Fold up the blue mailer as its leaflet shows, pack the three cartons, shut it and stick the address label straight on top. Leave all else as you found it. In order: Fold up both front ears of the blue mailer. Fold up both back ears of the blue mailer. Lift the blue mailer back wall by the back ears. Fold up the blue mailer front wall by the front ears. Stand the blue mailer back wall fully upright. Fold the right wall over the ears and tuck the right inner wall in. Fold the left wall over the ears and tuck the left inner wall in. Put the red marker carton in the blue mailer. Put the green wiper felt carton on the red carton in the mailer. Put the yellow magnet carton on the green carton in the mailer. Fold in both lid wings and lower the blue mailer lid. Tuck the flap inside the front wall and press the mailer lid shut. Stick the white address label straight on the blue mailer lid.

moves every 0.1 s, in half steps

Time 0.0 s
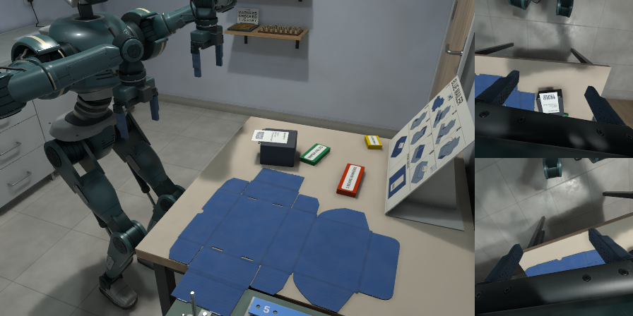C531 R433619491501600500552500585110e372577448 L477601553501600500553500585110e490559626

hold
B503499498
B512496494
B525491489
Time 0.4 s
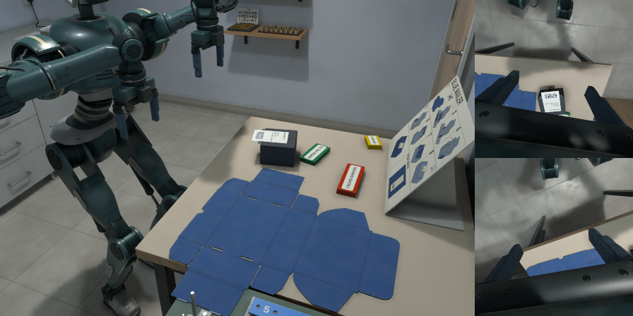C531 R433619488501600500553500585110e372577446 L479601550501600499554500584110e491559624

B537486484
B547482479
B554479476
B559477474
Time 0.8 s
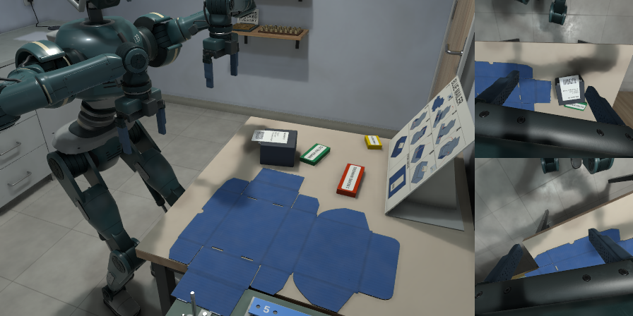C531 R441619466501600500559500581110e377577431 L490601525501600500559500580110e505559601

B560477473
B558478474
B554479475
B548482478
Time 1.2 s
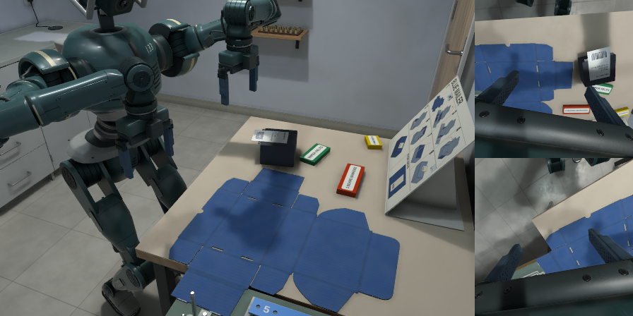C531 R448619440501600500565500576110e381577410 L501601495500600500565500576110e523559569

B539485482
B528489487
B517494493
hold
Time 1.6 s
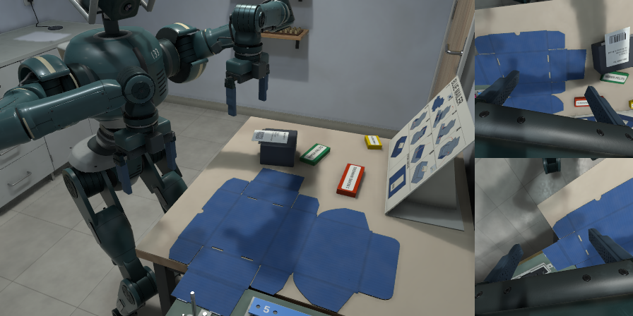C531 R450620428501600500567499574110e382577398 L505601481501600500568500573110e531559552

hold
hold
hold
hold
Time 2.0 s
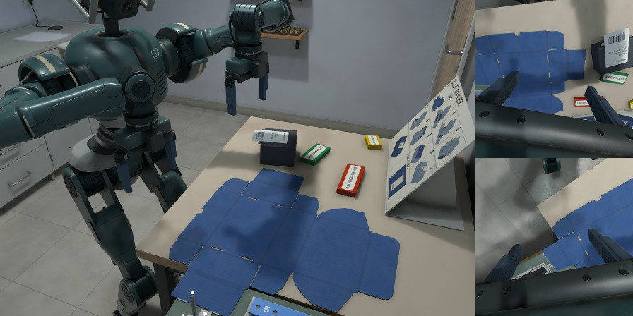C531 R450619429501600500567500574110e382577398 L505601482501600500568500574110e531559552

hold
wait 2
L496500499500498502500
L489502495499496506500
L479504491495494511500
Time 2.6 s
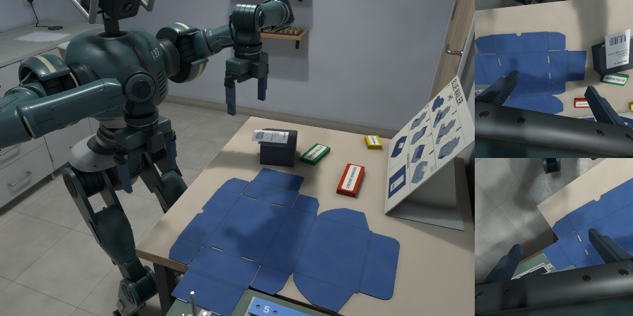C531 R450619429501600500567500574110e383577398 L504601482499600499567501574110e531560552

L470504489494492517500e501504502
L462504487492488525500e503504507
L453502483491482529500e503506505
L445498479492478535500e503510503
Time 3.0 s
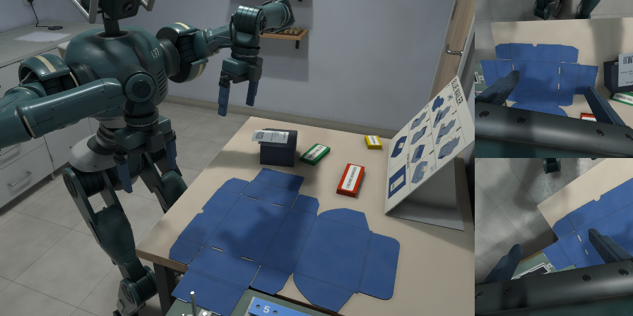C531 R450619429501600500567500574110e383577398 L496602479483598493558516580110e531561552

L436490475492474541500e505512505
L433482472493470548500e505512505
L429474469496466554500e506514508
L428464467499462559500e506516508
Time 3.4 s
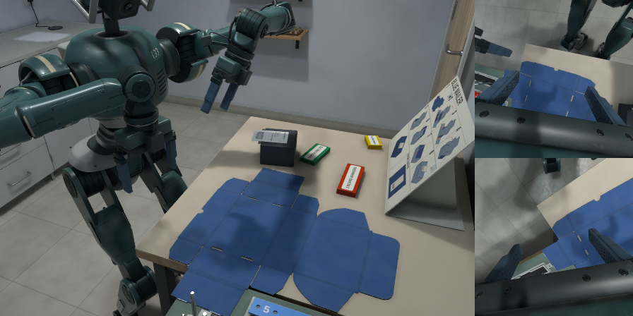C531 R450619429501600500567500574110e383577398 L482598473453587482531535588110e532563553

L433450462501456566500e506516512
L440438457506452571500e506518510
L451428454513450577500e506520510
L467420449518448582500e506520510
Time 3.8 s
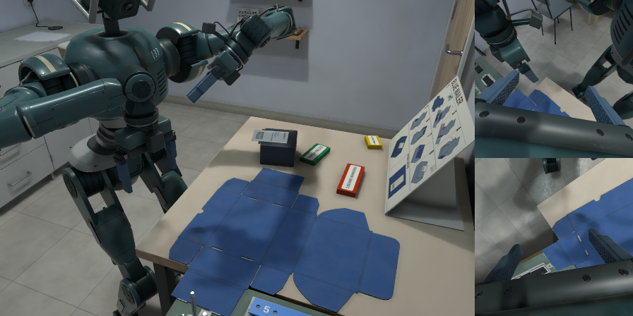C531 R450619429501600500567500574110e382577398 L468586465425556464481533592110e533566555

L486416443523444587500e507522514
L510416441528444591500e507522514
L535420438533444596500e506524512
L560432436540442602500e505524514
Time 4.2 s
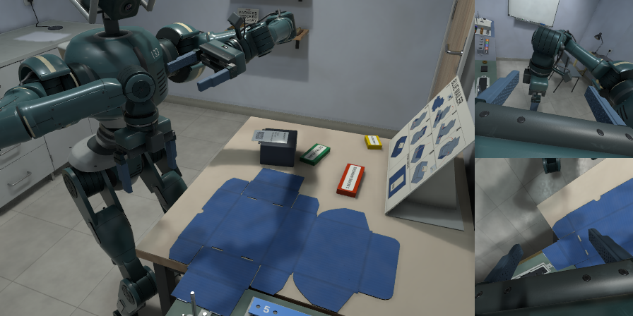C531 R450619429501600500567500574110e382577398 L469568452422513439437484576110e535571557

L580450439543444605500e505524514
L596470442548444610500
L604492450550446612500
L606514461553448617500
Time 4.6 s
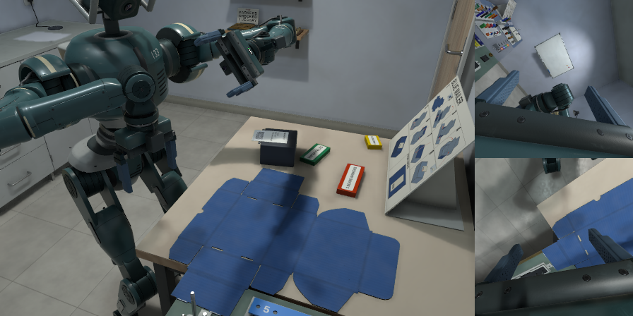C531 R450619429501600500567500574110e383577398 L488560440454489412456417533110e535575560

L598534476554452621500
L584550491550454620500e502512511
L569566502548456618500e502514509
L556578513547454616500e501512504
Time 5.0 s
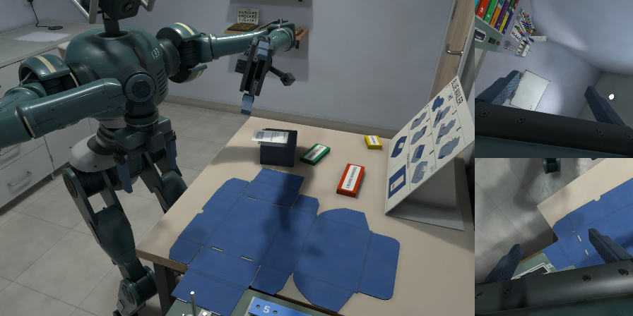C531 R450619429501600500567500574110e383577398 L507570437491503400536407494110e536578562

L545590527546452611500e501510506
L532596540546450603500
L519598550546448595500
L504600561545448589500
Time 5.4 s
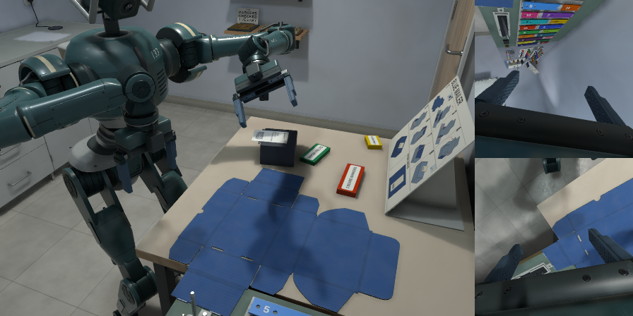C531 R450619429501600500567500574110e383577398 L514590444510539408593464495110e536581563

L496596571545446580500
L487590581547444571500
L480580586547446562500
L475568589545448554500
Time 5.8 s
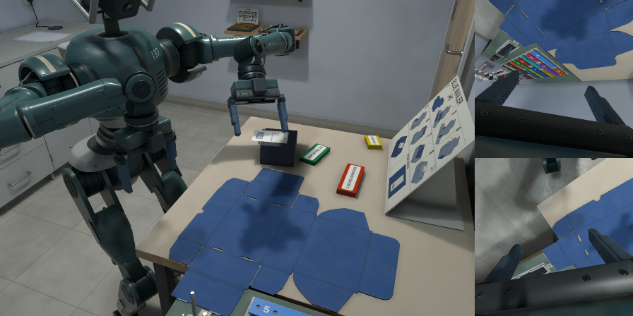C531 R450619429501600500567500574110e382577398 L512609460512573433594513530110e536582565

L475558591545450545500e501506506
L475548589543454535500e500508500
L474538586543458528500e500508498
L475530582540462524500e500506500
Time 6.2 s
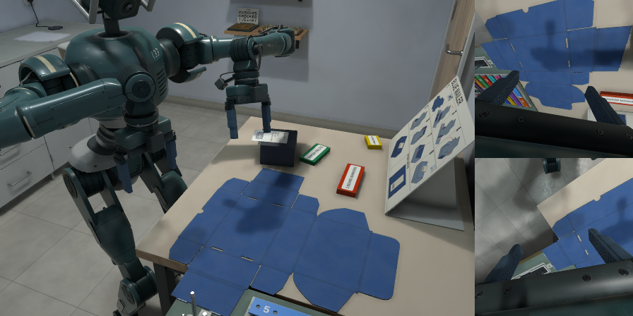C531 R450619429501600500567500574110e382577398 L506620480506593463572521566110e536584566

L480522576537466519500e500504502
L482514568532470514500e500504502
L484508560529476509500e500504500
L488506553525480506500e500502500
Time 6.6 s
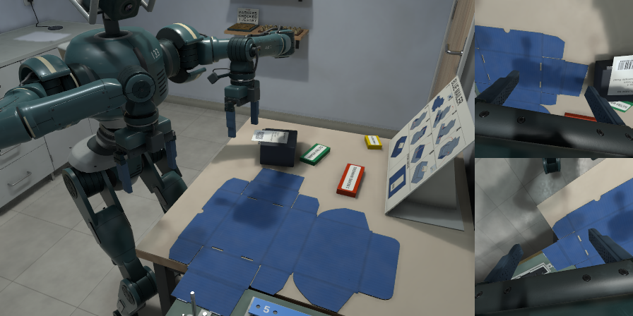C531 R450619429501600500567500574110e383577398 L502624495502599487553510584110e536585567

L492504541519484505500e500502502
L493502531516488504500e500504500
L495500521510492500500
L497500512506496499500
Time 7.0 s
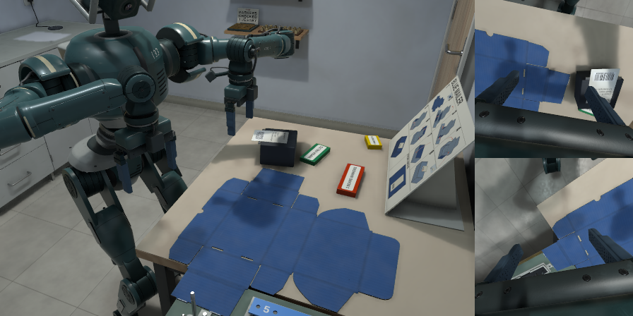C531 R450619429501600500567500574110e383577398 L501625502500600499545501589110e536585567

hold
hold
hold
hold
R501502506502502499500
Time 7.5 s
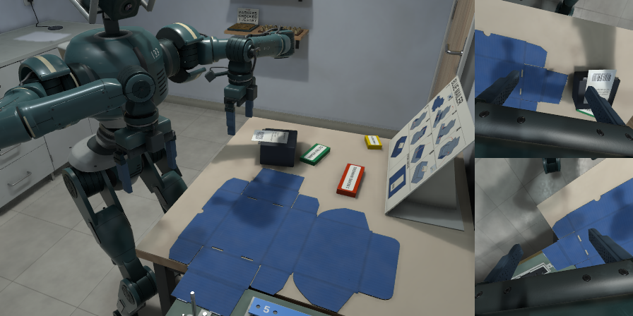C531 R450619429501600500567500574110e383577398 L501625502500600500544500590110e536585567

R505502514509502498500
R507504522513504497500
R509504533519506496500e498502500
R512502544524510493500e494502499
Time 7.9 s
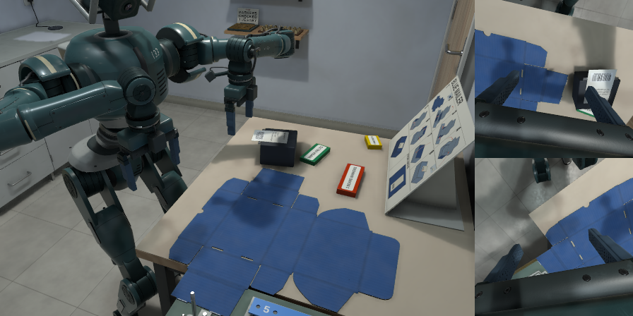C531 R451620435504599511570489571110e382578398 L501625502500600500544500590110e536585567

R515498551530512493500e492504498
R517496559537516492500e494504501
R522492565541520493500e494504501
R525482569546522494500e494510499
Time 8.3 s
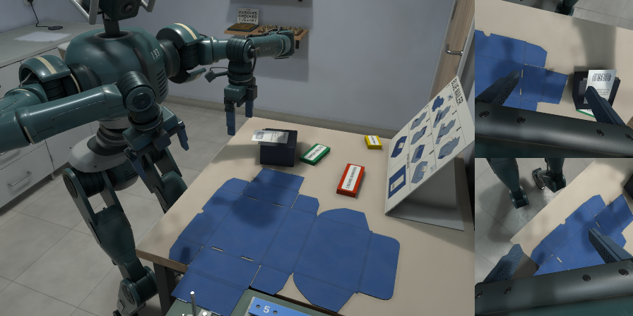C531 R456619448512592537577468556110e381578398 L501625502500600500544500590110e536585567

R528472574553526494500e492512498
R532462573556532497500e490512498
R536452568562536500500e492510500
R544440559567540501500e490512500
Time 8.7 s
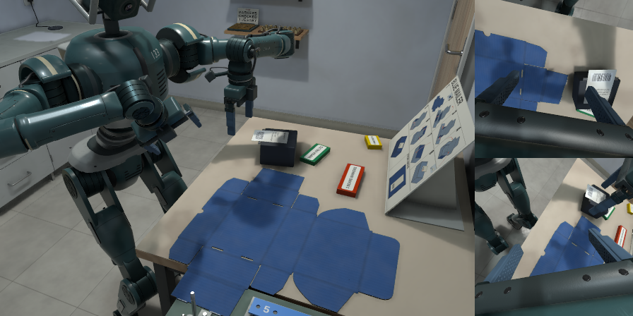C531 R463610463526569568585450517110e380580398 L501625502500600500544500590110e536585567

R549430546568544506500e490512500
R554424533571548510500e492512500
R561420512577552514500e488516499
R566420489580556519500e486516499
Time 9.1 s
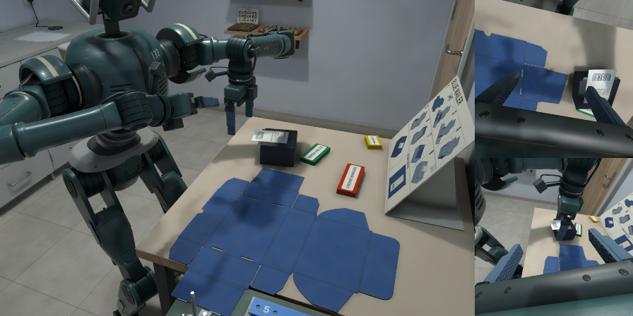C531 R475593468550530581585464461110e378583398 L501624502500600500544500590110e536585567

R570428465581560523500e484518498
R573442443582562527500e487516501 Le500496502
R572458418585564532500e487514501
R565484398584564534500e485516501 Le500504500
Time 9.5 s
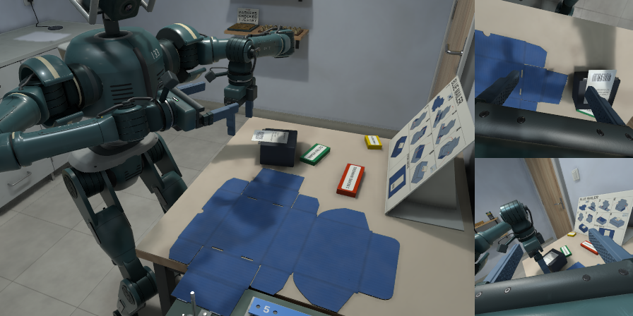C531 R490582454581500559558519421110e375586398 L501625502500600500544500590110e536585567

R556506384584566538500
R548534374589566543500
R543548370596566547500
R538556382604564547500
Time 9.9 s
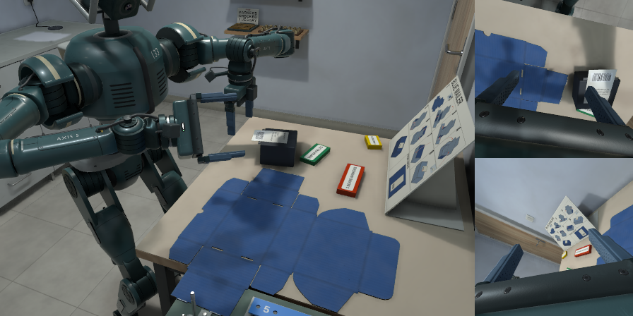C531 R500589428599504515506581441110e374588398 L501625502500600500544500590110e536585567

R530562398606560545500
R518574414608560546500
R502582431603560544500
R482586444601564544500
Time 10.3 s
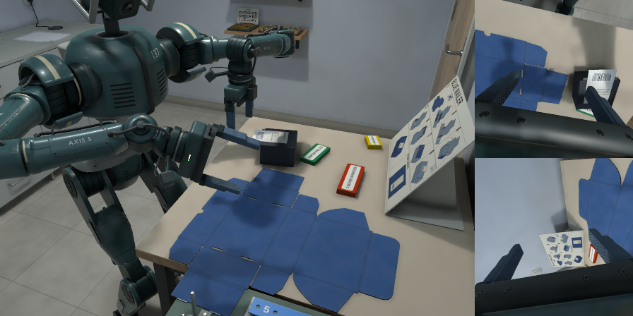C531 R502605411592537487466591523110e379588397 L501625502500600500544500590110e536585567

R464580453593568542500
R447566463579570539500
R435558472571570539500
R430548484563566539500
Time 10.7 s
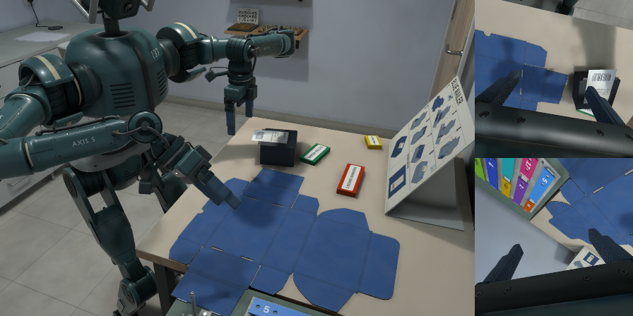C531 R491619403567571478474549583110e382588397 L501625502500600500544500590110e536585567

R427540495555564537500
R427530506547560536500
R427524512541554536500
R431516515535550535500
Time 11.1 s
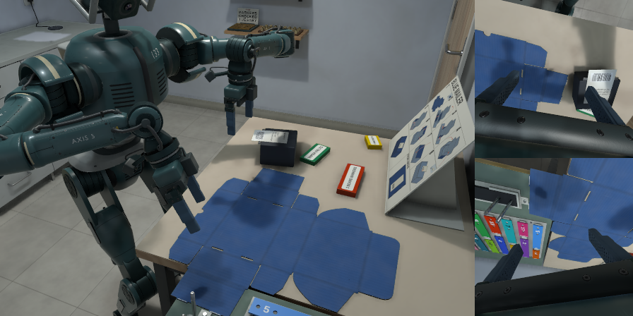C531 R475626405536592485506514599110e383587397 L501625502500600500544500590110e536585567

R434508518529546533500
R441502517524538530500
R447498516518534527500
R453496516515528524500
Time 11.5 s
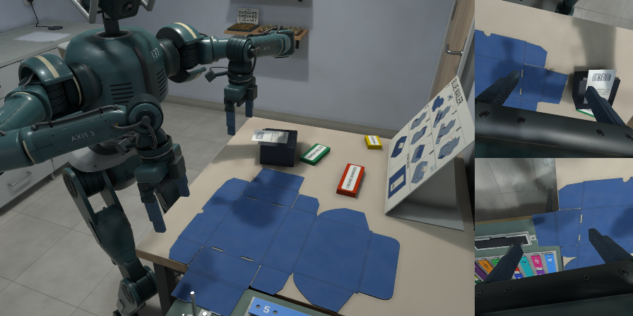C531 R463626409513599494532501595110e383585398 L501625502500600500544500590110e536585567

R460494513511522521500
R467494511508518518500
R475494509507514514500
R484496507504510509500
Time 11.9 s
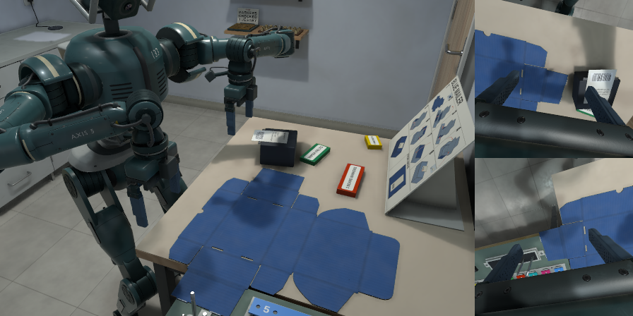C531 R457625411501600500543500590110e384584398 L501625502500600500544500590110e536585567

hold
hold
hold
R506520508502500500460 L496518489500498500460
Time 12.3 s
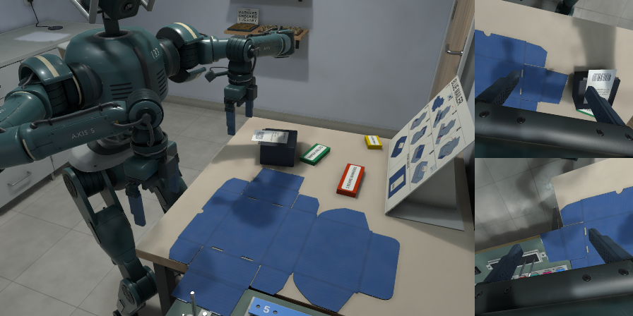C531 R456625411500600500544500590110e384584398 L501625502500600500544500590110e536585567

R515540516502498500460 L495538478500498500460
R518550519500498500460 L494548472500500500460
R520548519500498500460 L494546472500500500460
R518546519500500500460 L492546473500498500460
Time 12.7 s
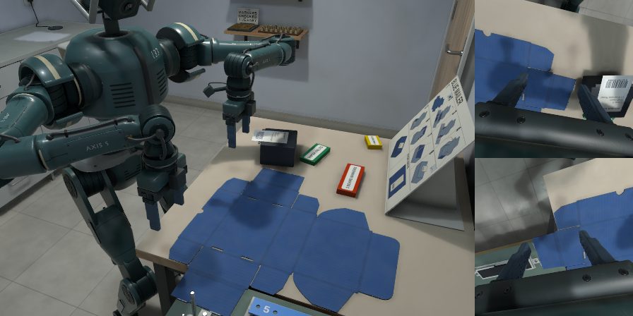C531 R460635415500600500543500590077e387588398 L499635496500600500543500590078e536589562

R518546519500500500460 L492546473498498500460
R517546516500500500460 L493546476498500500460
R513548513500500500460 L496546481500500500460
R508550508500500500460 L497548487500500500460
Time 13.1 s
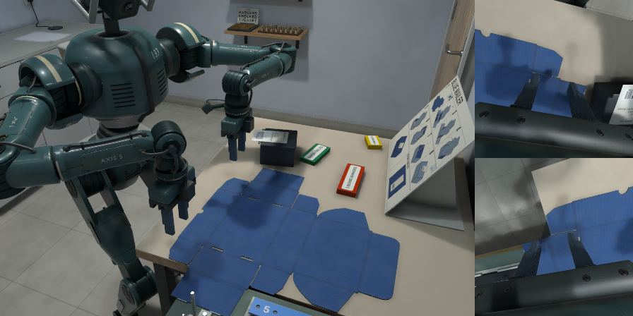C531 R463645418499600500543500590041e391592398 L498645492500600500543500590042e536594557

R503552505 L499550494500500500467
R501552502 L498552500
R500554500 L500554502
R500552500 L500554500
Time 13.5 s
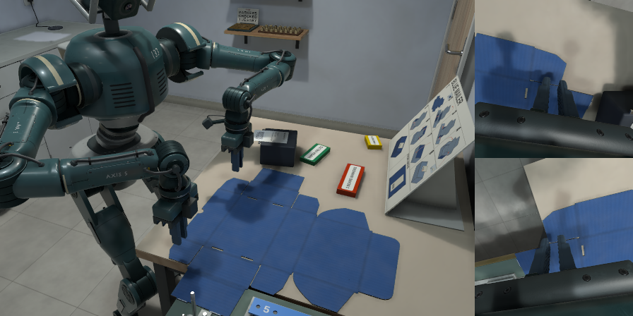C531 R464657419499600500543500590015e392597399 L498656491500600500543500590014e536600556

R500550502500498500486 L500550500498500500486
R500540500 L500540500
R500530500 L500530502
R500524500e500502500 L500524502
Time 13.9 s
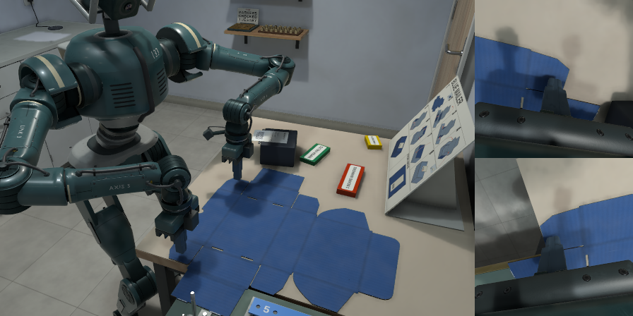C531 R464665419499600500543500590000e392601399 L498664491500600499543501590000e535604557

R500524500 L500524500
R500522500 L500522500
R498522500 L500520500
R500514500 L500512500
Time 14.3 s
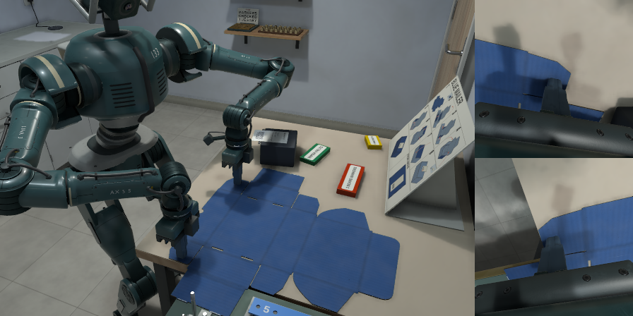C531 R464668419500600500543500590000e393602400 L498668491500600499543501590000e534606557

L500508500
L500508500502500500500
hold
R501510496500502500500 L497508497
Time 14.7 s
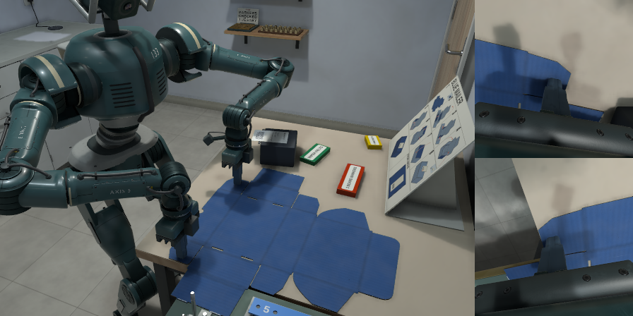C531 R464668419500600500543500590000e393602400 L498668491500600499543500590000e534606557

R512510476500506500500 L482508488502504500500
R520508459500510500500 L470506481500510500500e498500465
R509508478500514500500 L484508490500516502500e498500483
R491508510500516502500 L506506508501516502500e503494513
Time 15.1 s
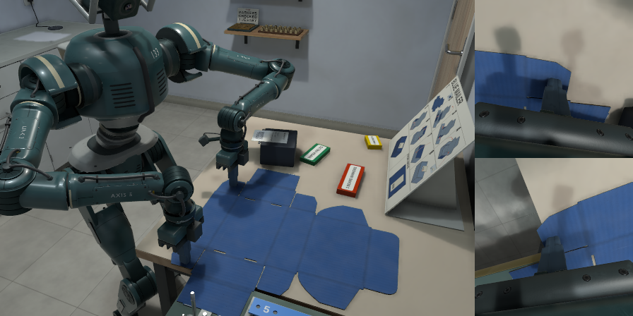C531 R466668415501600500550500587000e394602400 L495668489500600499550501587000e534606553

R484508525500516502500 L519506515501514502500e501496521
R486506525501512502500 L522504513502510500500
R489496512 L516494510502506500500
R489486504 L514484511
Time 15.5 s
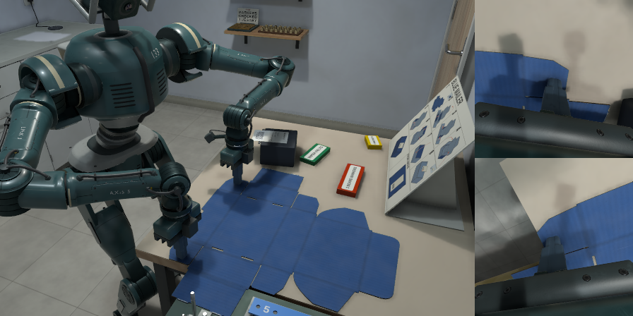C531 R463668418500600501555500583000e392603400 L498667491499600500555501583000e535605557

R483482504 L527482527
R471490510 L545490543
R466496513 L556498552
R468500513 L552500549
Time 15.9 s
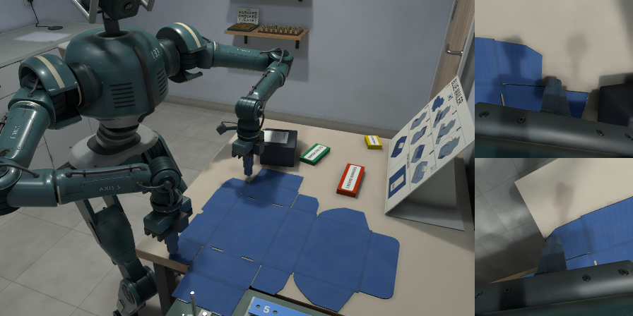C531 R458665420500600501555500583000e387602399 L508665500500600500555500583000e535602568

R480508508 L534508532
R491518502 L513516513
R498522500 L501522502
R500520500 L500520500
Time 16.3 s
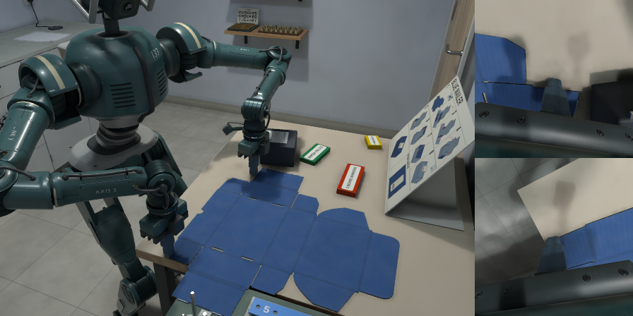C531 R456668421500600500555500583000e385603399 L511668503500600500555500583000e534602574

R500514500 L500514500
hold
hold
R503502495 L497500497500498500500
R508494485502494500500 L487492493500494500500
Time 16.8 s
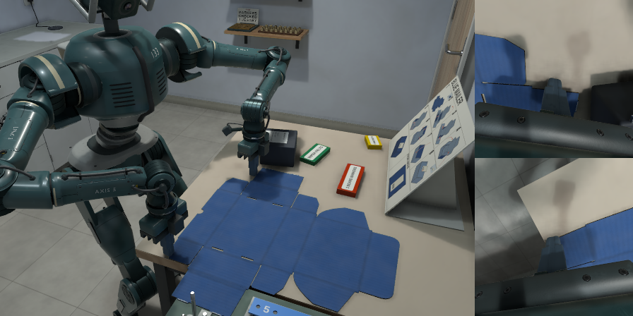C531 R456668421500600501555500583000e385603399 L510668503500600499555500584000e534602574

R519492455500482500500 L461490481500482500500e506500466
R528494435500472500500 L444494475500474498500
R522504450500480500500 L457504480500480498500
R509512479 L484512490
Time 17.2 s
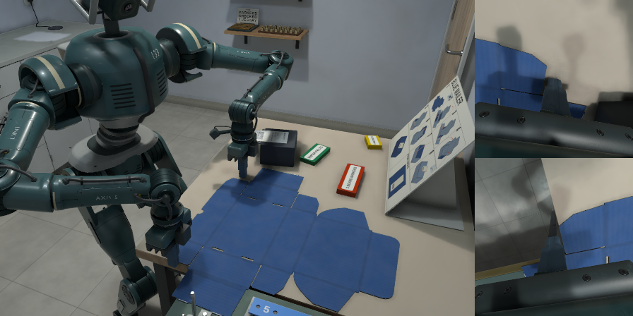C531 R460668411499600501543500590000e387602399 L502668499501600500543500590000e535604566

R500510500 L496510499
L500504500
R500502500
Re502490499
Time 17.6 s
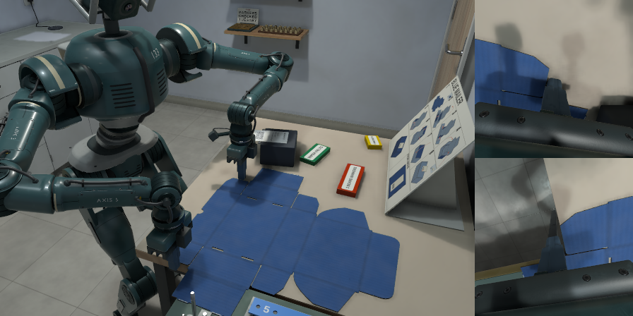C531 R460669410500600500543500590000e387603399 L501668499501600500542500591000e535604566

hold
hold
R507500514 L497504495
R513498526 L494502488
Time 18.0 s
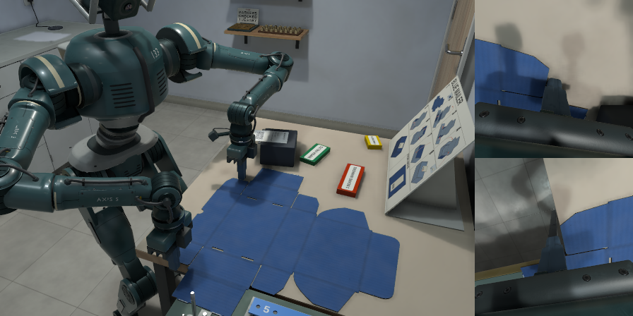C531 R461669411500600500543500590000e388601399 L501668499501600500542500591000e535604565

R510498519500498500500 L494502488500500502500
R506500510
hold
hold
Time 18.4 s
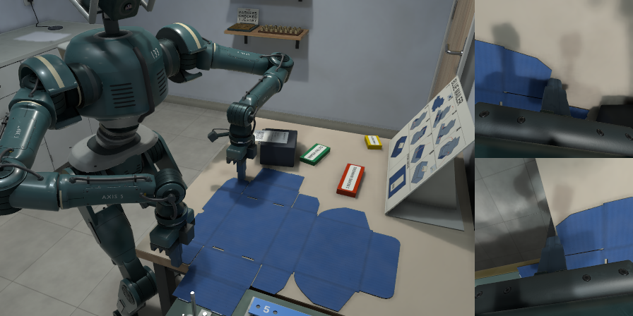C531 R461669413499600499542501591000e390602399 L501668498501600501542499591000e535604564

R501500521502504499500 L505502497498506501500
R497500532502508499500 L513502505497510503500
R492500545504510499500 L522502509497512503500
R491502549505514497500 L529502509498514501500
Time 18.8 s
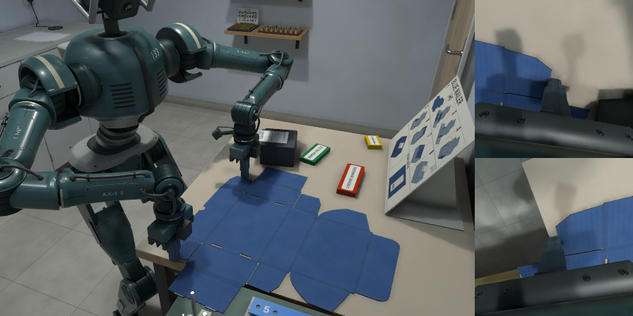C531 R459669417498600499548502587000e389602399 L505668500500600501548499588000e535604567

R491502549503516497500 L530502505498516501500
R492502543502512499500 L526502502498514501500
R497502530504506499500 L517502498496510501500
hold
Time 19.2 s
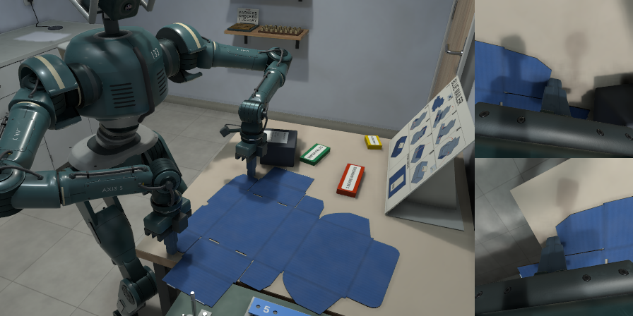C531 R457669423499600499555502583000e388603399 L509668502500600501555499583000e534602571

hold
hold
R506498508 L500496492498500500500
R506490508 L498490491
R506476508 L494476488
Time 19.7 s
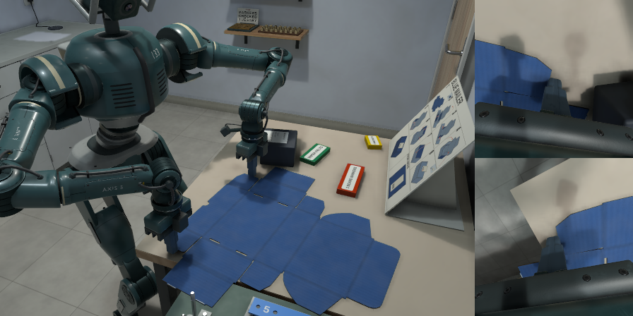C531 R458667423499600499555502583000e388603399 L509667502501600501555498584000e534602571

R507466512 L491462486
R512464519 L489458479
R512468519 L489466479
R501498502 L500498498
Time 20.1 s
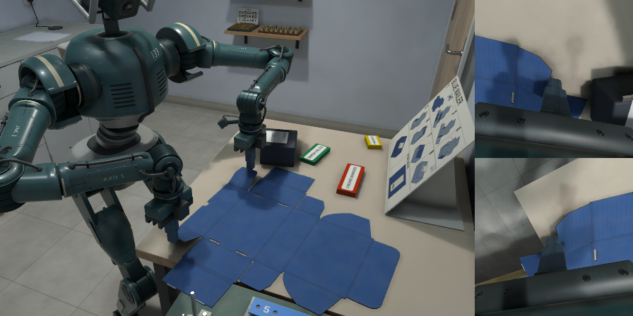C531 R459660424499600499555501583000e390600399 L508660500501600501555498584000e535600569

R489530485 L512530517
R489544485 L510546517498500501500
R495538495 L503540507
R500524500 L500524500
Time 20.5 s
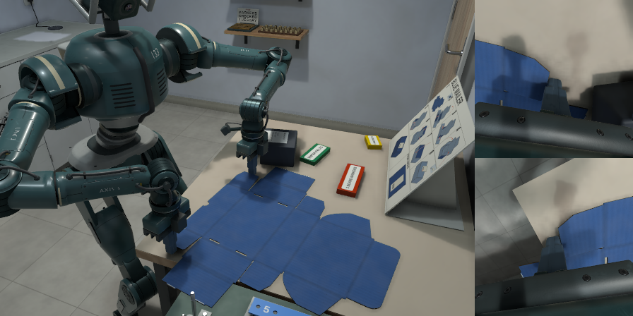C531 R457669422499600501555500584000e387603399 L510668502500600500555500584000e534602573

Le500496498
hold
hold
R505500505 L500500492
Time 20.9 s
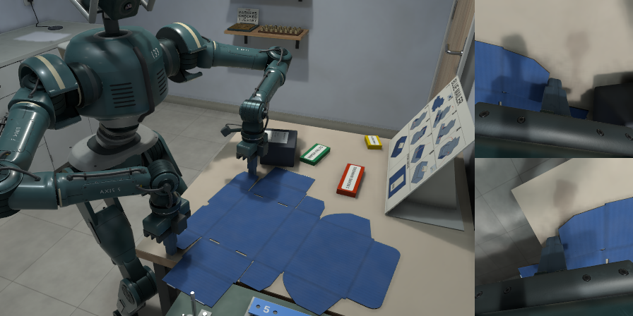C531 R457669422499600500555500584000e387603399 L510668502500600500555500584000e534602572

R510498511502500499500 L497496485498500501500
R511486513514500491500 L494484482486500509500
R514472520527500482500 L487470478473500518500
R516464528534500477500 L482462473466500523500
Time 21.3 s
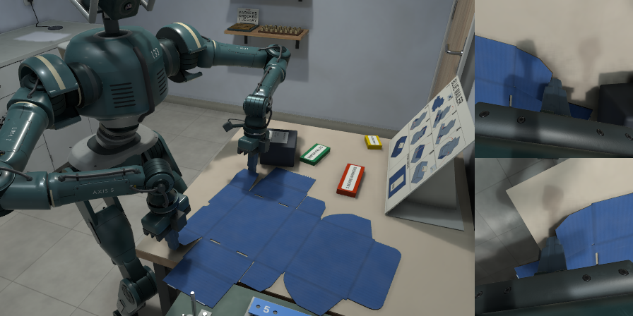C531 R459665424507599512555486582000e384603399 L509664499492599488554514583000e534601576

R521466534536500478500 L479462468464500522500
R525466543536500478500e473502500 L473466459464500522500
R531470550532500479500e485506501 L467472449468500521500
R535474551520500486500e512504501 L464478444480500514500
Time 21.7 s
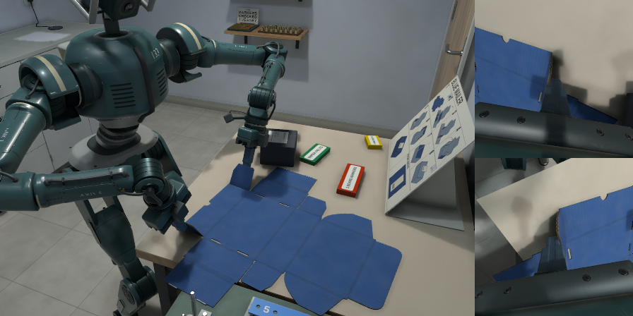C531 R464658433522591534551459576000e379604399 L503657490477591466550541576000e532601583

R539488560 L459490439
R541510561496500501500 L461512440503500497500
R538530556490500506500 L464530442510500492500
R527548541483500510500 L473546457515500489500e505518409
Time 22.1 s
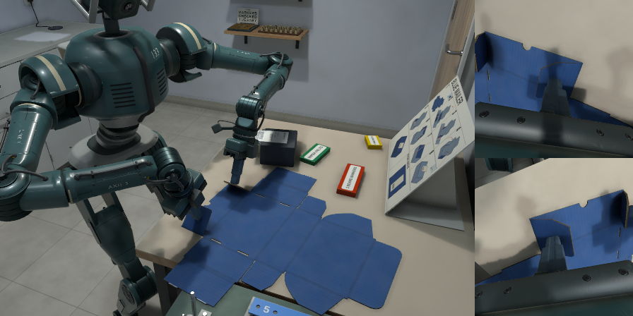C531 R473661445520593531551463577000e390606400 L495660478480593470552536578000e534605567

R514554526480500514500 L484550474517500488500
R506536512486500509500 L492534490512500491500
hold
hold
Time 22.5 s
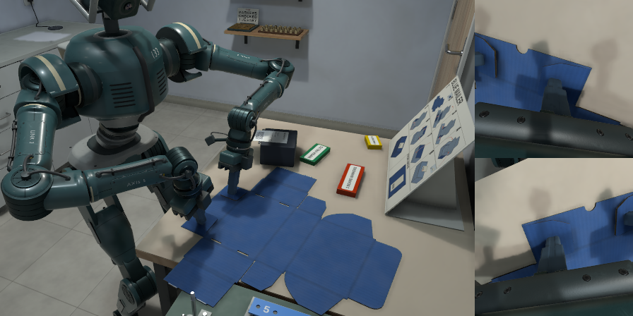C531 R474667447515596523553473580000e399608402 L493666476485596477553528580000e534607556

R511464507500500502500 L499464494502500500500
R519426506497500503500 L505426489507500497500
R522412487488500506500e533446498 L526414494512500493500
R516430457483500510500e531442499 L550432505517500490500
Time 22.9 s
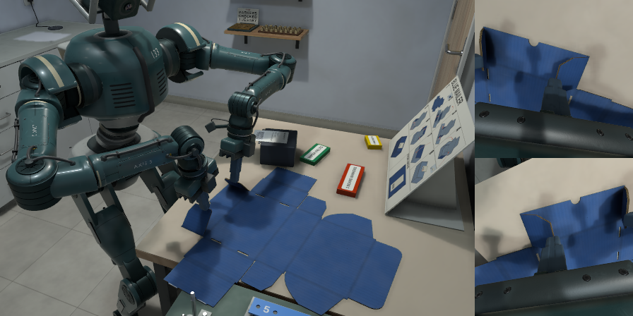C531 R477653446512598517554479581000e404602402 L497652475489598483554520582000e535601552

R527458428483500512500 L577458506517500490500
R535486412485500511500 L594486503514500491500
R541498403488500509500 L605498500512500493500e503482507
R541500403488500507500 L607500500512500493500e502480500
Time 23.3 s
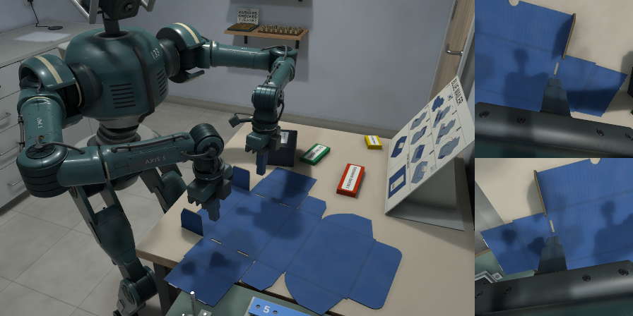C531 R485649427504600508555492583000e410595403 L517649475495600493555509583000e536595553

R541502405488500506500 L604502502512500493500
R540508407490500506500 L600508501510500494500
R540518409493500504500 L597520500505500495500
R541530411 L595534497503500495500
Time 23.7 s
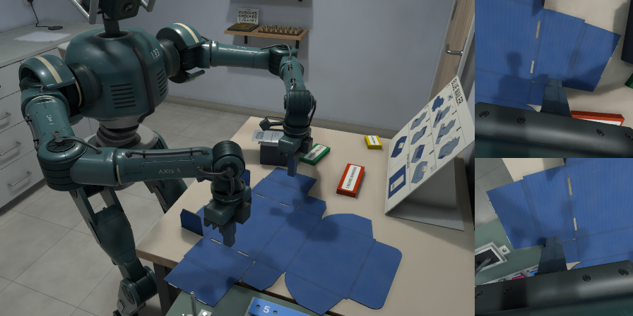C531 R493652407499600502556499583000e418594407 L538651475499600499555501583000e536594551

R540544417496500499500 L591544497
R539552423 L583550495
R533564440 L567564495
R526572459 L546570494
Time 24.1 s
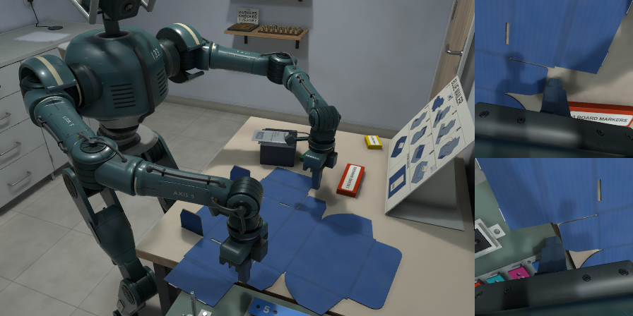C531 R500664393499600501556499583000e429599414 L554663474500600500555500584000e535599547

R515558479 L524556495
R506536493 L507534497
L498512500500500500500
R500510500 L498512500
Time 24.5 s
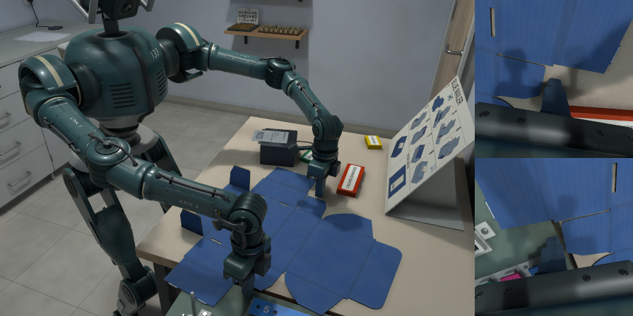C531 R502669391500600501556499583000e433603419 L556668473500600499555501583000e534602545

hold
hold
R506506510 L493508486e497496485
R512504519 L487504474
R514504520 L486504472500502500500
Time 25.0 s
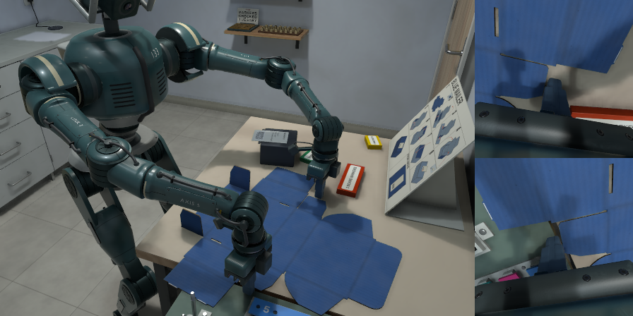C531 R502669393500600500556500583000e434603420 L556668472500600500555500584000e533601542

hold
hold
R504498507 L494498490
R504490507 L496490493
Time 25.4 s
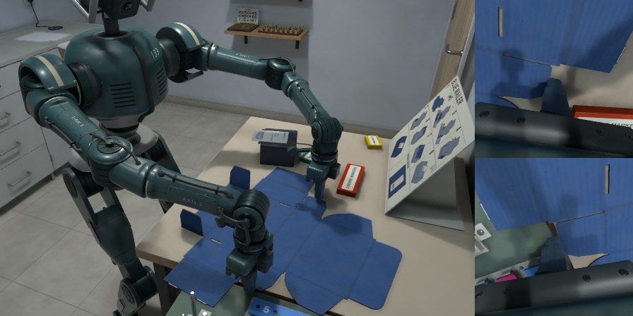C531 R503669393499600500556501583000e434603420 L555668471501600501555499583000e533601541

R506476510 L494474490
R507466514 L491462488
R512462517e505474497 L486458482
R512468517 L486466482
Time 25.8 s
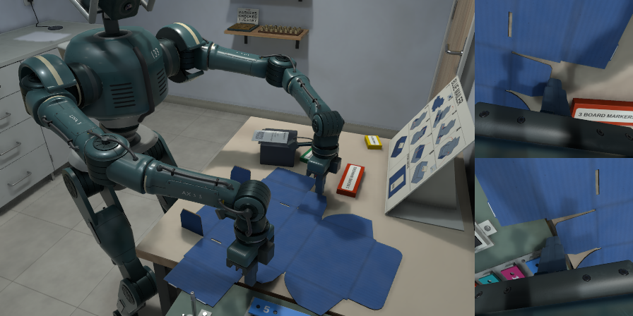C531 R503663394499600500556501583000e434599419 L555662470501600501555499583000e534599541

R501496502 L496496499
R487530485 L509530516
R488546483 L509544516
R497538495 L503536507
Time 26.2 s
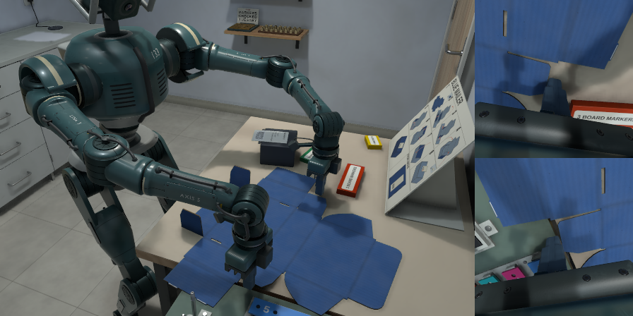C531 R502666392500600501556500583000e433601418 L556665472500600500556500583000e534600543

R501522502 L498522500
R500508500
L500500500
hold
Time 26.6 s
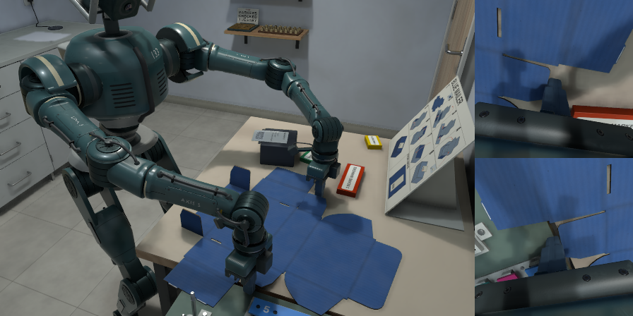C531 R502669393500600501556499583000e434602419 L556668472500600500556500583000e533602543

hold
hold
R503500505 L496500493
R506498512502500500500 L493496488498500501500
R510484517514500491500 L490486483486500509500
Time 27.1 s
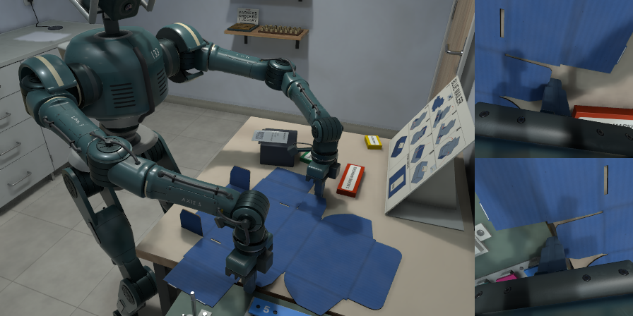C531 R503669393500600502556499583000e434602419 L555668471499600499555501583000e533602542

R515470522527500482500 L487472478473500518500
R518464527534498477500 L482464473466500523500e506500534
R523466534534498477500 L477464468464500522500e505502532
R529466544536500478500 L471466458464500522500e503506521
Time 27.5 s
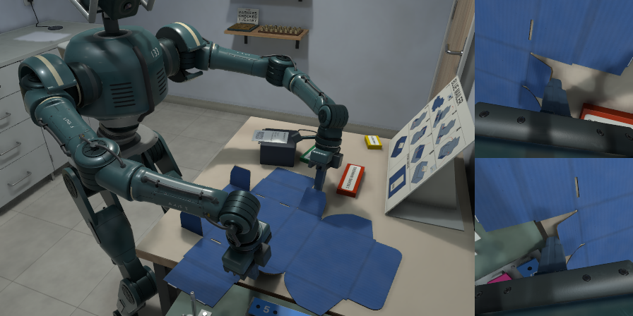C531 R506660398516596524553471580000e430601416 L552659466484596476553529580000e535602549

R535470553534500479500 L465470447468502521500
R536478556520500486500 L464478442480500514500
R539488560 L459490439
R541510563498500501500 L457510439502500499500
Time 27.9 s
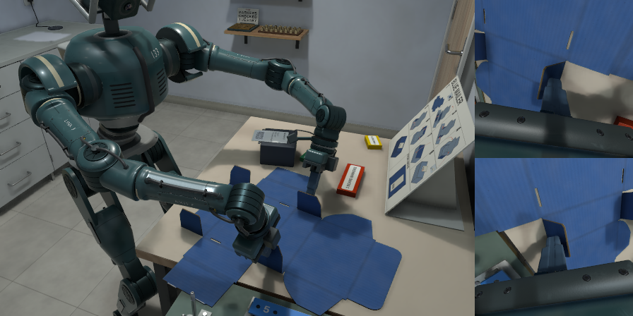C531 R514657410523591535551458576000e430603417 L544656454476591465550542576000e534604546

R538530556490500506500 L464530444510500494500
R529546542483500510500 L473546457515500487500
R518552527480500514500 L484552474518500486500
R508536510486500509500 L494536490512500491500
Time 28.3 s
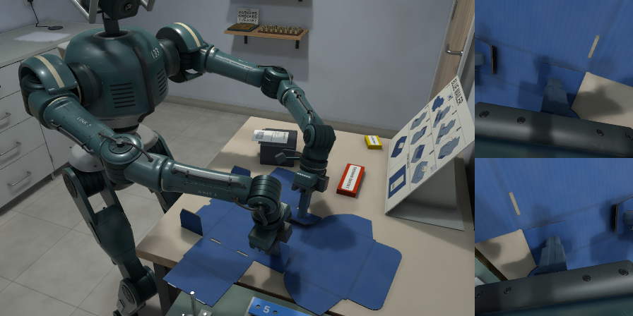C531 R519666418515596524553472580000e439604425 L538665446484596476553529580000e530605533

L499514498
L500504500
hold
R500498500 L500498500502500500500
R503464507500500502500 L495464495502500499500e505472495
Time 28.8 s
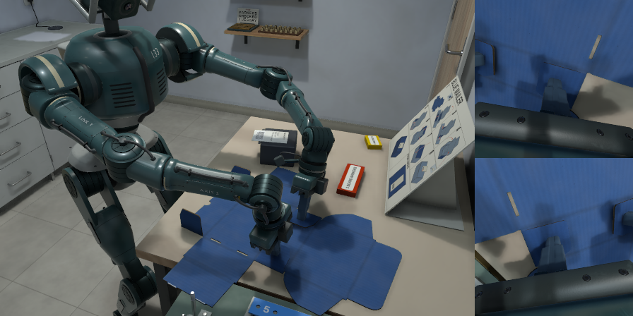C531 R519666418515596523553473580000e440605426 L538665446485596477553527580000e529605531

R500426510495500503500e496458481 L490426491505502497500
R484414498486500509500e487448474 L493414513512500491500
R461432481478500515500e483448469 L501430539522500485500
R447466465473500520500e474470471 L514466563529500482500
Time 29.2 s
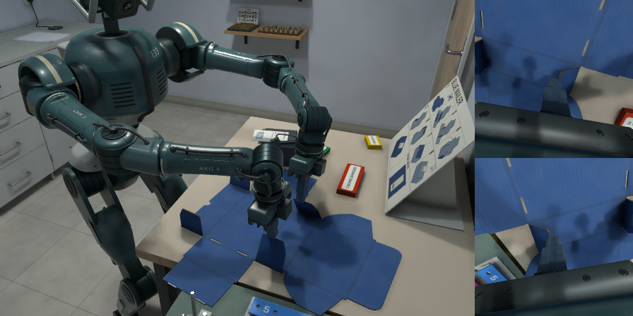C531 R516652418509599513555484582000e437595421 L537651449491599486555516582000e531595531

R442488458473500518500e470482470 L519488570529500482500
R459512474483500512500e482494481 L509512549519500490500
R481524492e489508493 L499524520
R495516503e497506497 L495518505
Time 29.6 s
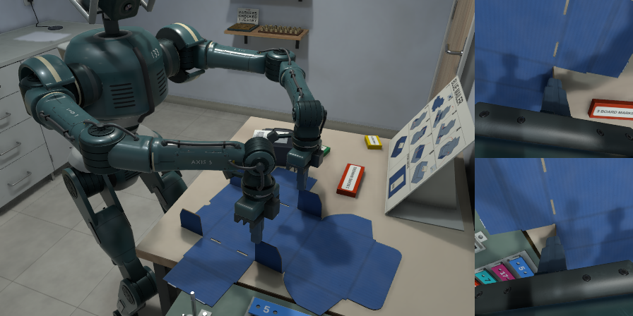C531 R507651412500600500556500583000e433593417 L539650459500600499556501583000e532592534

R490516506e489510493 L490514506
R483516510e482510488 L483514510
R476516517e479506483 L476514517
R471518520 L471516520
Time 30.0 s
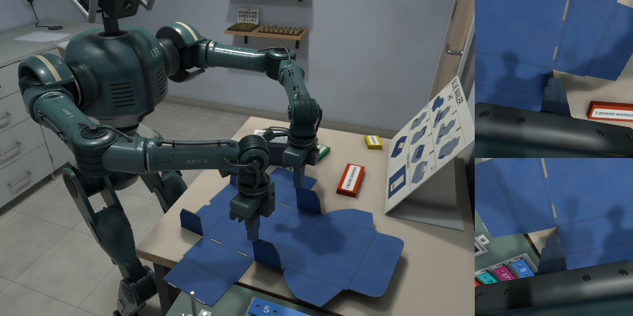C531 R505651414501600499556500583000e430593414 L537650461501600499556501583000e533592536

R471522520 L471520520
R471528518 L471526518
R474530516 L473528518
R487508511 L486510509
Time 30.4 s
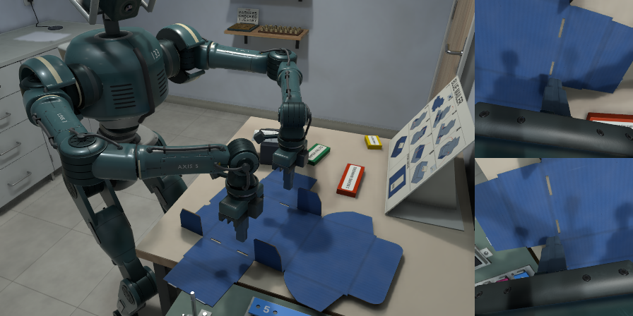C531 R499655418500600500556500583000e425595411 L531654465500600500556500583000e534594540

L493500504500500500500
L498500500
hold
R502498499 L502496499
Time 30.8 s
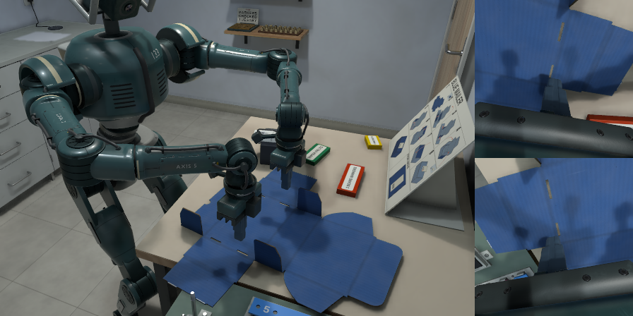C531 R498655418499600500556500583000e424595411 L530654465500600500556500583000e534594540

R512478493 L514476495
R526460484 L526460487
R546470472 L545470474
R555494466 L553496465
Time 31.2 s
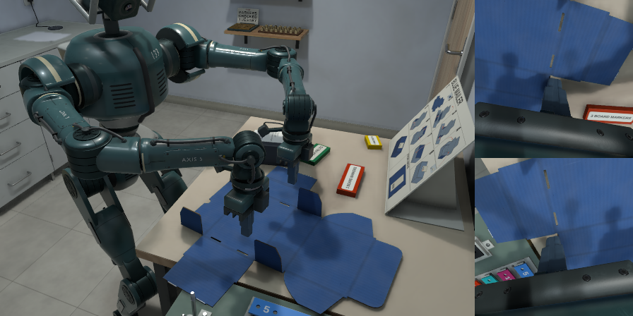C531 R504649415500600500556500583000e429593414 L535648462500600500556500583000e533592538

R538520476 L536522476
R510532492 L510532494
R493524504 L493524504
R486520509 L488518509
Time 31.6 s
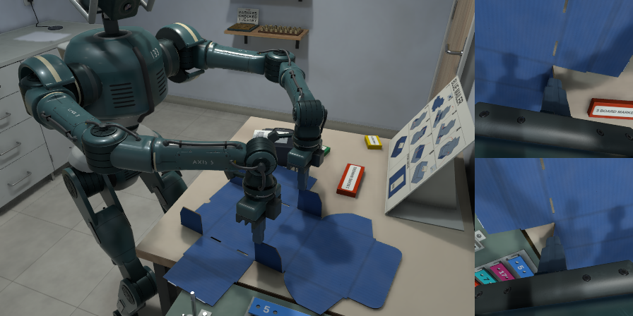C531 R508651412501600500556500583000e434594418 L540650459501600499556501583000e532593534

R481520512 L483518512
R476522513 L480518516
R474524514 L477520517
R474526514e481504485 L477522517
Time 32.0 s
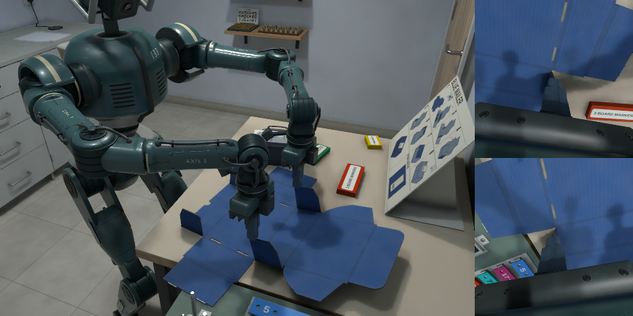C531 R505650414502600499556500583000e430594414 L536650461501600498556501583000e533593537

R476528515 L477526517
R476530515 L477528517
R476534515 L478530515
R479536511 L482532514
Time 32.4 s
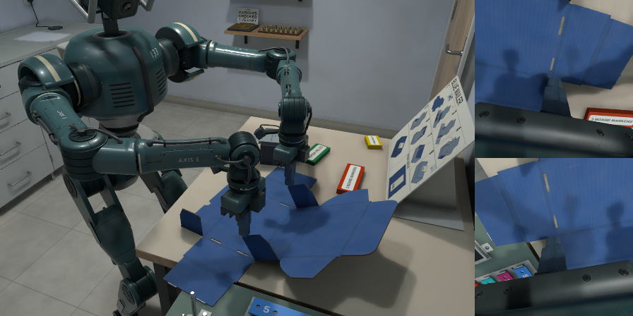C531 R500651418501600499556500583000e426593412 L532650464501600498556501583000e534594540

L491530510
R496530499
hold
hold
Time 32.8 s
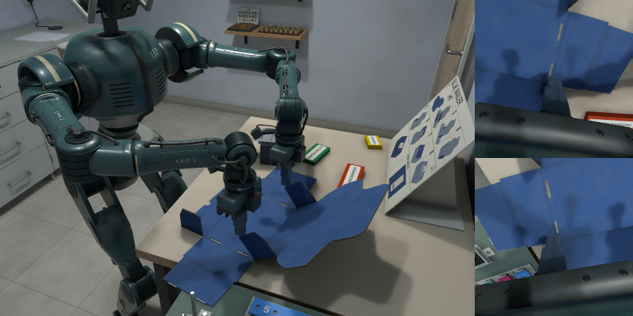C531 R499651419501600500555500583000e425594411 L530651465501600499556501583000e534594541

R496500499 L502526500
R498474500
R524452485 L499528504
R548452470
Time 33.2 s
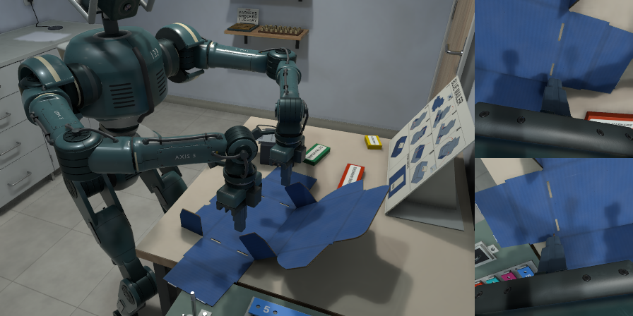C531 R500646418500600500556500583000e426592411 L530651465500600499556501583000e534594541

R548480470 L501528506
R531510481
R514530491 L501528504
R503536497 L499526504
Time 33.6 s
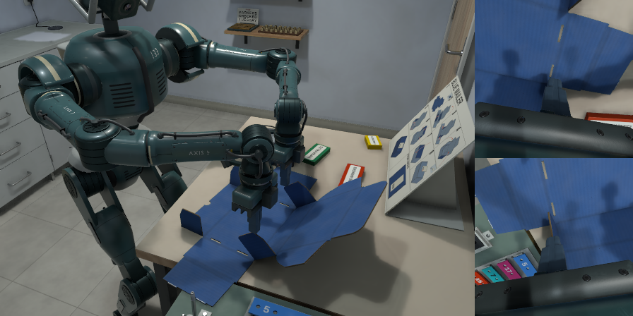C531 R506646413499600501556500583000e432591416 L529651465500600499556501583000e534594541

R493528503 L496524507
R486524507 L489520512
R481526512 L482502514502508500500e504490511
R474528516e476504480 L475480519502516500500
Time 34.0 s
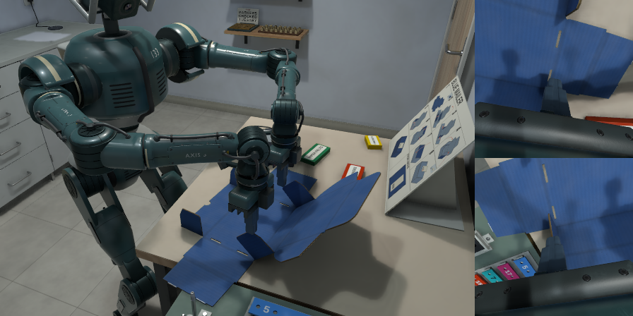C531 R504646415500600500556500583000e429592414 L527653468500600500558500582000e534594542

R466530521e472506479 L466460523500526502500
R467532519 L459456527501534502500
R469532517 L457460527501538502500
R472532516 L454472528501540502512
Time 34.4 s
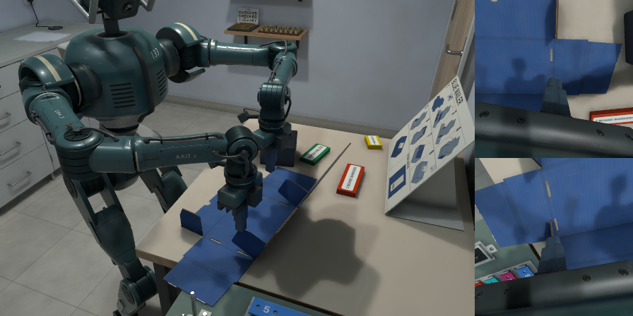C531 R498648419500600500555500583000e424592410 L519644473500600500575500566000e535589547

R481528510 L464486522500540502500
R491524504 L474496516500538500521
L479502511500536500500
L479504511500534502516
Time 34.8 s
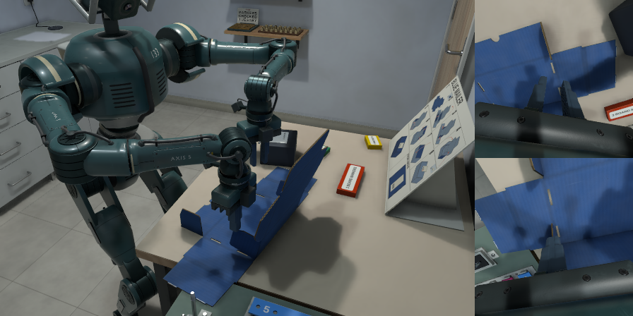C531 R496650421500600500556500583000e422593409 L512642478500600499590500543025e536589549

R499520498 L479504511500534502500
R498520500 L479504511500536502515
L477502511500538502500
R498520500 L479504511500536502509
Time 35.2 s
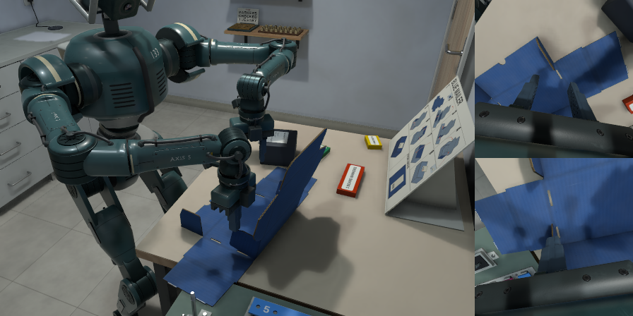C531 R495650421500600500556500583000e422593409 L507642481499600498599501517048e536590551

L481506512500534502500
R499520498 L483508510500536500500
L486510509500536500500e501496504
R499520498 L488512509500536500500
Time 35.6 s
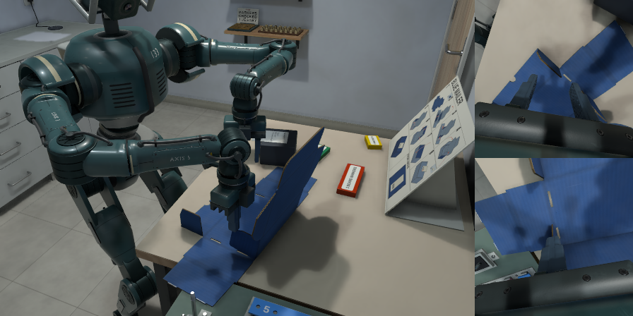C531 R495650421500600500556500583000e422593409 L503643483499600498600501491054e536590552

L489512510500536502500
R499520498 L489514510500536502500
R499520498 L489514510498536501500
L488514509498536500500
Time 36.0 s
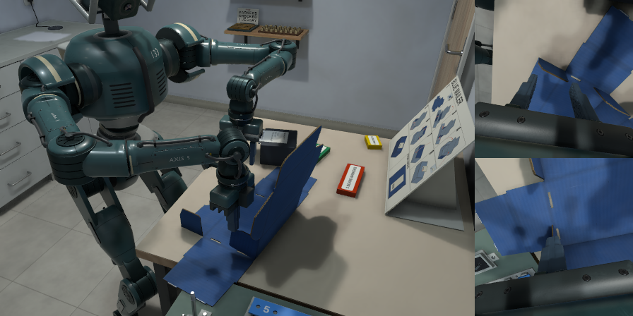C531 R495650422500600500555500583000e421593409 L500646486498600497593501464054e536591554

R499518498 L488514509500536500500
R499518498 L488512507500534500500
L495508505500520502500
hold
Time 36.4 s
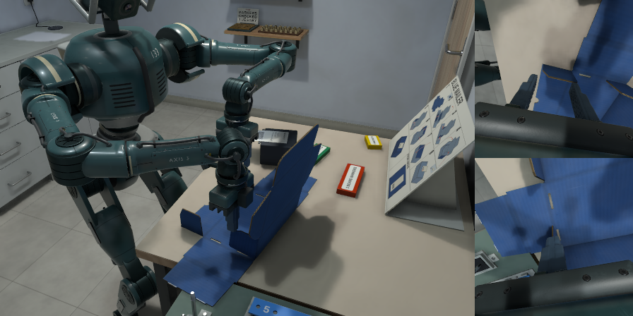C531 R494651422500600500555500583000e421594409 L497648488498600497583500444054e536592554

hold
hold
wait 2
L503504497
hold
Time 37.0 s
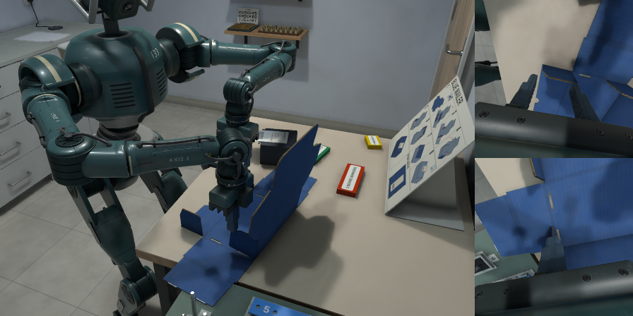C531 R494651422500600500555500583000e421594409 L498648488498600497583500445054e536592555

hold
hold
L501520502
L501538504
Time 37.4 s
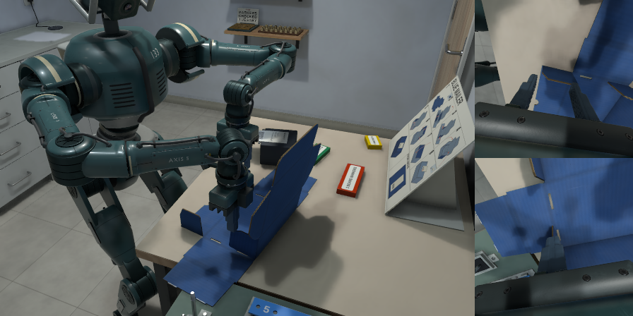C531 R494651422500600500555500583000e421594409 L498651488498600497583500445054e536593555

L506532501
L512522494
R503516497 L519520490506500508500
L522518487509500512500
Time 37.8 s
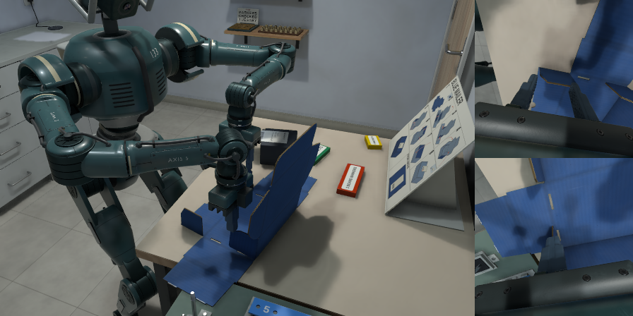C531 R494651422500600500555500583000e421594409 L500650487497600497583501445053e536594555

L524518485512500517500
L524518485515500522500
L524520487517500524500
L522522487517500524500
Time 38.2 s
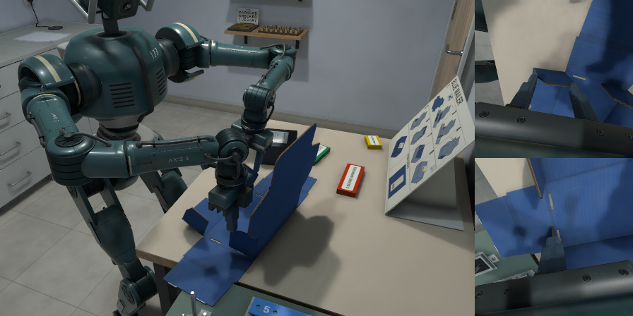C531 R494651422500600500555500583000e421594409 L504649484485599506582516446054e536594553

L521524489517500524500
L522526487515502522500e496510474
L527522482509502512500
L530516478500500498500
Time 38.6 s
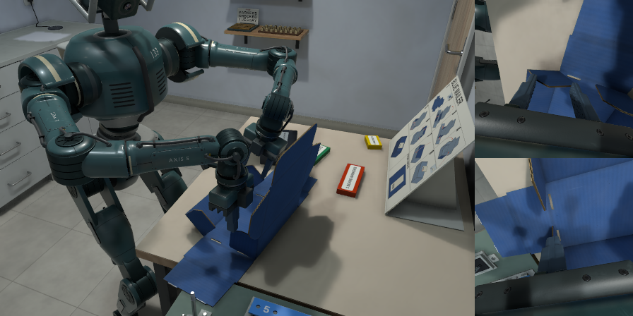C531 R494651422500600500556500583000e421594409 L509650480475596513580528446056e535595548

L536508476491500484500
L539502474486500474500
L535500475483500469500
L532498477481500467500
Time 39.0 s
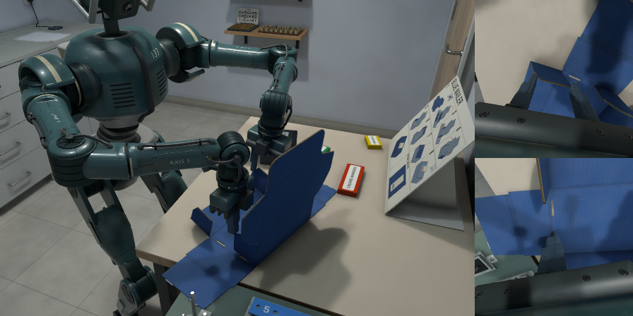C531 R494652421500600500556500583000e421594409 L516650475493600503583508444055e535593547

L532498479481500469500
L529500480484500474500
L520504486490500483500
hold
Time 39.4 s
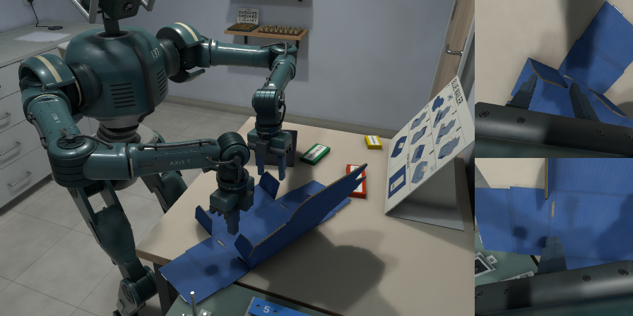C531 R494653421499600500556500583000e421594409 L521649472508599494583490445054e536592548

hold
L500500500
hold
hold
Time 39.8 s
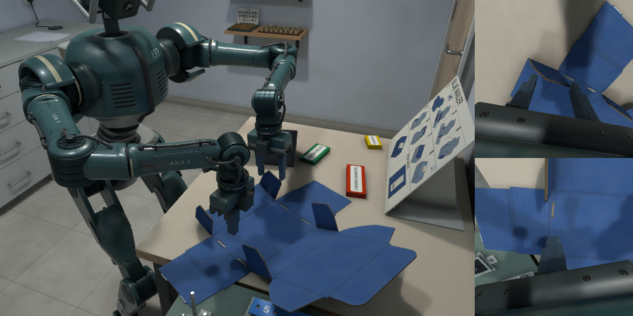C531 R494653421499600500556500583000e421594409 L521649472508599494583490445054e536592548

hold
L500500502
hold
hold
hold
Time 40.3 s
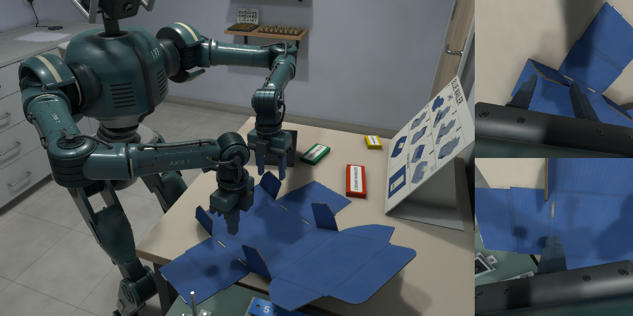C531 R494653421499600500556500583000e421594409 L521649472508599494583490445054e536592549

R483494512500512500500 L500478500
R467488525500522500500 L500460500502502500474
R460484532500526500500 L500462498501508502500
R462486532500526500500 L505482497503514503460e501486496
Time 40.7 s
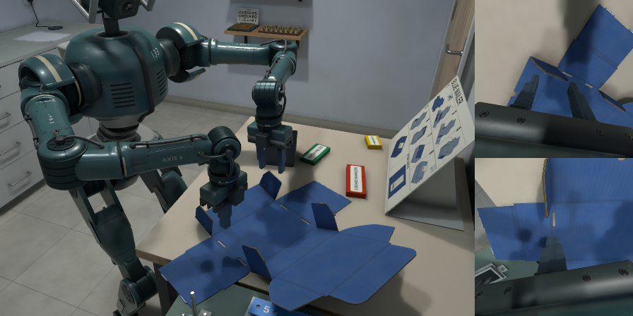C531 R489651426500600500566500575000e417594406 L521643472507600494581491443044e536589549

R462486532500528500500 L507496497505516505460e501490496
R463490528500526500500 L507500497505520505465
R477510519500516500500 L509500498507526506500
R492534506 L511502498508530508500
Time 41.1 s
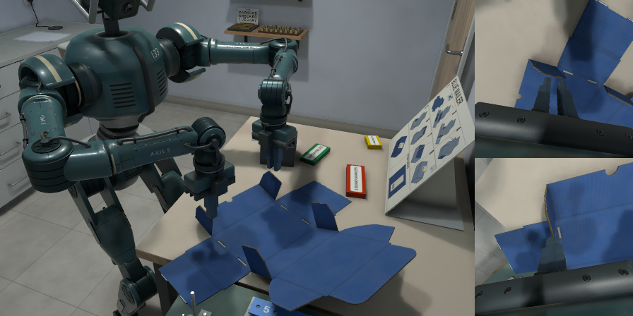C531 R482649431500600500578500563000e412594404 L523642472503600497572496431008e536588547

R503532497 L509502498506524508500
R504526493 L505502497503514505500
R507526489
R509528486 L502502499
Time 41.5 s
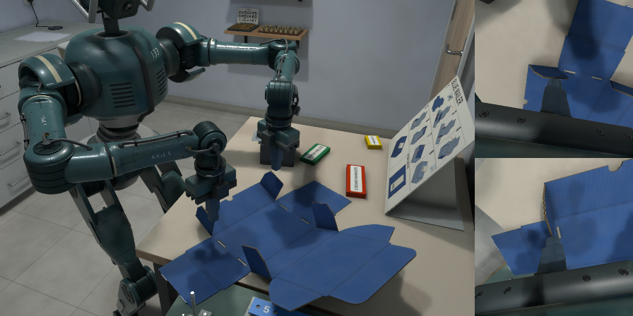C531 R483651430501600500578499563000e413595404 L524643472499600500563500422000e535588546

R509530486
R507530487
R503528495
Re500502500
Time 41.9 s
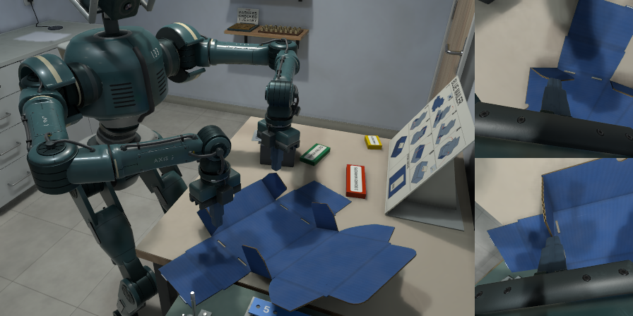C531 R485652427501600500578500562000e414595405 L524643472500600500563500422000e535588546

hold
hold
hold
hold
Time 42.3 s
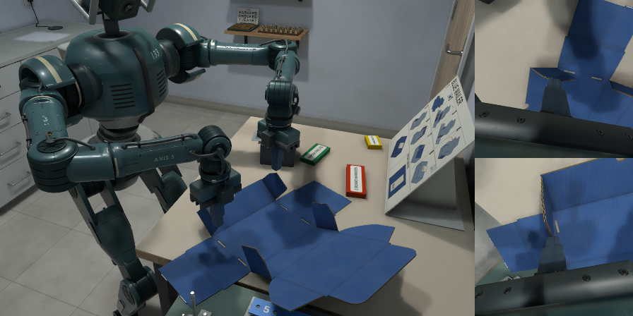C531 R486652427501600500578499562000e414594405 L524643472500600500563500422000e535589546

R496524501 L502520499
R496522499 L503536497
R499520494 L508530492
R507518489 L514518485
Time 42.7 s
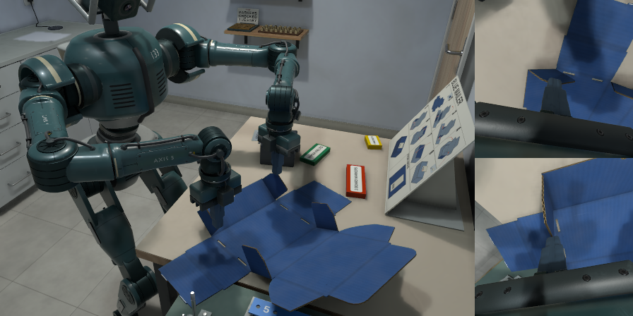C531 R486652426501600500578500563000e414594405 L525645470500600500563500422000e535590545

R518506477 L520520478
R529490466 L522522474
R547464447 L523524472e494500474
R562452436 L522524474e493502476
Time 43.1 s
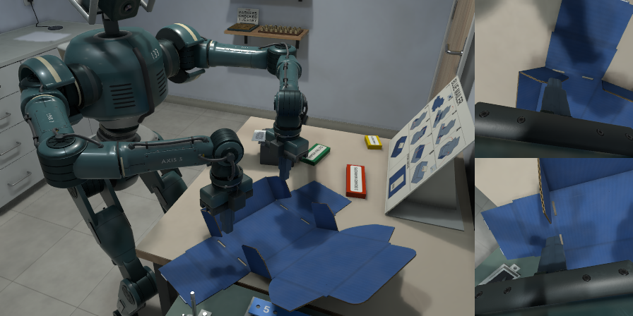C531 R493648417500600500578500563000e418593407 L529647465500600500563500422000e534590541

R568456428 L522526476
R565472425500500500500 L522524476
R557492431 L517524479
R548506443 L514522483
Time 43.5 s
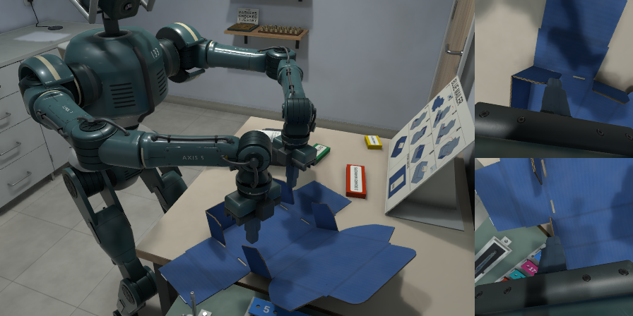C531 R506643403499600501578500563000e431589415 L533649460499600500563500422000e533591535

R528508468 L511520486
L509518490
L505514495
hold
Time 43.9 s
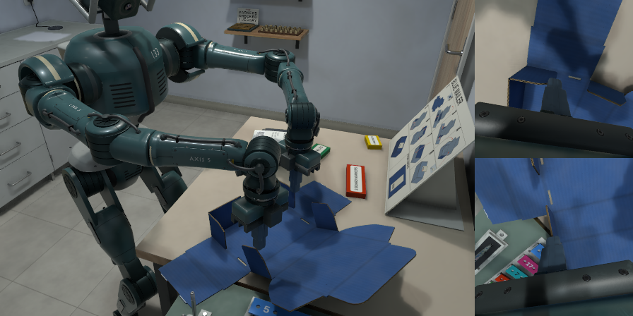C531 R508644400500600501578500563000e436590420 L535651457499600500563500422000e532592533

hold
hold
hold
R500522500 L500510502
R498540501
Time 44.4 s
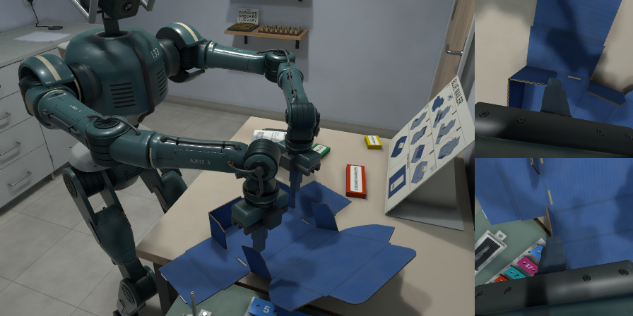C531 R508647400500600500578500563000e436590420 L535651457500600500563500422000e532592533

R495532505
R489520512
R486520517
R482520523
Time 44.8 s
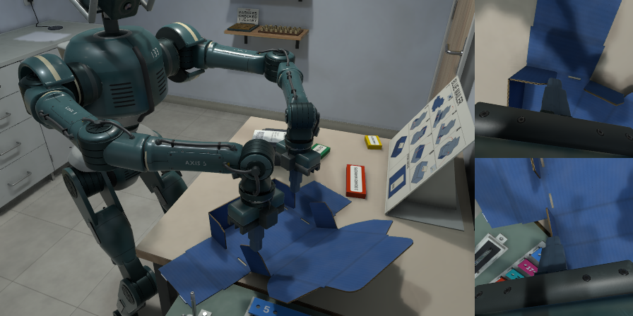C531 R506646402501600500578500563000e433591417 L535651457500600500563500422000e532593533

R479522528e474504478
R474522531
R472526531
R474528531
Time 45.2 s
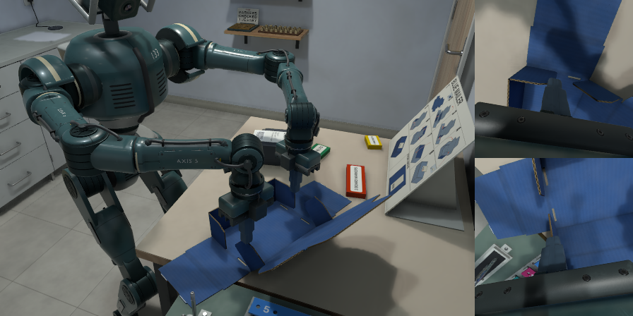C531 R501647408500600500578500563000e427591412 L535651458500600499563500422000e532593533

R475530529
R477528528
R478528524
R480528522
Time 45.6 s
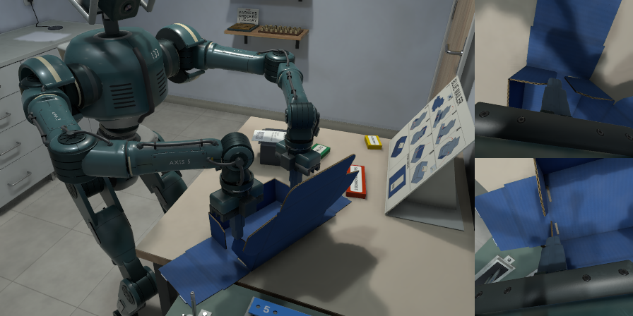C531 R496649414500600500578500563000e422593409 L535651457500600499563500422000e532593533

R484528517
R487526513
R492522506
hold
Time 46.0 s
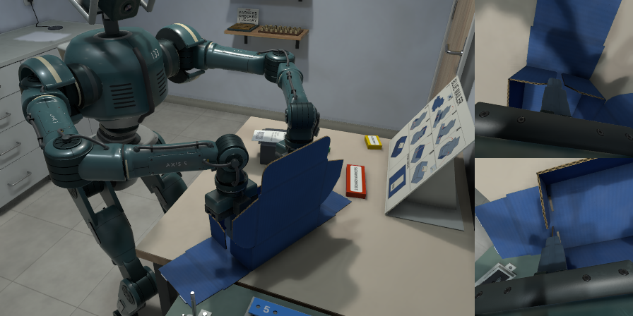C531 R494652417500600500578500563000e420594408 L535651458500600500563500422000e532593533

R501512496
hold
L500510502502502500510
L500512500502502500508
L502512499502500500513
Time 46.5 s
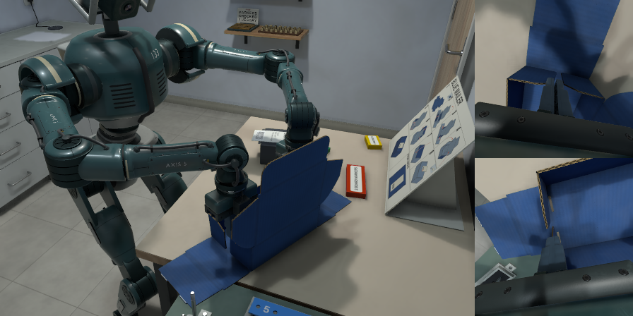C531 R494652417500600501578500563000e420594408 L535651457500600499562499422006e532593532

L502516499
L503516497502500500509
L505514495
L506512493
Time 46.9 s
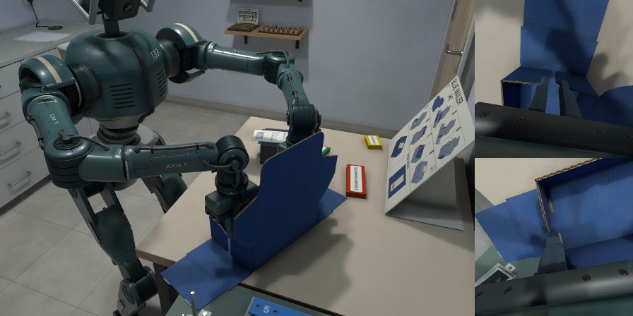C531 R494652417500600500578500563000e420595408 L536652456500600500563500422018e531593531

L508516492
L508518492
L506524493
L505528495
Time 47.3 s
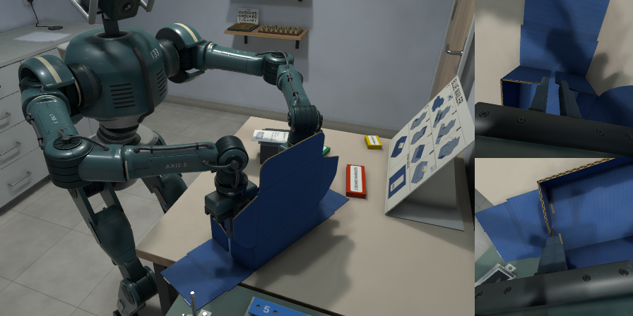C531 R494653417500600500578500563000e420595408 L536652455500600500562500422018e530593530

L505528497
hold
hold
R485490478502496500500
R465480455502492500500
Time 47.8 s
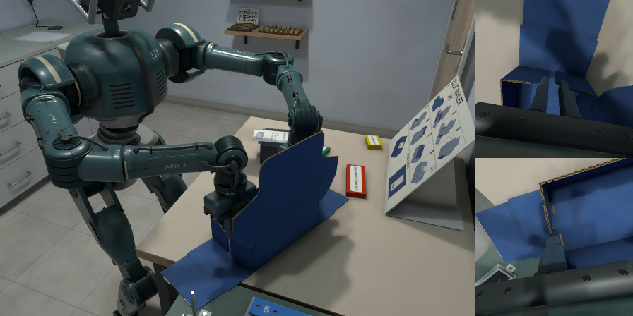C531 R492652416500600500577500564000e419594407 L536652455500600500562500422017e530594530

R445492438
R431514435e431498470
R424530437
R423534443
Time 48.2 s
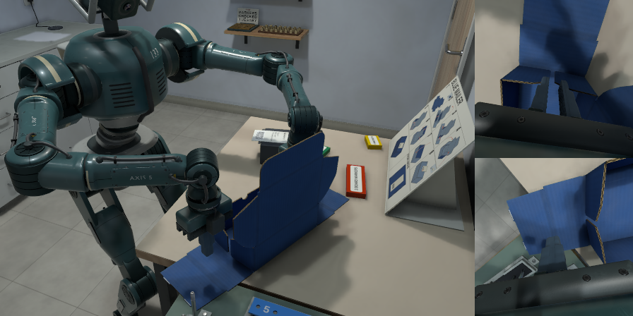C531 R478653403500600501576499565000e404594401 L536652455500600500563500422017e530593530

R418540446
R421544451
R436558465
R456566475
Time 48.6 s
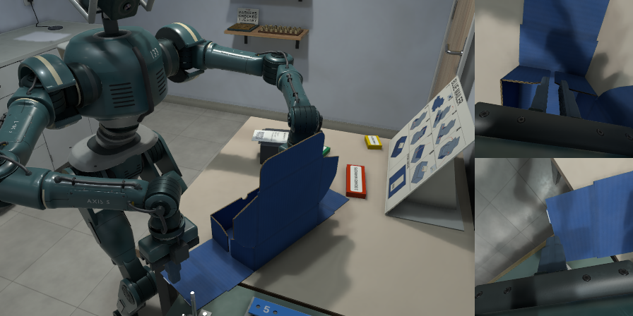C531 R462662393500600501576499565000e388598398 L536652455500600500563500422017e530593530

R480554487e485512501
R495536495
R504516499
hold
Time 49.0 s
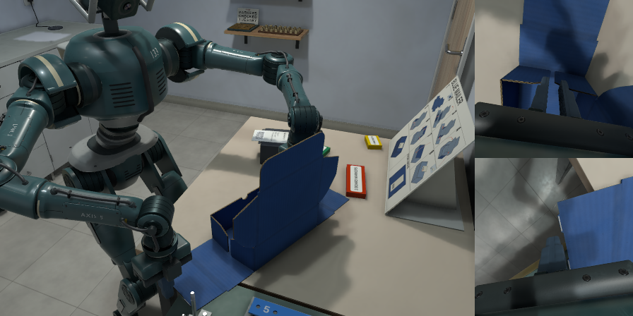C531 R459670392500600500576500565000e386600399 L536652455500600500563500422017e530593530

hold
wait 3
R505506497
hold
hold
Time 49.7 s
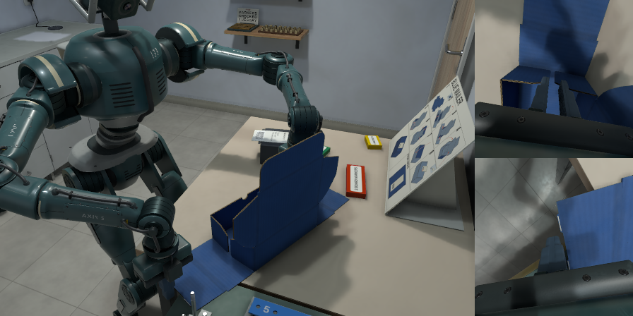C531 R459670392500600500576500565000e387600399 L536652455500600500563500422017e530593530

hold
R511502507
R518502512
R516502510
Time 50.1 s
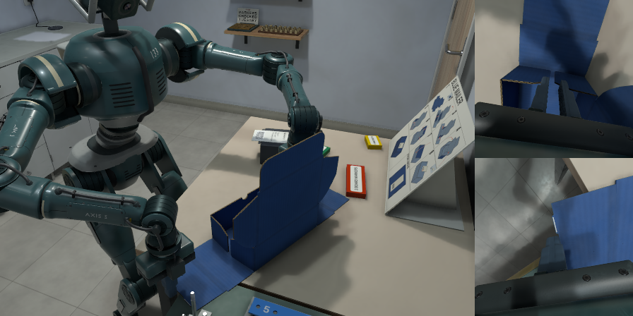C531 R461670393500600500576500565000e388600399 L536652455500600500563500422017e530593530

hold
R508504502
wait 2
R508502502
R508500502
R510496502
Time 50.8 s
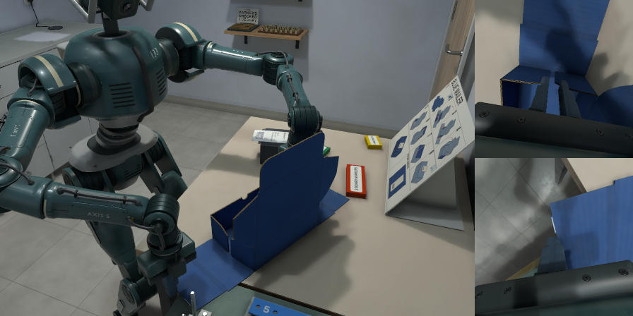C531 R461670393499600500576500565000e389600399 L536652455500600500563500422017e530593530

R509492504503498497500
R511484505511498488500
R513478507521500478500
R516474510525500473500
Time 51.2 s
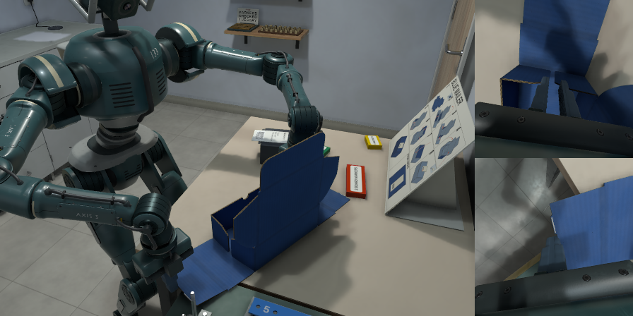C531 R461666394509599509575487565000e385600398 L536652455500600500563499422017e530593530

R520472513523500472500
R525470516523500472500
R530472519523500472500
R538476521520500476500
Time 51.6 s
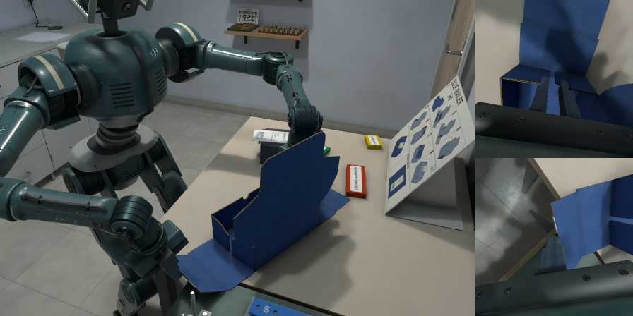C531 R465659397528593524570463561000e378601399 L536652455500600499563499422017e530593530

R548482522517500481500
R551496518511500488500
R548512515508500492500e531508501
R542526512
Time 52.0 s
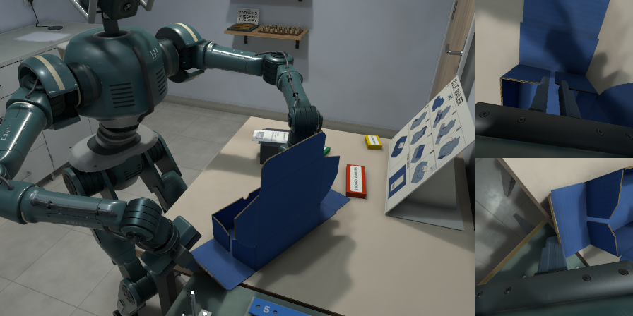C531 R474659400535589531567454558000e382603399 L537652455500600499563499422017e530593530

R537532509502500499521
R526516512
R512492511500500500540
R510476517500500500534
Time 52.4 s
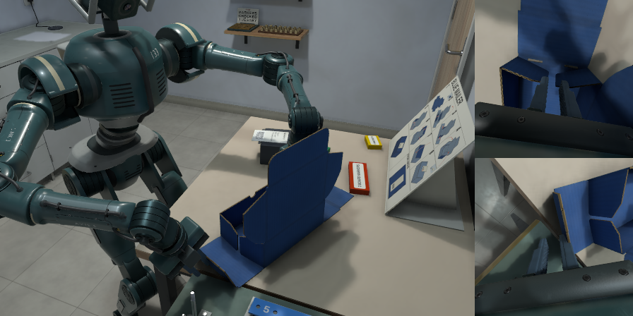C531 R477659401535588531567453558025e385604399 L537653454501600499563499422019e530594530

R519466525500500500540
R522472530502500500534
R522480528
R516488518 L497524505
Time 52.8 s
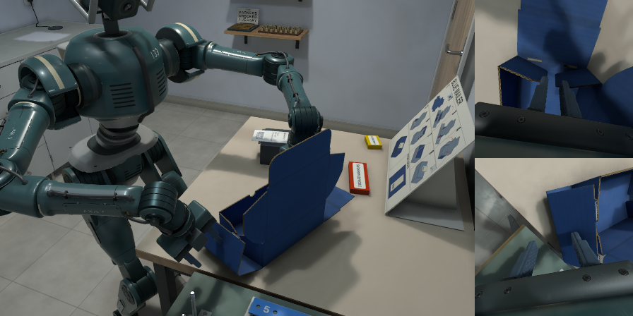C531 R481653407536588531567453558061e387602399 L537652454502600499563498422020e530593530

hold
hold
hold
R514506503 L497526503
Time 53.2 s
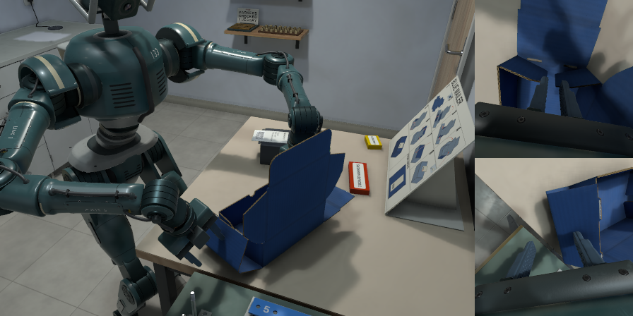C531 R482653407536588531567453558064e388602399 L537652454502600498563498422020e531593530

R525508506500498500500 L500526502
R535502518
R540496530
R544494539e540492505
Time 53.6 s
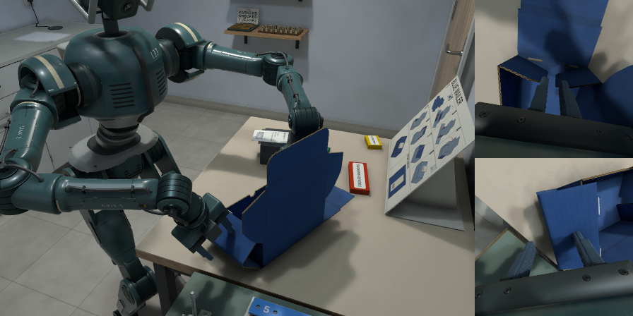C531 R489652412536588532566452558064e394602400 L537653454501600499563499422019e530594529

R546500540500500502497
R545504535498500501500
R542506530493502503488
R541502520485504503500
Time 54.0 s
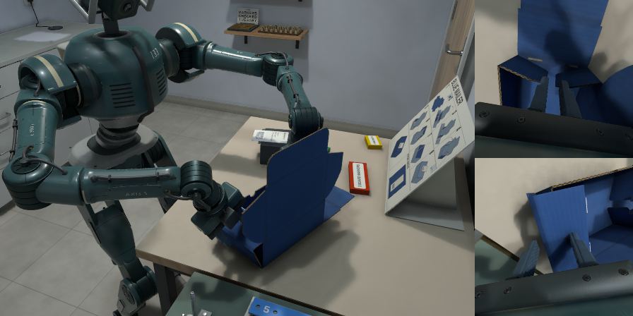C531 R497652420535589528567455559049e403601402 L537653454501600499563499422019e530594529

R539502511478506505489
R532508505472506506500
R526516502466508506500 L501524502
R521524499464508504500
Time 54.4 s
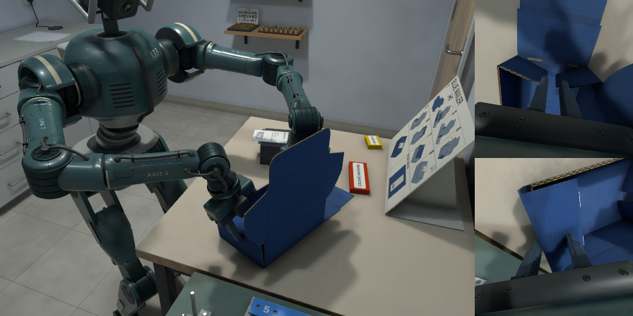C531 R503653421531595506572472563042e411597404 L537653454501600499563498422019e530594529

R515526495467506502500
R512522494477504501500
hold
hold
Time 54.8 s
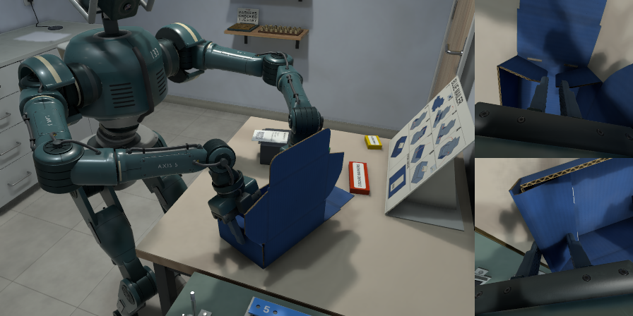C531 R504655420531595493574481565042e416596406 L537653454501600499563498422019e530594529

hold
R508520492485498501500
R515532487469498501500e529496515
R516540485463500502500e533494518
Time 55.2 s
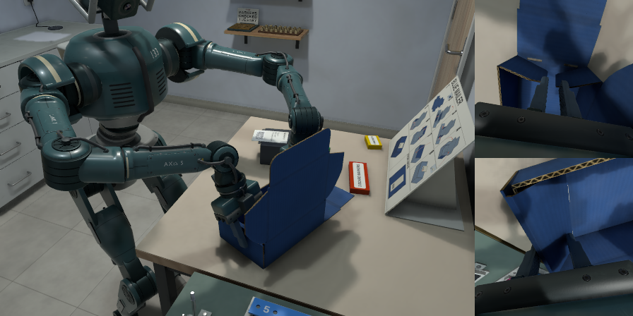C531 R506658419531593480573491567042e418595407 L537653454501600499563498422019e530594529

R512538484463502500495e532504520
R508540485468502495500e518512512
R506542485478500491486
R500524490487500493500
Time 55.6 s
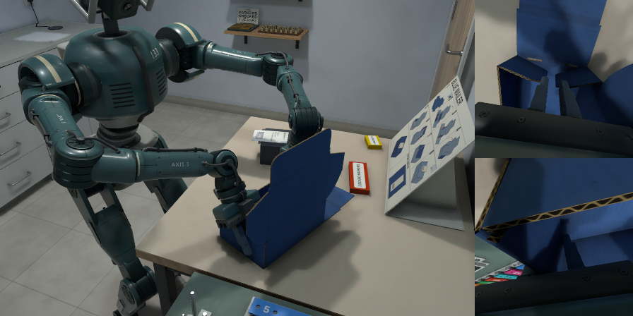C531 R507664417535585462574500568029e422596410 L537653454501600499563498422019e530594529

R497512493494500499471
R492508490497500503500
R494508492497498503500
R501506496497498503500
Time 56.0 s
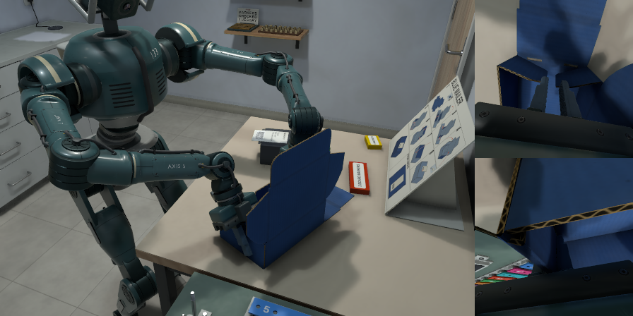C531 R505664415535585461574501568009e421596409 L537653454501600499563498422019e530594529

R502506499
hold
hold
R502528499
R502544499
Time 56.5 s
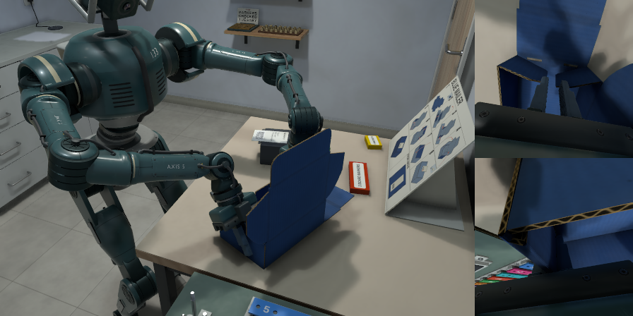C531 R505664415535585461573501568009e420597408 L537652454501600498563498422019e530594529

R500550498
R500552498495500505513
R500554498
hold
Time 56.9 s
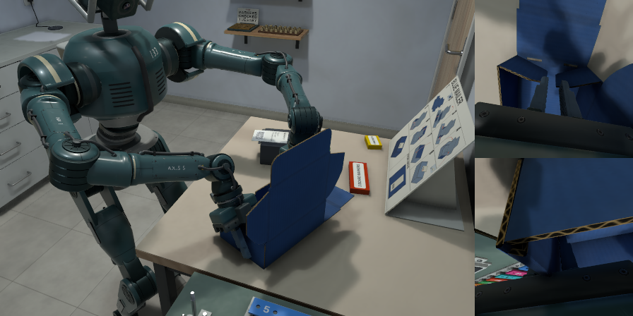C531 R505665415534586462573501568022e421597409 L537652454502600498563498422019e530594529

hold
hold
hold
R503538495492502500478
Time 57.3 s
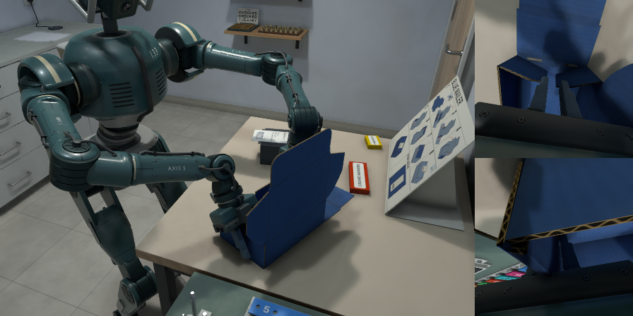C531 R505665415534586463573501569021e421597409 L537652454502600498563498422019e530594529

R505536495
R505542495
R503548495
R505552495492502500497
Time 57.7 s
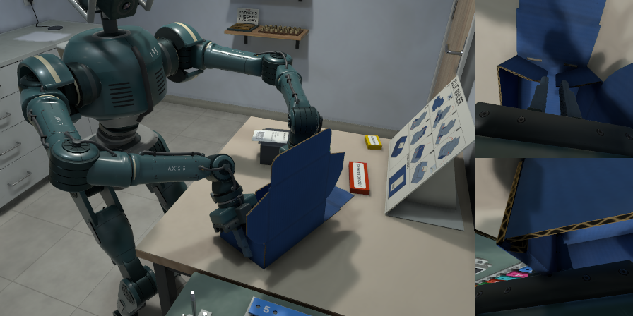C531 R505665415534586463573501568009e421598409 L537652454502600498563497422019e530594529

R505556495
hold
R505556495492500500500
hold
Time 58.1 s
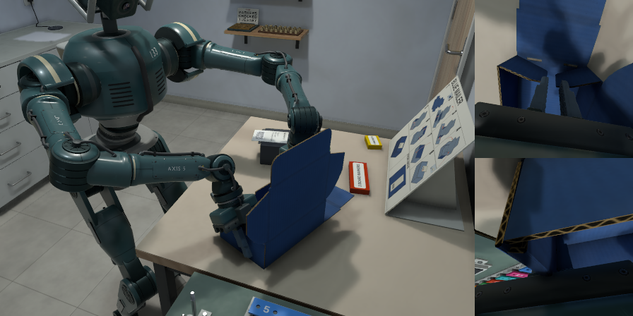C531 R505665415534586463573501568009e421598409 L537652454502600498563497422019e530594529

hold
hold
hold
R505556495492500500540
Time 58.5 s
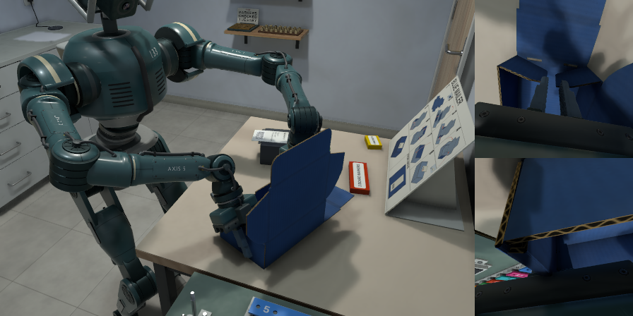C531 R505665415534586463573501568011e421598409 L537652454502600498563497422019e530594529

R505556495492500500540
R503554495492502500539
R503554495
hold
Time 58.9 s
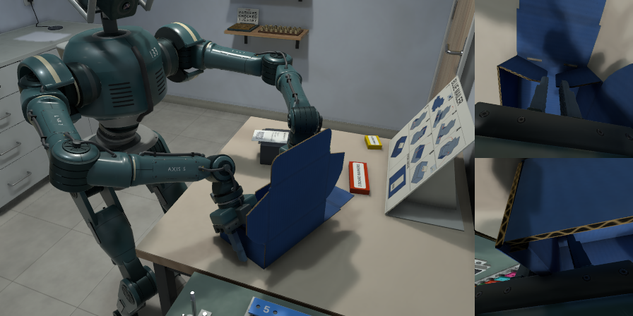C531 R505666416534587463573501569047e421598409 L537652454502600498563497422019e530594529

hold
hold
hold
R504554493487502501500
R500554490485502505500
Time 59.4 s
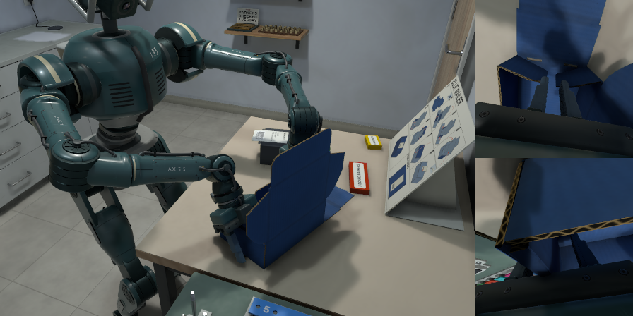C531 R505666416533587463572502569054e421598409 L537652454502600498563497422019e530594529

R496552489479502511500
R495552486476504517500
R493550484471504520500e540510530
R492548482468502521500
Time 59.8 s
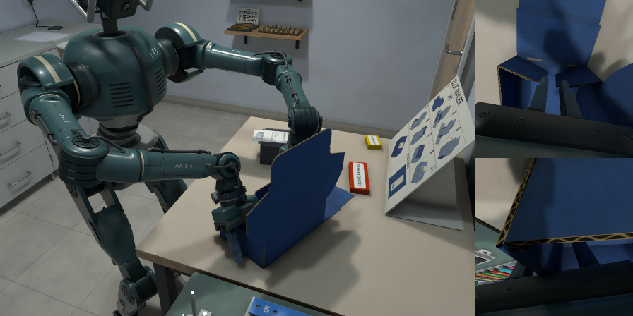C531 R504665414524586454571516569055e425596412 L537652454502600498563497422019e530594529

R493548484471504518500
R491552486479506511500
hold
hold
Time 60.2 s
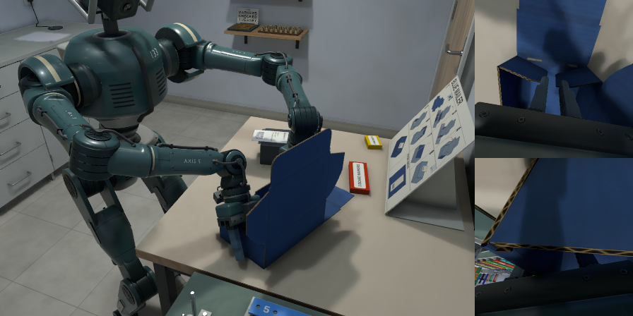C531 R504665414519583448568526568054e429596414 L537652454502600498563497422019e530594529

R498538489499506494486 L501494506500486500500
R503522495512506482460 L500468510497470497497e512474529
R510510500518506475460 L501460521497464497500
R510498500517504473460 L505468532498462500491
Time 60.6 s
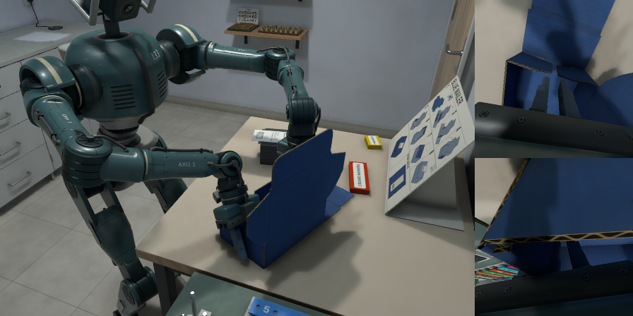C531 R505665415527586456572512568034e425597411 L537647457504600496575495434016e532590534

R509498498510502482466e478498487 L510484543500462502500
R502500499 L513494550501462502497
L514498555503462505500
R496504499 L512500552503462505495
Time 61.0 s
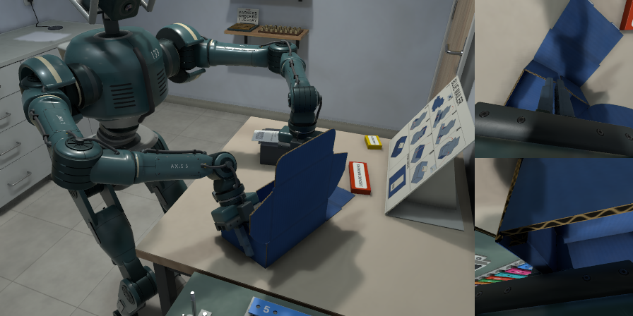C531 R506664415534586461573502568009e421596409 L540645467503600498590497457005e535589543

R487506501496498501500 L511500550503462505500
R478504507496494501500 L509500549503462503500
R466504513498490501500 L508502547501462502500
R459504515497488503500 L502506544501462502500
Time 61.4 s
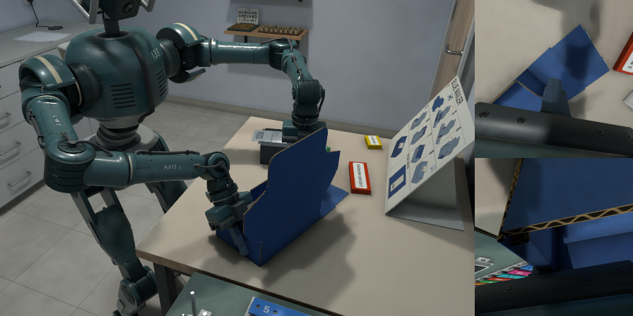C531 R502664417536585462571501570009e418596407 L542644477500600499599500485000e536589553

R455504516495488503500 L498508543502462500500
R455504518496488501500 L497510540502462500500
R461504516495490503500 L497510538500462500500
R473504512495492503500 L497510538500462500500
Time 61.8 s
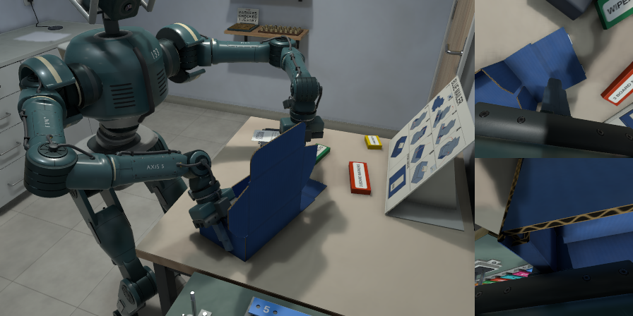C531 R493664421539585465566501575009e411596404 L541646486500600500599500513000e536590561

R485504505495494503500 L499508541500462498500
L499510539500462500500e497496540
R499514498 L502518535500462500500
R500526498 L509524531500462500500
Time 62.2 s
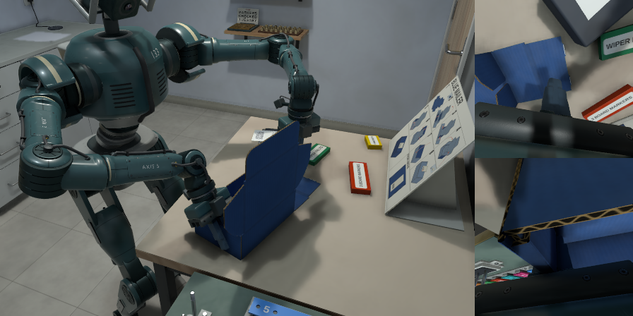C531 R491664422539585466564501577009e409596403 L541648494500600499591500541000e536590569

R499536498e513512507 L518534529502462500500
R499544498 L525542524502462500500
R499546498 L528546521500462500500
L524548520500464500500
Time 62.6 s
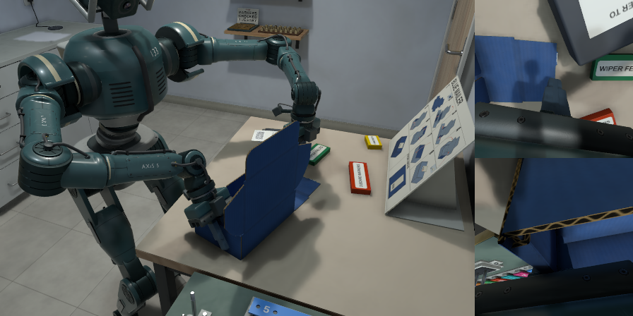C531 R491664422539585465564501577009e409595403 L545656500500600500576500565000e535593574

L521558515500470500500
L516568510500478500500
L508556502502488500500
L504534499
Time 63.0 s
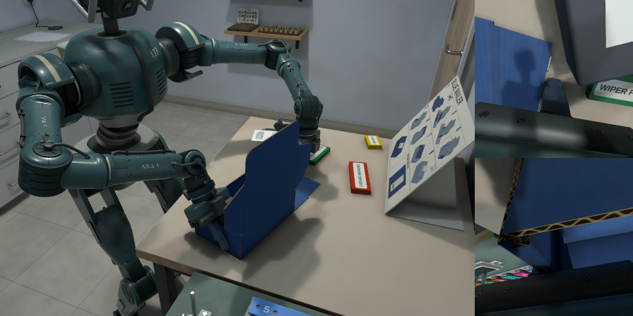C531 R491664422540585465564501577009e409596403 L548668503500600500564500577000e534597575

L503516497
hold
hold
L501508488500502500500
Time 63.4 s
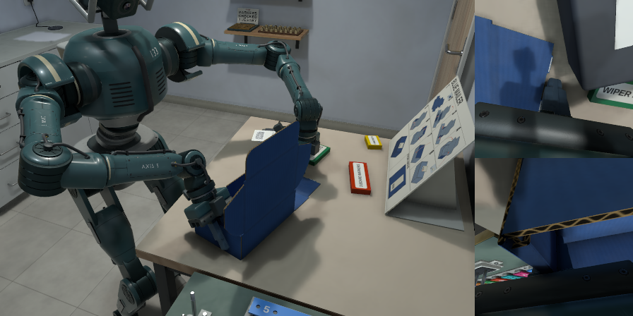C531 R491664422540585465564501577009e410596403 L548668502500600500564500577000e534598574

L499506479500504500500
L497504477
hold
hold
L500502492
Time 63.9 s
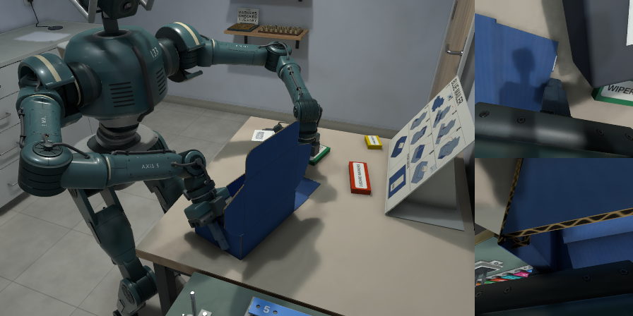C531 R492664422540585465564501577009e409596403 L548668501501600500565500576000e535598573

L502500492
L502494492
L500490490497500503500
L498482489487500511500
L495476485477500521500
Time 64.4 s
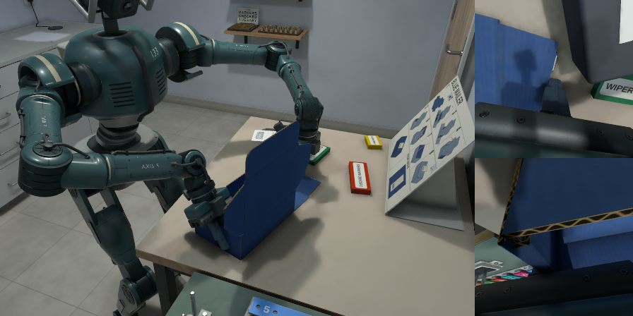C531 R492664422540585465564501577009e409596403 L548666501497600497564504576000e534598574

L492470480469502526500
L487468474467502525500
L480466464467500525500
L475470457469500526500e497498512
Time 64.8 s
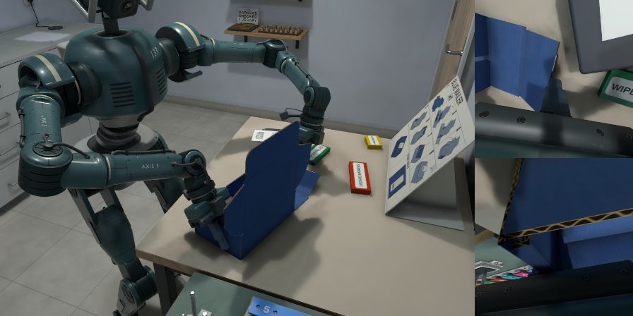C531 R492664422540585465564501577009e409596403 L546659498480595477562530573000e533597581

L470486444475500521500
L468508433482500514500
L476526445492500508500
L481534457495500505521
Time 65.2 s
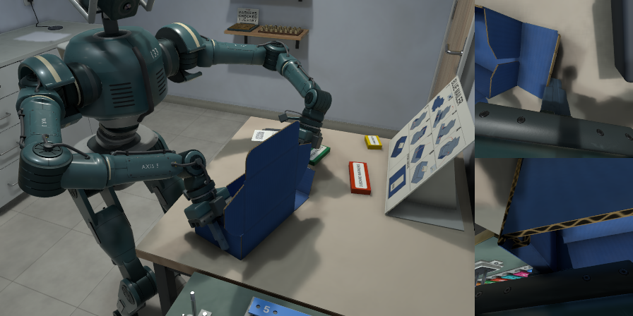C531 R491664422539585465564502577009e409596403 L540658489471589465558545568000e533599578

R498546500497498503500 L485516468
L488496481500500502540
L489468487500500500536
L485466486500500500540
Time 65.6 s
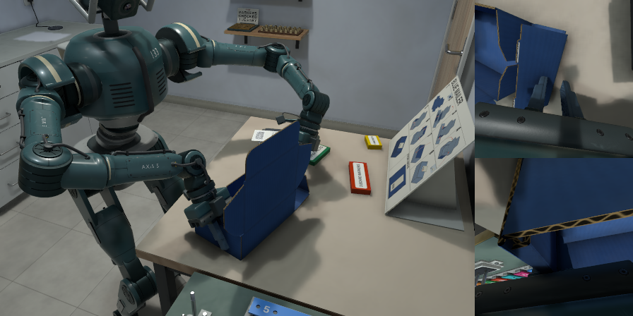C531 R491664422540585465564501576009e409596403 L537656485470588464557547567028e534599576

L476474480500502500536
L474480478
L483490484
hold
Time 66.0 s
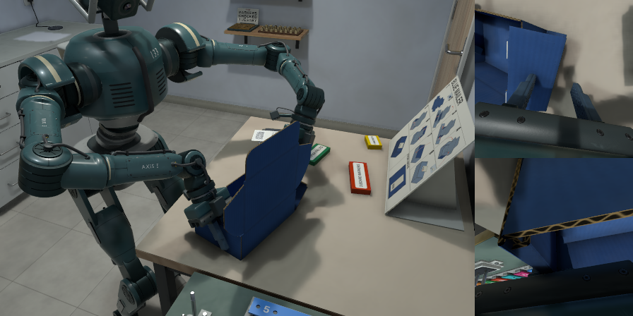C531 R491664422540585465564501576009e409596403 L533652482470588464558547567063e534598574

L499502496
L501504496
hold
L499504494
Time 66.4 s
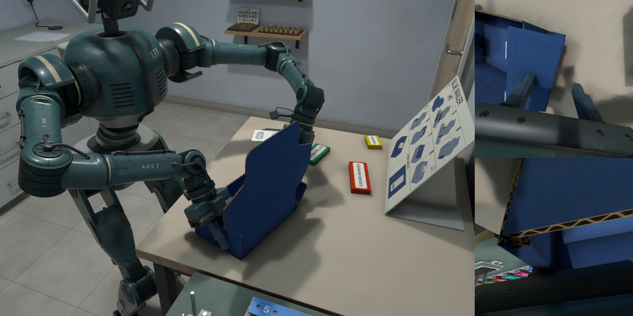C531 R491664422540585465564501576009e409596403 L532651481470588464558547567064e534598574

L485502478
L471500458
L464502451e507494461
L467504449503500497487e506494456
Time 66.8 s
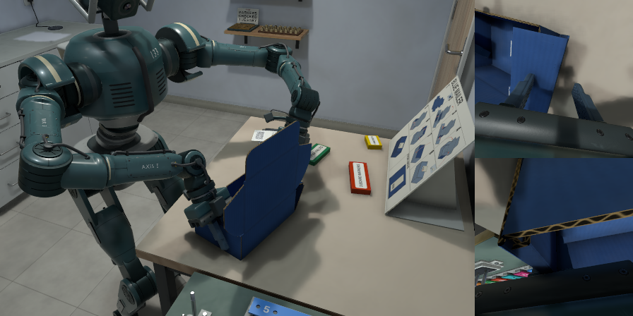C531 R491664422540585465564501576009e409596403 L527651475469588464558547567064e535598569

L476504451505496489500
L484502455505494481482
L494508466506494473500
L501516471508492467500
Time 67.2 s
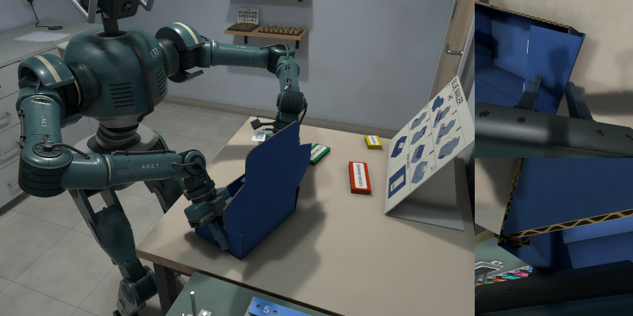C531 R491664422540585465564501576009e409596403 L522651467483592466561537570041e536596560

L507524477506492464500
L510528484503492462500
L513532489503494460500
L512534491503496460500
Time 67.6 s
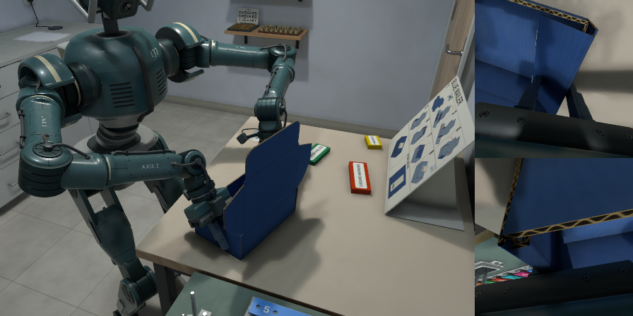C531 R491664422540585465564501576009e409596403 L523655463511594468565517574041e536595553

L514536491503498462500
L514536491500498463495e494506464
L514534493495498470500
L514528495491500477492
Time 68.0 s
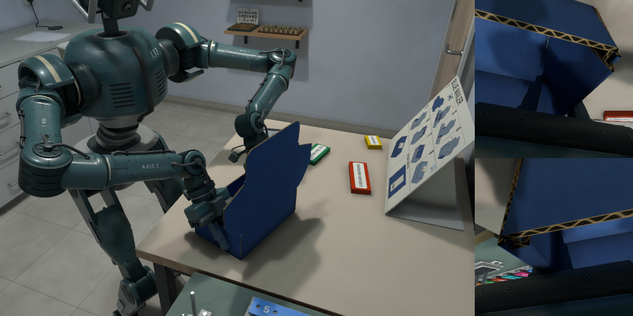C531 R491664422540585465564501576009e409596403 L525662462536588468565501576036e535597546

L512518501494500488500
L511512505501500494490
L513510507505498497471
L515510508505500497500
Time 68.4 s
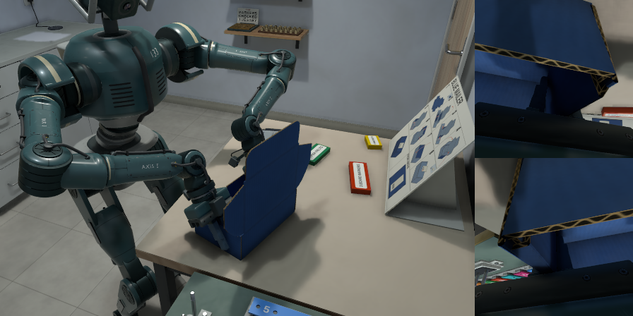C531 R491664422540585465564501576009e409596403 L526663463541585466565499576016e535598547

L510508502505500497500
hold
hold
hold
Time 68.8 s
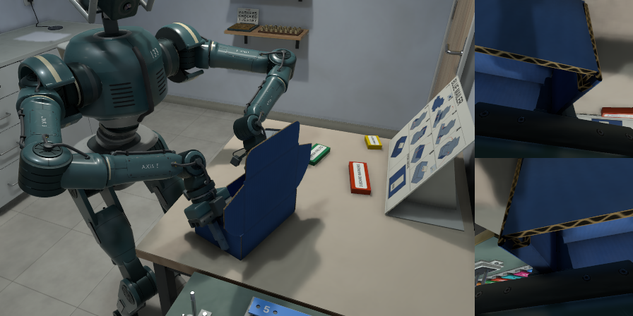C531 R491664422540585465564501577009e409596403 L527663464540585465566500575008e535598549

hold
hold
hold
hold
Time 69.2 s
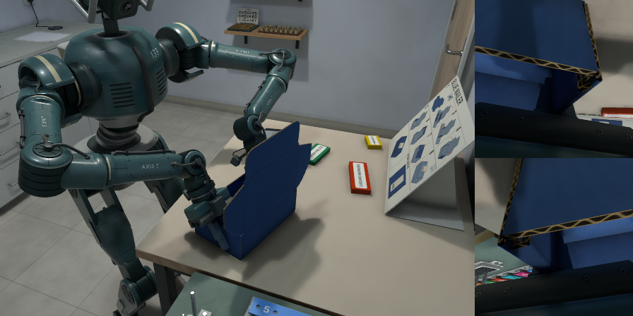C531 R491664422540585465564501577009e409596403 L527663464540585465566500575008e535598549

R498546500497498503513 L504526499
L504546499
L504556499
L504562499507498496537
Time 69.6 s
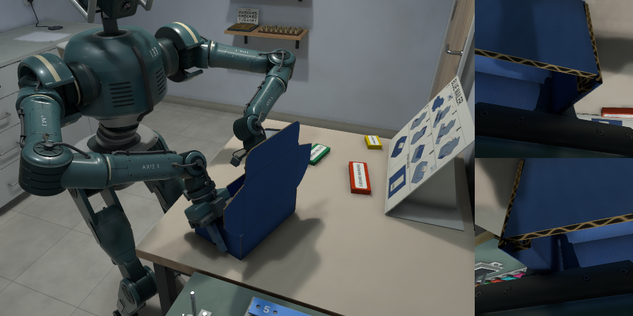C531 R491665422538586466564502577022e410596403 L527663463540584464566500575009e535598549

hold
hold
R505506495500500500500 L505504495498500500500
L506504493
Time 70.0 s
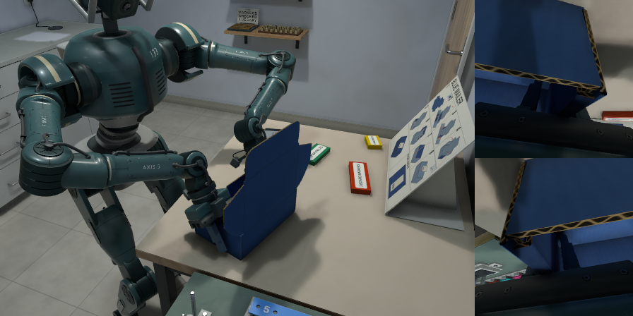C531 R491666422536588469563501578022e410596403 L526665464537587467567500574041e535599549

L510504494496498493475
hold
hold
L500510500
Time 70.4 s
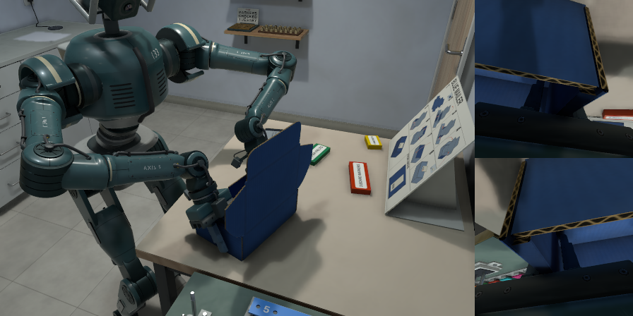C531 R492665421537587467563502577022e410596403 L527664463539585465566500575026e535599549

hold
L500510500500500500500
R500504500 L500504502502500500530
R498478500498504500500 L499468504508498502500
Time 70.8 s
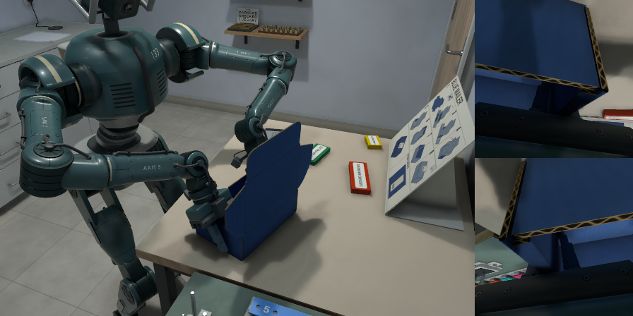C531 R492665421537587467563502577022e410595403 L527664463539586466566499575019e535599548

R496446501498506501500 L496424507515496506500e504454493
R495422503504506509500 L494400509517498514500e502438490
R491418504512502517500 L494406515520502521500
R482424506514498520500 L515434534517514516500
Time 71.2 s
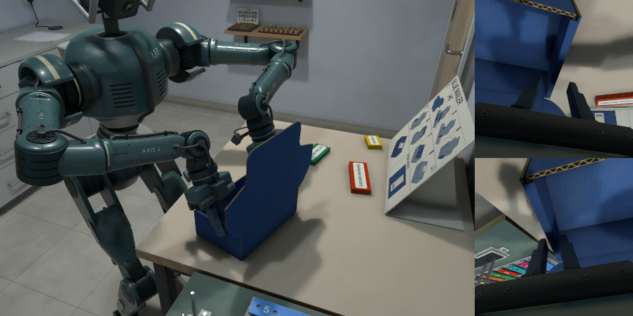C531 R490651422530590469565504576022e410588403 L526647465531592477566496575046e536588548

R468430505512494517500e482454496 L537460554514526509506
R447448506510490517500 L553484564511532507500
R429462504507486514500 L564496560509534506510
R417472503507484512500 L572502554507536504500
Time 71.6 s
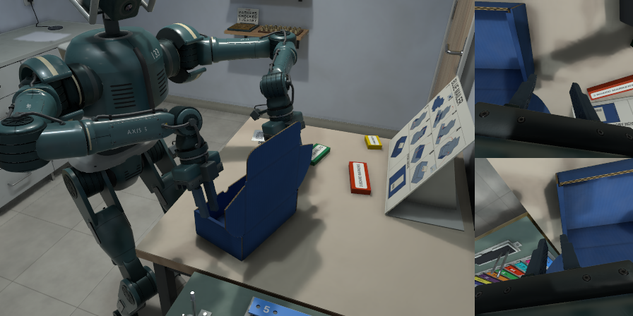C531 R480639423521595478559505580022e402580401 L537641477522595480581494559060e536586563

R415476505507484512500 L573506548507536504508e495500556
R415482505507482514500 L578510543505536505500
R415486505505482514500 L579516539505536505504
R413490504507484512500 L580520535505536503500
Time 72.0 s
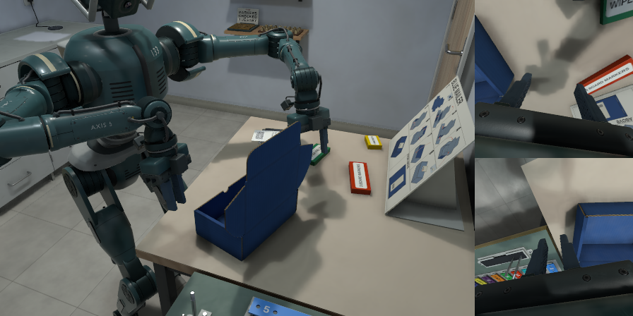C531 R461634424515598485548506588022e387578398 L553643487513597479593495535072e535587573

R413490502507484512500 L581518531503538503500
R411494504507482512500 L582520527503538503500
R413498504508482510500 L583522523503536503500
R413502504508484510500 L582526517501536504500
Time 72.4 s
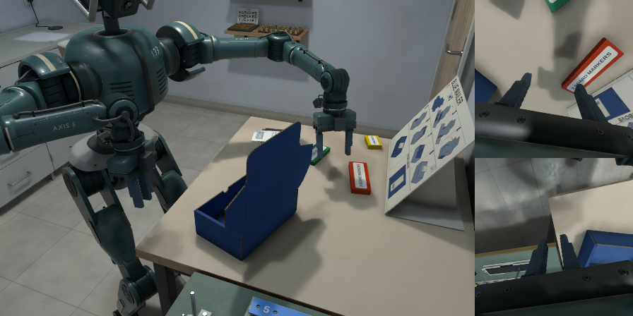C531 R442633425509599492536505593022e369579399 L571647492505598479600497509072e536589572

R413508504510484511500 L581528513501536504500
R417514503510482511500 L578530508500536502500
R423520503508484510500 L573528503500534502500
R448516502504490507500 L549522501500522502500
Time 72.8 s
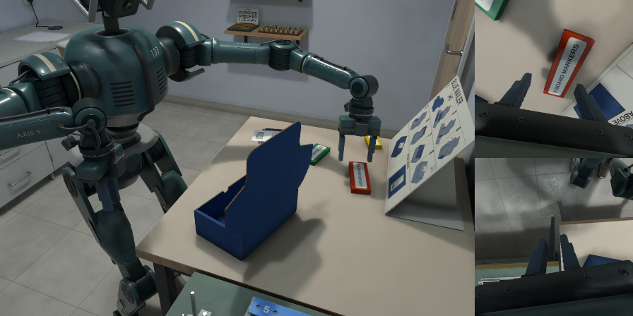C531 R425635426503600498524501597022e352583403 L588653494497598479599500484072e536593559

R479506501 L521510499500510500500
hold
hold
R500502500
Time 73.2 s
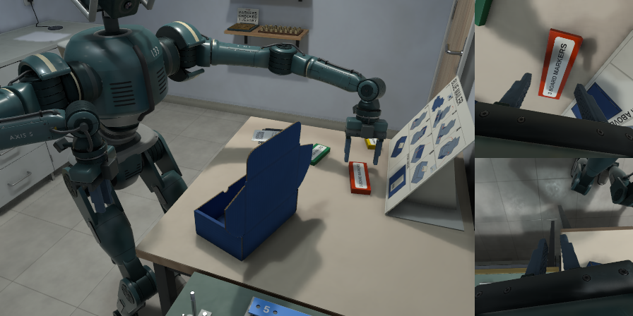C531 R422636426502600499522500598022e350583404 L590654494495598479598500479072e536594555

hold
L500508498500500498497
L501532494
L502556490502498500497
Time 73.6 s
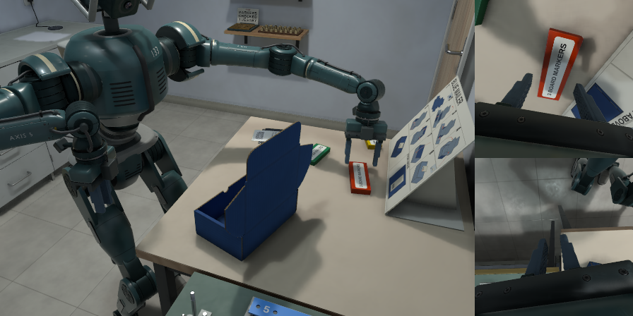C531 R422636426502600499522501597022e350583404 L590656493496598479598499479069e536595554

L502562490502498500500
L500554492500500500497
L499530496
hold
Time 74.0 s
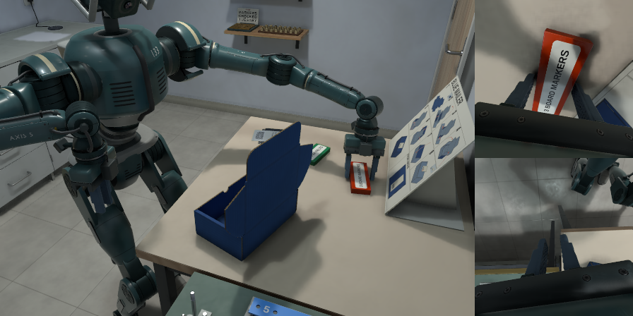C531 R422636426501600499522501597022e350583404 L591667492496598479598500480063e535601549

hold
L500500500500500498497
hold
L500500500500500500497
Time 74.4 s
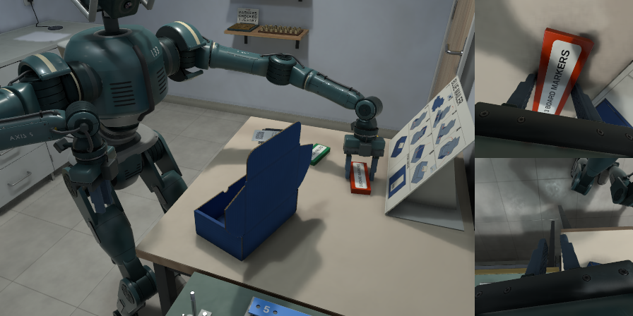C531 R422636426502600499522501597022e350583404 L591667492497598479598499480060e535600550

hold
L500500500500500500497
hold
L500500500500500500497
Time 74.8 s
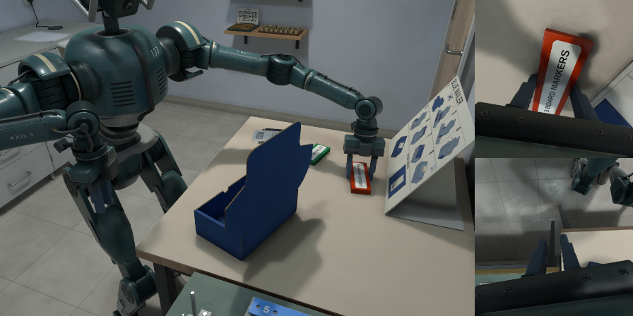C531 R422636426502600499522501597022e350583404 L591667492497598479598499480054e535600550

L500500500
L500500500500500500497
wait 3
L500472502500500500497e506480510
L499444504e510466519
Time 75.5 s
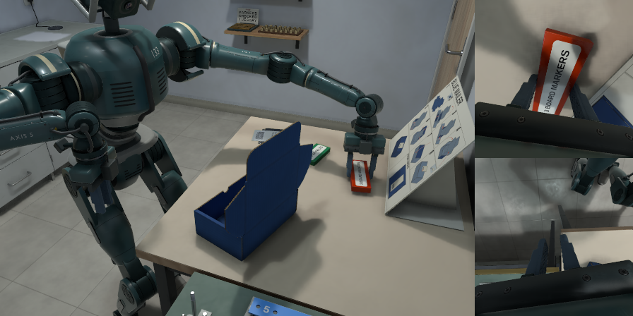C531 R422636426501600499522500597022e350584404 L591663492497598479598499480053e535599550

L493432511500502500500
L479434518
L454436528500508502500
L428440535500512502500
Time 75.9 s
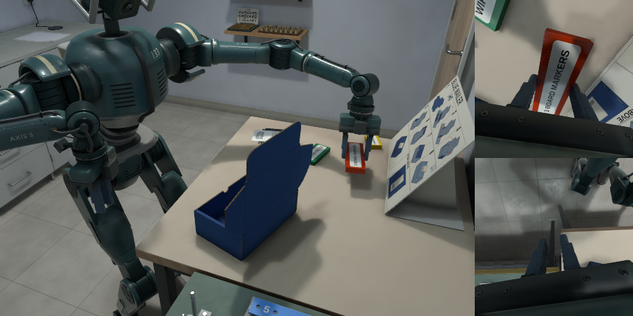C531 R422636426502600499522501597022e350584404 L584650497496598480597499476053e536592562

L411444531502514500500
R500500500 L405448519502512500500e489474573
L401454504500512502500e488478551
L397460492500514502500e492486535
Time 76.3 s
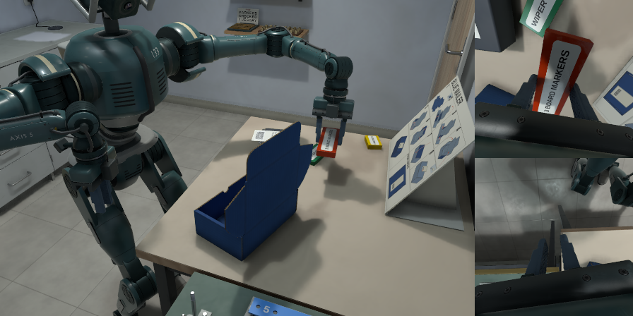C531 R422636426501600499522500597022e350584404 L563639500494598480594499467053e534587578

L395468482501514502500e496492516
L398472470500514502500e500490498
L396478459500514502500e503492486
L398484452500514500500e507490471
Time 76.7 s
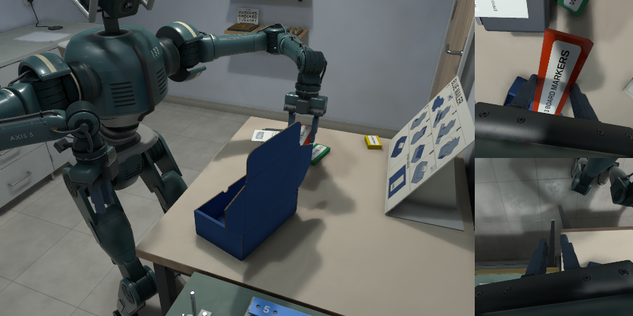C531 R422636426501600499522501597022e350584404 L541634494492598481590499457053e534585579

L403490442500514500500e510490449
Re500494500 L410494436500514502500
L413502431500514502500
L417508425500514502500
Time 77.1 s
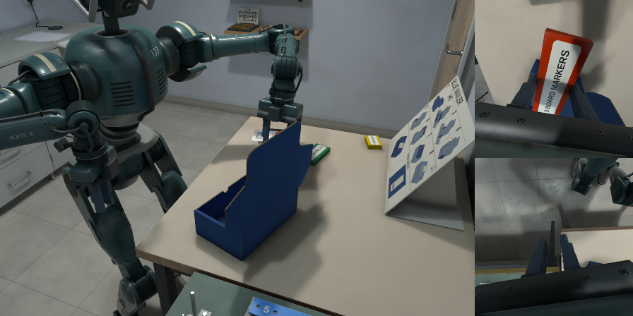C531 R422636426501600499522501597022e350583404 L522633480490598483586499448053e536582567

L426516419500514500500
L434518413498512500500
L440524412498512500500
L448528408500514502500
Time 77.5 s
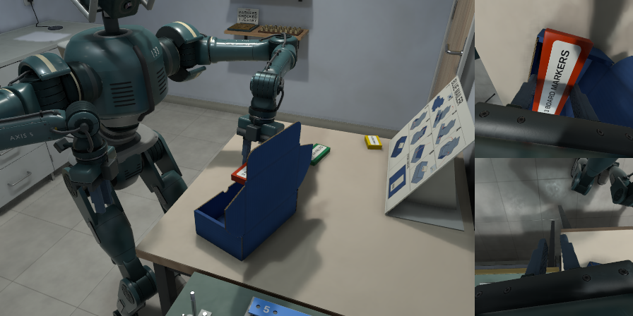C531 R422636426501600499522501597022e350583404 L508638462489598484580499440053e535584546

L458534406500514502500
L468536410498512500500e471516411
L482524444498508500500e482508446
L494508480
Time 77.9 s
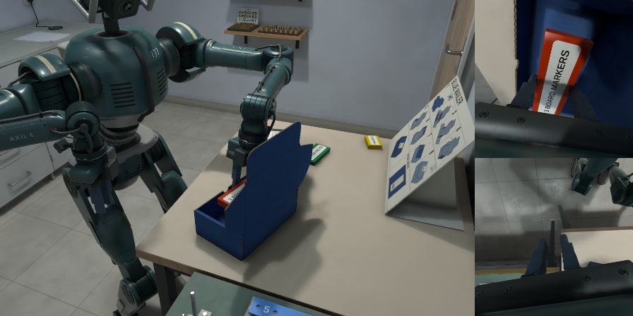C531 R422636426502600499522500597022e350584404 L502644447487598485576500435053e530588528

hold
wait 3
L502498500
hold
L502498500
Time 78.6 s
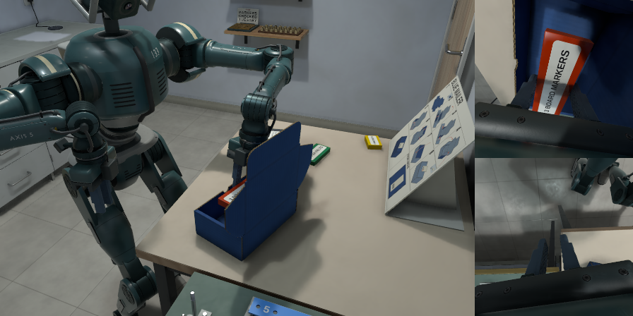C531 R422636426502600499522501597022e350584404 L502643447487598484576500435053e530588528

hold
hold
hold
L496538501
L493576503
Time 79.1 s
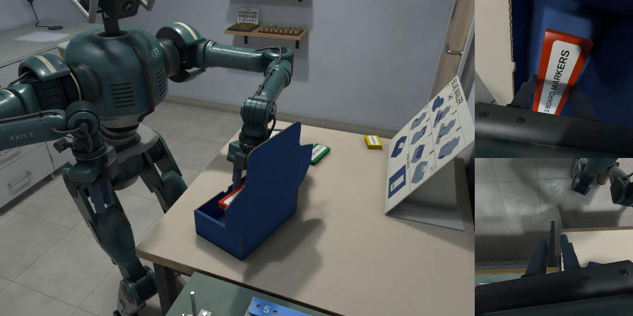C531 R422636426502600499522501597022e350584404 L501649447487598484576500435053e530589528

L493594503
L498586501e494538492
L498560501
L500532500
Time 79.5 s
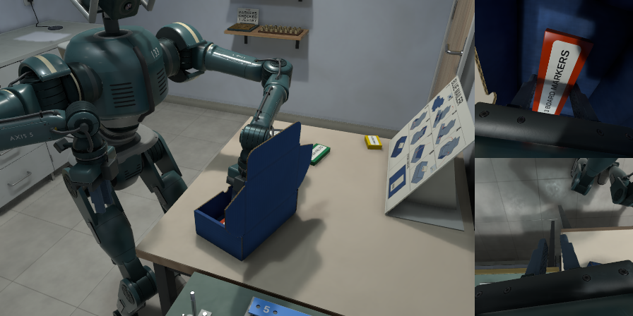C531 R422636426502600499522501597022e350584404 L501664447486598484576500435053e529597527

L500518500
L502514500500500498515
L500510500
hold
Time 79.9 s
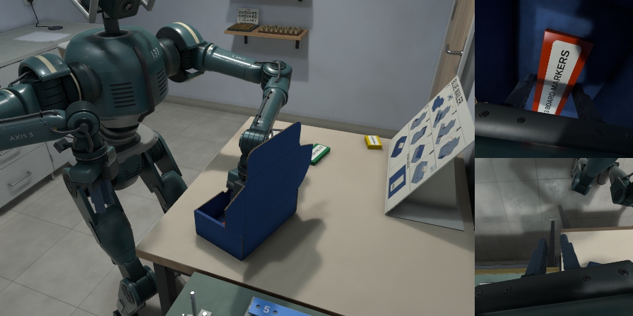C531 R422636426502600499522501597022e350584404 L501667447487598484576499435067e528599527

L500500500
hold
hold
L500456500
L500412500
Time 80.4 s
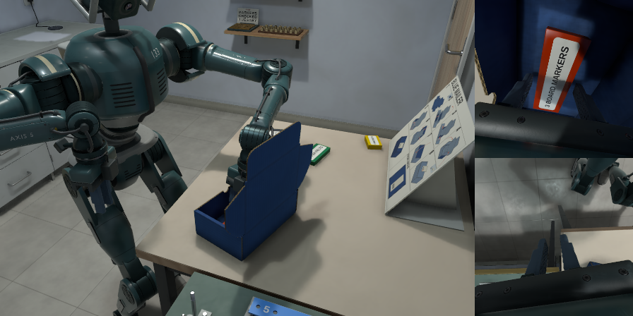C531 R422636426501600499522501597022e350584404 L501661447487598484576499435068e529598527

L503394505
L505398514500500502500e512446519
L518414537500498502500
L529428562
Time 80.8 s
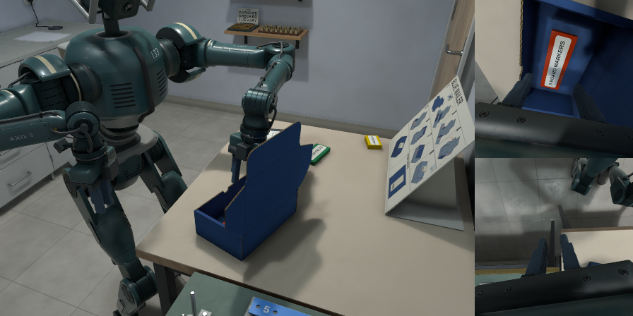C531 R422636426502600499522500597022e350584404 L504641453487598484576499435068e532587532

L535440578
L541446581
L545452582
L546458585502498500500e508482588
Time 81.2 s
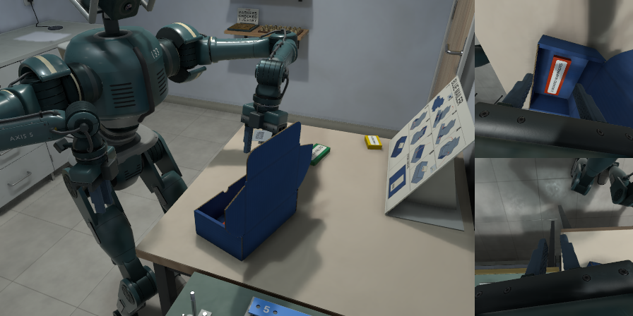C531 R422636426502600499522500597022e350584404 L513629470487598483576499435068e536583550

L547464587e503484593
L551468588e498492590
L556474587e493500593
L558482587500500502504e486502585
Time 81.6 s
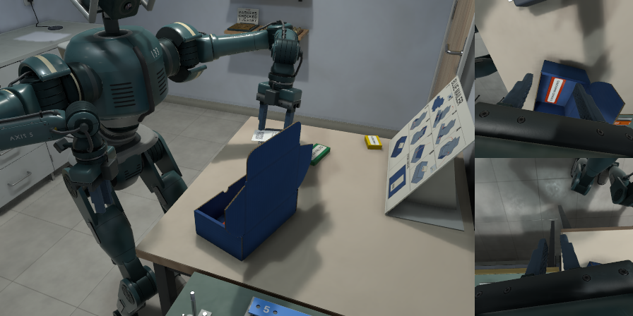C531 R422636426502600499522500597022e350584404 L524623489488598483577499436068e536581570

Re502498500 L558488587
L560494586502498500500
L562502584
L565514583
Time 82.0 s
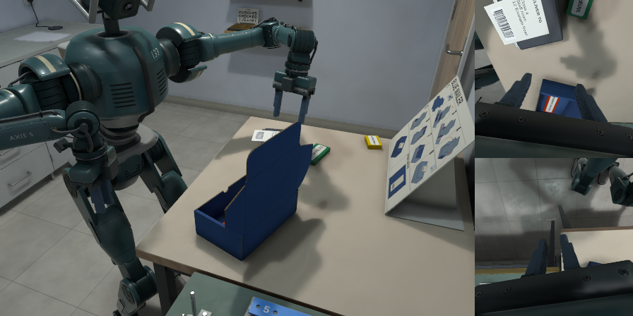C531 R422636426502600499522501597022e350583404 L537622507487598484577499437072e531582587

L567524581
L565532575500498500500
L564544570
L564556562
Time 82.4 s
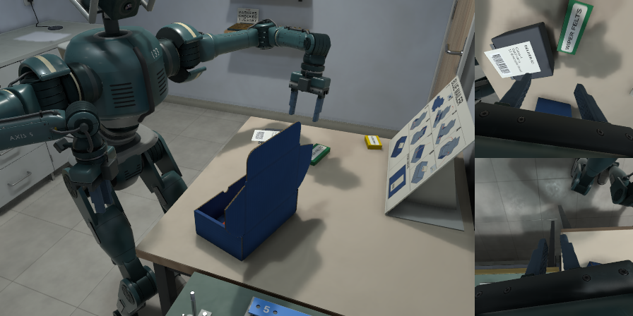C531 R422636426502600499522501597022e350583404 L552630523487598483578499437072e526586598

L560570549
L555580537
L548590523
L537588511500498500500
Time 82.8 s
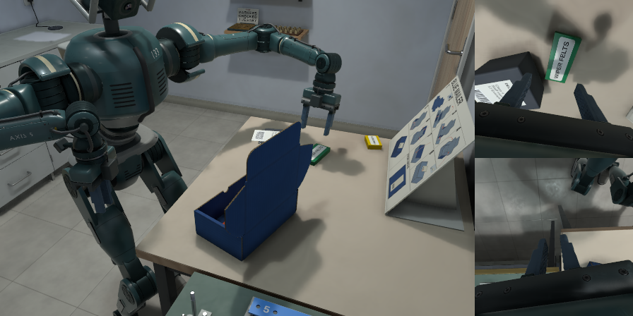C531 R422636426502600499522501597022e350583404 L563648529487598483578500438072e525589600

L522558501
hold
L500500500500500498500
hold
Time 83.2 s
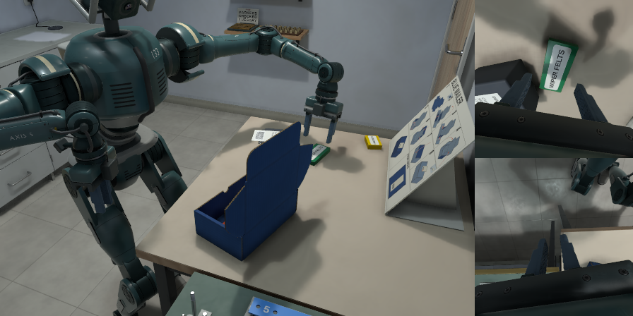C531 R422636426502600499522501597022e350583404 L565653529488598483578499438072e526591598

L500504500500500500497
L501530496e506500491
L500558492500500500497e507502487
L500566492e508510485
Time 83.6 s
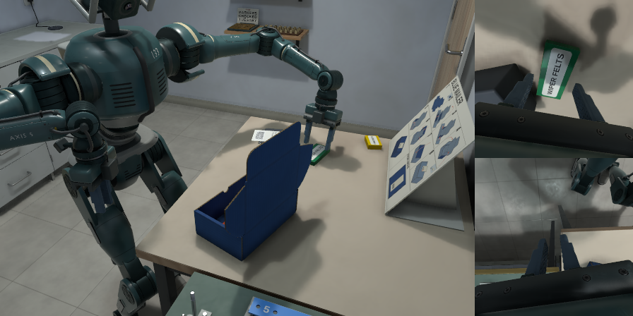C531 R422636426502600499522501597022e350583404 L565661528487598483578499438066e527591597

L497560495500500500497
L497534497
L499510498
L500500500
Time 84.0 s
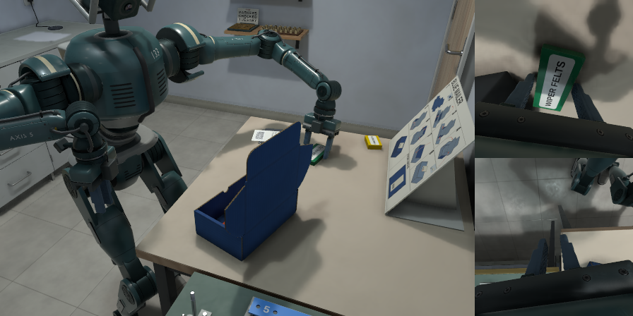C531 R422636426502600499522501597022e350584404 L564667528487598483578500438063e528593595

L500500500500500500497
hold
L500500500500500500497
hold
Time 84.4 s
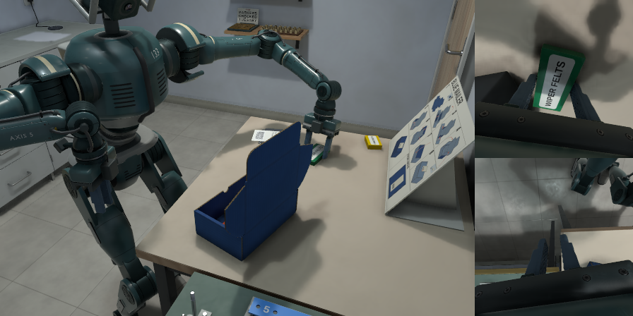C531 R422636426502600499522501597022e350584404 L564667528487598483578500438057e528593595

L500500500500500500497
hold
L500500500500500500497
hold
L500500500500500500497
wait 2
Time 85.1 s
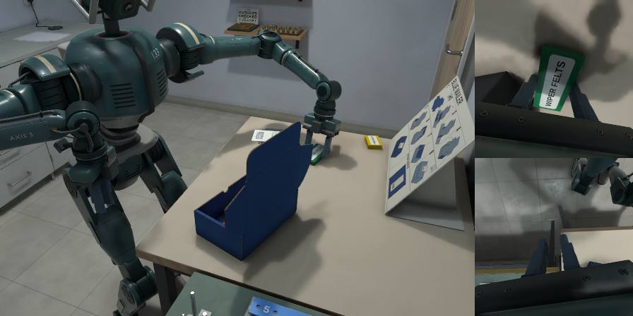C531 R422636426502600499522501597022e350584404 L564667528487598483578500438053e528593595

L501472502500500500497
L503442503
L504424509
L503422513
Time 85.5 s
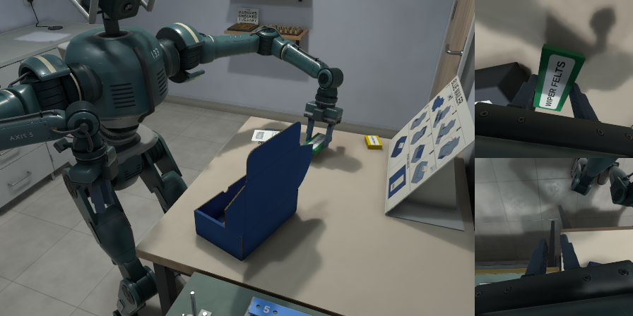C531 R422636426502600499522501597022e350584404 L565655529488598483578499438052e527591597

L501412521
L493400523500502500500
L478396507
L463404483
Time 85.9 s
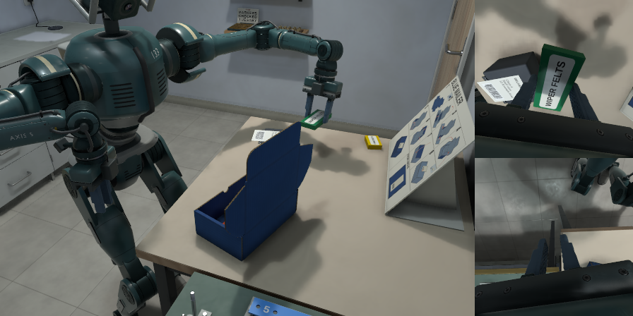C531 R422636426502600499522501597022e350584404 L562634532488598483578499437052e524588602

L448422457
L439440436e514482475
L434458423e521484464
L433474417500502500500e525488453
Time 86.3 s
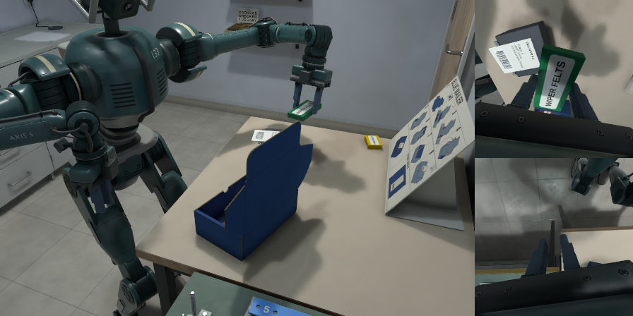C531 R422636426501600499522501597022e350583404 L549622518488598484578499437052e527584597

L432490412e525486444
L433498408e527488438
L437504409e526494432
L437512407e524492421
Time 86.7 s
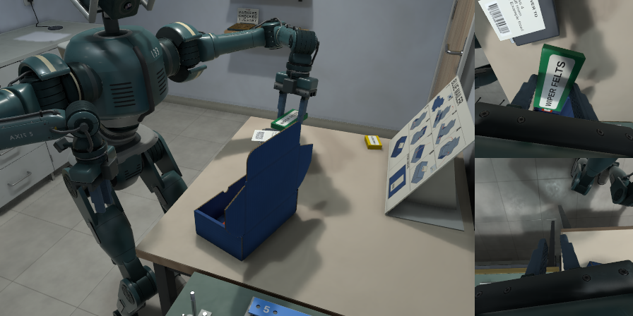C531 R422636426501600499522501597022e350583404 L534622499488598484577499437052e532582584

L437520407500502500500
L439520408
L441526408
L443530411
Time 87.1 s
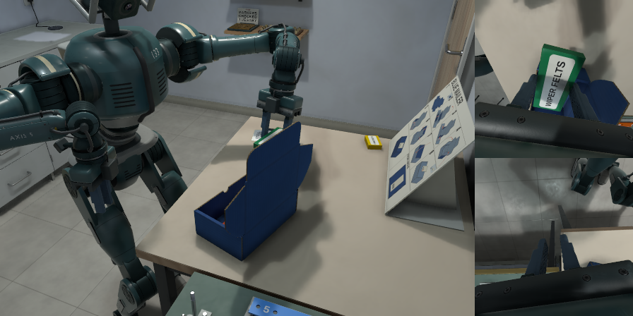C531 R422636426501600499522501597022e350583404 L521627480487598484577500436052e536582565

L445534411e500502410
L447538412
L449540410498502500500
L449544412
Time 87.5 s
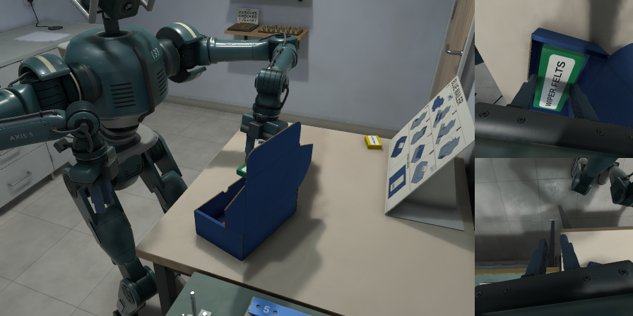C531 R422636426501600499522501597022e350583404 L509636460487598484576500435052e535584545

L449548412
L453546421e471516413
L471528450
L491510484
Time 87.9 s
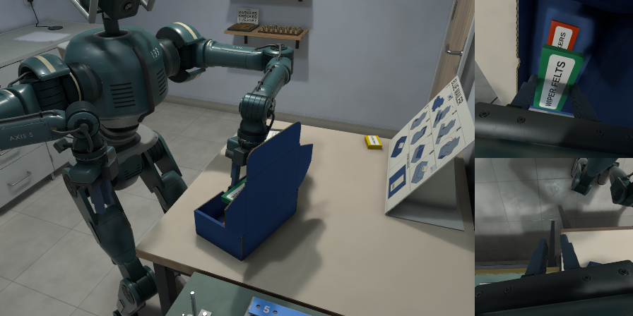C531 R422636426502600499522501597022e350583404 L501643447487598484576500435052e530587528

hold
hold
L500528500
L500558502
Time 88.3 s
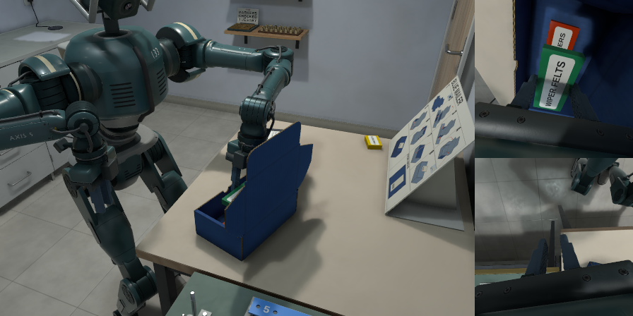C531 R422636426502600499522501597022e350583404 L501647447487598484576500435052e530589528

L499574504
L500570502
L500556500
L500536500500502498515
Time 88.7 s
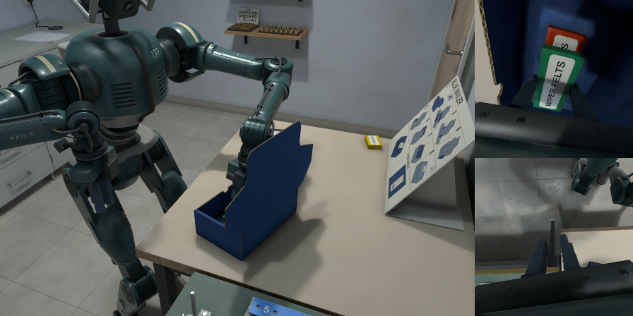C531 R422636426502600499522501597022e350583404 L501661447487598484576500435052e529596528

L500518500
L500506500500500500500
L500500500
hold
hold
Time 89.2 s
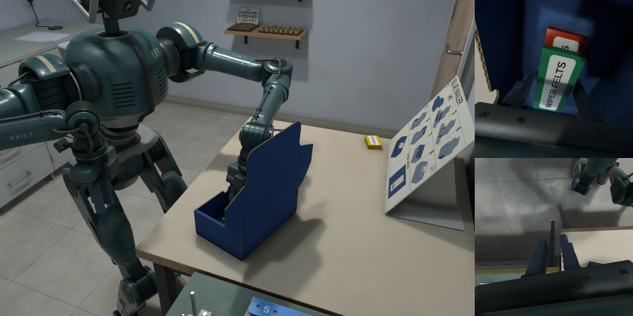C531 R422636426502600499522501597022e350583404 L501662447487598484576500435067e529598527

hold
L500454500e504470501
L501412502500498500500
L504404519500490498500
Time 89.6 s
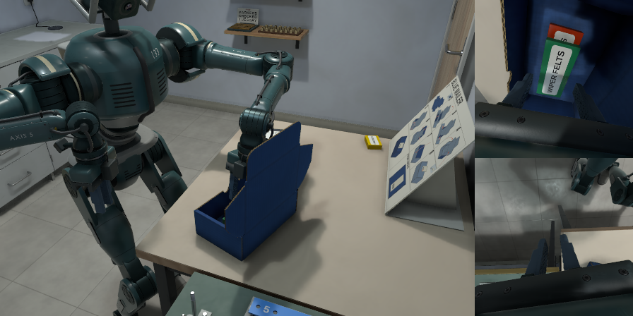C531 R422636426502600499522501597022e350583404 L501650448487598484577499436067e530592528

L508426543503482497500
L516444563505472497500
L523460579505466497500
L531470585505464495500e519472578
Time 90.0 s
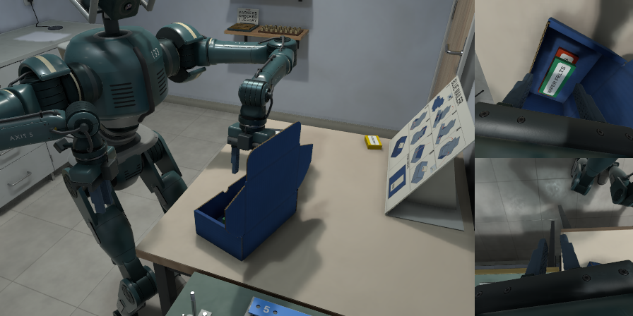C531 R422636426502600499522500597022e350583404 L505639462494599484589498454067e534585540

L538476585505464495504e514476579
L544480584505462495500e510480582
L548484583503462495505
L551486582503462495500
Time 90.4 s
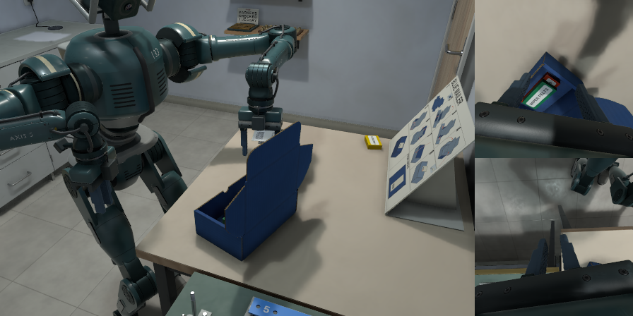C531 R422636426502600499522500597022e350584404 L515635480502599486598496480075e536581558

L556488579503462495503
L560492578501462494500
L563494574499464494503
L565496573499464494500
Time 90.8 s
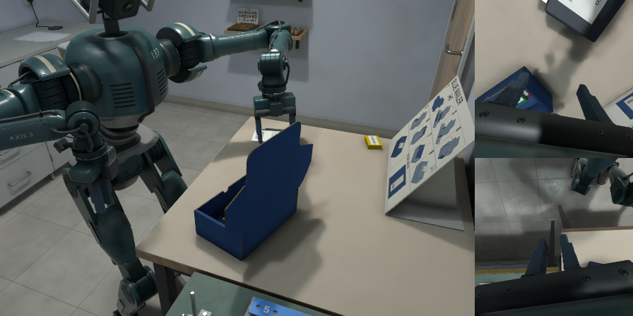C531 R422636426502600499522500597022e350584404 L528633496509599487599492508081e535581576

L566498571499462494507
L568502569499462494500e478502569
L569504567497464493500
L573504566496464493500
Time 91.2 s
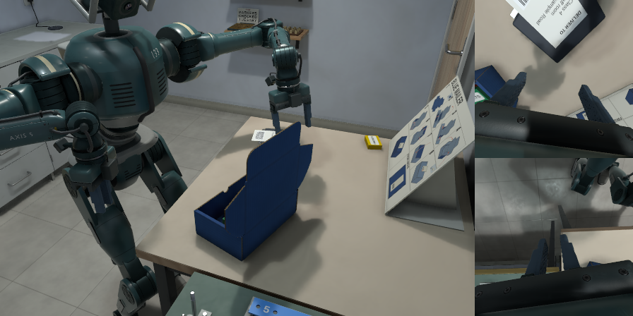C531 R422636426502600499522500597022e350583404 L543634511517598489593488535088e530583590

L575508565496462493500
L576510561496462493500
L575512558496464493500
L579512557494464490500
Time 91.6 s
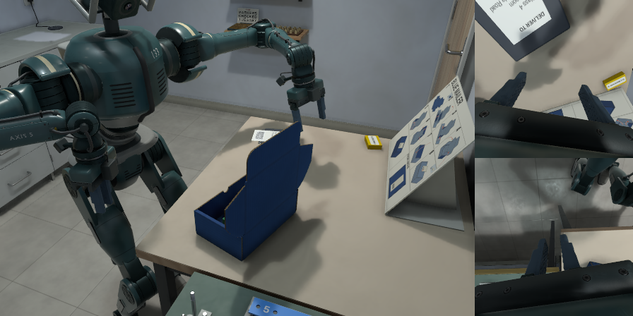C531 R422636426502600499522500597022e350583404 L559636524524597491579486559088e525585600

L581514556494462490500
L582518554492462492500
L583520550490464491500
L584522546490466491500
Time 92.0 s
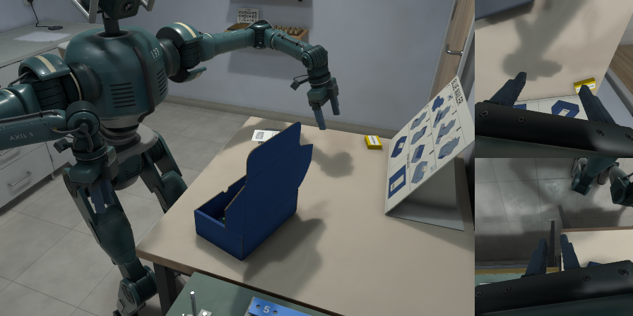C531 R422636426502600499522501597022e350583404 L577640535532594492559487579088e522587604

L583522542490464491500
L586526538490464491500
L586528535490464489500e512500484
L586530528488466489500e518500475
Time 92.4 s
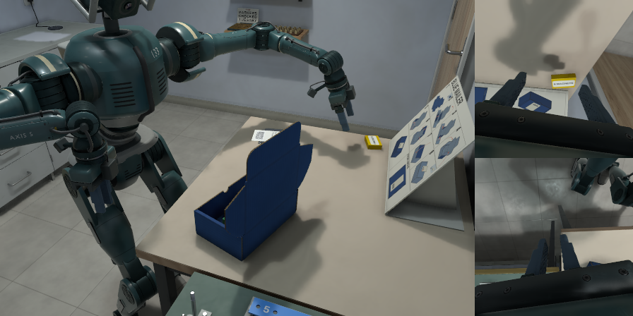C531 R422636426502600499522501597022e350583404 L596645543540592494535491593088e523588603

L587534524488466491500e522504468
L586538518486466491500e526508459
L582534511486468491500
L550522505492482492500
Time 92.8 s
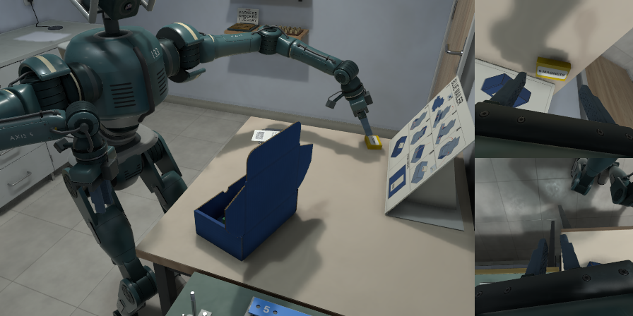C531 R422636426502600499522501597022e350583404 L613653546546589495512499599088e528589594

L518508500
hold
L499498498500500500500
hold
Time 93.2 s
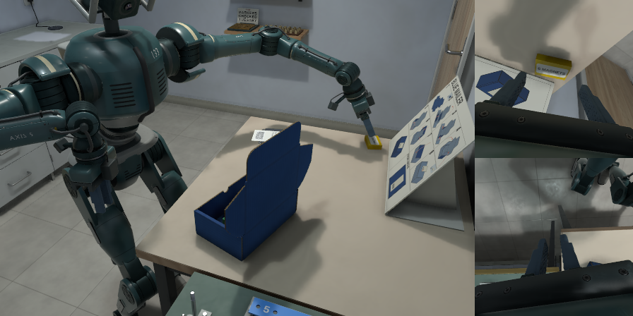C531 R422636426502600499522501597022e350583404 L614653546547588495511499599088e529590593

L502504499500500500497
L514528493
L523554489500500500497
L523564491
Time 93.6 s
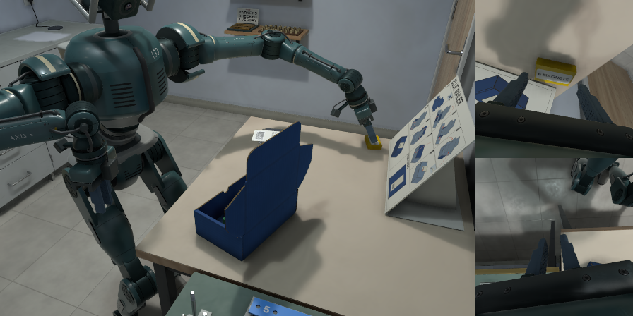C531 R422636426502600499522501597022e350583404 L617661545547588495511499599082e531592589

L517556496500500500497
L508532500
L504512501
hold
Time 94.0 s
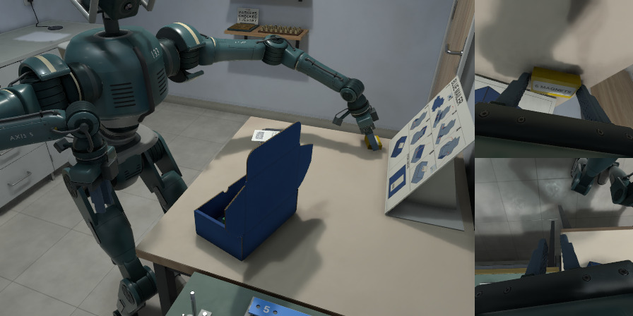C531 R422636426502600499522501597022e350583404 L619667545547588495511500599079e532595584

L500500500500500500497
hold
L500498500500500500497
hold
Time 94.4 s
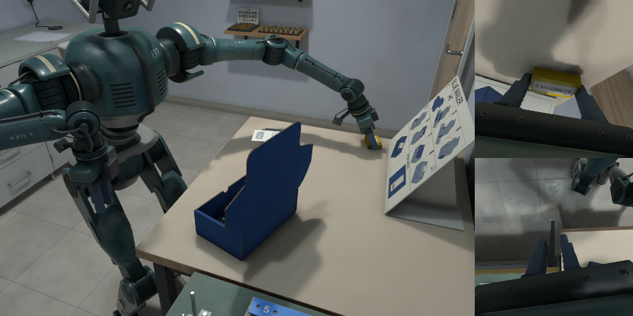C531 R422636426502600499522501597022e350583404 L619666545547588495511500599073e532595584

L500500500500500500497
hold
L500500500500500500497
hold
L500500500500500500497
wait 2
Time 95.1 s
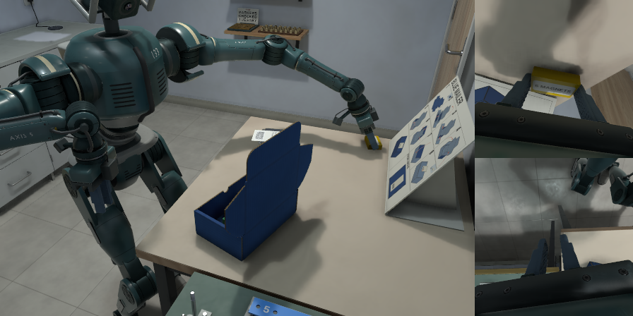C531 R422636426502600499522501597022e350583404 L619666545547588495511500599069e532595584

L496474501500500500497
L490448500
L479434493
L466438486500502500500
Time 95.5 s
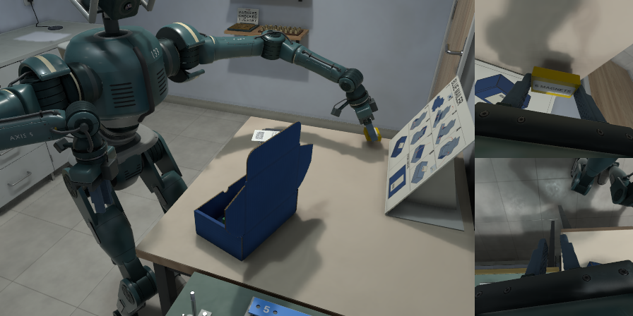C531 R422636426502600499522501597022e350583404 L616656544547588495511500599069e531592589

L445448471500506502500
L424458456500510502500
L414462445501512502500e487484530
L415464441501512502500e492486519
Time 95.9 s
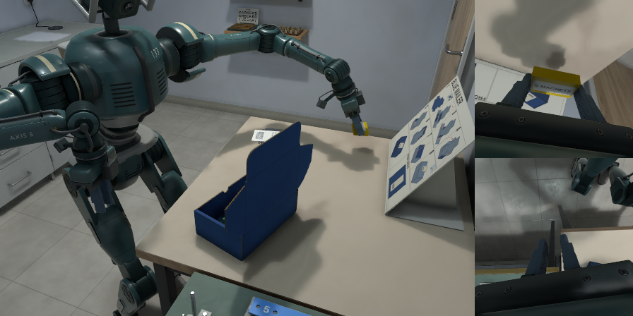C531 R422636426501600499522501597022e350583404 L600646534546589492519499598069e527588596

L414468439500512502500e491490510
L414472439500512502500e495494505
L412472436500512502500e501492496
L413474434500512502500e507494489
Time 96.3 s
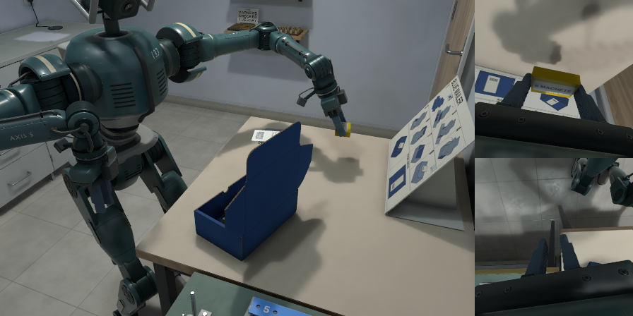C531 R422636426502600499522501597022e350584404 L581640522544589488527499596069e527587597

L413476434500514502500e508490481
L415480435500514502500
L413480431500512502500
L415482431500512500500
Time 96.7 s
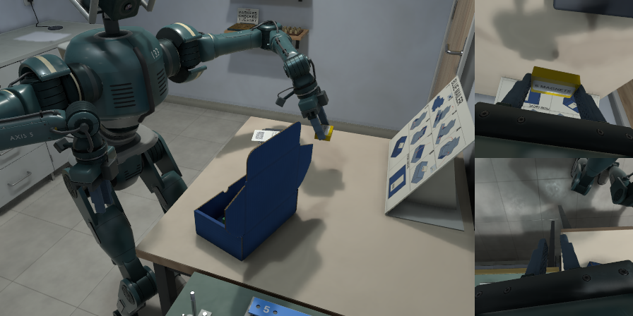C531 R422636426501600499522501597022e350584404 L562635508542589484536500593069e529585592

L415484431500512500500
L416486429500512500500
L414488427500512502500e522486433
L416490427500512502500e518482422
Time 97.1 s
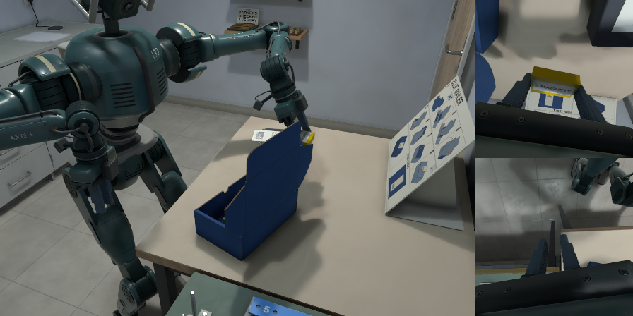C531 R422636426501600499522501597022e350583404 L544633493540589480544500590069e534583580

L419492426500512500500e517484420
L419496426500514500500e512492412
L419498424498514500500e507492409
L419502424498512500500e499492399
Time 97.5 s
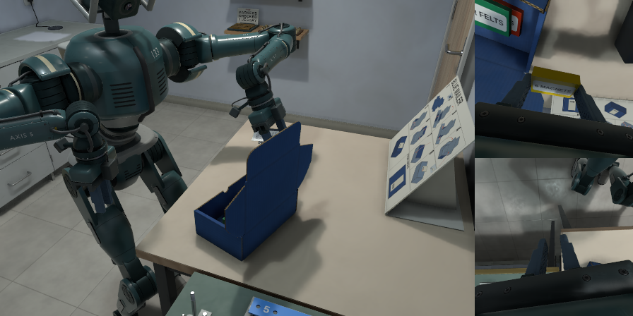C531 R422636426501600499522501597022e350583404 L526632477539589476553500585069e536580561

L424506423500512500500
L426510421500512500500
L428518420499512498500
L433526419499512498500e475512404
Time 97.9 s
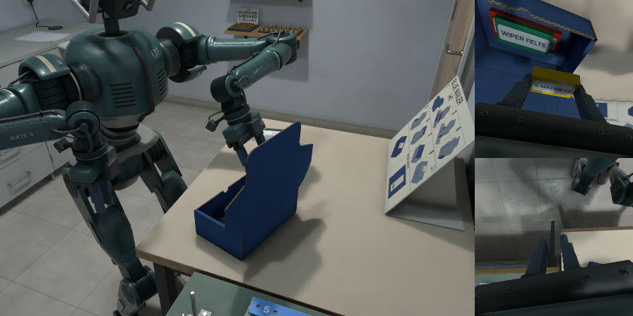C531 R422636426501600499522501597022e350583404 L510635460538589473560499580069e533581539

L445540419498512500500e471518413
L454548424498512500500e469522423
L474534453498508500500
L491512484
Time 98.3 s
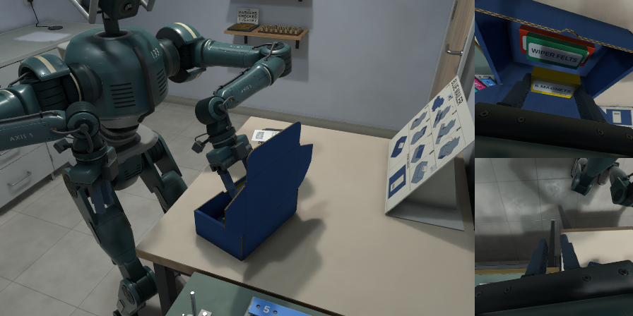C531 R422636426502600499522500597022e350584404 L502643447536588470565499576069e528585523

hold
hold
L498544501
L495582503500502500500
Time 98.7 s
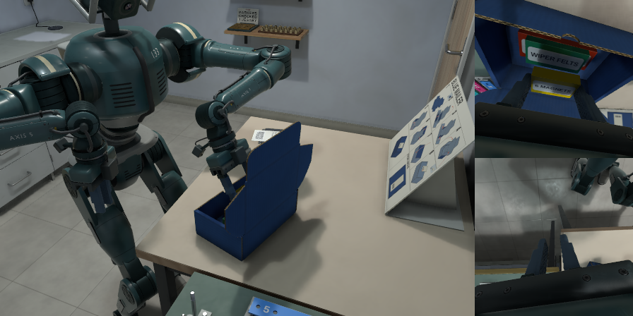C531 R422636426502600499522501597022e350583404 L502649448536588470565500576069e528587523

L495572503
L500532502
L500516500
L500514500500500500515
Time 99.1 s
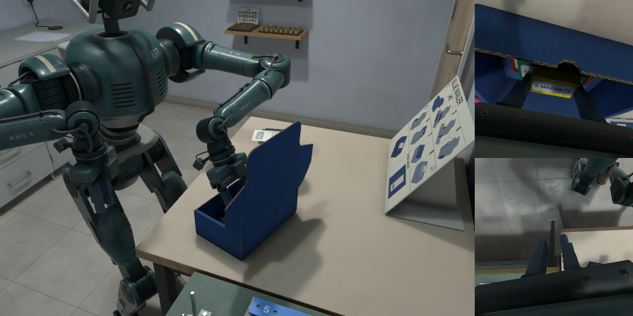C531 R422636426502600499522501597022e350583404 L502657448536588470565500576069e527593523

L500510500
hold
hold
hold
hold
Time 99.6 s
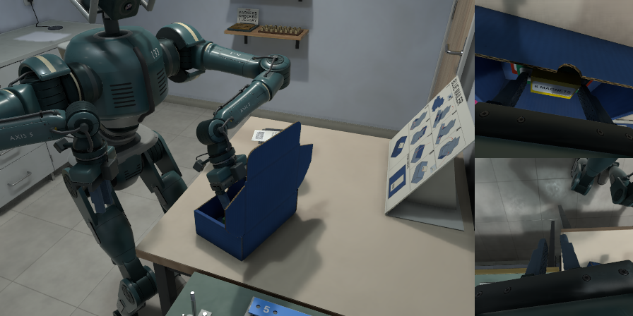C531 R422636426502600499522501597022e350583404 L502658448536588470565500576084e527593523

L500476500e502478500
L500450500
L500438500
L500444500
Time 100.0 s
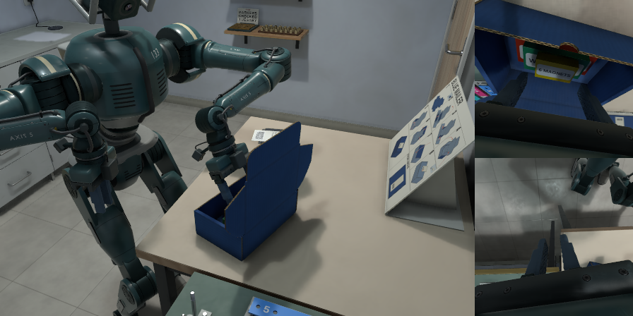C531 R422636426502600499522501597022e350584404 L502648448536588469565500576084e528588523

L500466500
L500486498
L500500500
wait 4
L498502500
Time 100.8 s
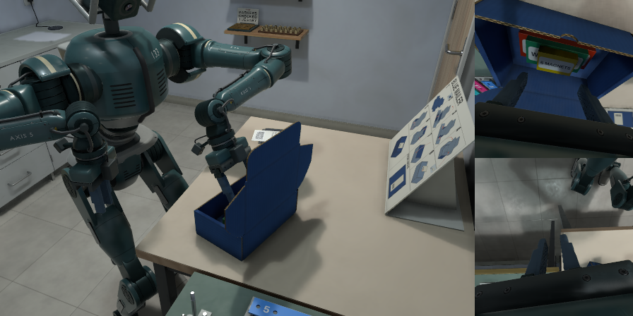C531 R422636426502600499522501597022e350584404 L502645448536588470565500576084e528586524

hold
hold
hold
R500494500e500492500 L500494500e500492500
R500482500e500478500 L500482500e500480500
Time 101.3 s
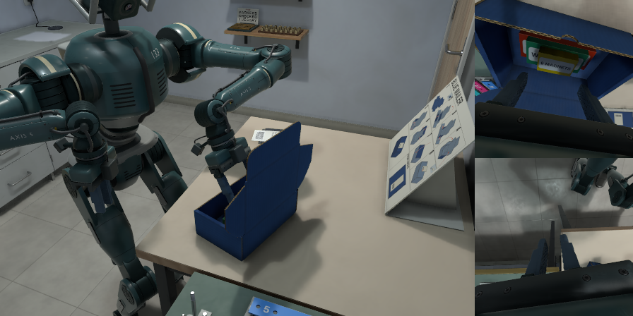C531 R422636426501600499522501597022e350583404 L501645448536588470565500576084e528586523

R500466500e500464500 L500466500e500464500
R500456500e500456500 L500458500e500456500
R500458500e500456500 L500456500e500456500
R500468500e500466500 L500466500e500466500
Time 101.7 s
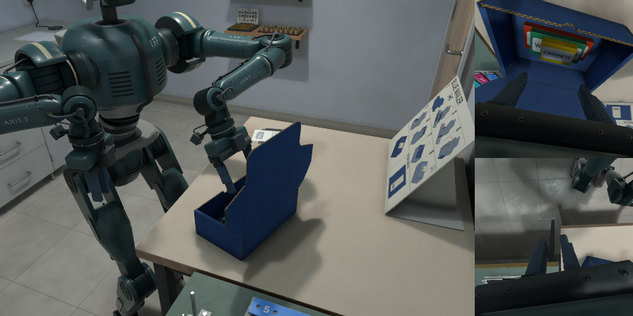C531 R422627426502600499522501597022e350575404 L501636448536588470565500576084e528577523

R500482500e500482500 L500482500
hold
hold
hold
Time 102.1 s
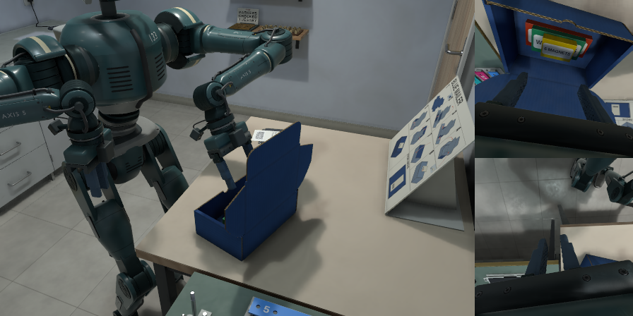C531 R422625426501600499522501597022e350572404 L501634448536588470565500576084e528575523

hold
R522486493502488499500 L507484516506514501500
R546472488505478497500 L516468530514528501495
R559468485505474497500 L522460538516536502500
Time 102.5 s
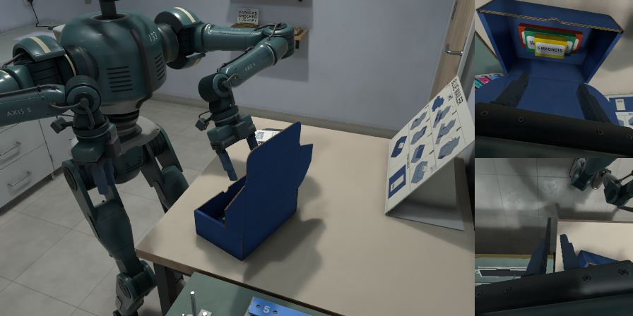C531 R428622425503600502512498599022e354571403 L504630452531590471575495566079e529572527

R559472485505474497500 L520462538516536504485
R559476483503474495500 L520462536514536503500
R559478483503474495500 L523464534514536503480
R561480483503474495500e551484491 L527464535514538503500
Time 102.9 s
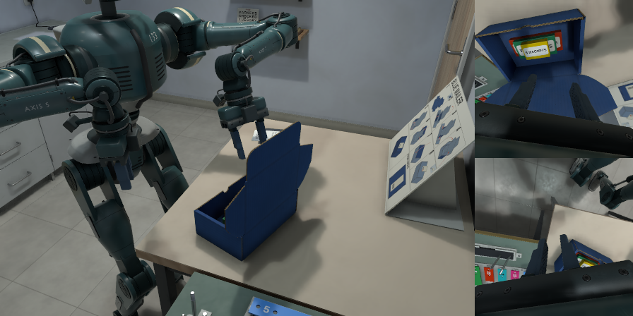C531 R441616421505600505493495600022e365569400 L508622460522594473590491543051e533568539

R561482483503474495500 L529466535511538505479
R564484482503474495500 L532466532511538505500
R563486484503474495500 L534468530509538504479
R562488482503474495500 L537470527509538504500
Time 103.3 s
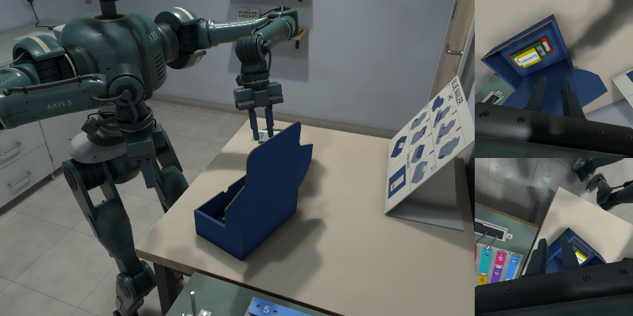C531 R454613417507599509473493596022e376567398 L515614466512596475598492515021e535566550

R562488482501474494500 L539470528509538504500
R564490482502474492500 L542472524507540504500
R563492484502474492500 L545476519505540503500e500492527
R564492482502474492500 L548480513505540505500
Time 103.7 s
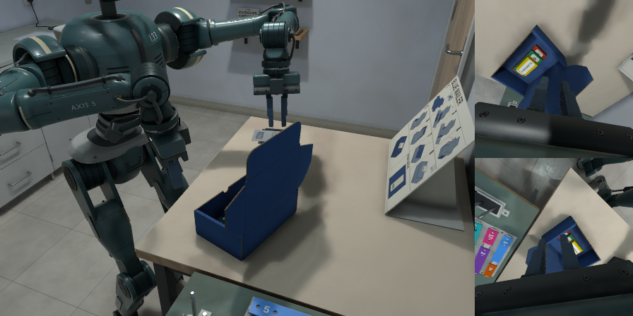C531 R468611414510599512455493589022e387567398 L524609471503597477599494486020e536565557

R564492482502474492500e552492508 L552484508503540505500
R564496482502474492500 L553492500503538505500
R564498482502476492500 L551498491503538505500
R564502482502476492500 L544504477501540506500
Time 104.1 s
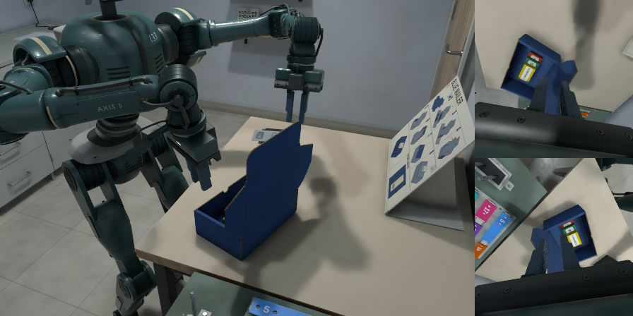C531 R481610410512598516438494579022e399566400 L535607470493598480591499459020e536566556

R566504482502474492500 L540512468501540506500
R563510484500474492500 L531520462499540506500
R557512485500476492500 L524522460497536505500
R535508490499486494500 L512516474498522501500
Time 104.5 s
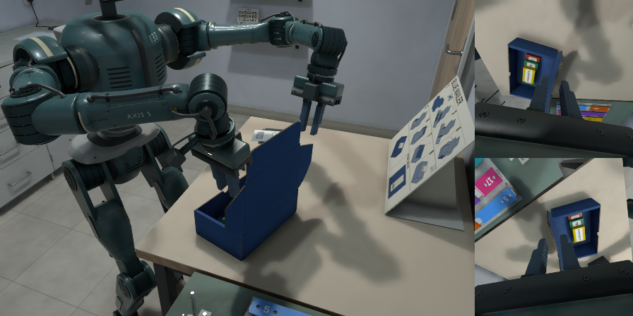C531 R494612406514597520425497566022e412569404 L542611462483597482577502436020e535570546

R514502495 L504504491
L500498500500502498500
R500500502500500500500
L500502500500500500500
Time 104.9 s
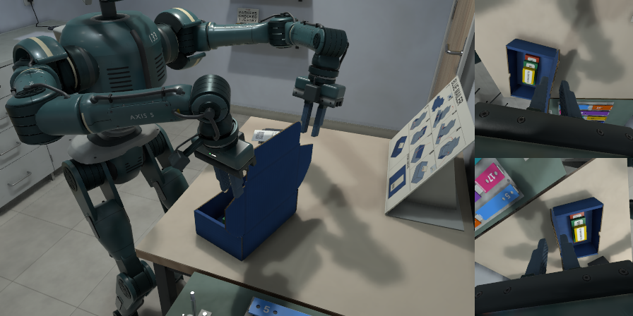C531 R495612406514597519425498566022e413569405 L542611462483597483576501435020e535570544

R500504502500500500497 L500504500
R503522507500498500497 L499522496
R507542514500498500497 L496542491500502500497
R509554514500498500500e504518501 L493556488e501518496
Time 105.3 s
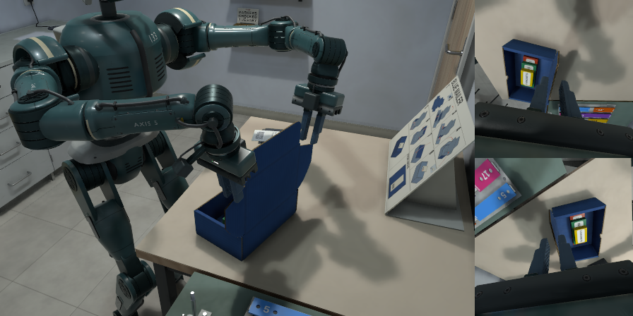C531 R496618408514597520424498565016e414571405 L541617461483597483575501434017e535572543

R507552512500500500497 L492552492
R504532507500500500500 L493532496500500500497
R501510502
hold
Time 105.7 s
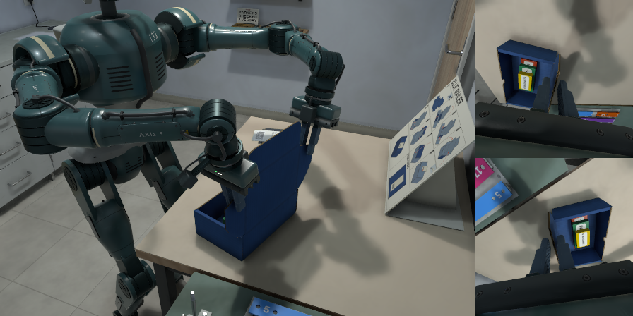C531 R496624409514597520424498565013e414574405 L540623460483597483575502434014e535575543

R500500500500500500497 L500498500498500500497
hold
R500500500500500500497 L502500500500500500497
hold
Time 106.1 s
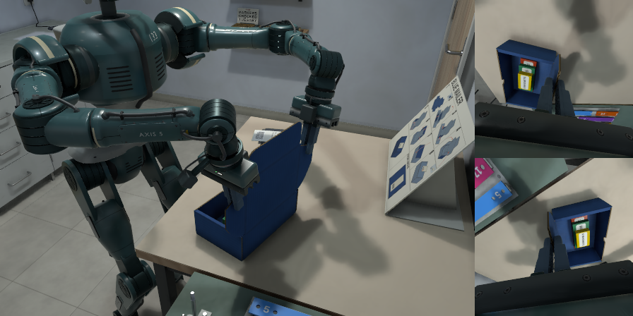C531 R496624409514597520424498565004e414574405 L540623460483597482575501434006e535575543

R500500500500500500497 L500500498500500500497
R500500500
R500500500500502500500 L498500500500498500500
R497500503500516500500 L496500501500484500500
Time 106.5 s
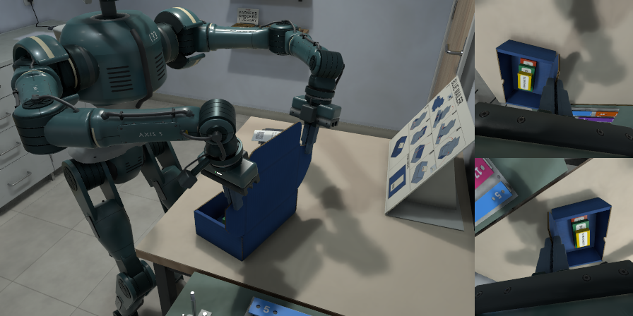C531 R496624409514597519425498566002e414574405 L540623460483597482576501436002e535575543

R494502507500530500500 L493500504500470498500
R494502509500536500507 L491502504500464498500
R494502509500538500500 L489502504500462500500
R496504509500538500500 L489504504500462500500
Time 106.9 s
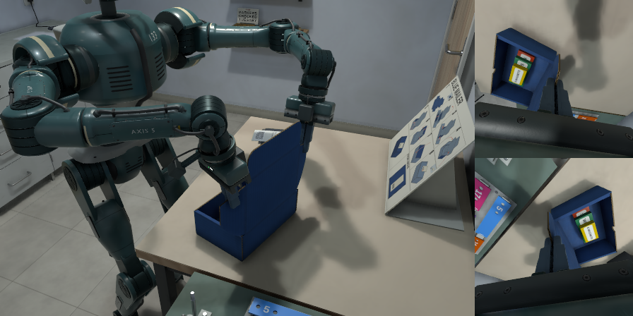C531 R495623411519597514445499584002e410574403 L538623461489597478591501458002e535574547

R496504509500538500500 L489504502500462498500e502492511
R498504510500538500500e490490498 L489504502502462500500e502488511
R498504510500538500500e490486498 L489504502502462500500
R498504510500538500507 L490504500502462499500
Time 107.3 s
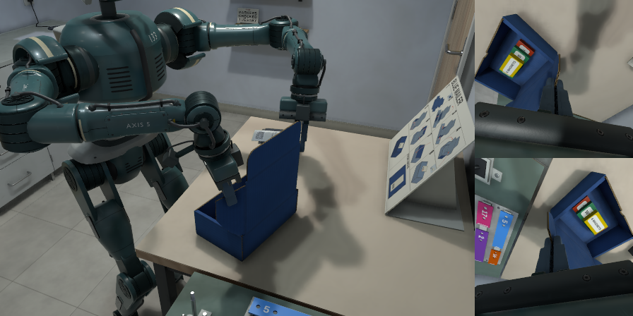C531 R494623413523597508470499595002e407571402 L536623462496597476599501485002e536573550

R500504510500538500500 L490504500500462498500
R500504510500538500500 L488504499500462498500
R499504512500538500500 L487504501500462498500
R499504512498538500500 L488504499499462498500
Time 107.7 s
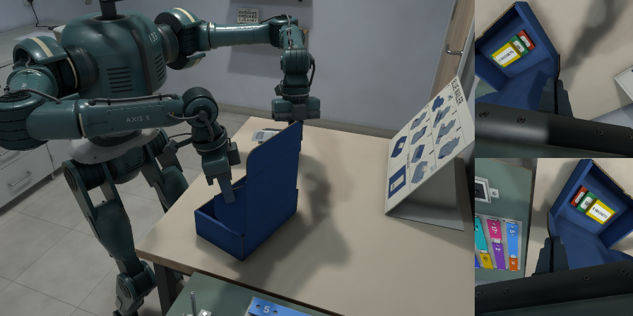C531 R493624415525597501498500600002e406570402 L534623462504597476599500512002e536572550

R499504514499538498500 L486504499499462498500
R499504514499538498500 L488504499499464498500
R501504513499538498500 L488504497499464498500e498492489
R501504513499538498500 L488504497499462498500e498486491
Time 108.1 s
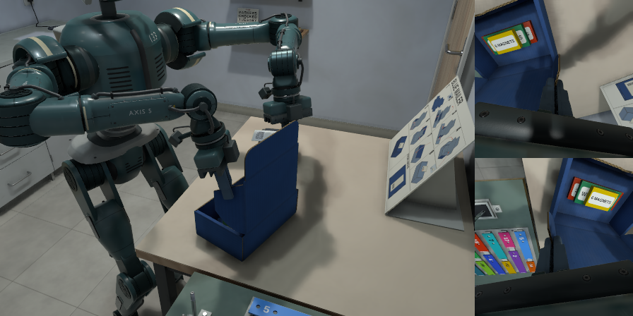C531 R493624418526596492526501597002e407569402 L531623462512596476592499539002e536571550

R501506513499538498500 L488504497497462497500
R501506513499536496500 L488504497497462497500
R501506513499536496500 L486504497497462497500
R499506514497536493500 L486506499493464494500
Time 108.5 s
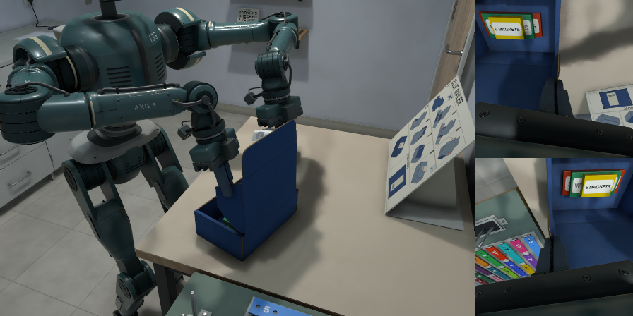C531 R493624421526595484551501586002e409568403 L528624461520595477578499563002e535569548

R496508516494534488500e507492504 L484508500490466491500
R494510517491532486500 L483510504486470489500
R492514519490528483500 L480512508485474486500
R487516520487522478500 L479516511481480483500
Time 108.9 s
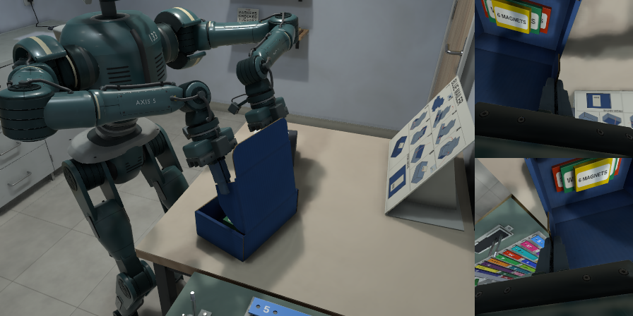C531 R492626425533590470569499572002e410567403 L524625463534590472562501578002e535570547

R483520521481514475500 L478518513478486479500
R481524518479508475500 L480522516477492476500
R479526518478504472500 L480524516477496474500
R479528518477500474500e506522501 L480526516478500472500e501522494
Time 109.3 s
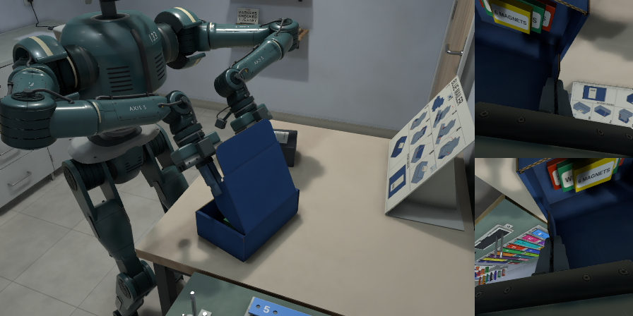C531 R488630429548575455572495569003e409570403 L520630466551575458559505581002e536574549

R480528516475498476500e512526503 L482526516480502471500
R482528514474494478500e514532503 L484526515482504471500
R483530512472492477500e519536506 L486528515483506469500
R485532511472494477500 L487528513483506469500
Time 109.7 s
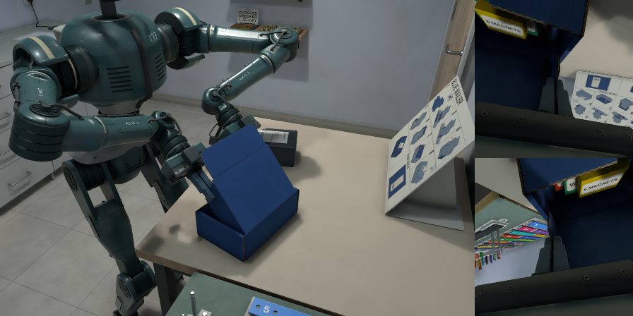C531 R484636431562555444568496573002e412577404 L516636470564555446562503578002e535580546

R485534511471496477500 L489530512481506469500
R488532509472496477500 L490530508480504471500
R489532510475496476500 L490530508480504471500
R494520507485498484500e511544515 L493518504488502483500
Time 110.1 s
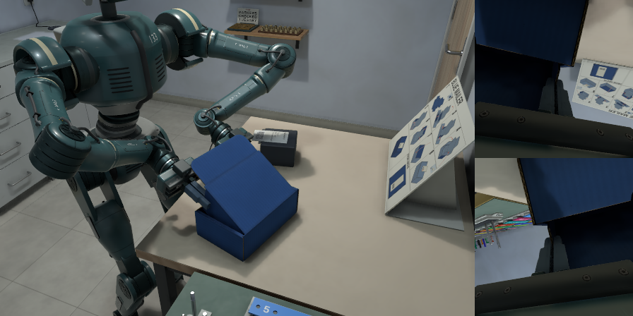C531 R481643433571532438566498575002e417588407 L514642472571532438565502576002e533591542

Re501522506 L496506501496500493500e496518499
hold
hold
R502502500498500500514
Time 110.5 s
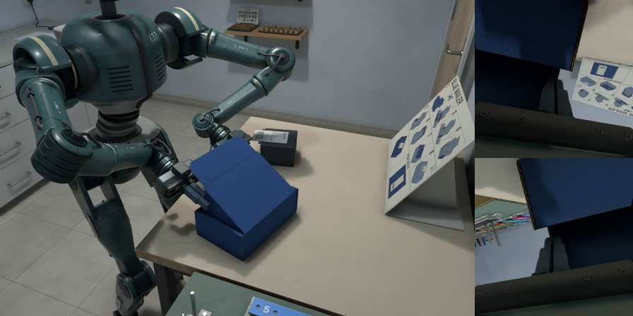C531 R481643433572531437566498575002e417590407 L514643472572531438565502576002e533594542

R500502502496500499500e494518501
R497500503e488520497
R491496504500500502500e486514497
R467486509507500512500e476492486
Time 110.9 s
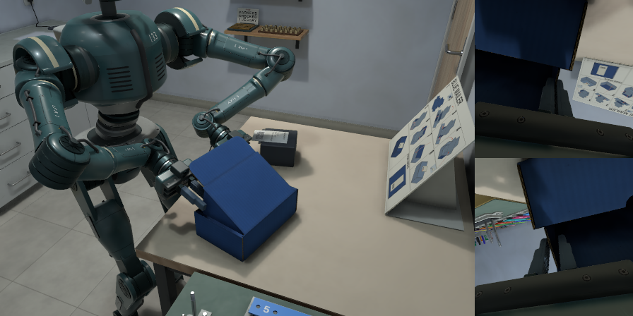C531 R480643435571531437566499575016e415594407 L514643472572531438565502576002e533594542

R444476512515498522500e462472479
R443474497518498527500e444456468
R456476479516498526495e434450468
R475470476508494527500e448440478
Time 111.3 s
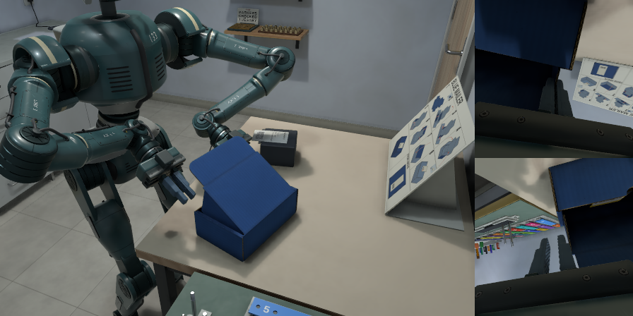C531 R469637433565551444565502576011e404586401 L514642472572531438565501576002e533594542

R491456484500490527493e468434486
R506444493492486525500e486430497
R513438497488482526494
R519444505486480525500
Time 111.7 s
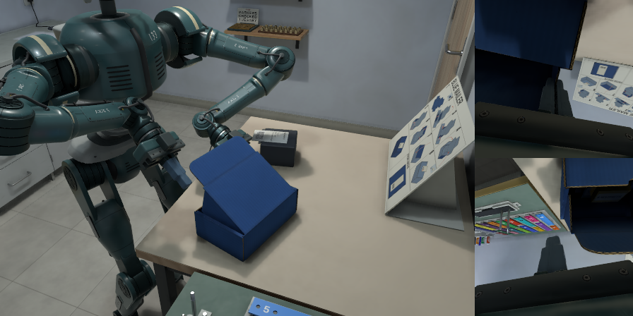C531 R470625432561560447553519583000e400571400 L514642472572531438565501576002e533593542

R523452516488480524500
R527464533492480525500
R529480550496478526500e553460529
R533492563498478526500e564466533
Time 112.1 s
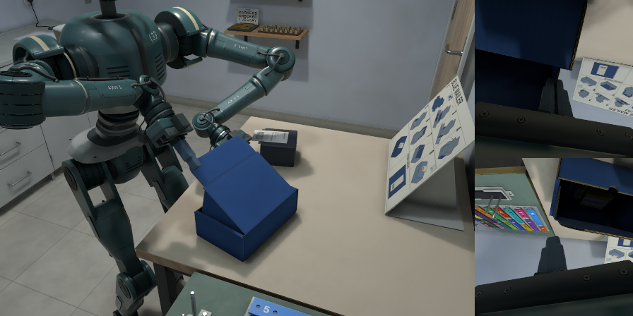C531 R476619440557568454535531588000e406561403 L514642472572531438565501576002e533594542

R532498567498478526500e566476534 L500500500498500500514
R521506552498476524500e544484525
R507510530497476522500 L500500500499500498500e498514508
R499510512497474520500 L496498501499500498500e497520512
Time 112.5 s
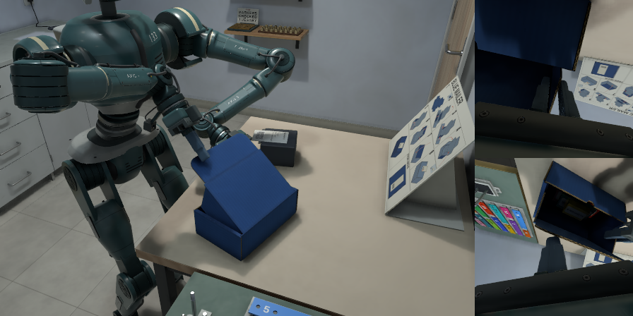C531 R479620450551577461513538592000e416557408 L514642472572530438565501576016e532595542

R499504504498472518500 L493496511500500500500e498518518
R500502500498472518500 L484488531507500506500e504516538
R498504500498472518500 L480480553514502511500e508504555
R498504500498470518500 L499482567514502511500e511484575
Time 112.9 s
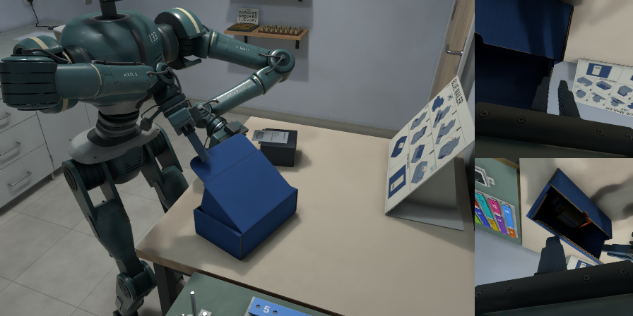C531 R479620450548583471488539591000e412555407 L511639480570537439566500575016e533598550

R498508500498470518500 L524488565510500511508e513464587
R490532506500468518500 L541496544511498513500e510456582
R482556514502468517500 L545498517516500518513e505448565
R477568517504470517500 L547498503519500523500
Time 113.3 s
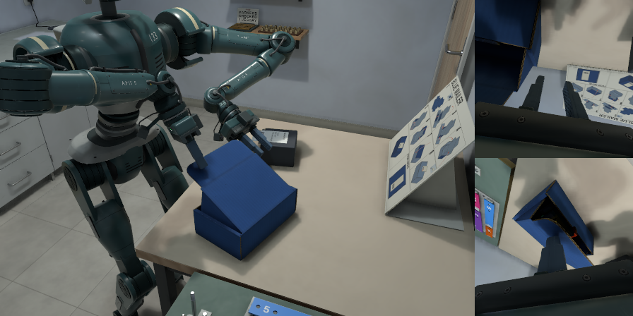C531 R477628452543588482463536585000e410557406 L520638487565551443566500575033e535589567

R480568516504470517500 L545496502521500525509
R485566513505468515500 L546496505521498525500
R488562509505468515500 L544496504521498523508
R490560506505468514500 L544498506521500523500
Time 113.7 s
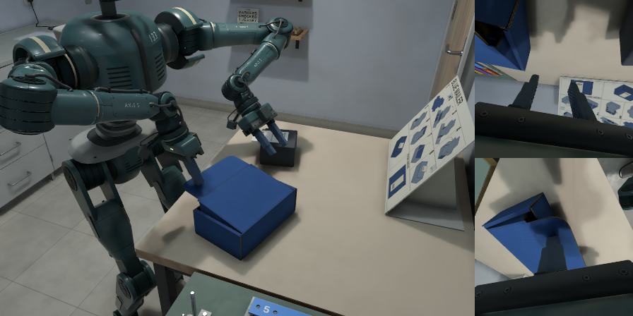C531 R474642455535593494440528575000e410564404 L529637488555569453566499575050e535579576

R493548504505468514500 L547498501519500523520
R500494502507478514500 L557504474521500525500
R505442503511490513500e489458504 L566510446524500528522e512468439
R506440510510496511500 L560510438526500529500e512468421
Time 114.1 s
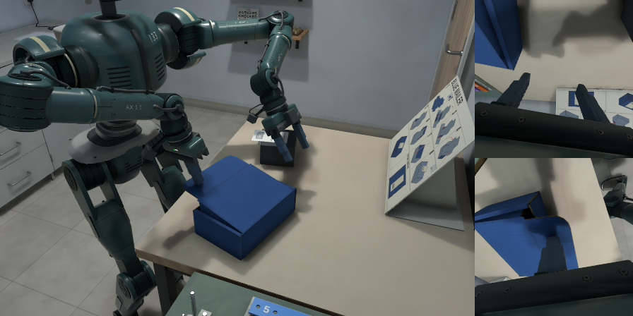C531 R474638455527596504428517567000e409563404 L542638481540585466566500575080e535573573

R504470517506498508500 L547508447526498529515
R505486522505500505500 L540510452524498528500
R505488522503500505500 L538510451524500528511
R505488522503498505500 L527512447524500528500
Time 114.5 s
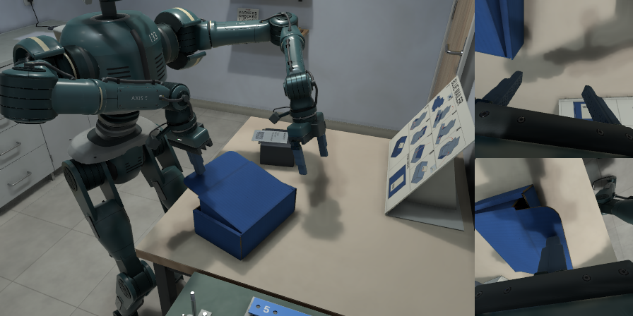C531 R475635460522597507427512567000e411560405 L550640470521596483566499575100e536571555

R505488522505498503500 L514516442524500528500
R505488522505498503500 L495522435524500528500
R503488521505500505500 L478526429524498528500
R503488521505500505500 L465526428521498523500
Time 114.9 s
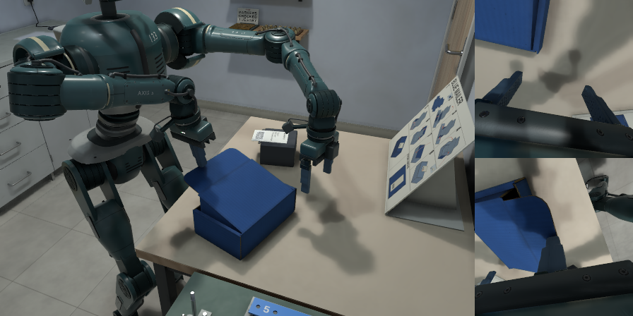C531 R476632465519598511426507567000e414559407 L548645455500600501566500575100e531576530

R503488521503498505500 L461524431518500519500
R503488521503498505500 L450520433513500513500
R505488522505498505500 L436520432508498510500
R506488520 L428518432
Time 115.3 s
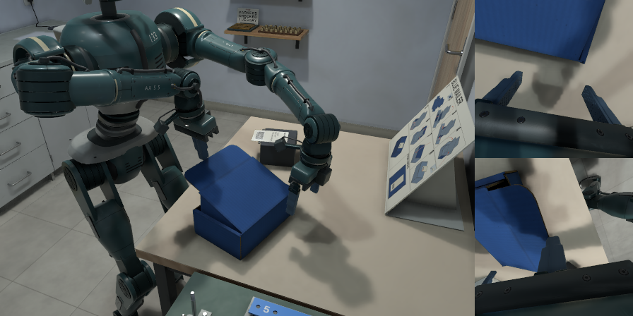C531 R477630469515598514425502566000e417559409 L535650441489599510566500575100e516584507

R503488521503498503500 L423518433500500500500
R502492517503500503500 L441516455
L466514488e500496500
L488510507
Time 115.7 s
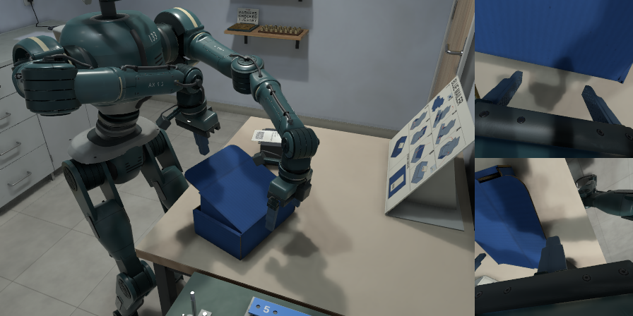C531 R477628472514598516425500566000e419559410 L524653434490599510566499575100e507586499

hold
hold
hold
hold
hold
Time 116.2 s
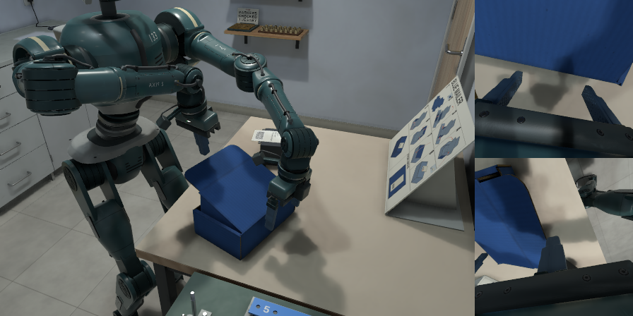C531 R477629472514598516425500566000e419559410 L524653435490599509566500575100e509585500

R500498500
R498498500 L502498500
hold
R500498500
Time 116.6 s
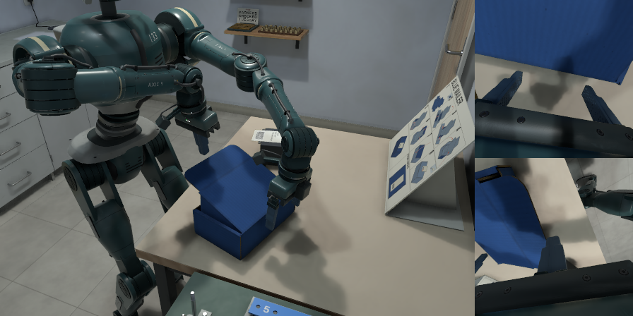C531 R477628472514598516425500566000e419559410 L524653435490599509566500575100e509585500

hold
hold
R492526506e507506504 L490502506
R489550510500498500500e512516503 L483502512
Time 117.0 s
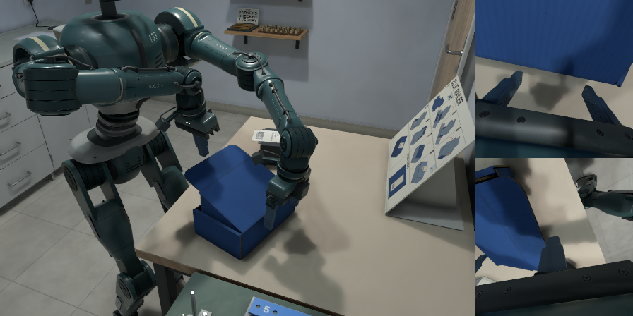C531 R476632472514598516425500566000e420559410 L523653435490599509566500575100e510585501

R500546502 L484500515500498500500
R511530490 L492500508
R508538492 L495500503
R502554499
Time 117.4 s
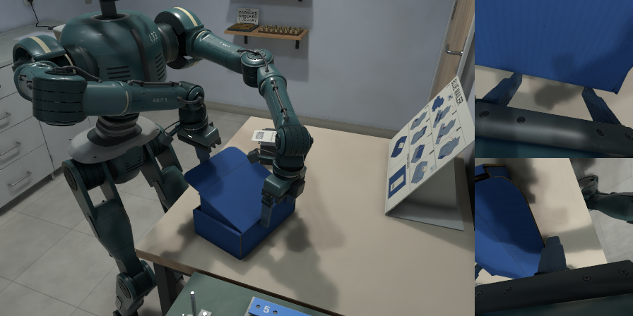C531 R477640472513598516424500565000e421563410 L521653437490599509565500576100e513584504

R505566495
R519564482
R532526470
R544482463495502495500e500482502 L488504506
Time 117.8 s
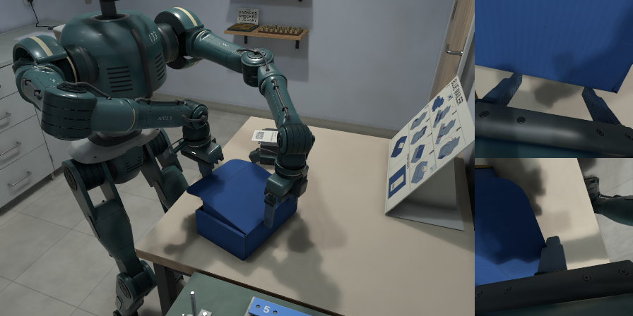C531 R479649470513598517424499565000e424570410 L523653436491599508564500576100e513583505

R551464456489506485500
R549472458484508480500
R544492461479508477500
R542508462476508472500
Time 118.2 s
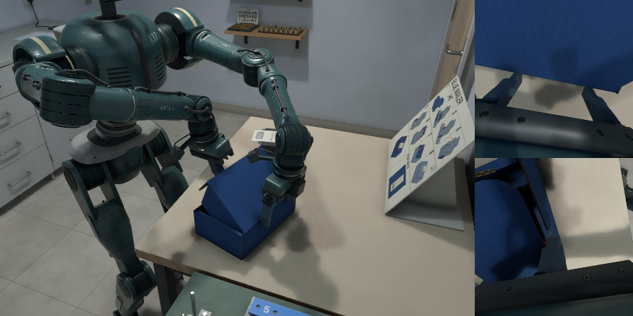C531 R489645462527596503428518567000e424565411 L521653437490599509565500576100e514584505

R539516466476508470500
R531512472477506474500
R497494503490502489500
R461472534505500505500
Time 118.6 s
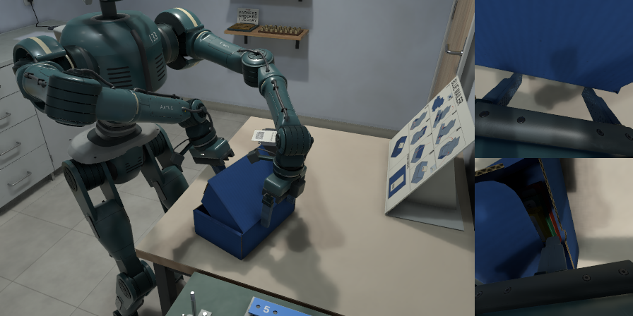C531 R491646460539592492434534566000e426565413 L521653437490599509565500576100e514584505

R444454548512498511500e484466496
R444448548510498511500e487460501
R458440538506498508500
R477432521503498505500
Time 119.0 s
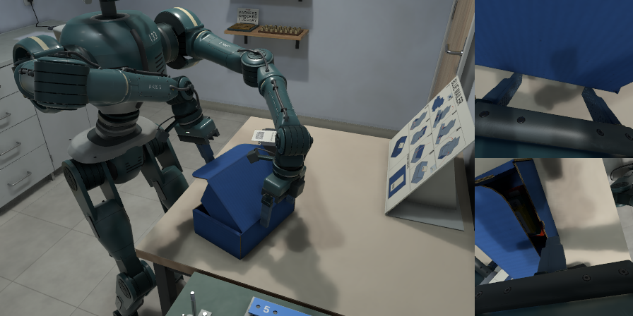C531 R481634468533594498431526567000e423557412 L521653437490599509565500576100e513584505

R495422503
R508422492501500502500
R510450492
R505482497
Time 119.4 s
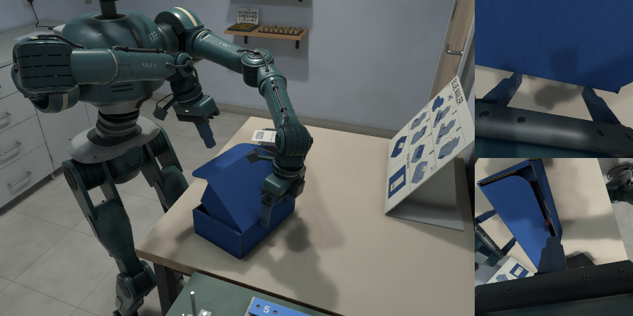C531 R482621468532595498430525567000e419550412 L521653437490599509565500576100e513584505

hold
hold
R510502474497500495538
R523502446494500492540e476502486
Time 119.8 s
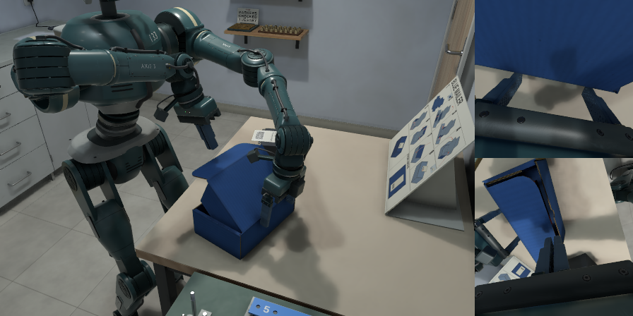C531 R483621464534594497431527567008e418551412 L521653437490599509565500576100e513584505

R526504434494500492540e475502486
R527504436494502492540
R521512456495502495540
R516522477497500497540
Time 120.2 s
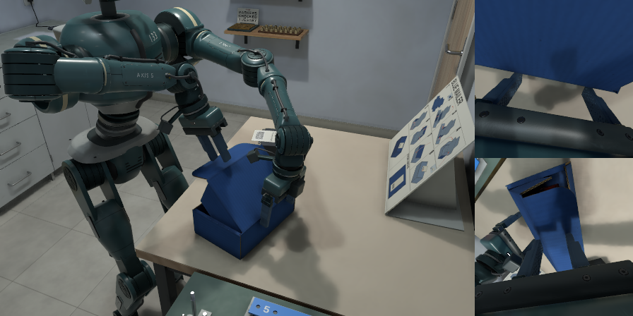C531 R488623453538592493433533566044e414552409 L521653437490599509565500576100e513584505

R508534492498500500537
R504544499500500500500
R507548496
R512544491
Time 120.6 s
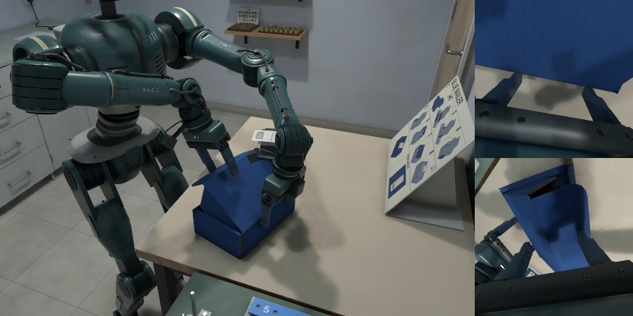C531 R490632452538592493433533566076e416557408 L521653437490599509565500576100e513584505

R510528492
hold
hold
R500500498
R503500497
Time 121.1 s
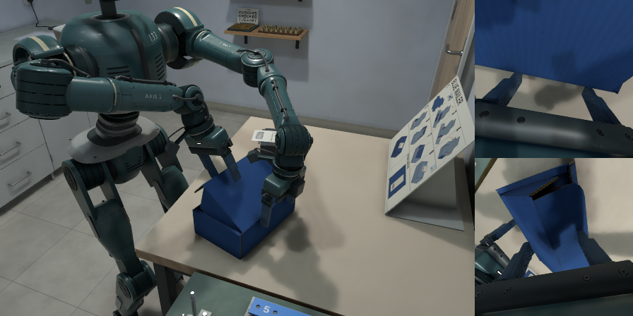C531 R491634451538592493433533566076e417559408 L521653437490599509565500576100e513584505

R511504488
R521506480500500500484
R523508481
R517510488
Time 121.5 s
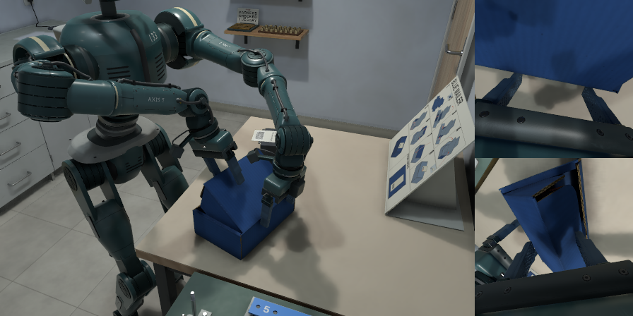C531 R494635448538592494433532566064e417561408 L521653437490599509565500576100e513584505

R507518496e507504504
R500526502499500498500
R495528505
R492528506
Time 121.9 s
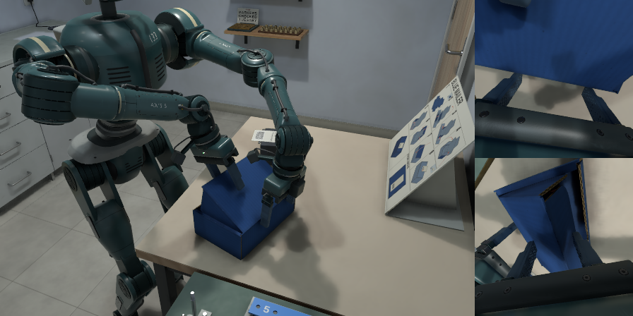C531 R494640448538592493433533566061e418562408 L521653437490599509565500576100e513584505

R492526508
R492526508501500502500
R489522512509496512497
R486518515519494523508
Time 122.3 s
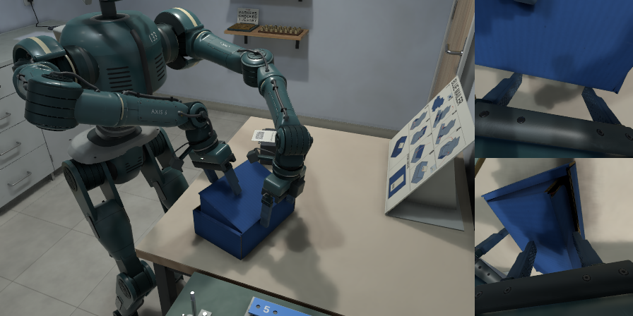C531 R492644450536593495431530566060e419565408 L521653437490599509565500576100e513584505

R486516517524494528500
R491514514521494523500
hold
hold
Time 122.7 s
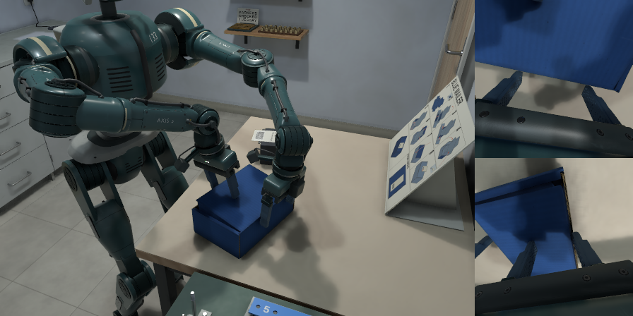C531 R490646452522597508426511566060e420568408 L521653437490599509565500576100e513584505

hold
R500500500500500500500
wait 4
R500508502506498508500
R500518502513496513500
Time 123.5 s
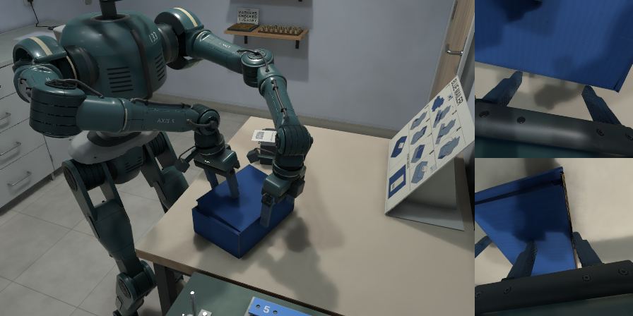C531 R490647452520598509425509566059e420569408 L521653437490599509565500576100e513584505

R497524503517496516500
R497522503515496516500
R499514504508498510500
R499512504
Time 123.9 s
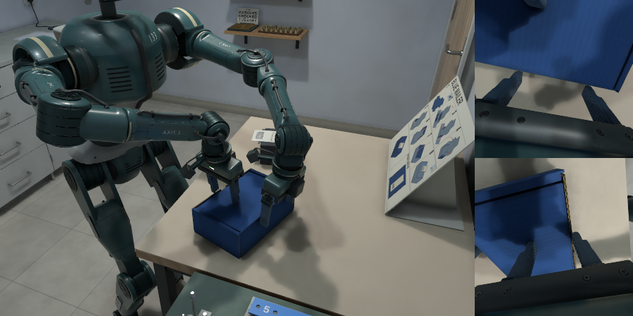C531 R490649452511598518424496564059e421573409 L521653437490599509565500576100e513584505

hold
hold
R497472503503500503500 L511464490
R491436502503504505500 L519430488
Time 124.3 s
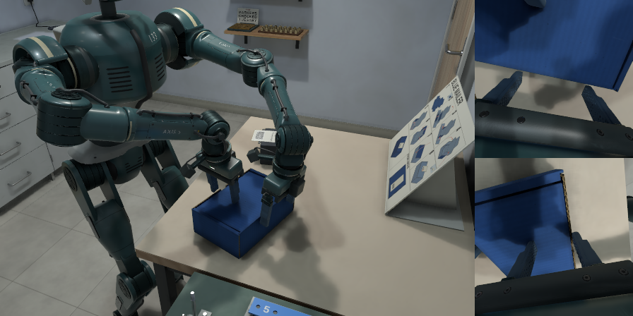C531 R490648452510598519424495565059e421572409 L522651437490599509565500576100e513583504

R473432492501514504500e474458490 L511430515498504500500
R452456485499522506500e460460485 L495452548498510500500
R441472480498528508500 L491468574496514499483
R432476474498532510500 L485476589496516499500e565464599
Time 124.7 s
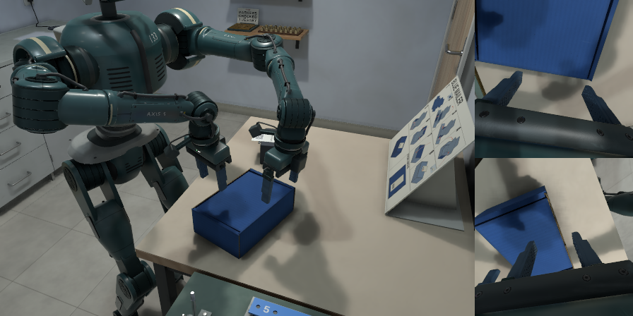C531 R481637450509598517434493575060e413564405 L522639445491599508570500571100e522575515

R425478470496534509500 L482482603496518499460
R420480471496536509500 L481488608496518499500
R420484471496536509500 L483492609496520499460
R421490469496536509500e427482487 L481494607496520499463
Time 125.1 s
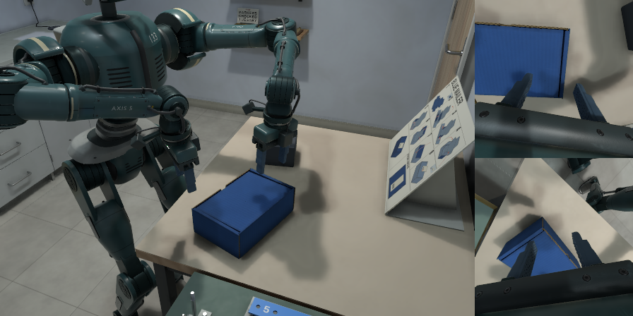C531 R465632444506599512456492590060e398560401 L519636466494600505579502561064e533570537

R419492469496536507500e422486490 L481496607498520500461
R419494471494536507500e421492494 L481498607498518500500
R419498471494536507500e420496498 L483500609498518500500
R420500471494534507500e418504499 L481500608496520499500
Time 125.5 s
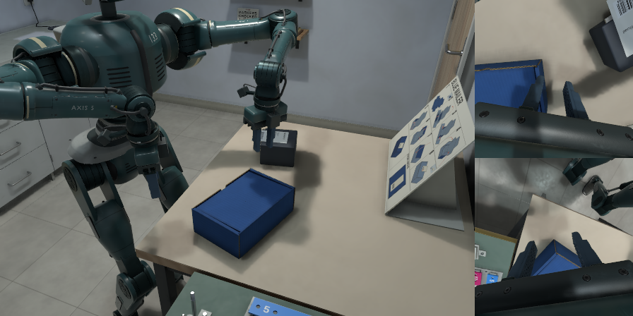C531 R448631437504600507482494598060e381558400 L515635489496600503587502550028e536569559

R419502469494534507500 L481500608497520497500
R419506469494536507500 L481500607499518498500
R423512470495536505500 L484500605499520498500
R422520472495536505500 L482498605499520498500
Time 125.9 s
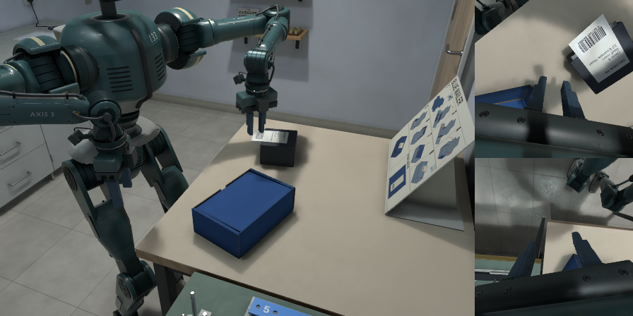C531 R430633431502600503509497600060e362562401 L512635512499600501593501537025e532571584

R437520479495528505500 L484498587499516498500
R468510488497514503500 L492500545
hold
hold
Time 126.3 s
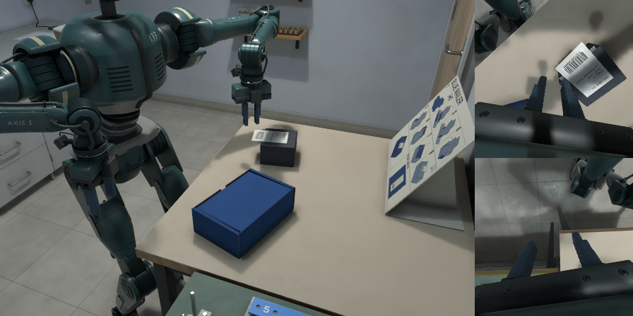C531 R422635428500600501522499597060e352567404 L510635523500600499595500530025e527573596

hold
R500500502
hold
L500500500 B496496507
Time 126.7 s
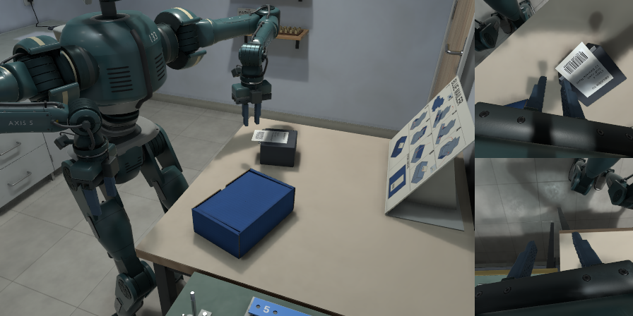C531 R422635428500600500522500598060e352566404 L510635523500600500595500530025e527573596

B488489519
B479481534
L496498501500500500500 B472474546
B467469556
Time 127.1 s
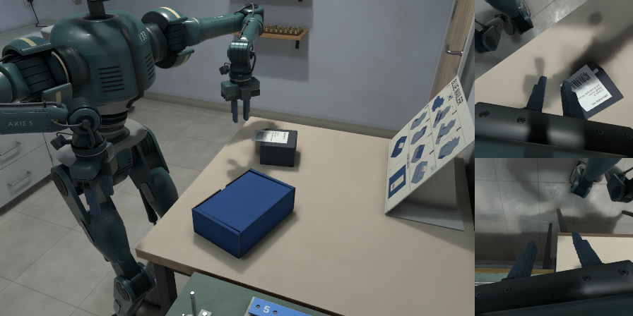C531 R420635429500600500513500599060e353566399 L499635532500600500592500538025e510573606

B465467560
B464466560
B467468556
B472473548
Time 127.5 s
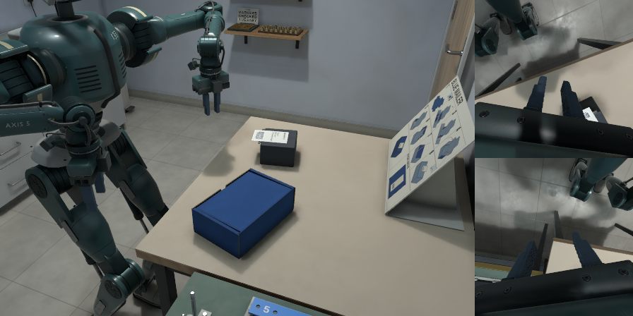C531 R416635431500600500496500600060e356566390 L476635546500600500584500554025e474573621

B479480537
B487488522
hold
hold
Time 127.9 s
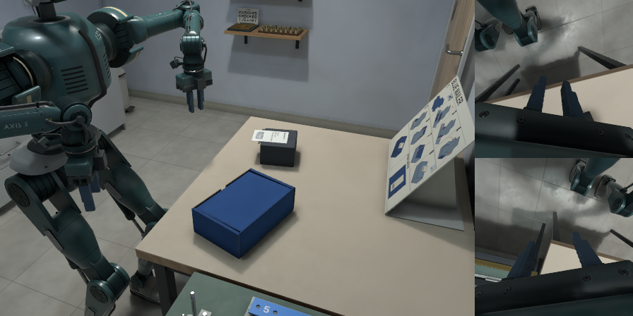C531 R414635432500600500488500599060e357566386 L465634551500600500580500560025e457573626

hold
hold
hold
hold
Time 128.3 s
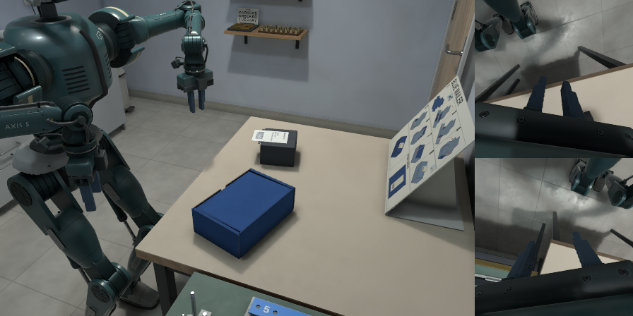C531 R415635432500600500488500599060e357566386 L466635551500600500580500560025e458573625

hold
R528488504500508500500 L524498514497508487500
R554478506500516500500 L545496527496516474500
R570474510498518500500 L556496534495520470500
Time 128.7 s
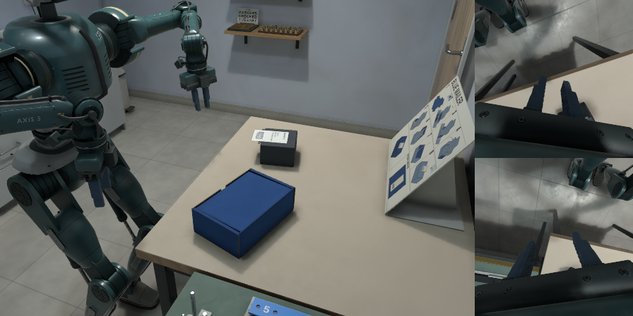C531 R422632433500600500496500600060e363564386 L472634554512599497584492554025e454574629

R568478510498518500495 L558498532497520470500
R568482508499518498500 L556498532499518469500
R570484508500518498493e563476519 L556500532499518467500
R570488510500518498500e561476520 L557502530499518467500
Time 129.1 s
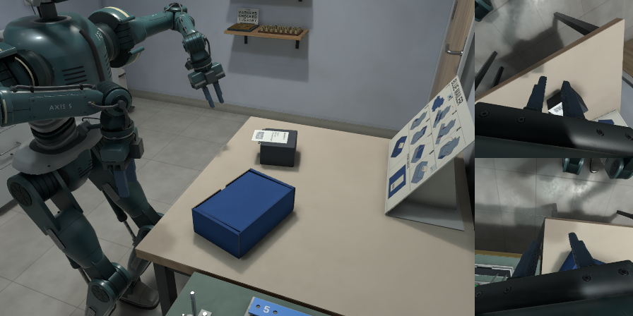C531 R437628434500600500509500600049e377558389 L485634561534594493586472542025e444577636

R571488510499520498495 L559504528499518467500
R570490508498520500500 L560508526501518467500
R570490508500518500492 L559512522503516468500
R570492508500518498500 L558516516503516468500
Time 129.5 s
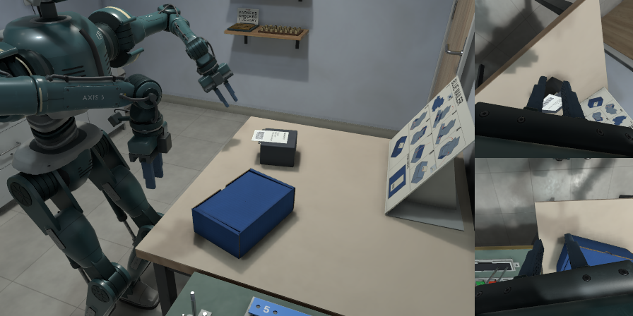C531 R452626436500600499523500597036e391555394 L497636566554584489582452531025e437578639

R571494510499518498500 L555520509504516466500
R571494510499518498500 L548526497506514466500
R571496510499518498500e551494535 L539532480506514466500
R572498509500518498500e551496537 L528532468508514467500
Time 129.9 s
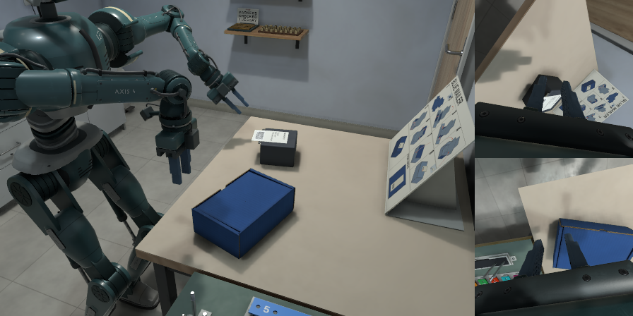C531 R468625439501600499536501593036e403555401 L507642564571569485570432520025e439579638

R570498508500518498500 L516528459508514465500
R570500508499518498500 L505522450508512465500
R570502508499518498500 L496516446508512465500
R571502510499518498500 L492512445510512465500
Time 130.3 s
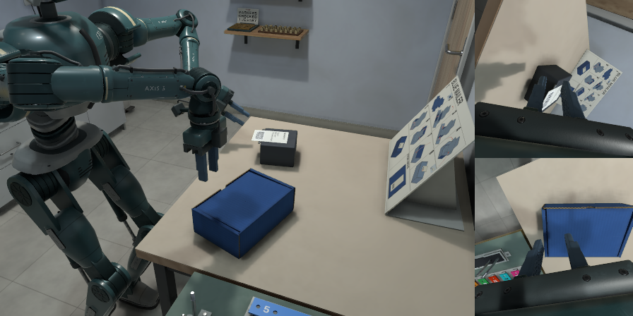C531 R483625440501600498549501587036e414557410 L507647553585550482552415510025e452582630

R570504510500518498500 L488510444510510465500
R570506510500518498500 L486506443510508465500
R572510509499518498500 L484504445511508463500
R571514510499518498500e548522569 L482502444513506464500
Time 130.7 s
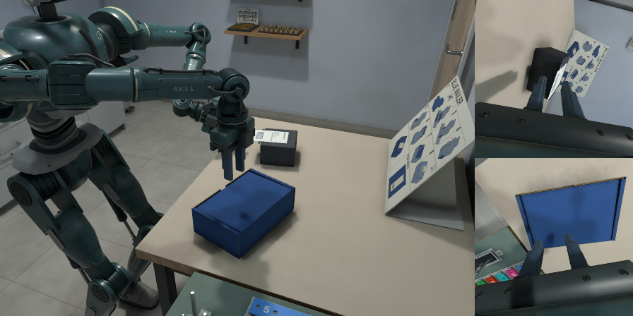C531 R498627442502600498560501580036e424561421 L504648542594528480529404501025e464592617

R566516509499516498500 L481500448512506468500
R540510503499510498500 L487500466507504479500
R514504501
R502498499500502498500
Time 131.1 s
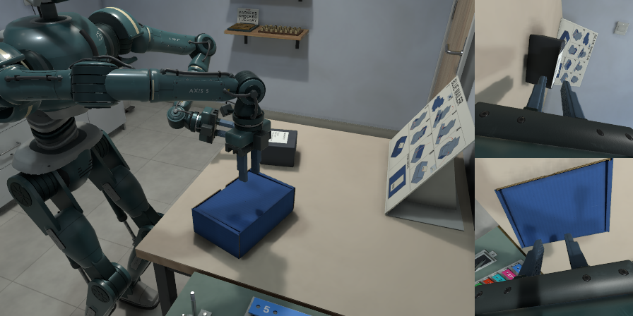C531 R505629443502600498565500576036e431565431 L502648536596517479516401496025e469599608

hold
hold
hold
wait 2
R498498500
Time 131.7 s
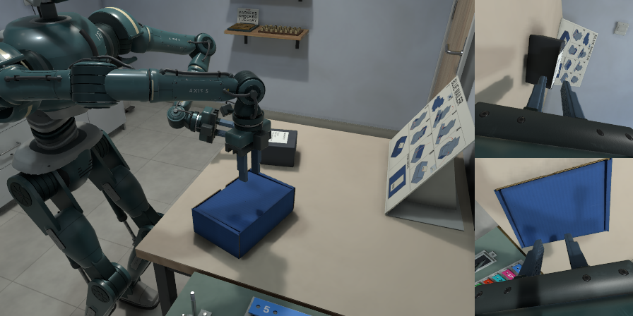C531 R505629443502600498565500576036e431565430 L502648536596517479517401496025e469599608

hold
hold
hold
L524502493
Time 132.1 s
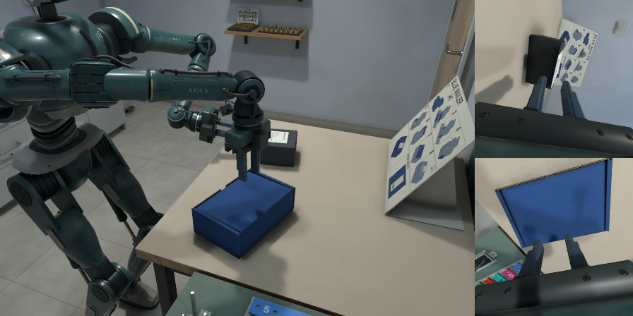C531 R505628443503600498565500576036e430565430 L502648536596517479517401496025e469599608

L546504488500498500500
L557504485
L552504488
R500500500 L532502493
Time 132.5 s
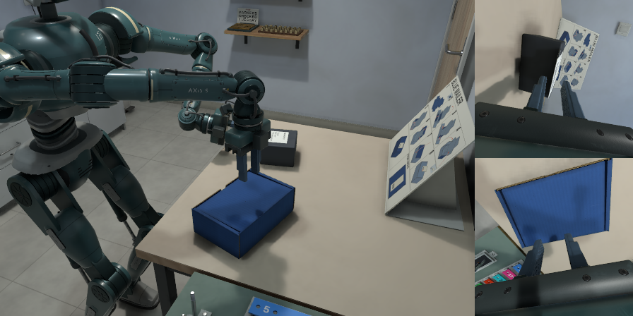C531 R505628443502600498565500576036e430565430 L513649533596517480517401496025e470598606

hold
hold
L500500500500500500474
hold
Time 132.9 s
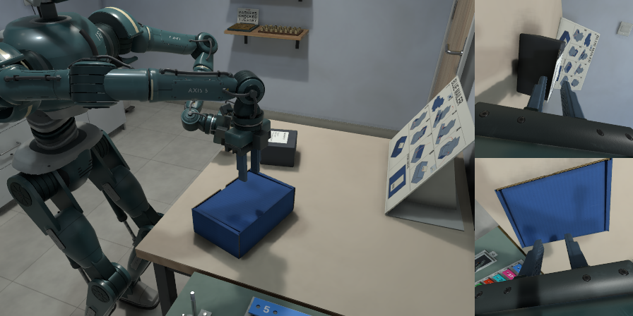C531 R505628443502600498565500576036e430565430 L514649533596517480517401496020e471598606

hold
hold
hold
hold
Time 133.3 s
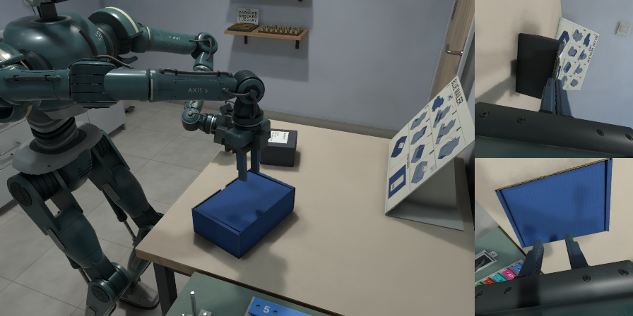C531 R505628443503600498565500576036e430565430 L514649533596517480516401497000e471598606

hold
hold
L500488500
L500472500
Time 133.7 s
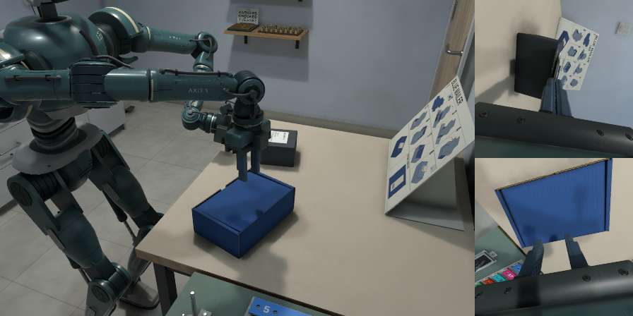C531 R505629443502600498565500576036e430565430 L514647533596517480517401497000e470597606

L496456501
L487450501
L484444490500502502500
L480444473500506502500e506476499
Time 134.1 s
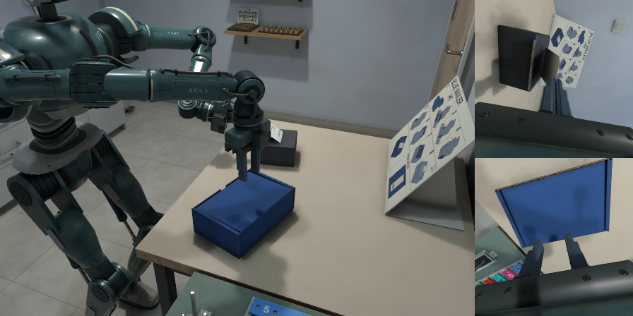C531 R505628443502600498565500576036e430565430 L512636531596518478518402496000e469593610

L477456439501510502500e524484469
L478470411501516502500e533498440
L479482395501518504500e535506428
L480488391501518504500e533508421
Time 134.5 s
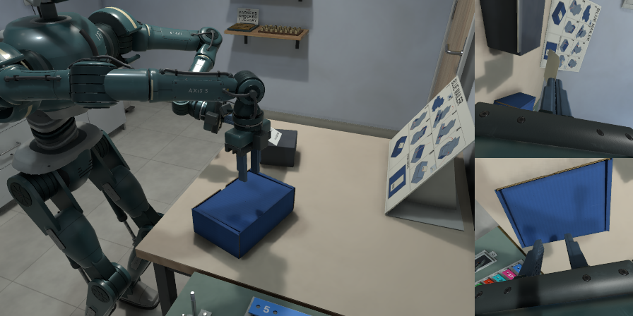C531 R505629443502600498565500576036e430565430 L507630513592521468519402493000e475591600

L478494390501518502500e529508419
L476496390500520500500e523508417
L478500392500520500500e517510420
L478502392500518500500e513510419
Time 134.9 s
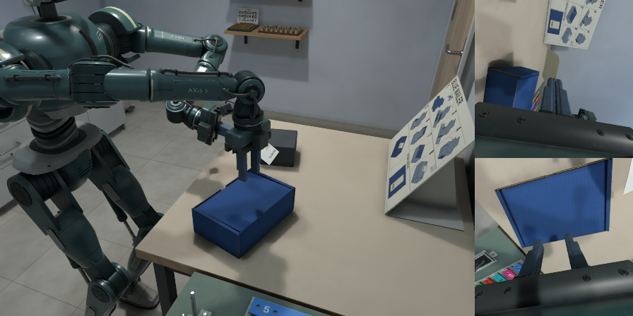C531 R505628443502600498565500576036e430565430 L502629489587521456519402490000e481593582

L476506390500518500500e508512420
L476506390498520500500e502512420
L476508392498520500500e497510423
L476510392499520498500e493512424
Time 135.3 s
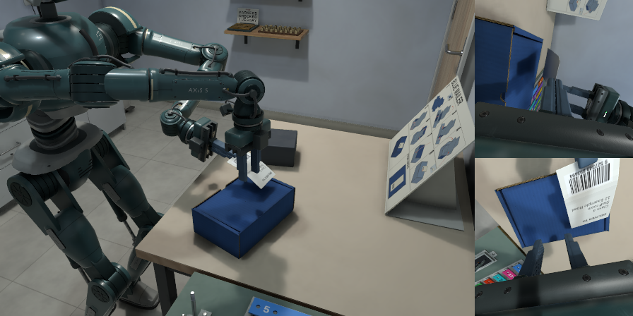C531 R505628443503600498565500576036e430565430 L497631466580520444516402489000e481596564

L475514394497518497500e489514425
L478514402497518497500e485514431
L486508437499512498500e490508457
Le495502485
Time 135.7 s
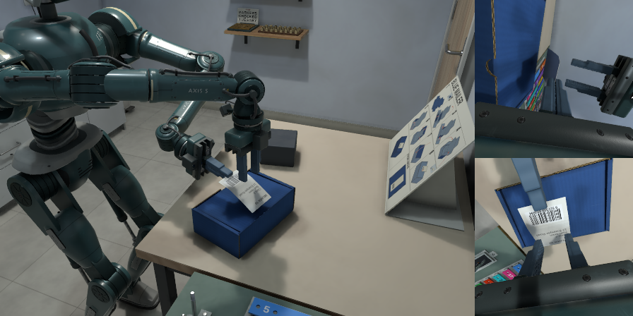C531 R505629443502600498565500576036e430565430 L493633449575518436513402489000e478599550

L500500500
hold
hold
hold
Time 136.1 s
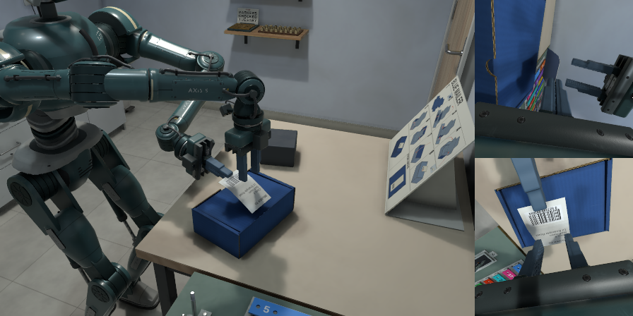C531 R505628443502600498565500576036e430565430 L493633449575518436513402489000e478598550

R509528490 L498514508
R515554479 L494526515
R512556484 L492532515
R504538493 L491526510
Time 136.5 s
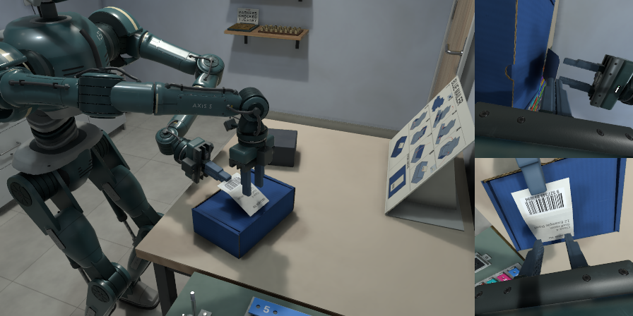C531 R507638440502600498565500576036e432571432 L492638452575518436513402489000e478601552

R500528500 L492522508
R500528500 L492522506
R500530500 L494524507
R500526500 L493522504
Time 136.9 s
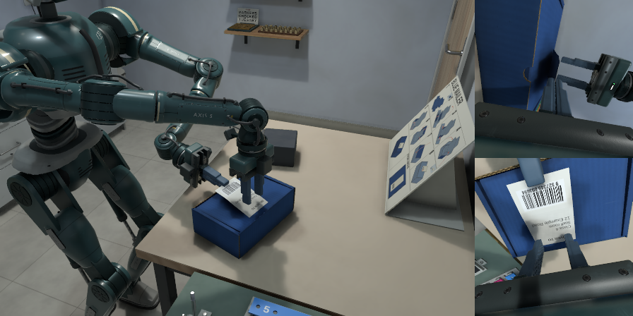C531 R507644440502600498565500576036e432575432 L490642453575518436513402489000e477604552

R500516500 L495516503
hold
hold
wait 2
R500524500
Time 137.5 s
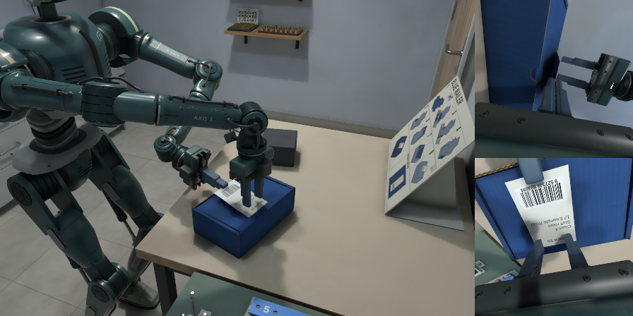C531 R507645440502600498565500576036e432576433 L490644453575518436513402489000e476606552

R500544500
R500536500
L500498500500500500512
R500512500 Le503494497
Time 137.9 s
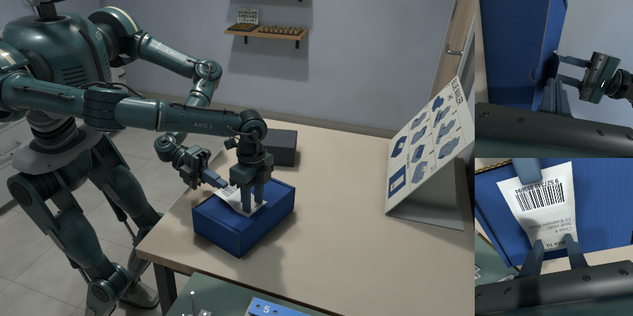C531 R507650440503600498565499576036e433579433 L490644453575518436514402489003e476606552

hold
hold
L502502500
L497502505
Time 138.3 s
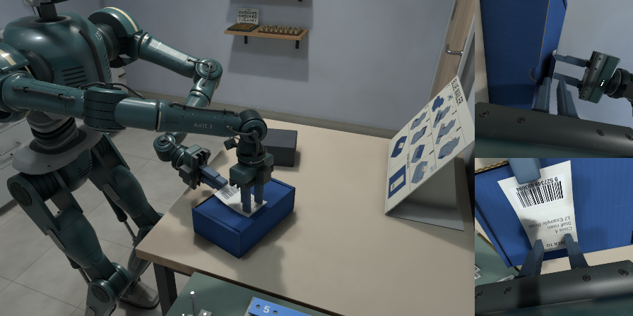C531 R507650440503600498565499576036e433579433 L490644453575518436513402489012e477605552

L489502512
L477500521
L469498528
L477498519
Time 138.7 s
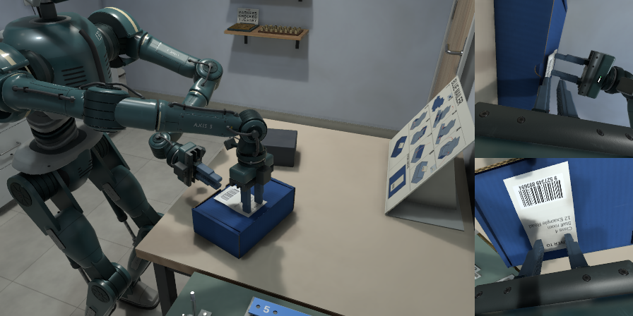C531 R507650440503600498565499576036e433579433 L485643458575518436513402489012e477606554

hold
hold
hold
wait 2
L502504499
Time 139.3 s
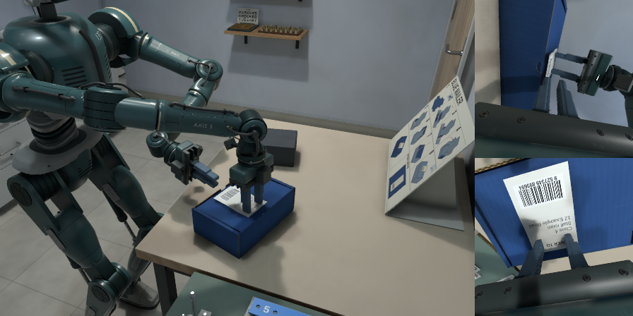C531 R507650440503600498565499576036e433579433 L484643458575518436513402489012e477606555

hold
hold
hold
R498498501e500488498 L524494536e512480536
R492484506 L546486574e523464579
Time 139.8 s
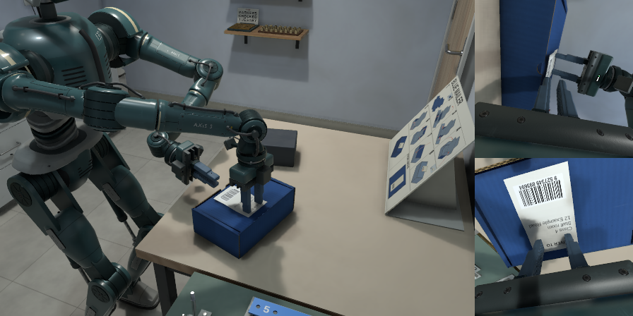C531 R507650440503600498565500576036e433578433 L485643461575518436513402488012e478605557

R474484525 L564476589e522454600
R454494539 L560474578e514456591
R463514528 L540482548
R485528511
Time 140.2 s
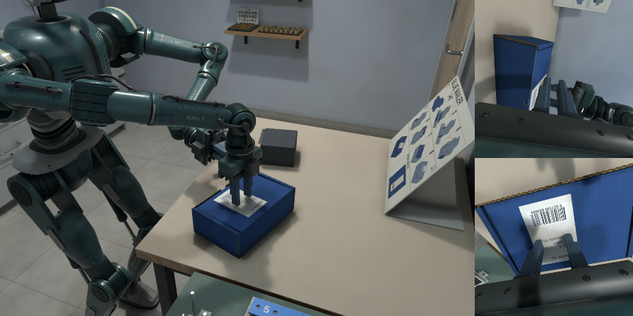C531 R500649446503600498565500576036e430573427 L497639476575518436513402489012e481597575

R500524502
R500512500
R498498501
R492486506
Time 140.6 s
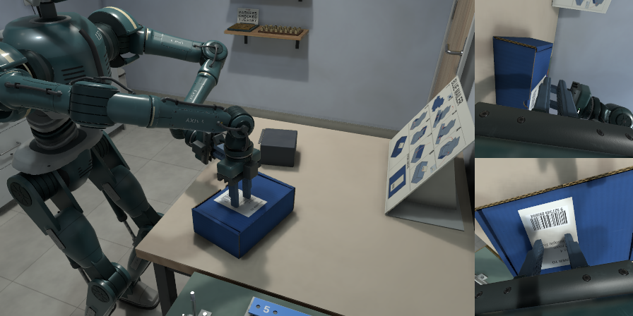C531 R500650446503600498565500576036e429574427 L497639477575518436513402489012e481597575

R472484522
R455494537
R465514529e491486488
R487528511
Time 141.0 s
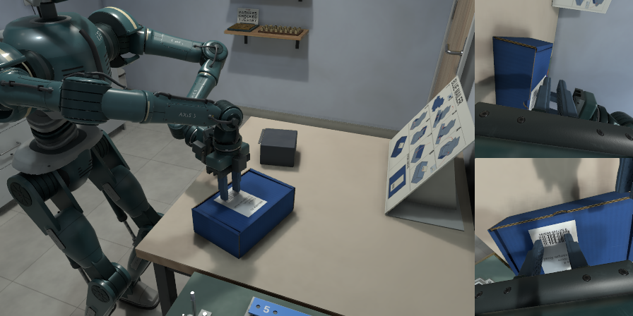C531 R493649452503600498565500576036e427570423 L497638476575517436513402489012e481597575

R500522502
hold
hold
hold
hold
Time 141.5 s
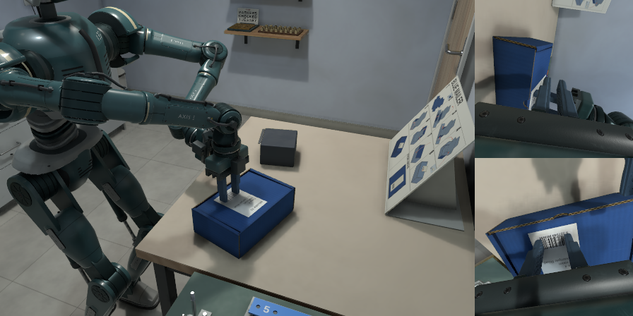C531 R493650452503600498565499576036e427571423 L497638476575517436513402489012e481597575

R500480500 L513484515500500500512
R495446497500500502511 L523468532500500500524
R483424486 L529458542
R467428476501500502518e467450466 L525458541500500500527
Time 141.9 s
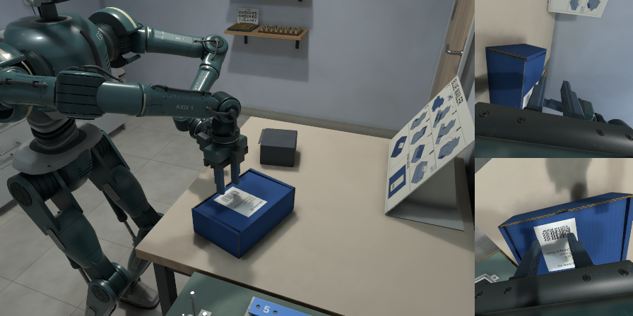C531 R491641451502600498565500576047e425565421 L501633482575517436513401489030e481592582

R457436465 L526460539
R453438464501500502515 L528460539500500500521
R449440463501500502500 L528460539e489464547
R452444466503500505500 L524462536e488466544
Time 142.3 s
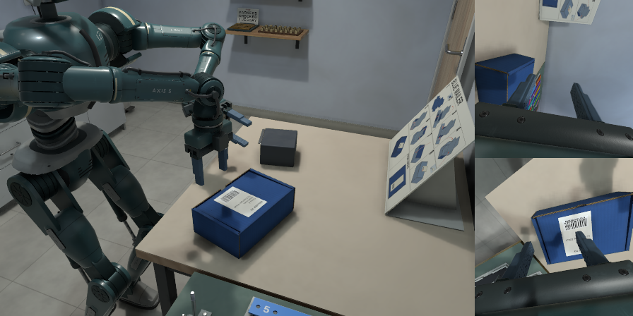C531 R481627444501600499565500576071e415556411 L506624490575517436513402489060e479585594

R470466479 L515476522e492478527
Le496496507
hold
R502502500500500500500 L500502500
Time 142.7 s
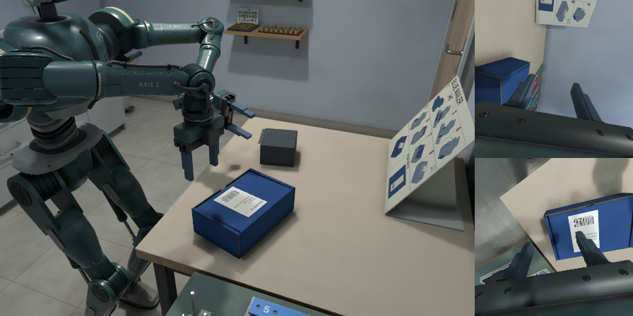C531 R477623441500600500565500576071e411554408 L508621493575517436513402489060e478582597

hold
hold
L500500500
hold
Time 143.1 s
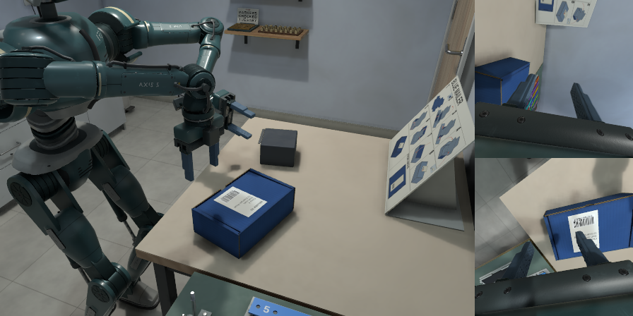C531 R477623441500600500565500576071e411554408 L508621493575517436513401489060e478583597

hold
hold
hold
hold
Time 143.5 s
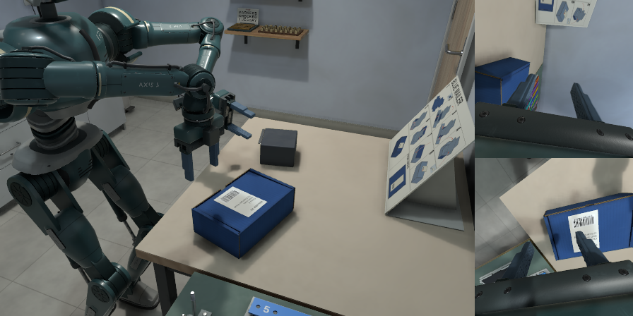C531 R477623441500600500565500576071e411554408 L508621493575517436513401489060e478583597

done
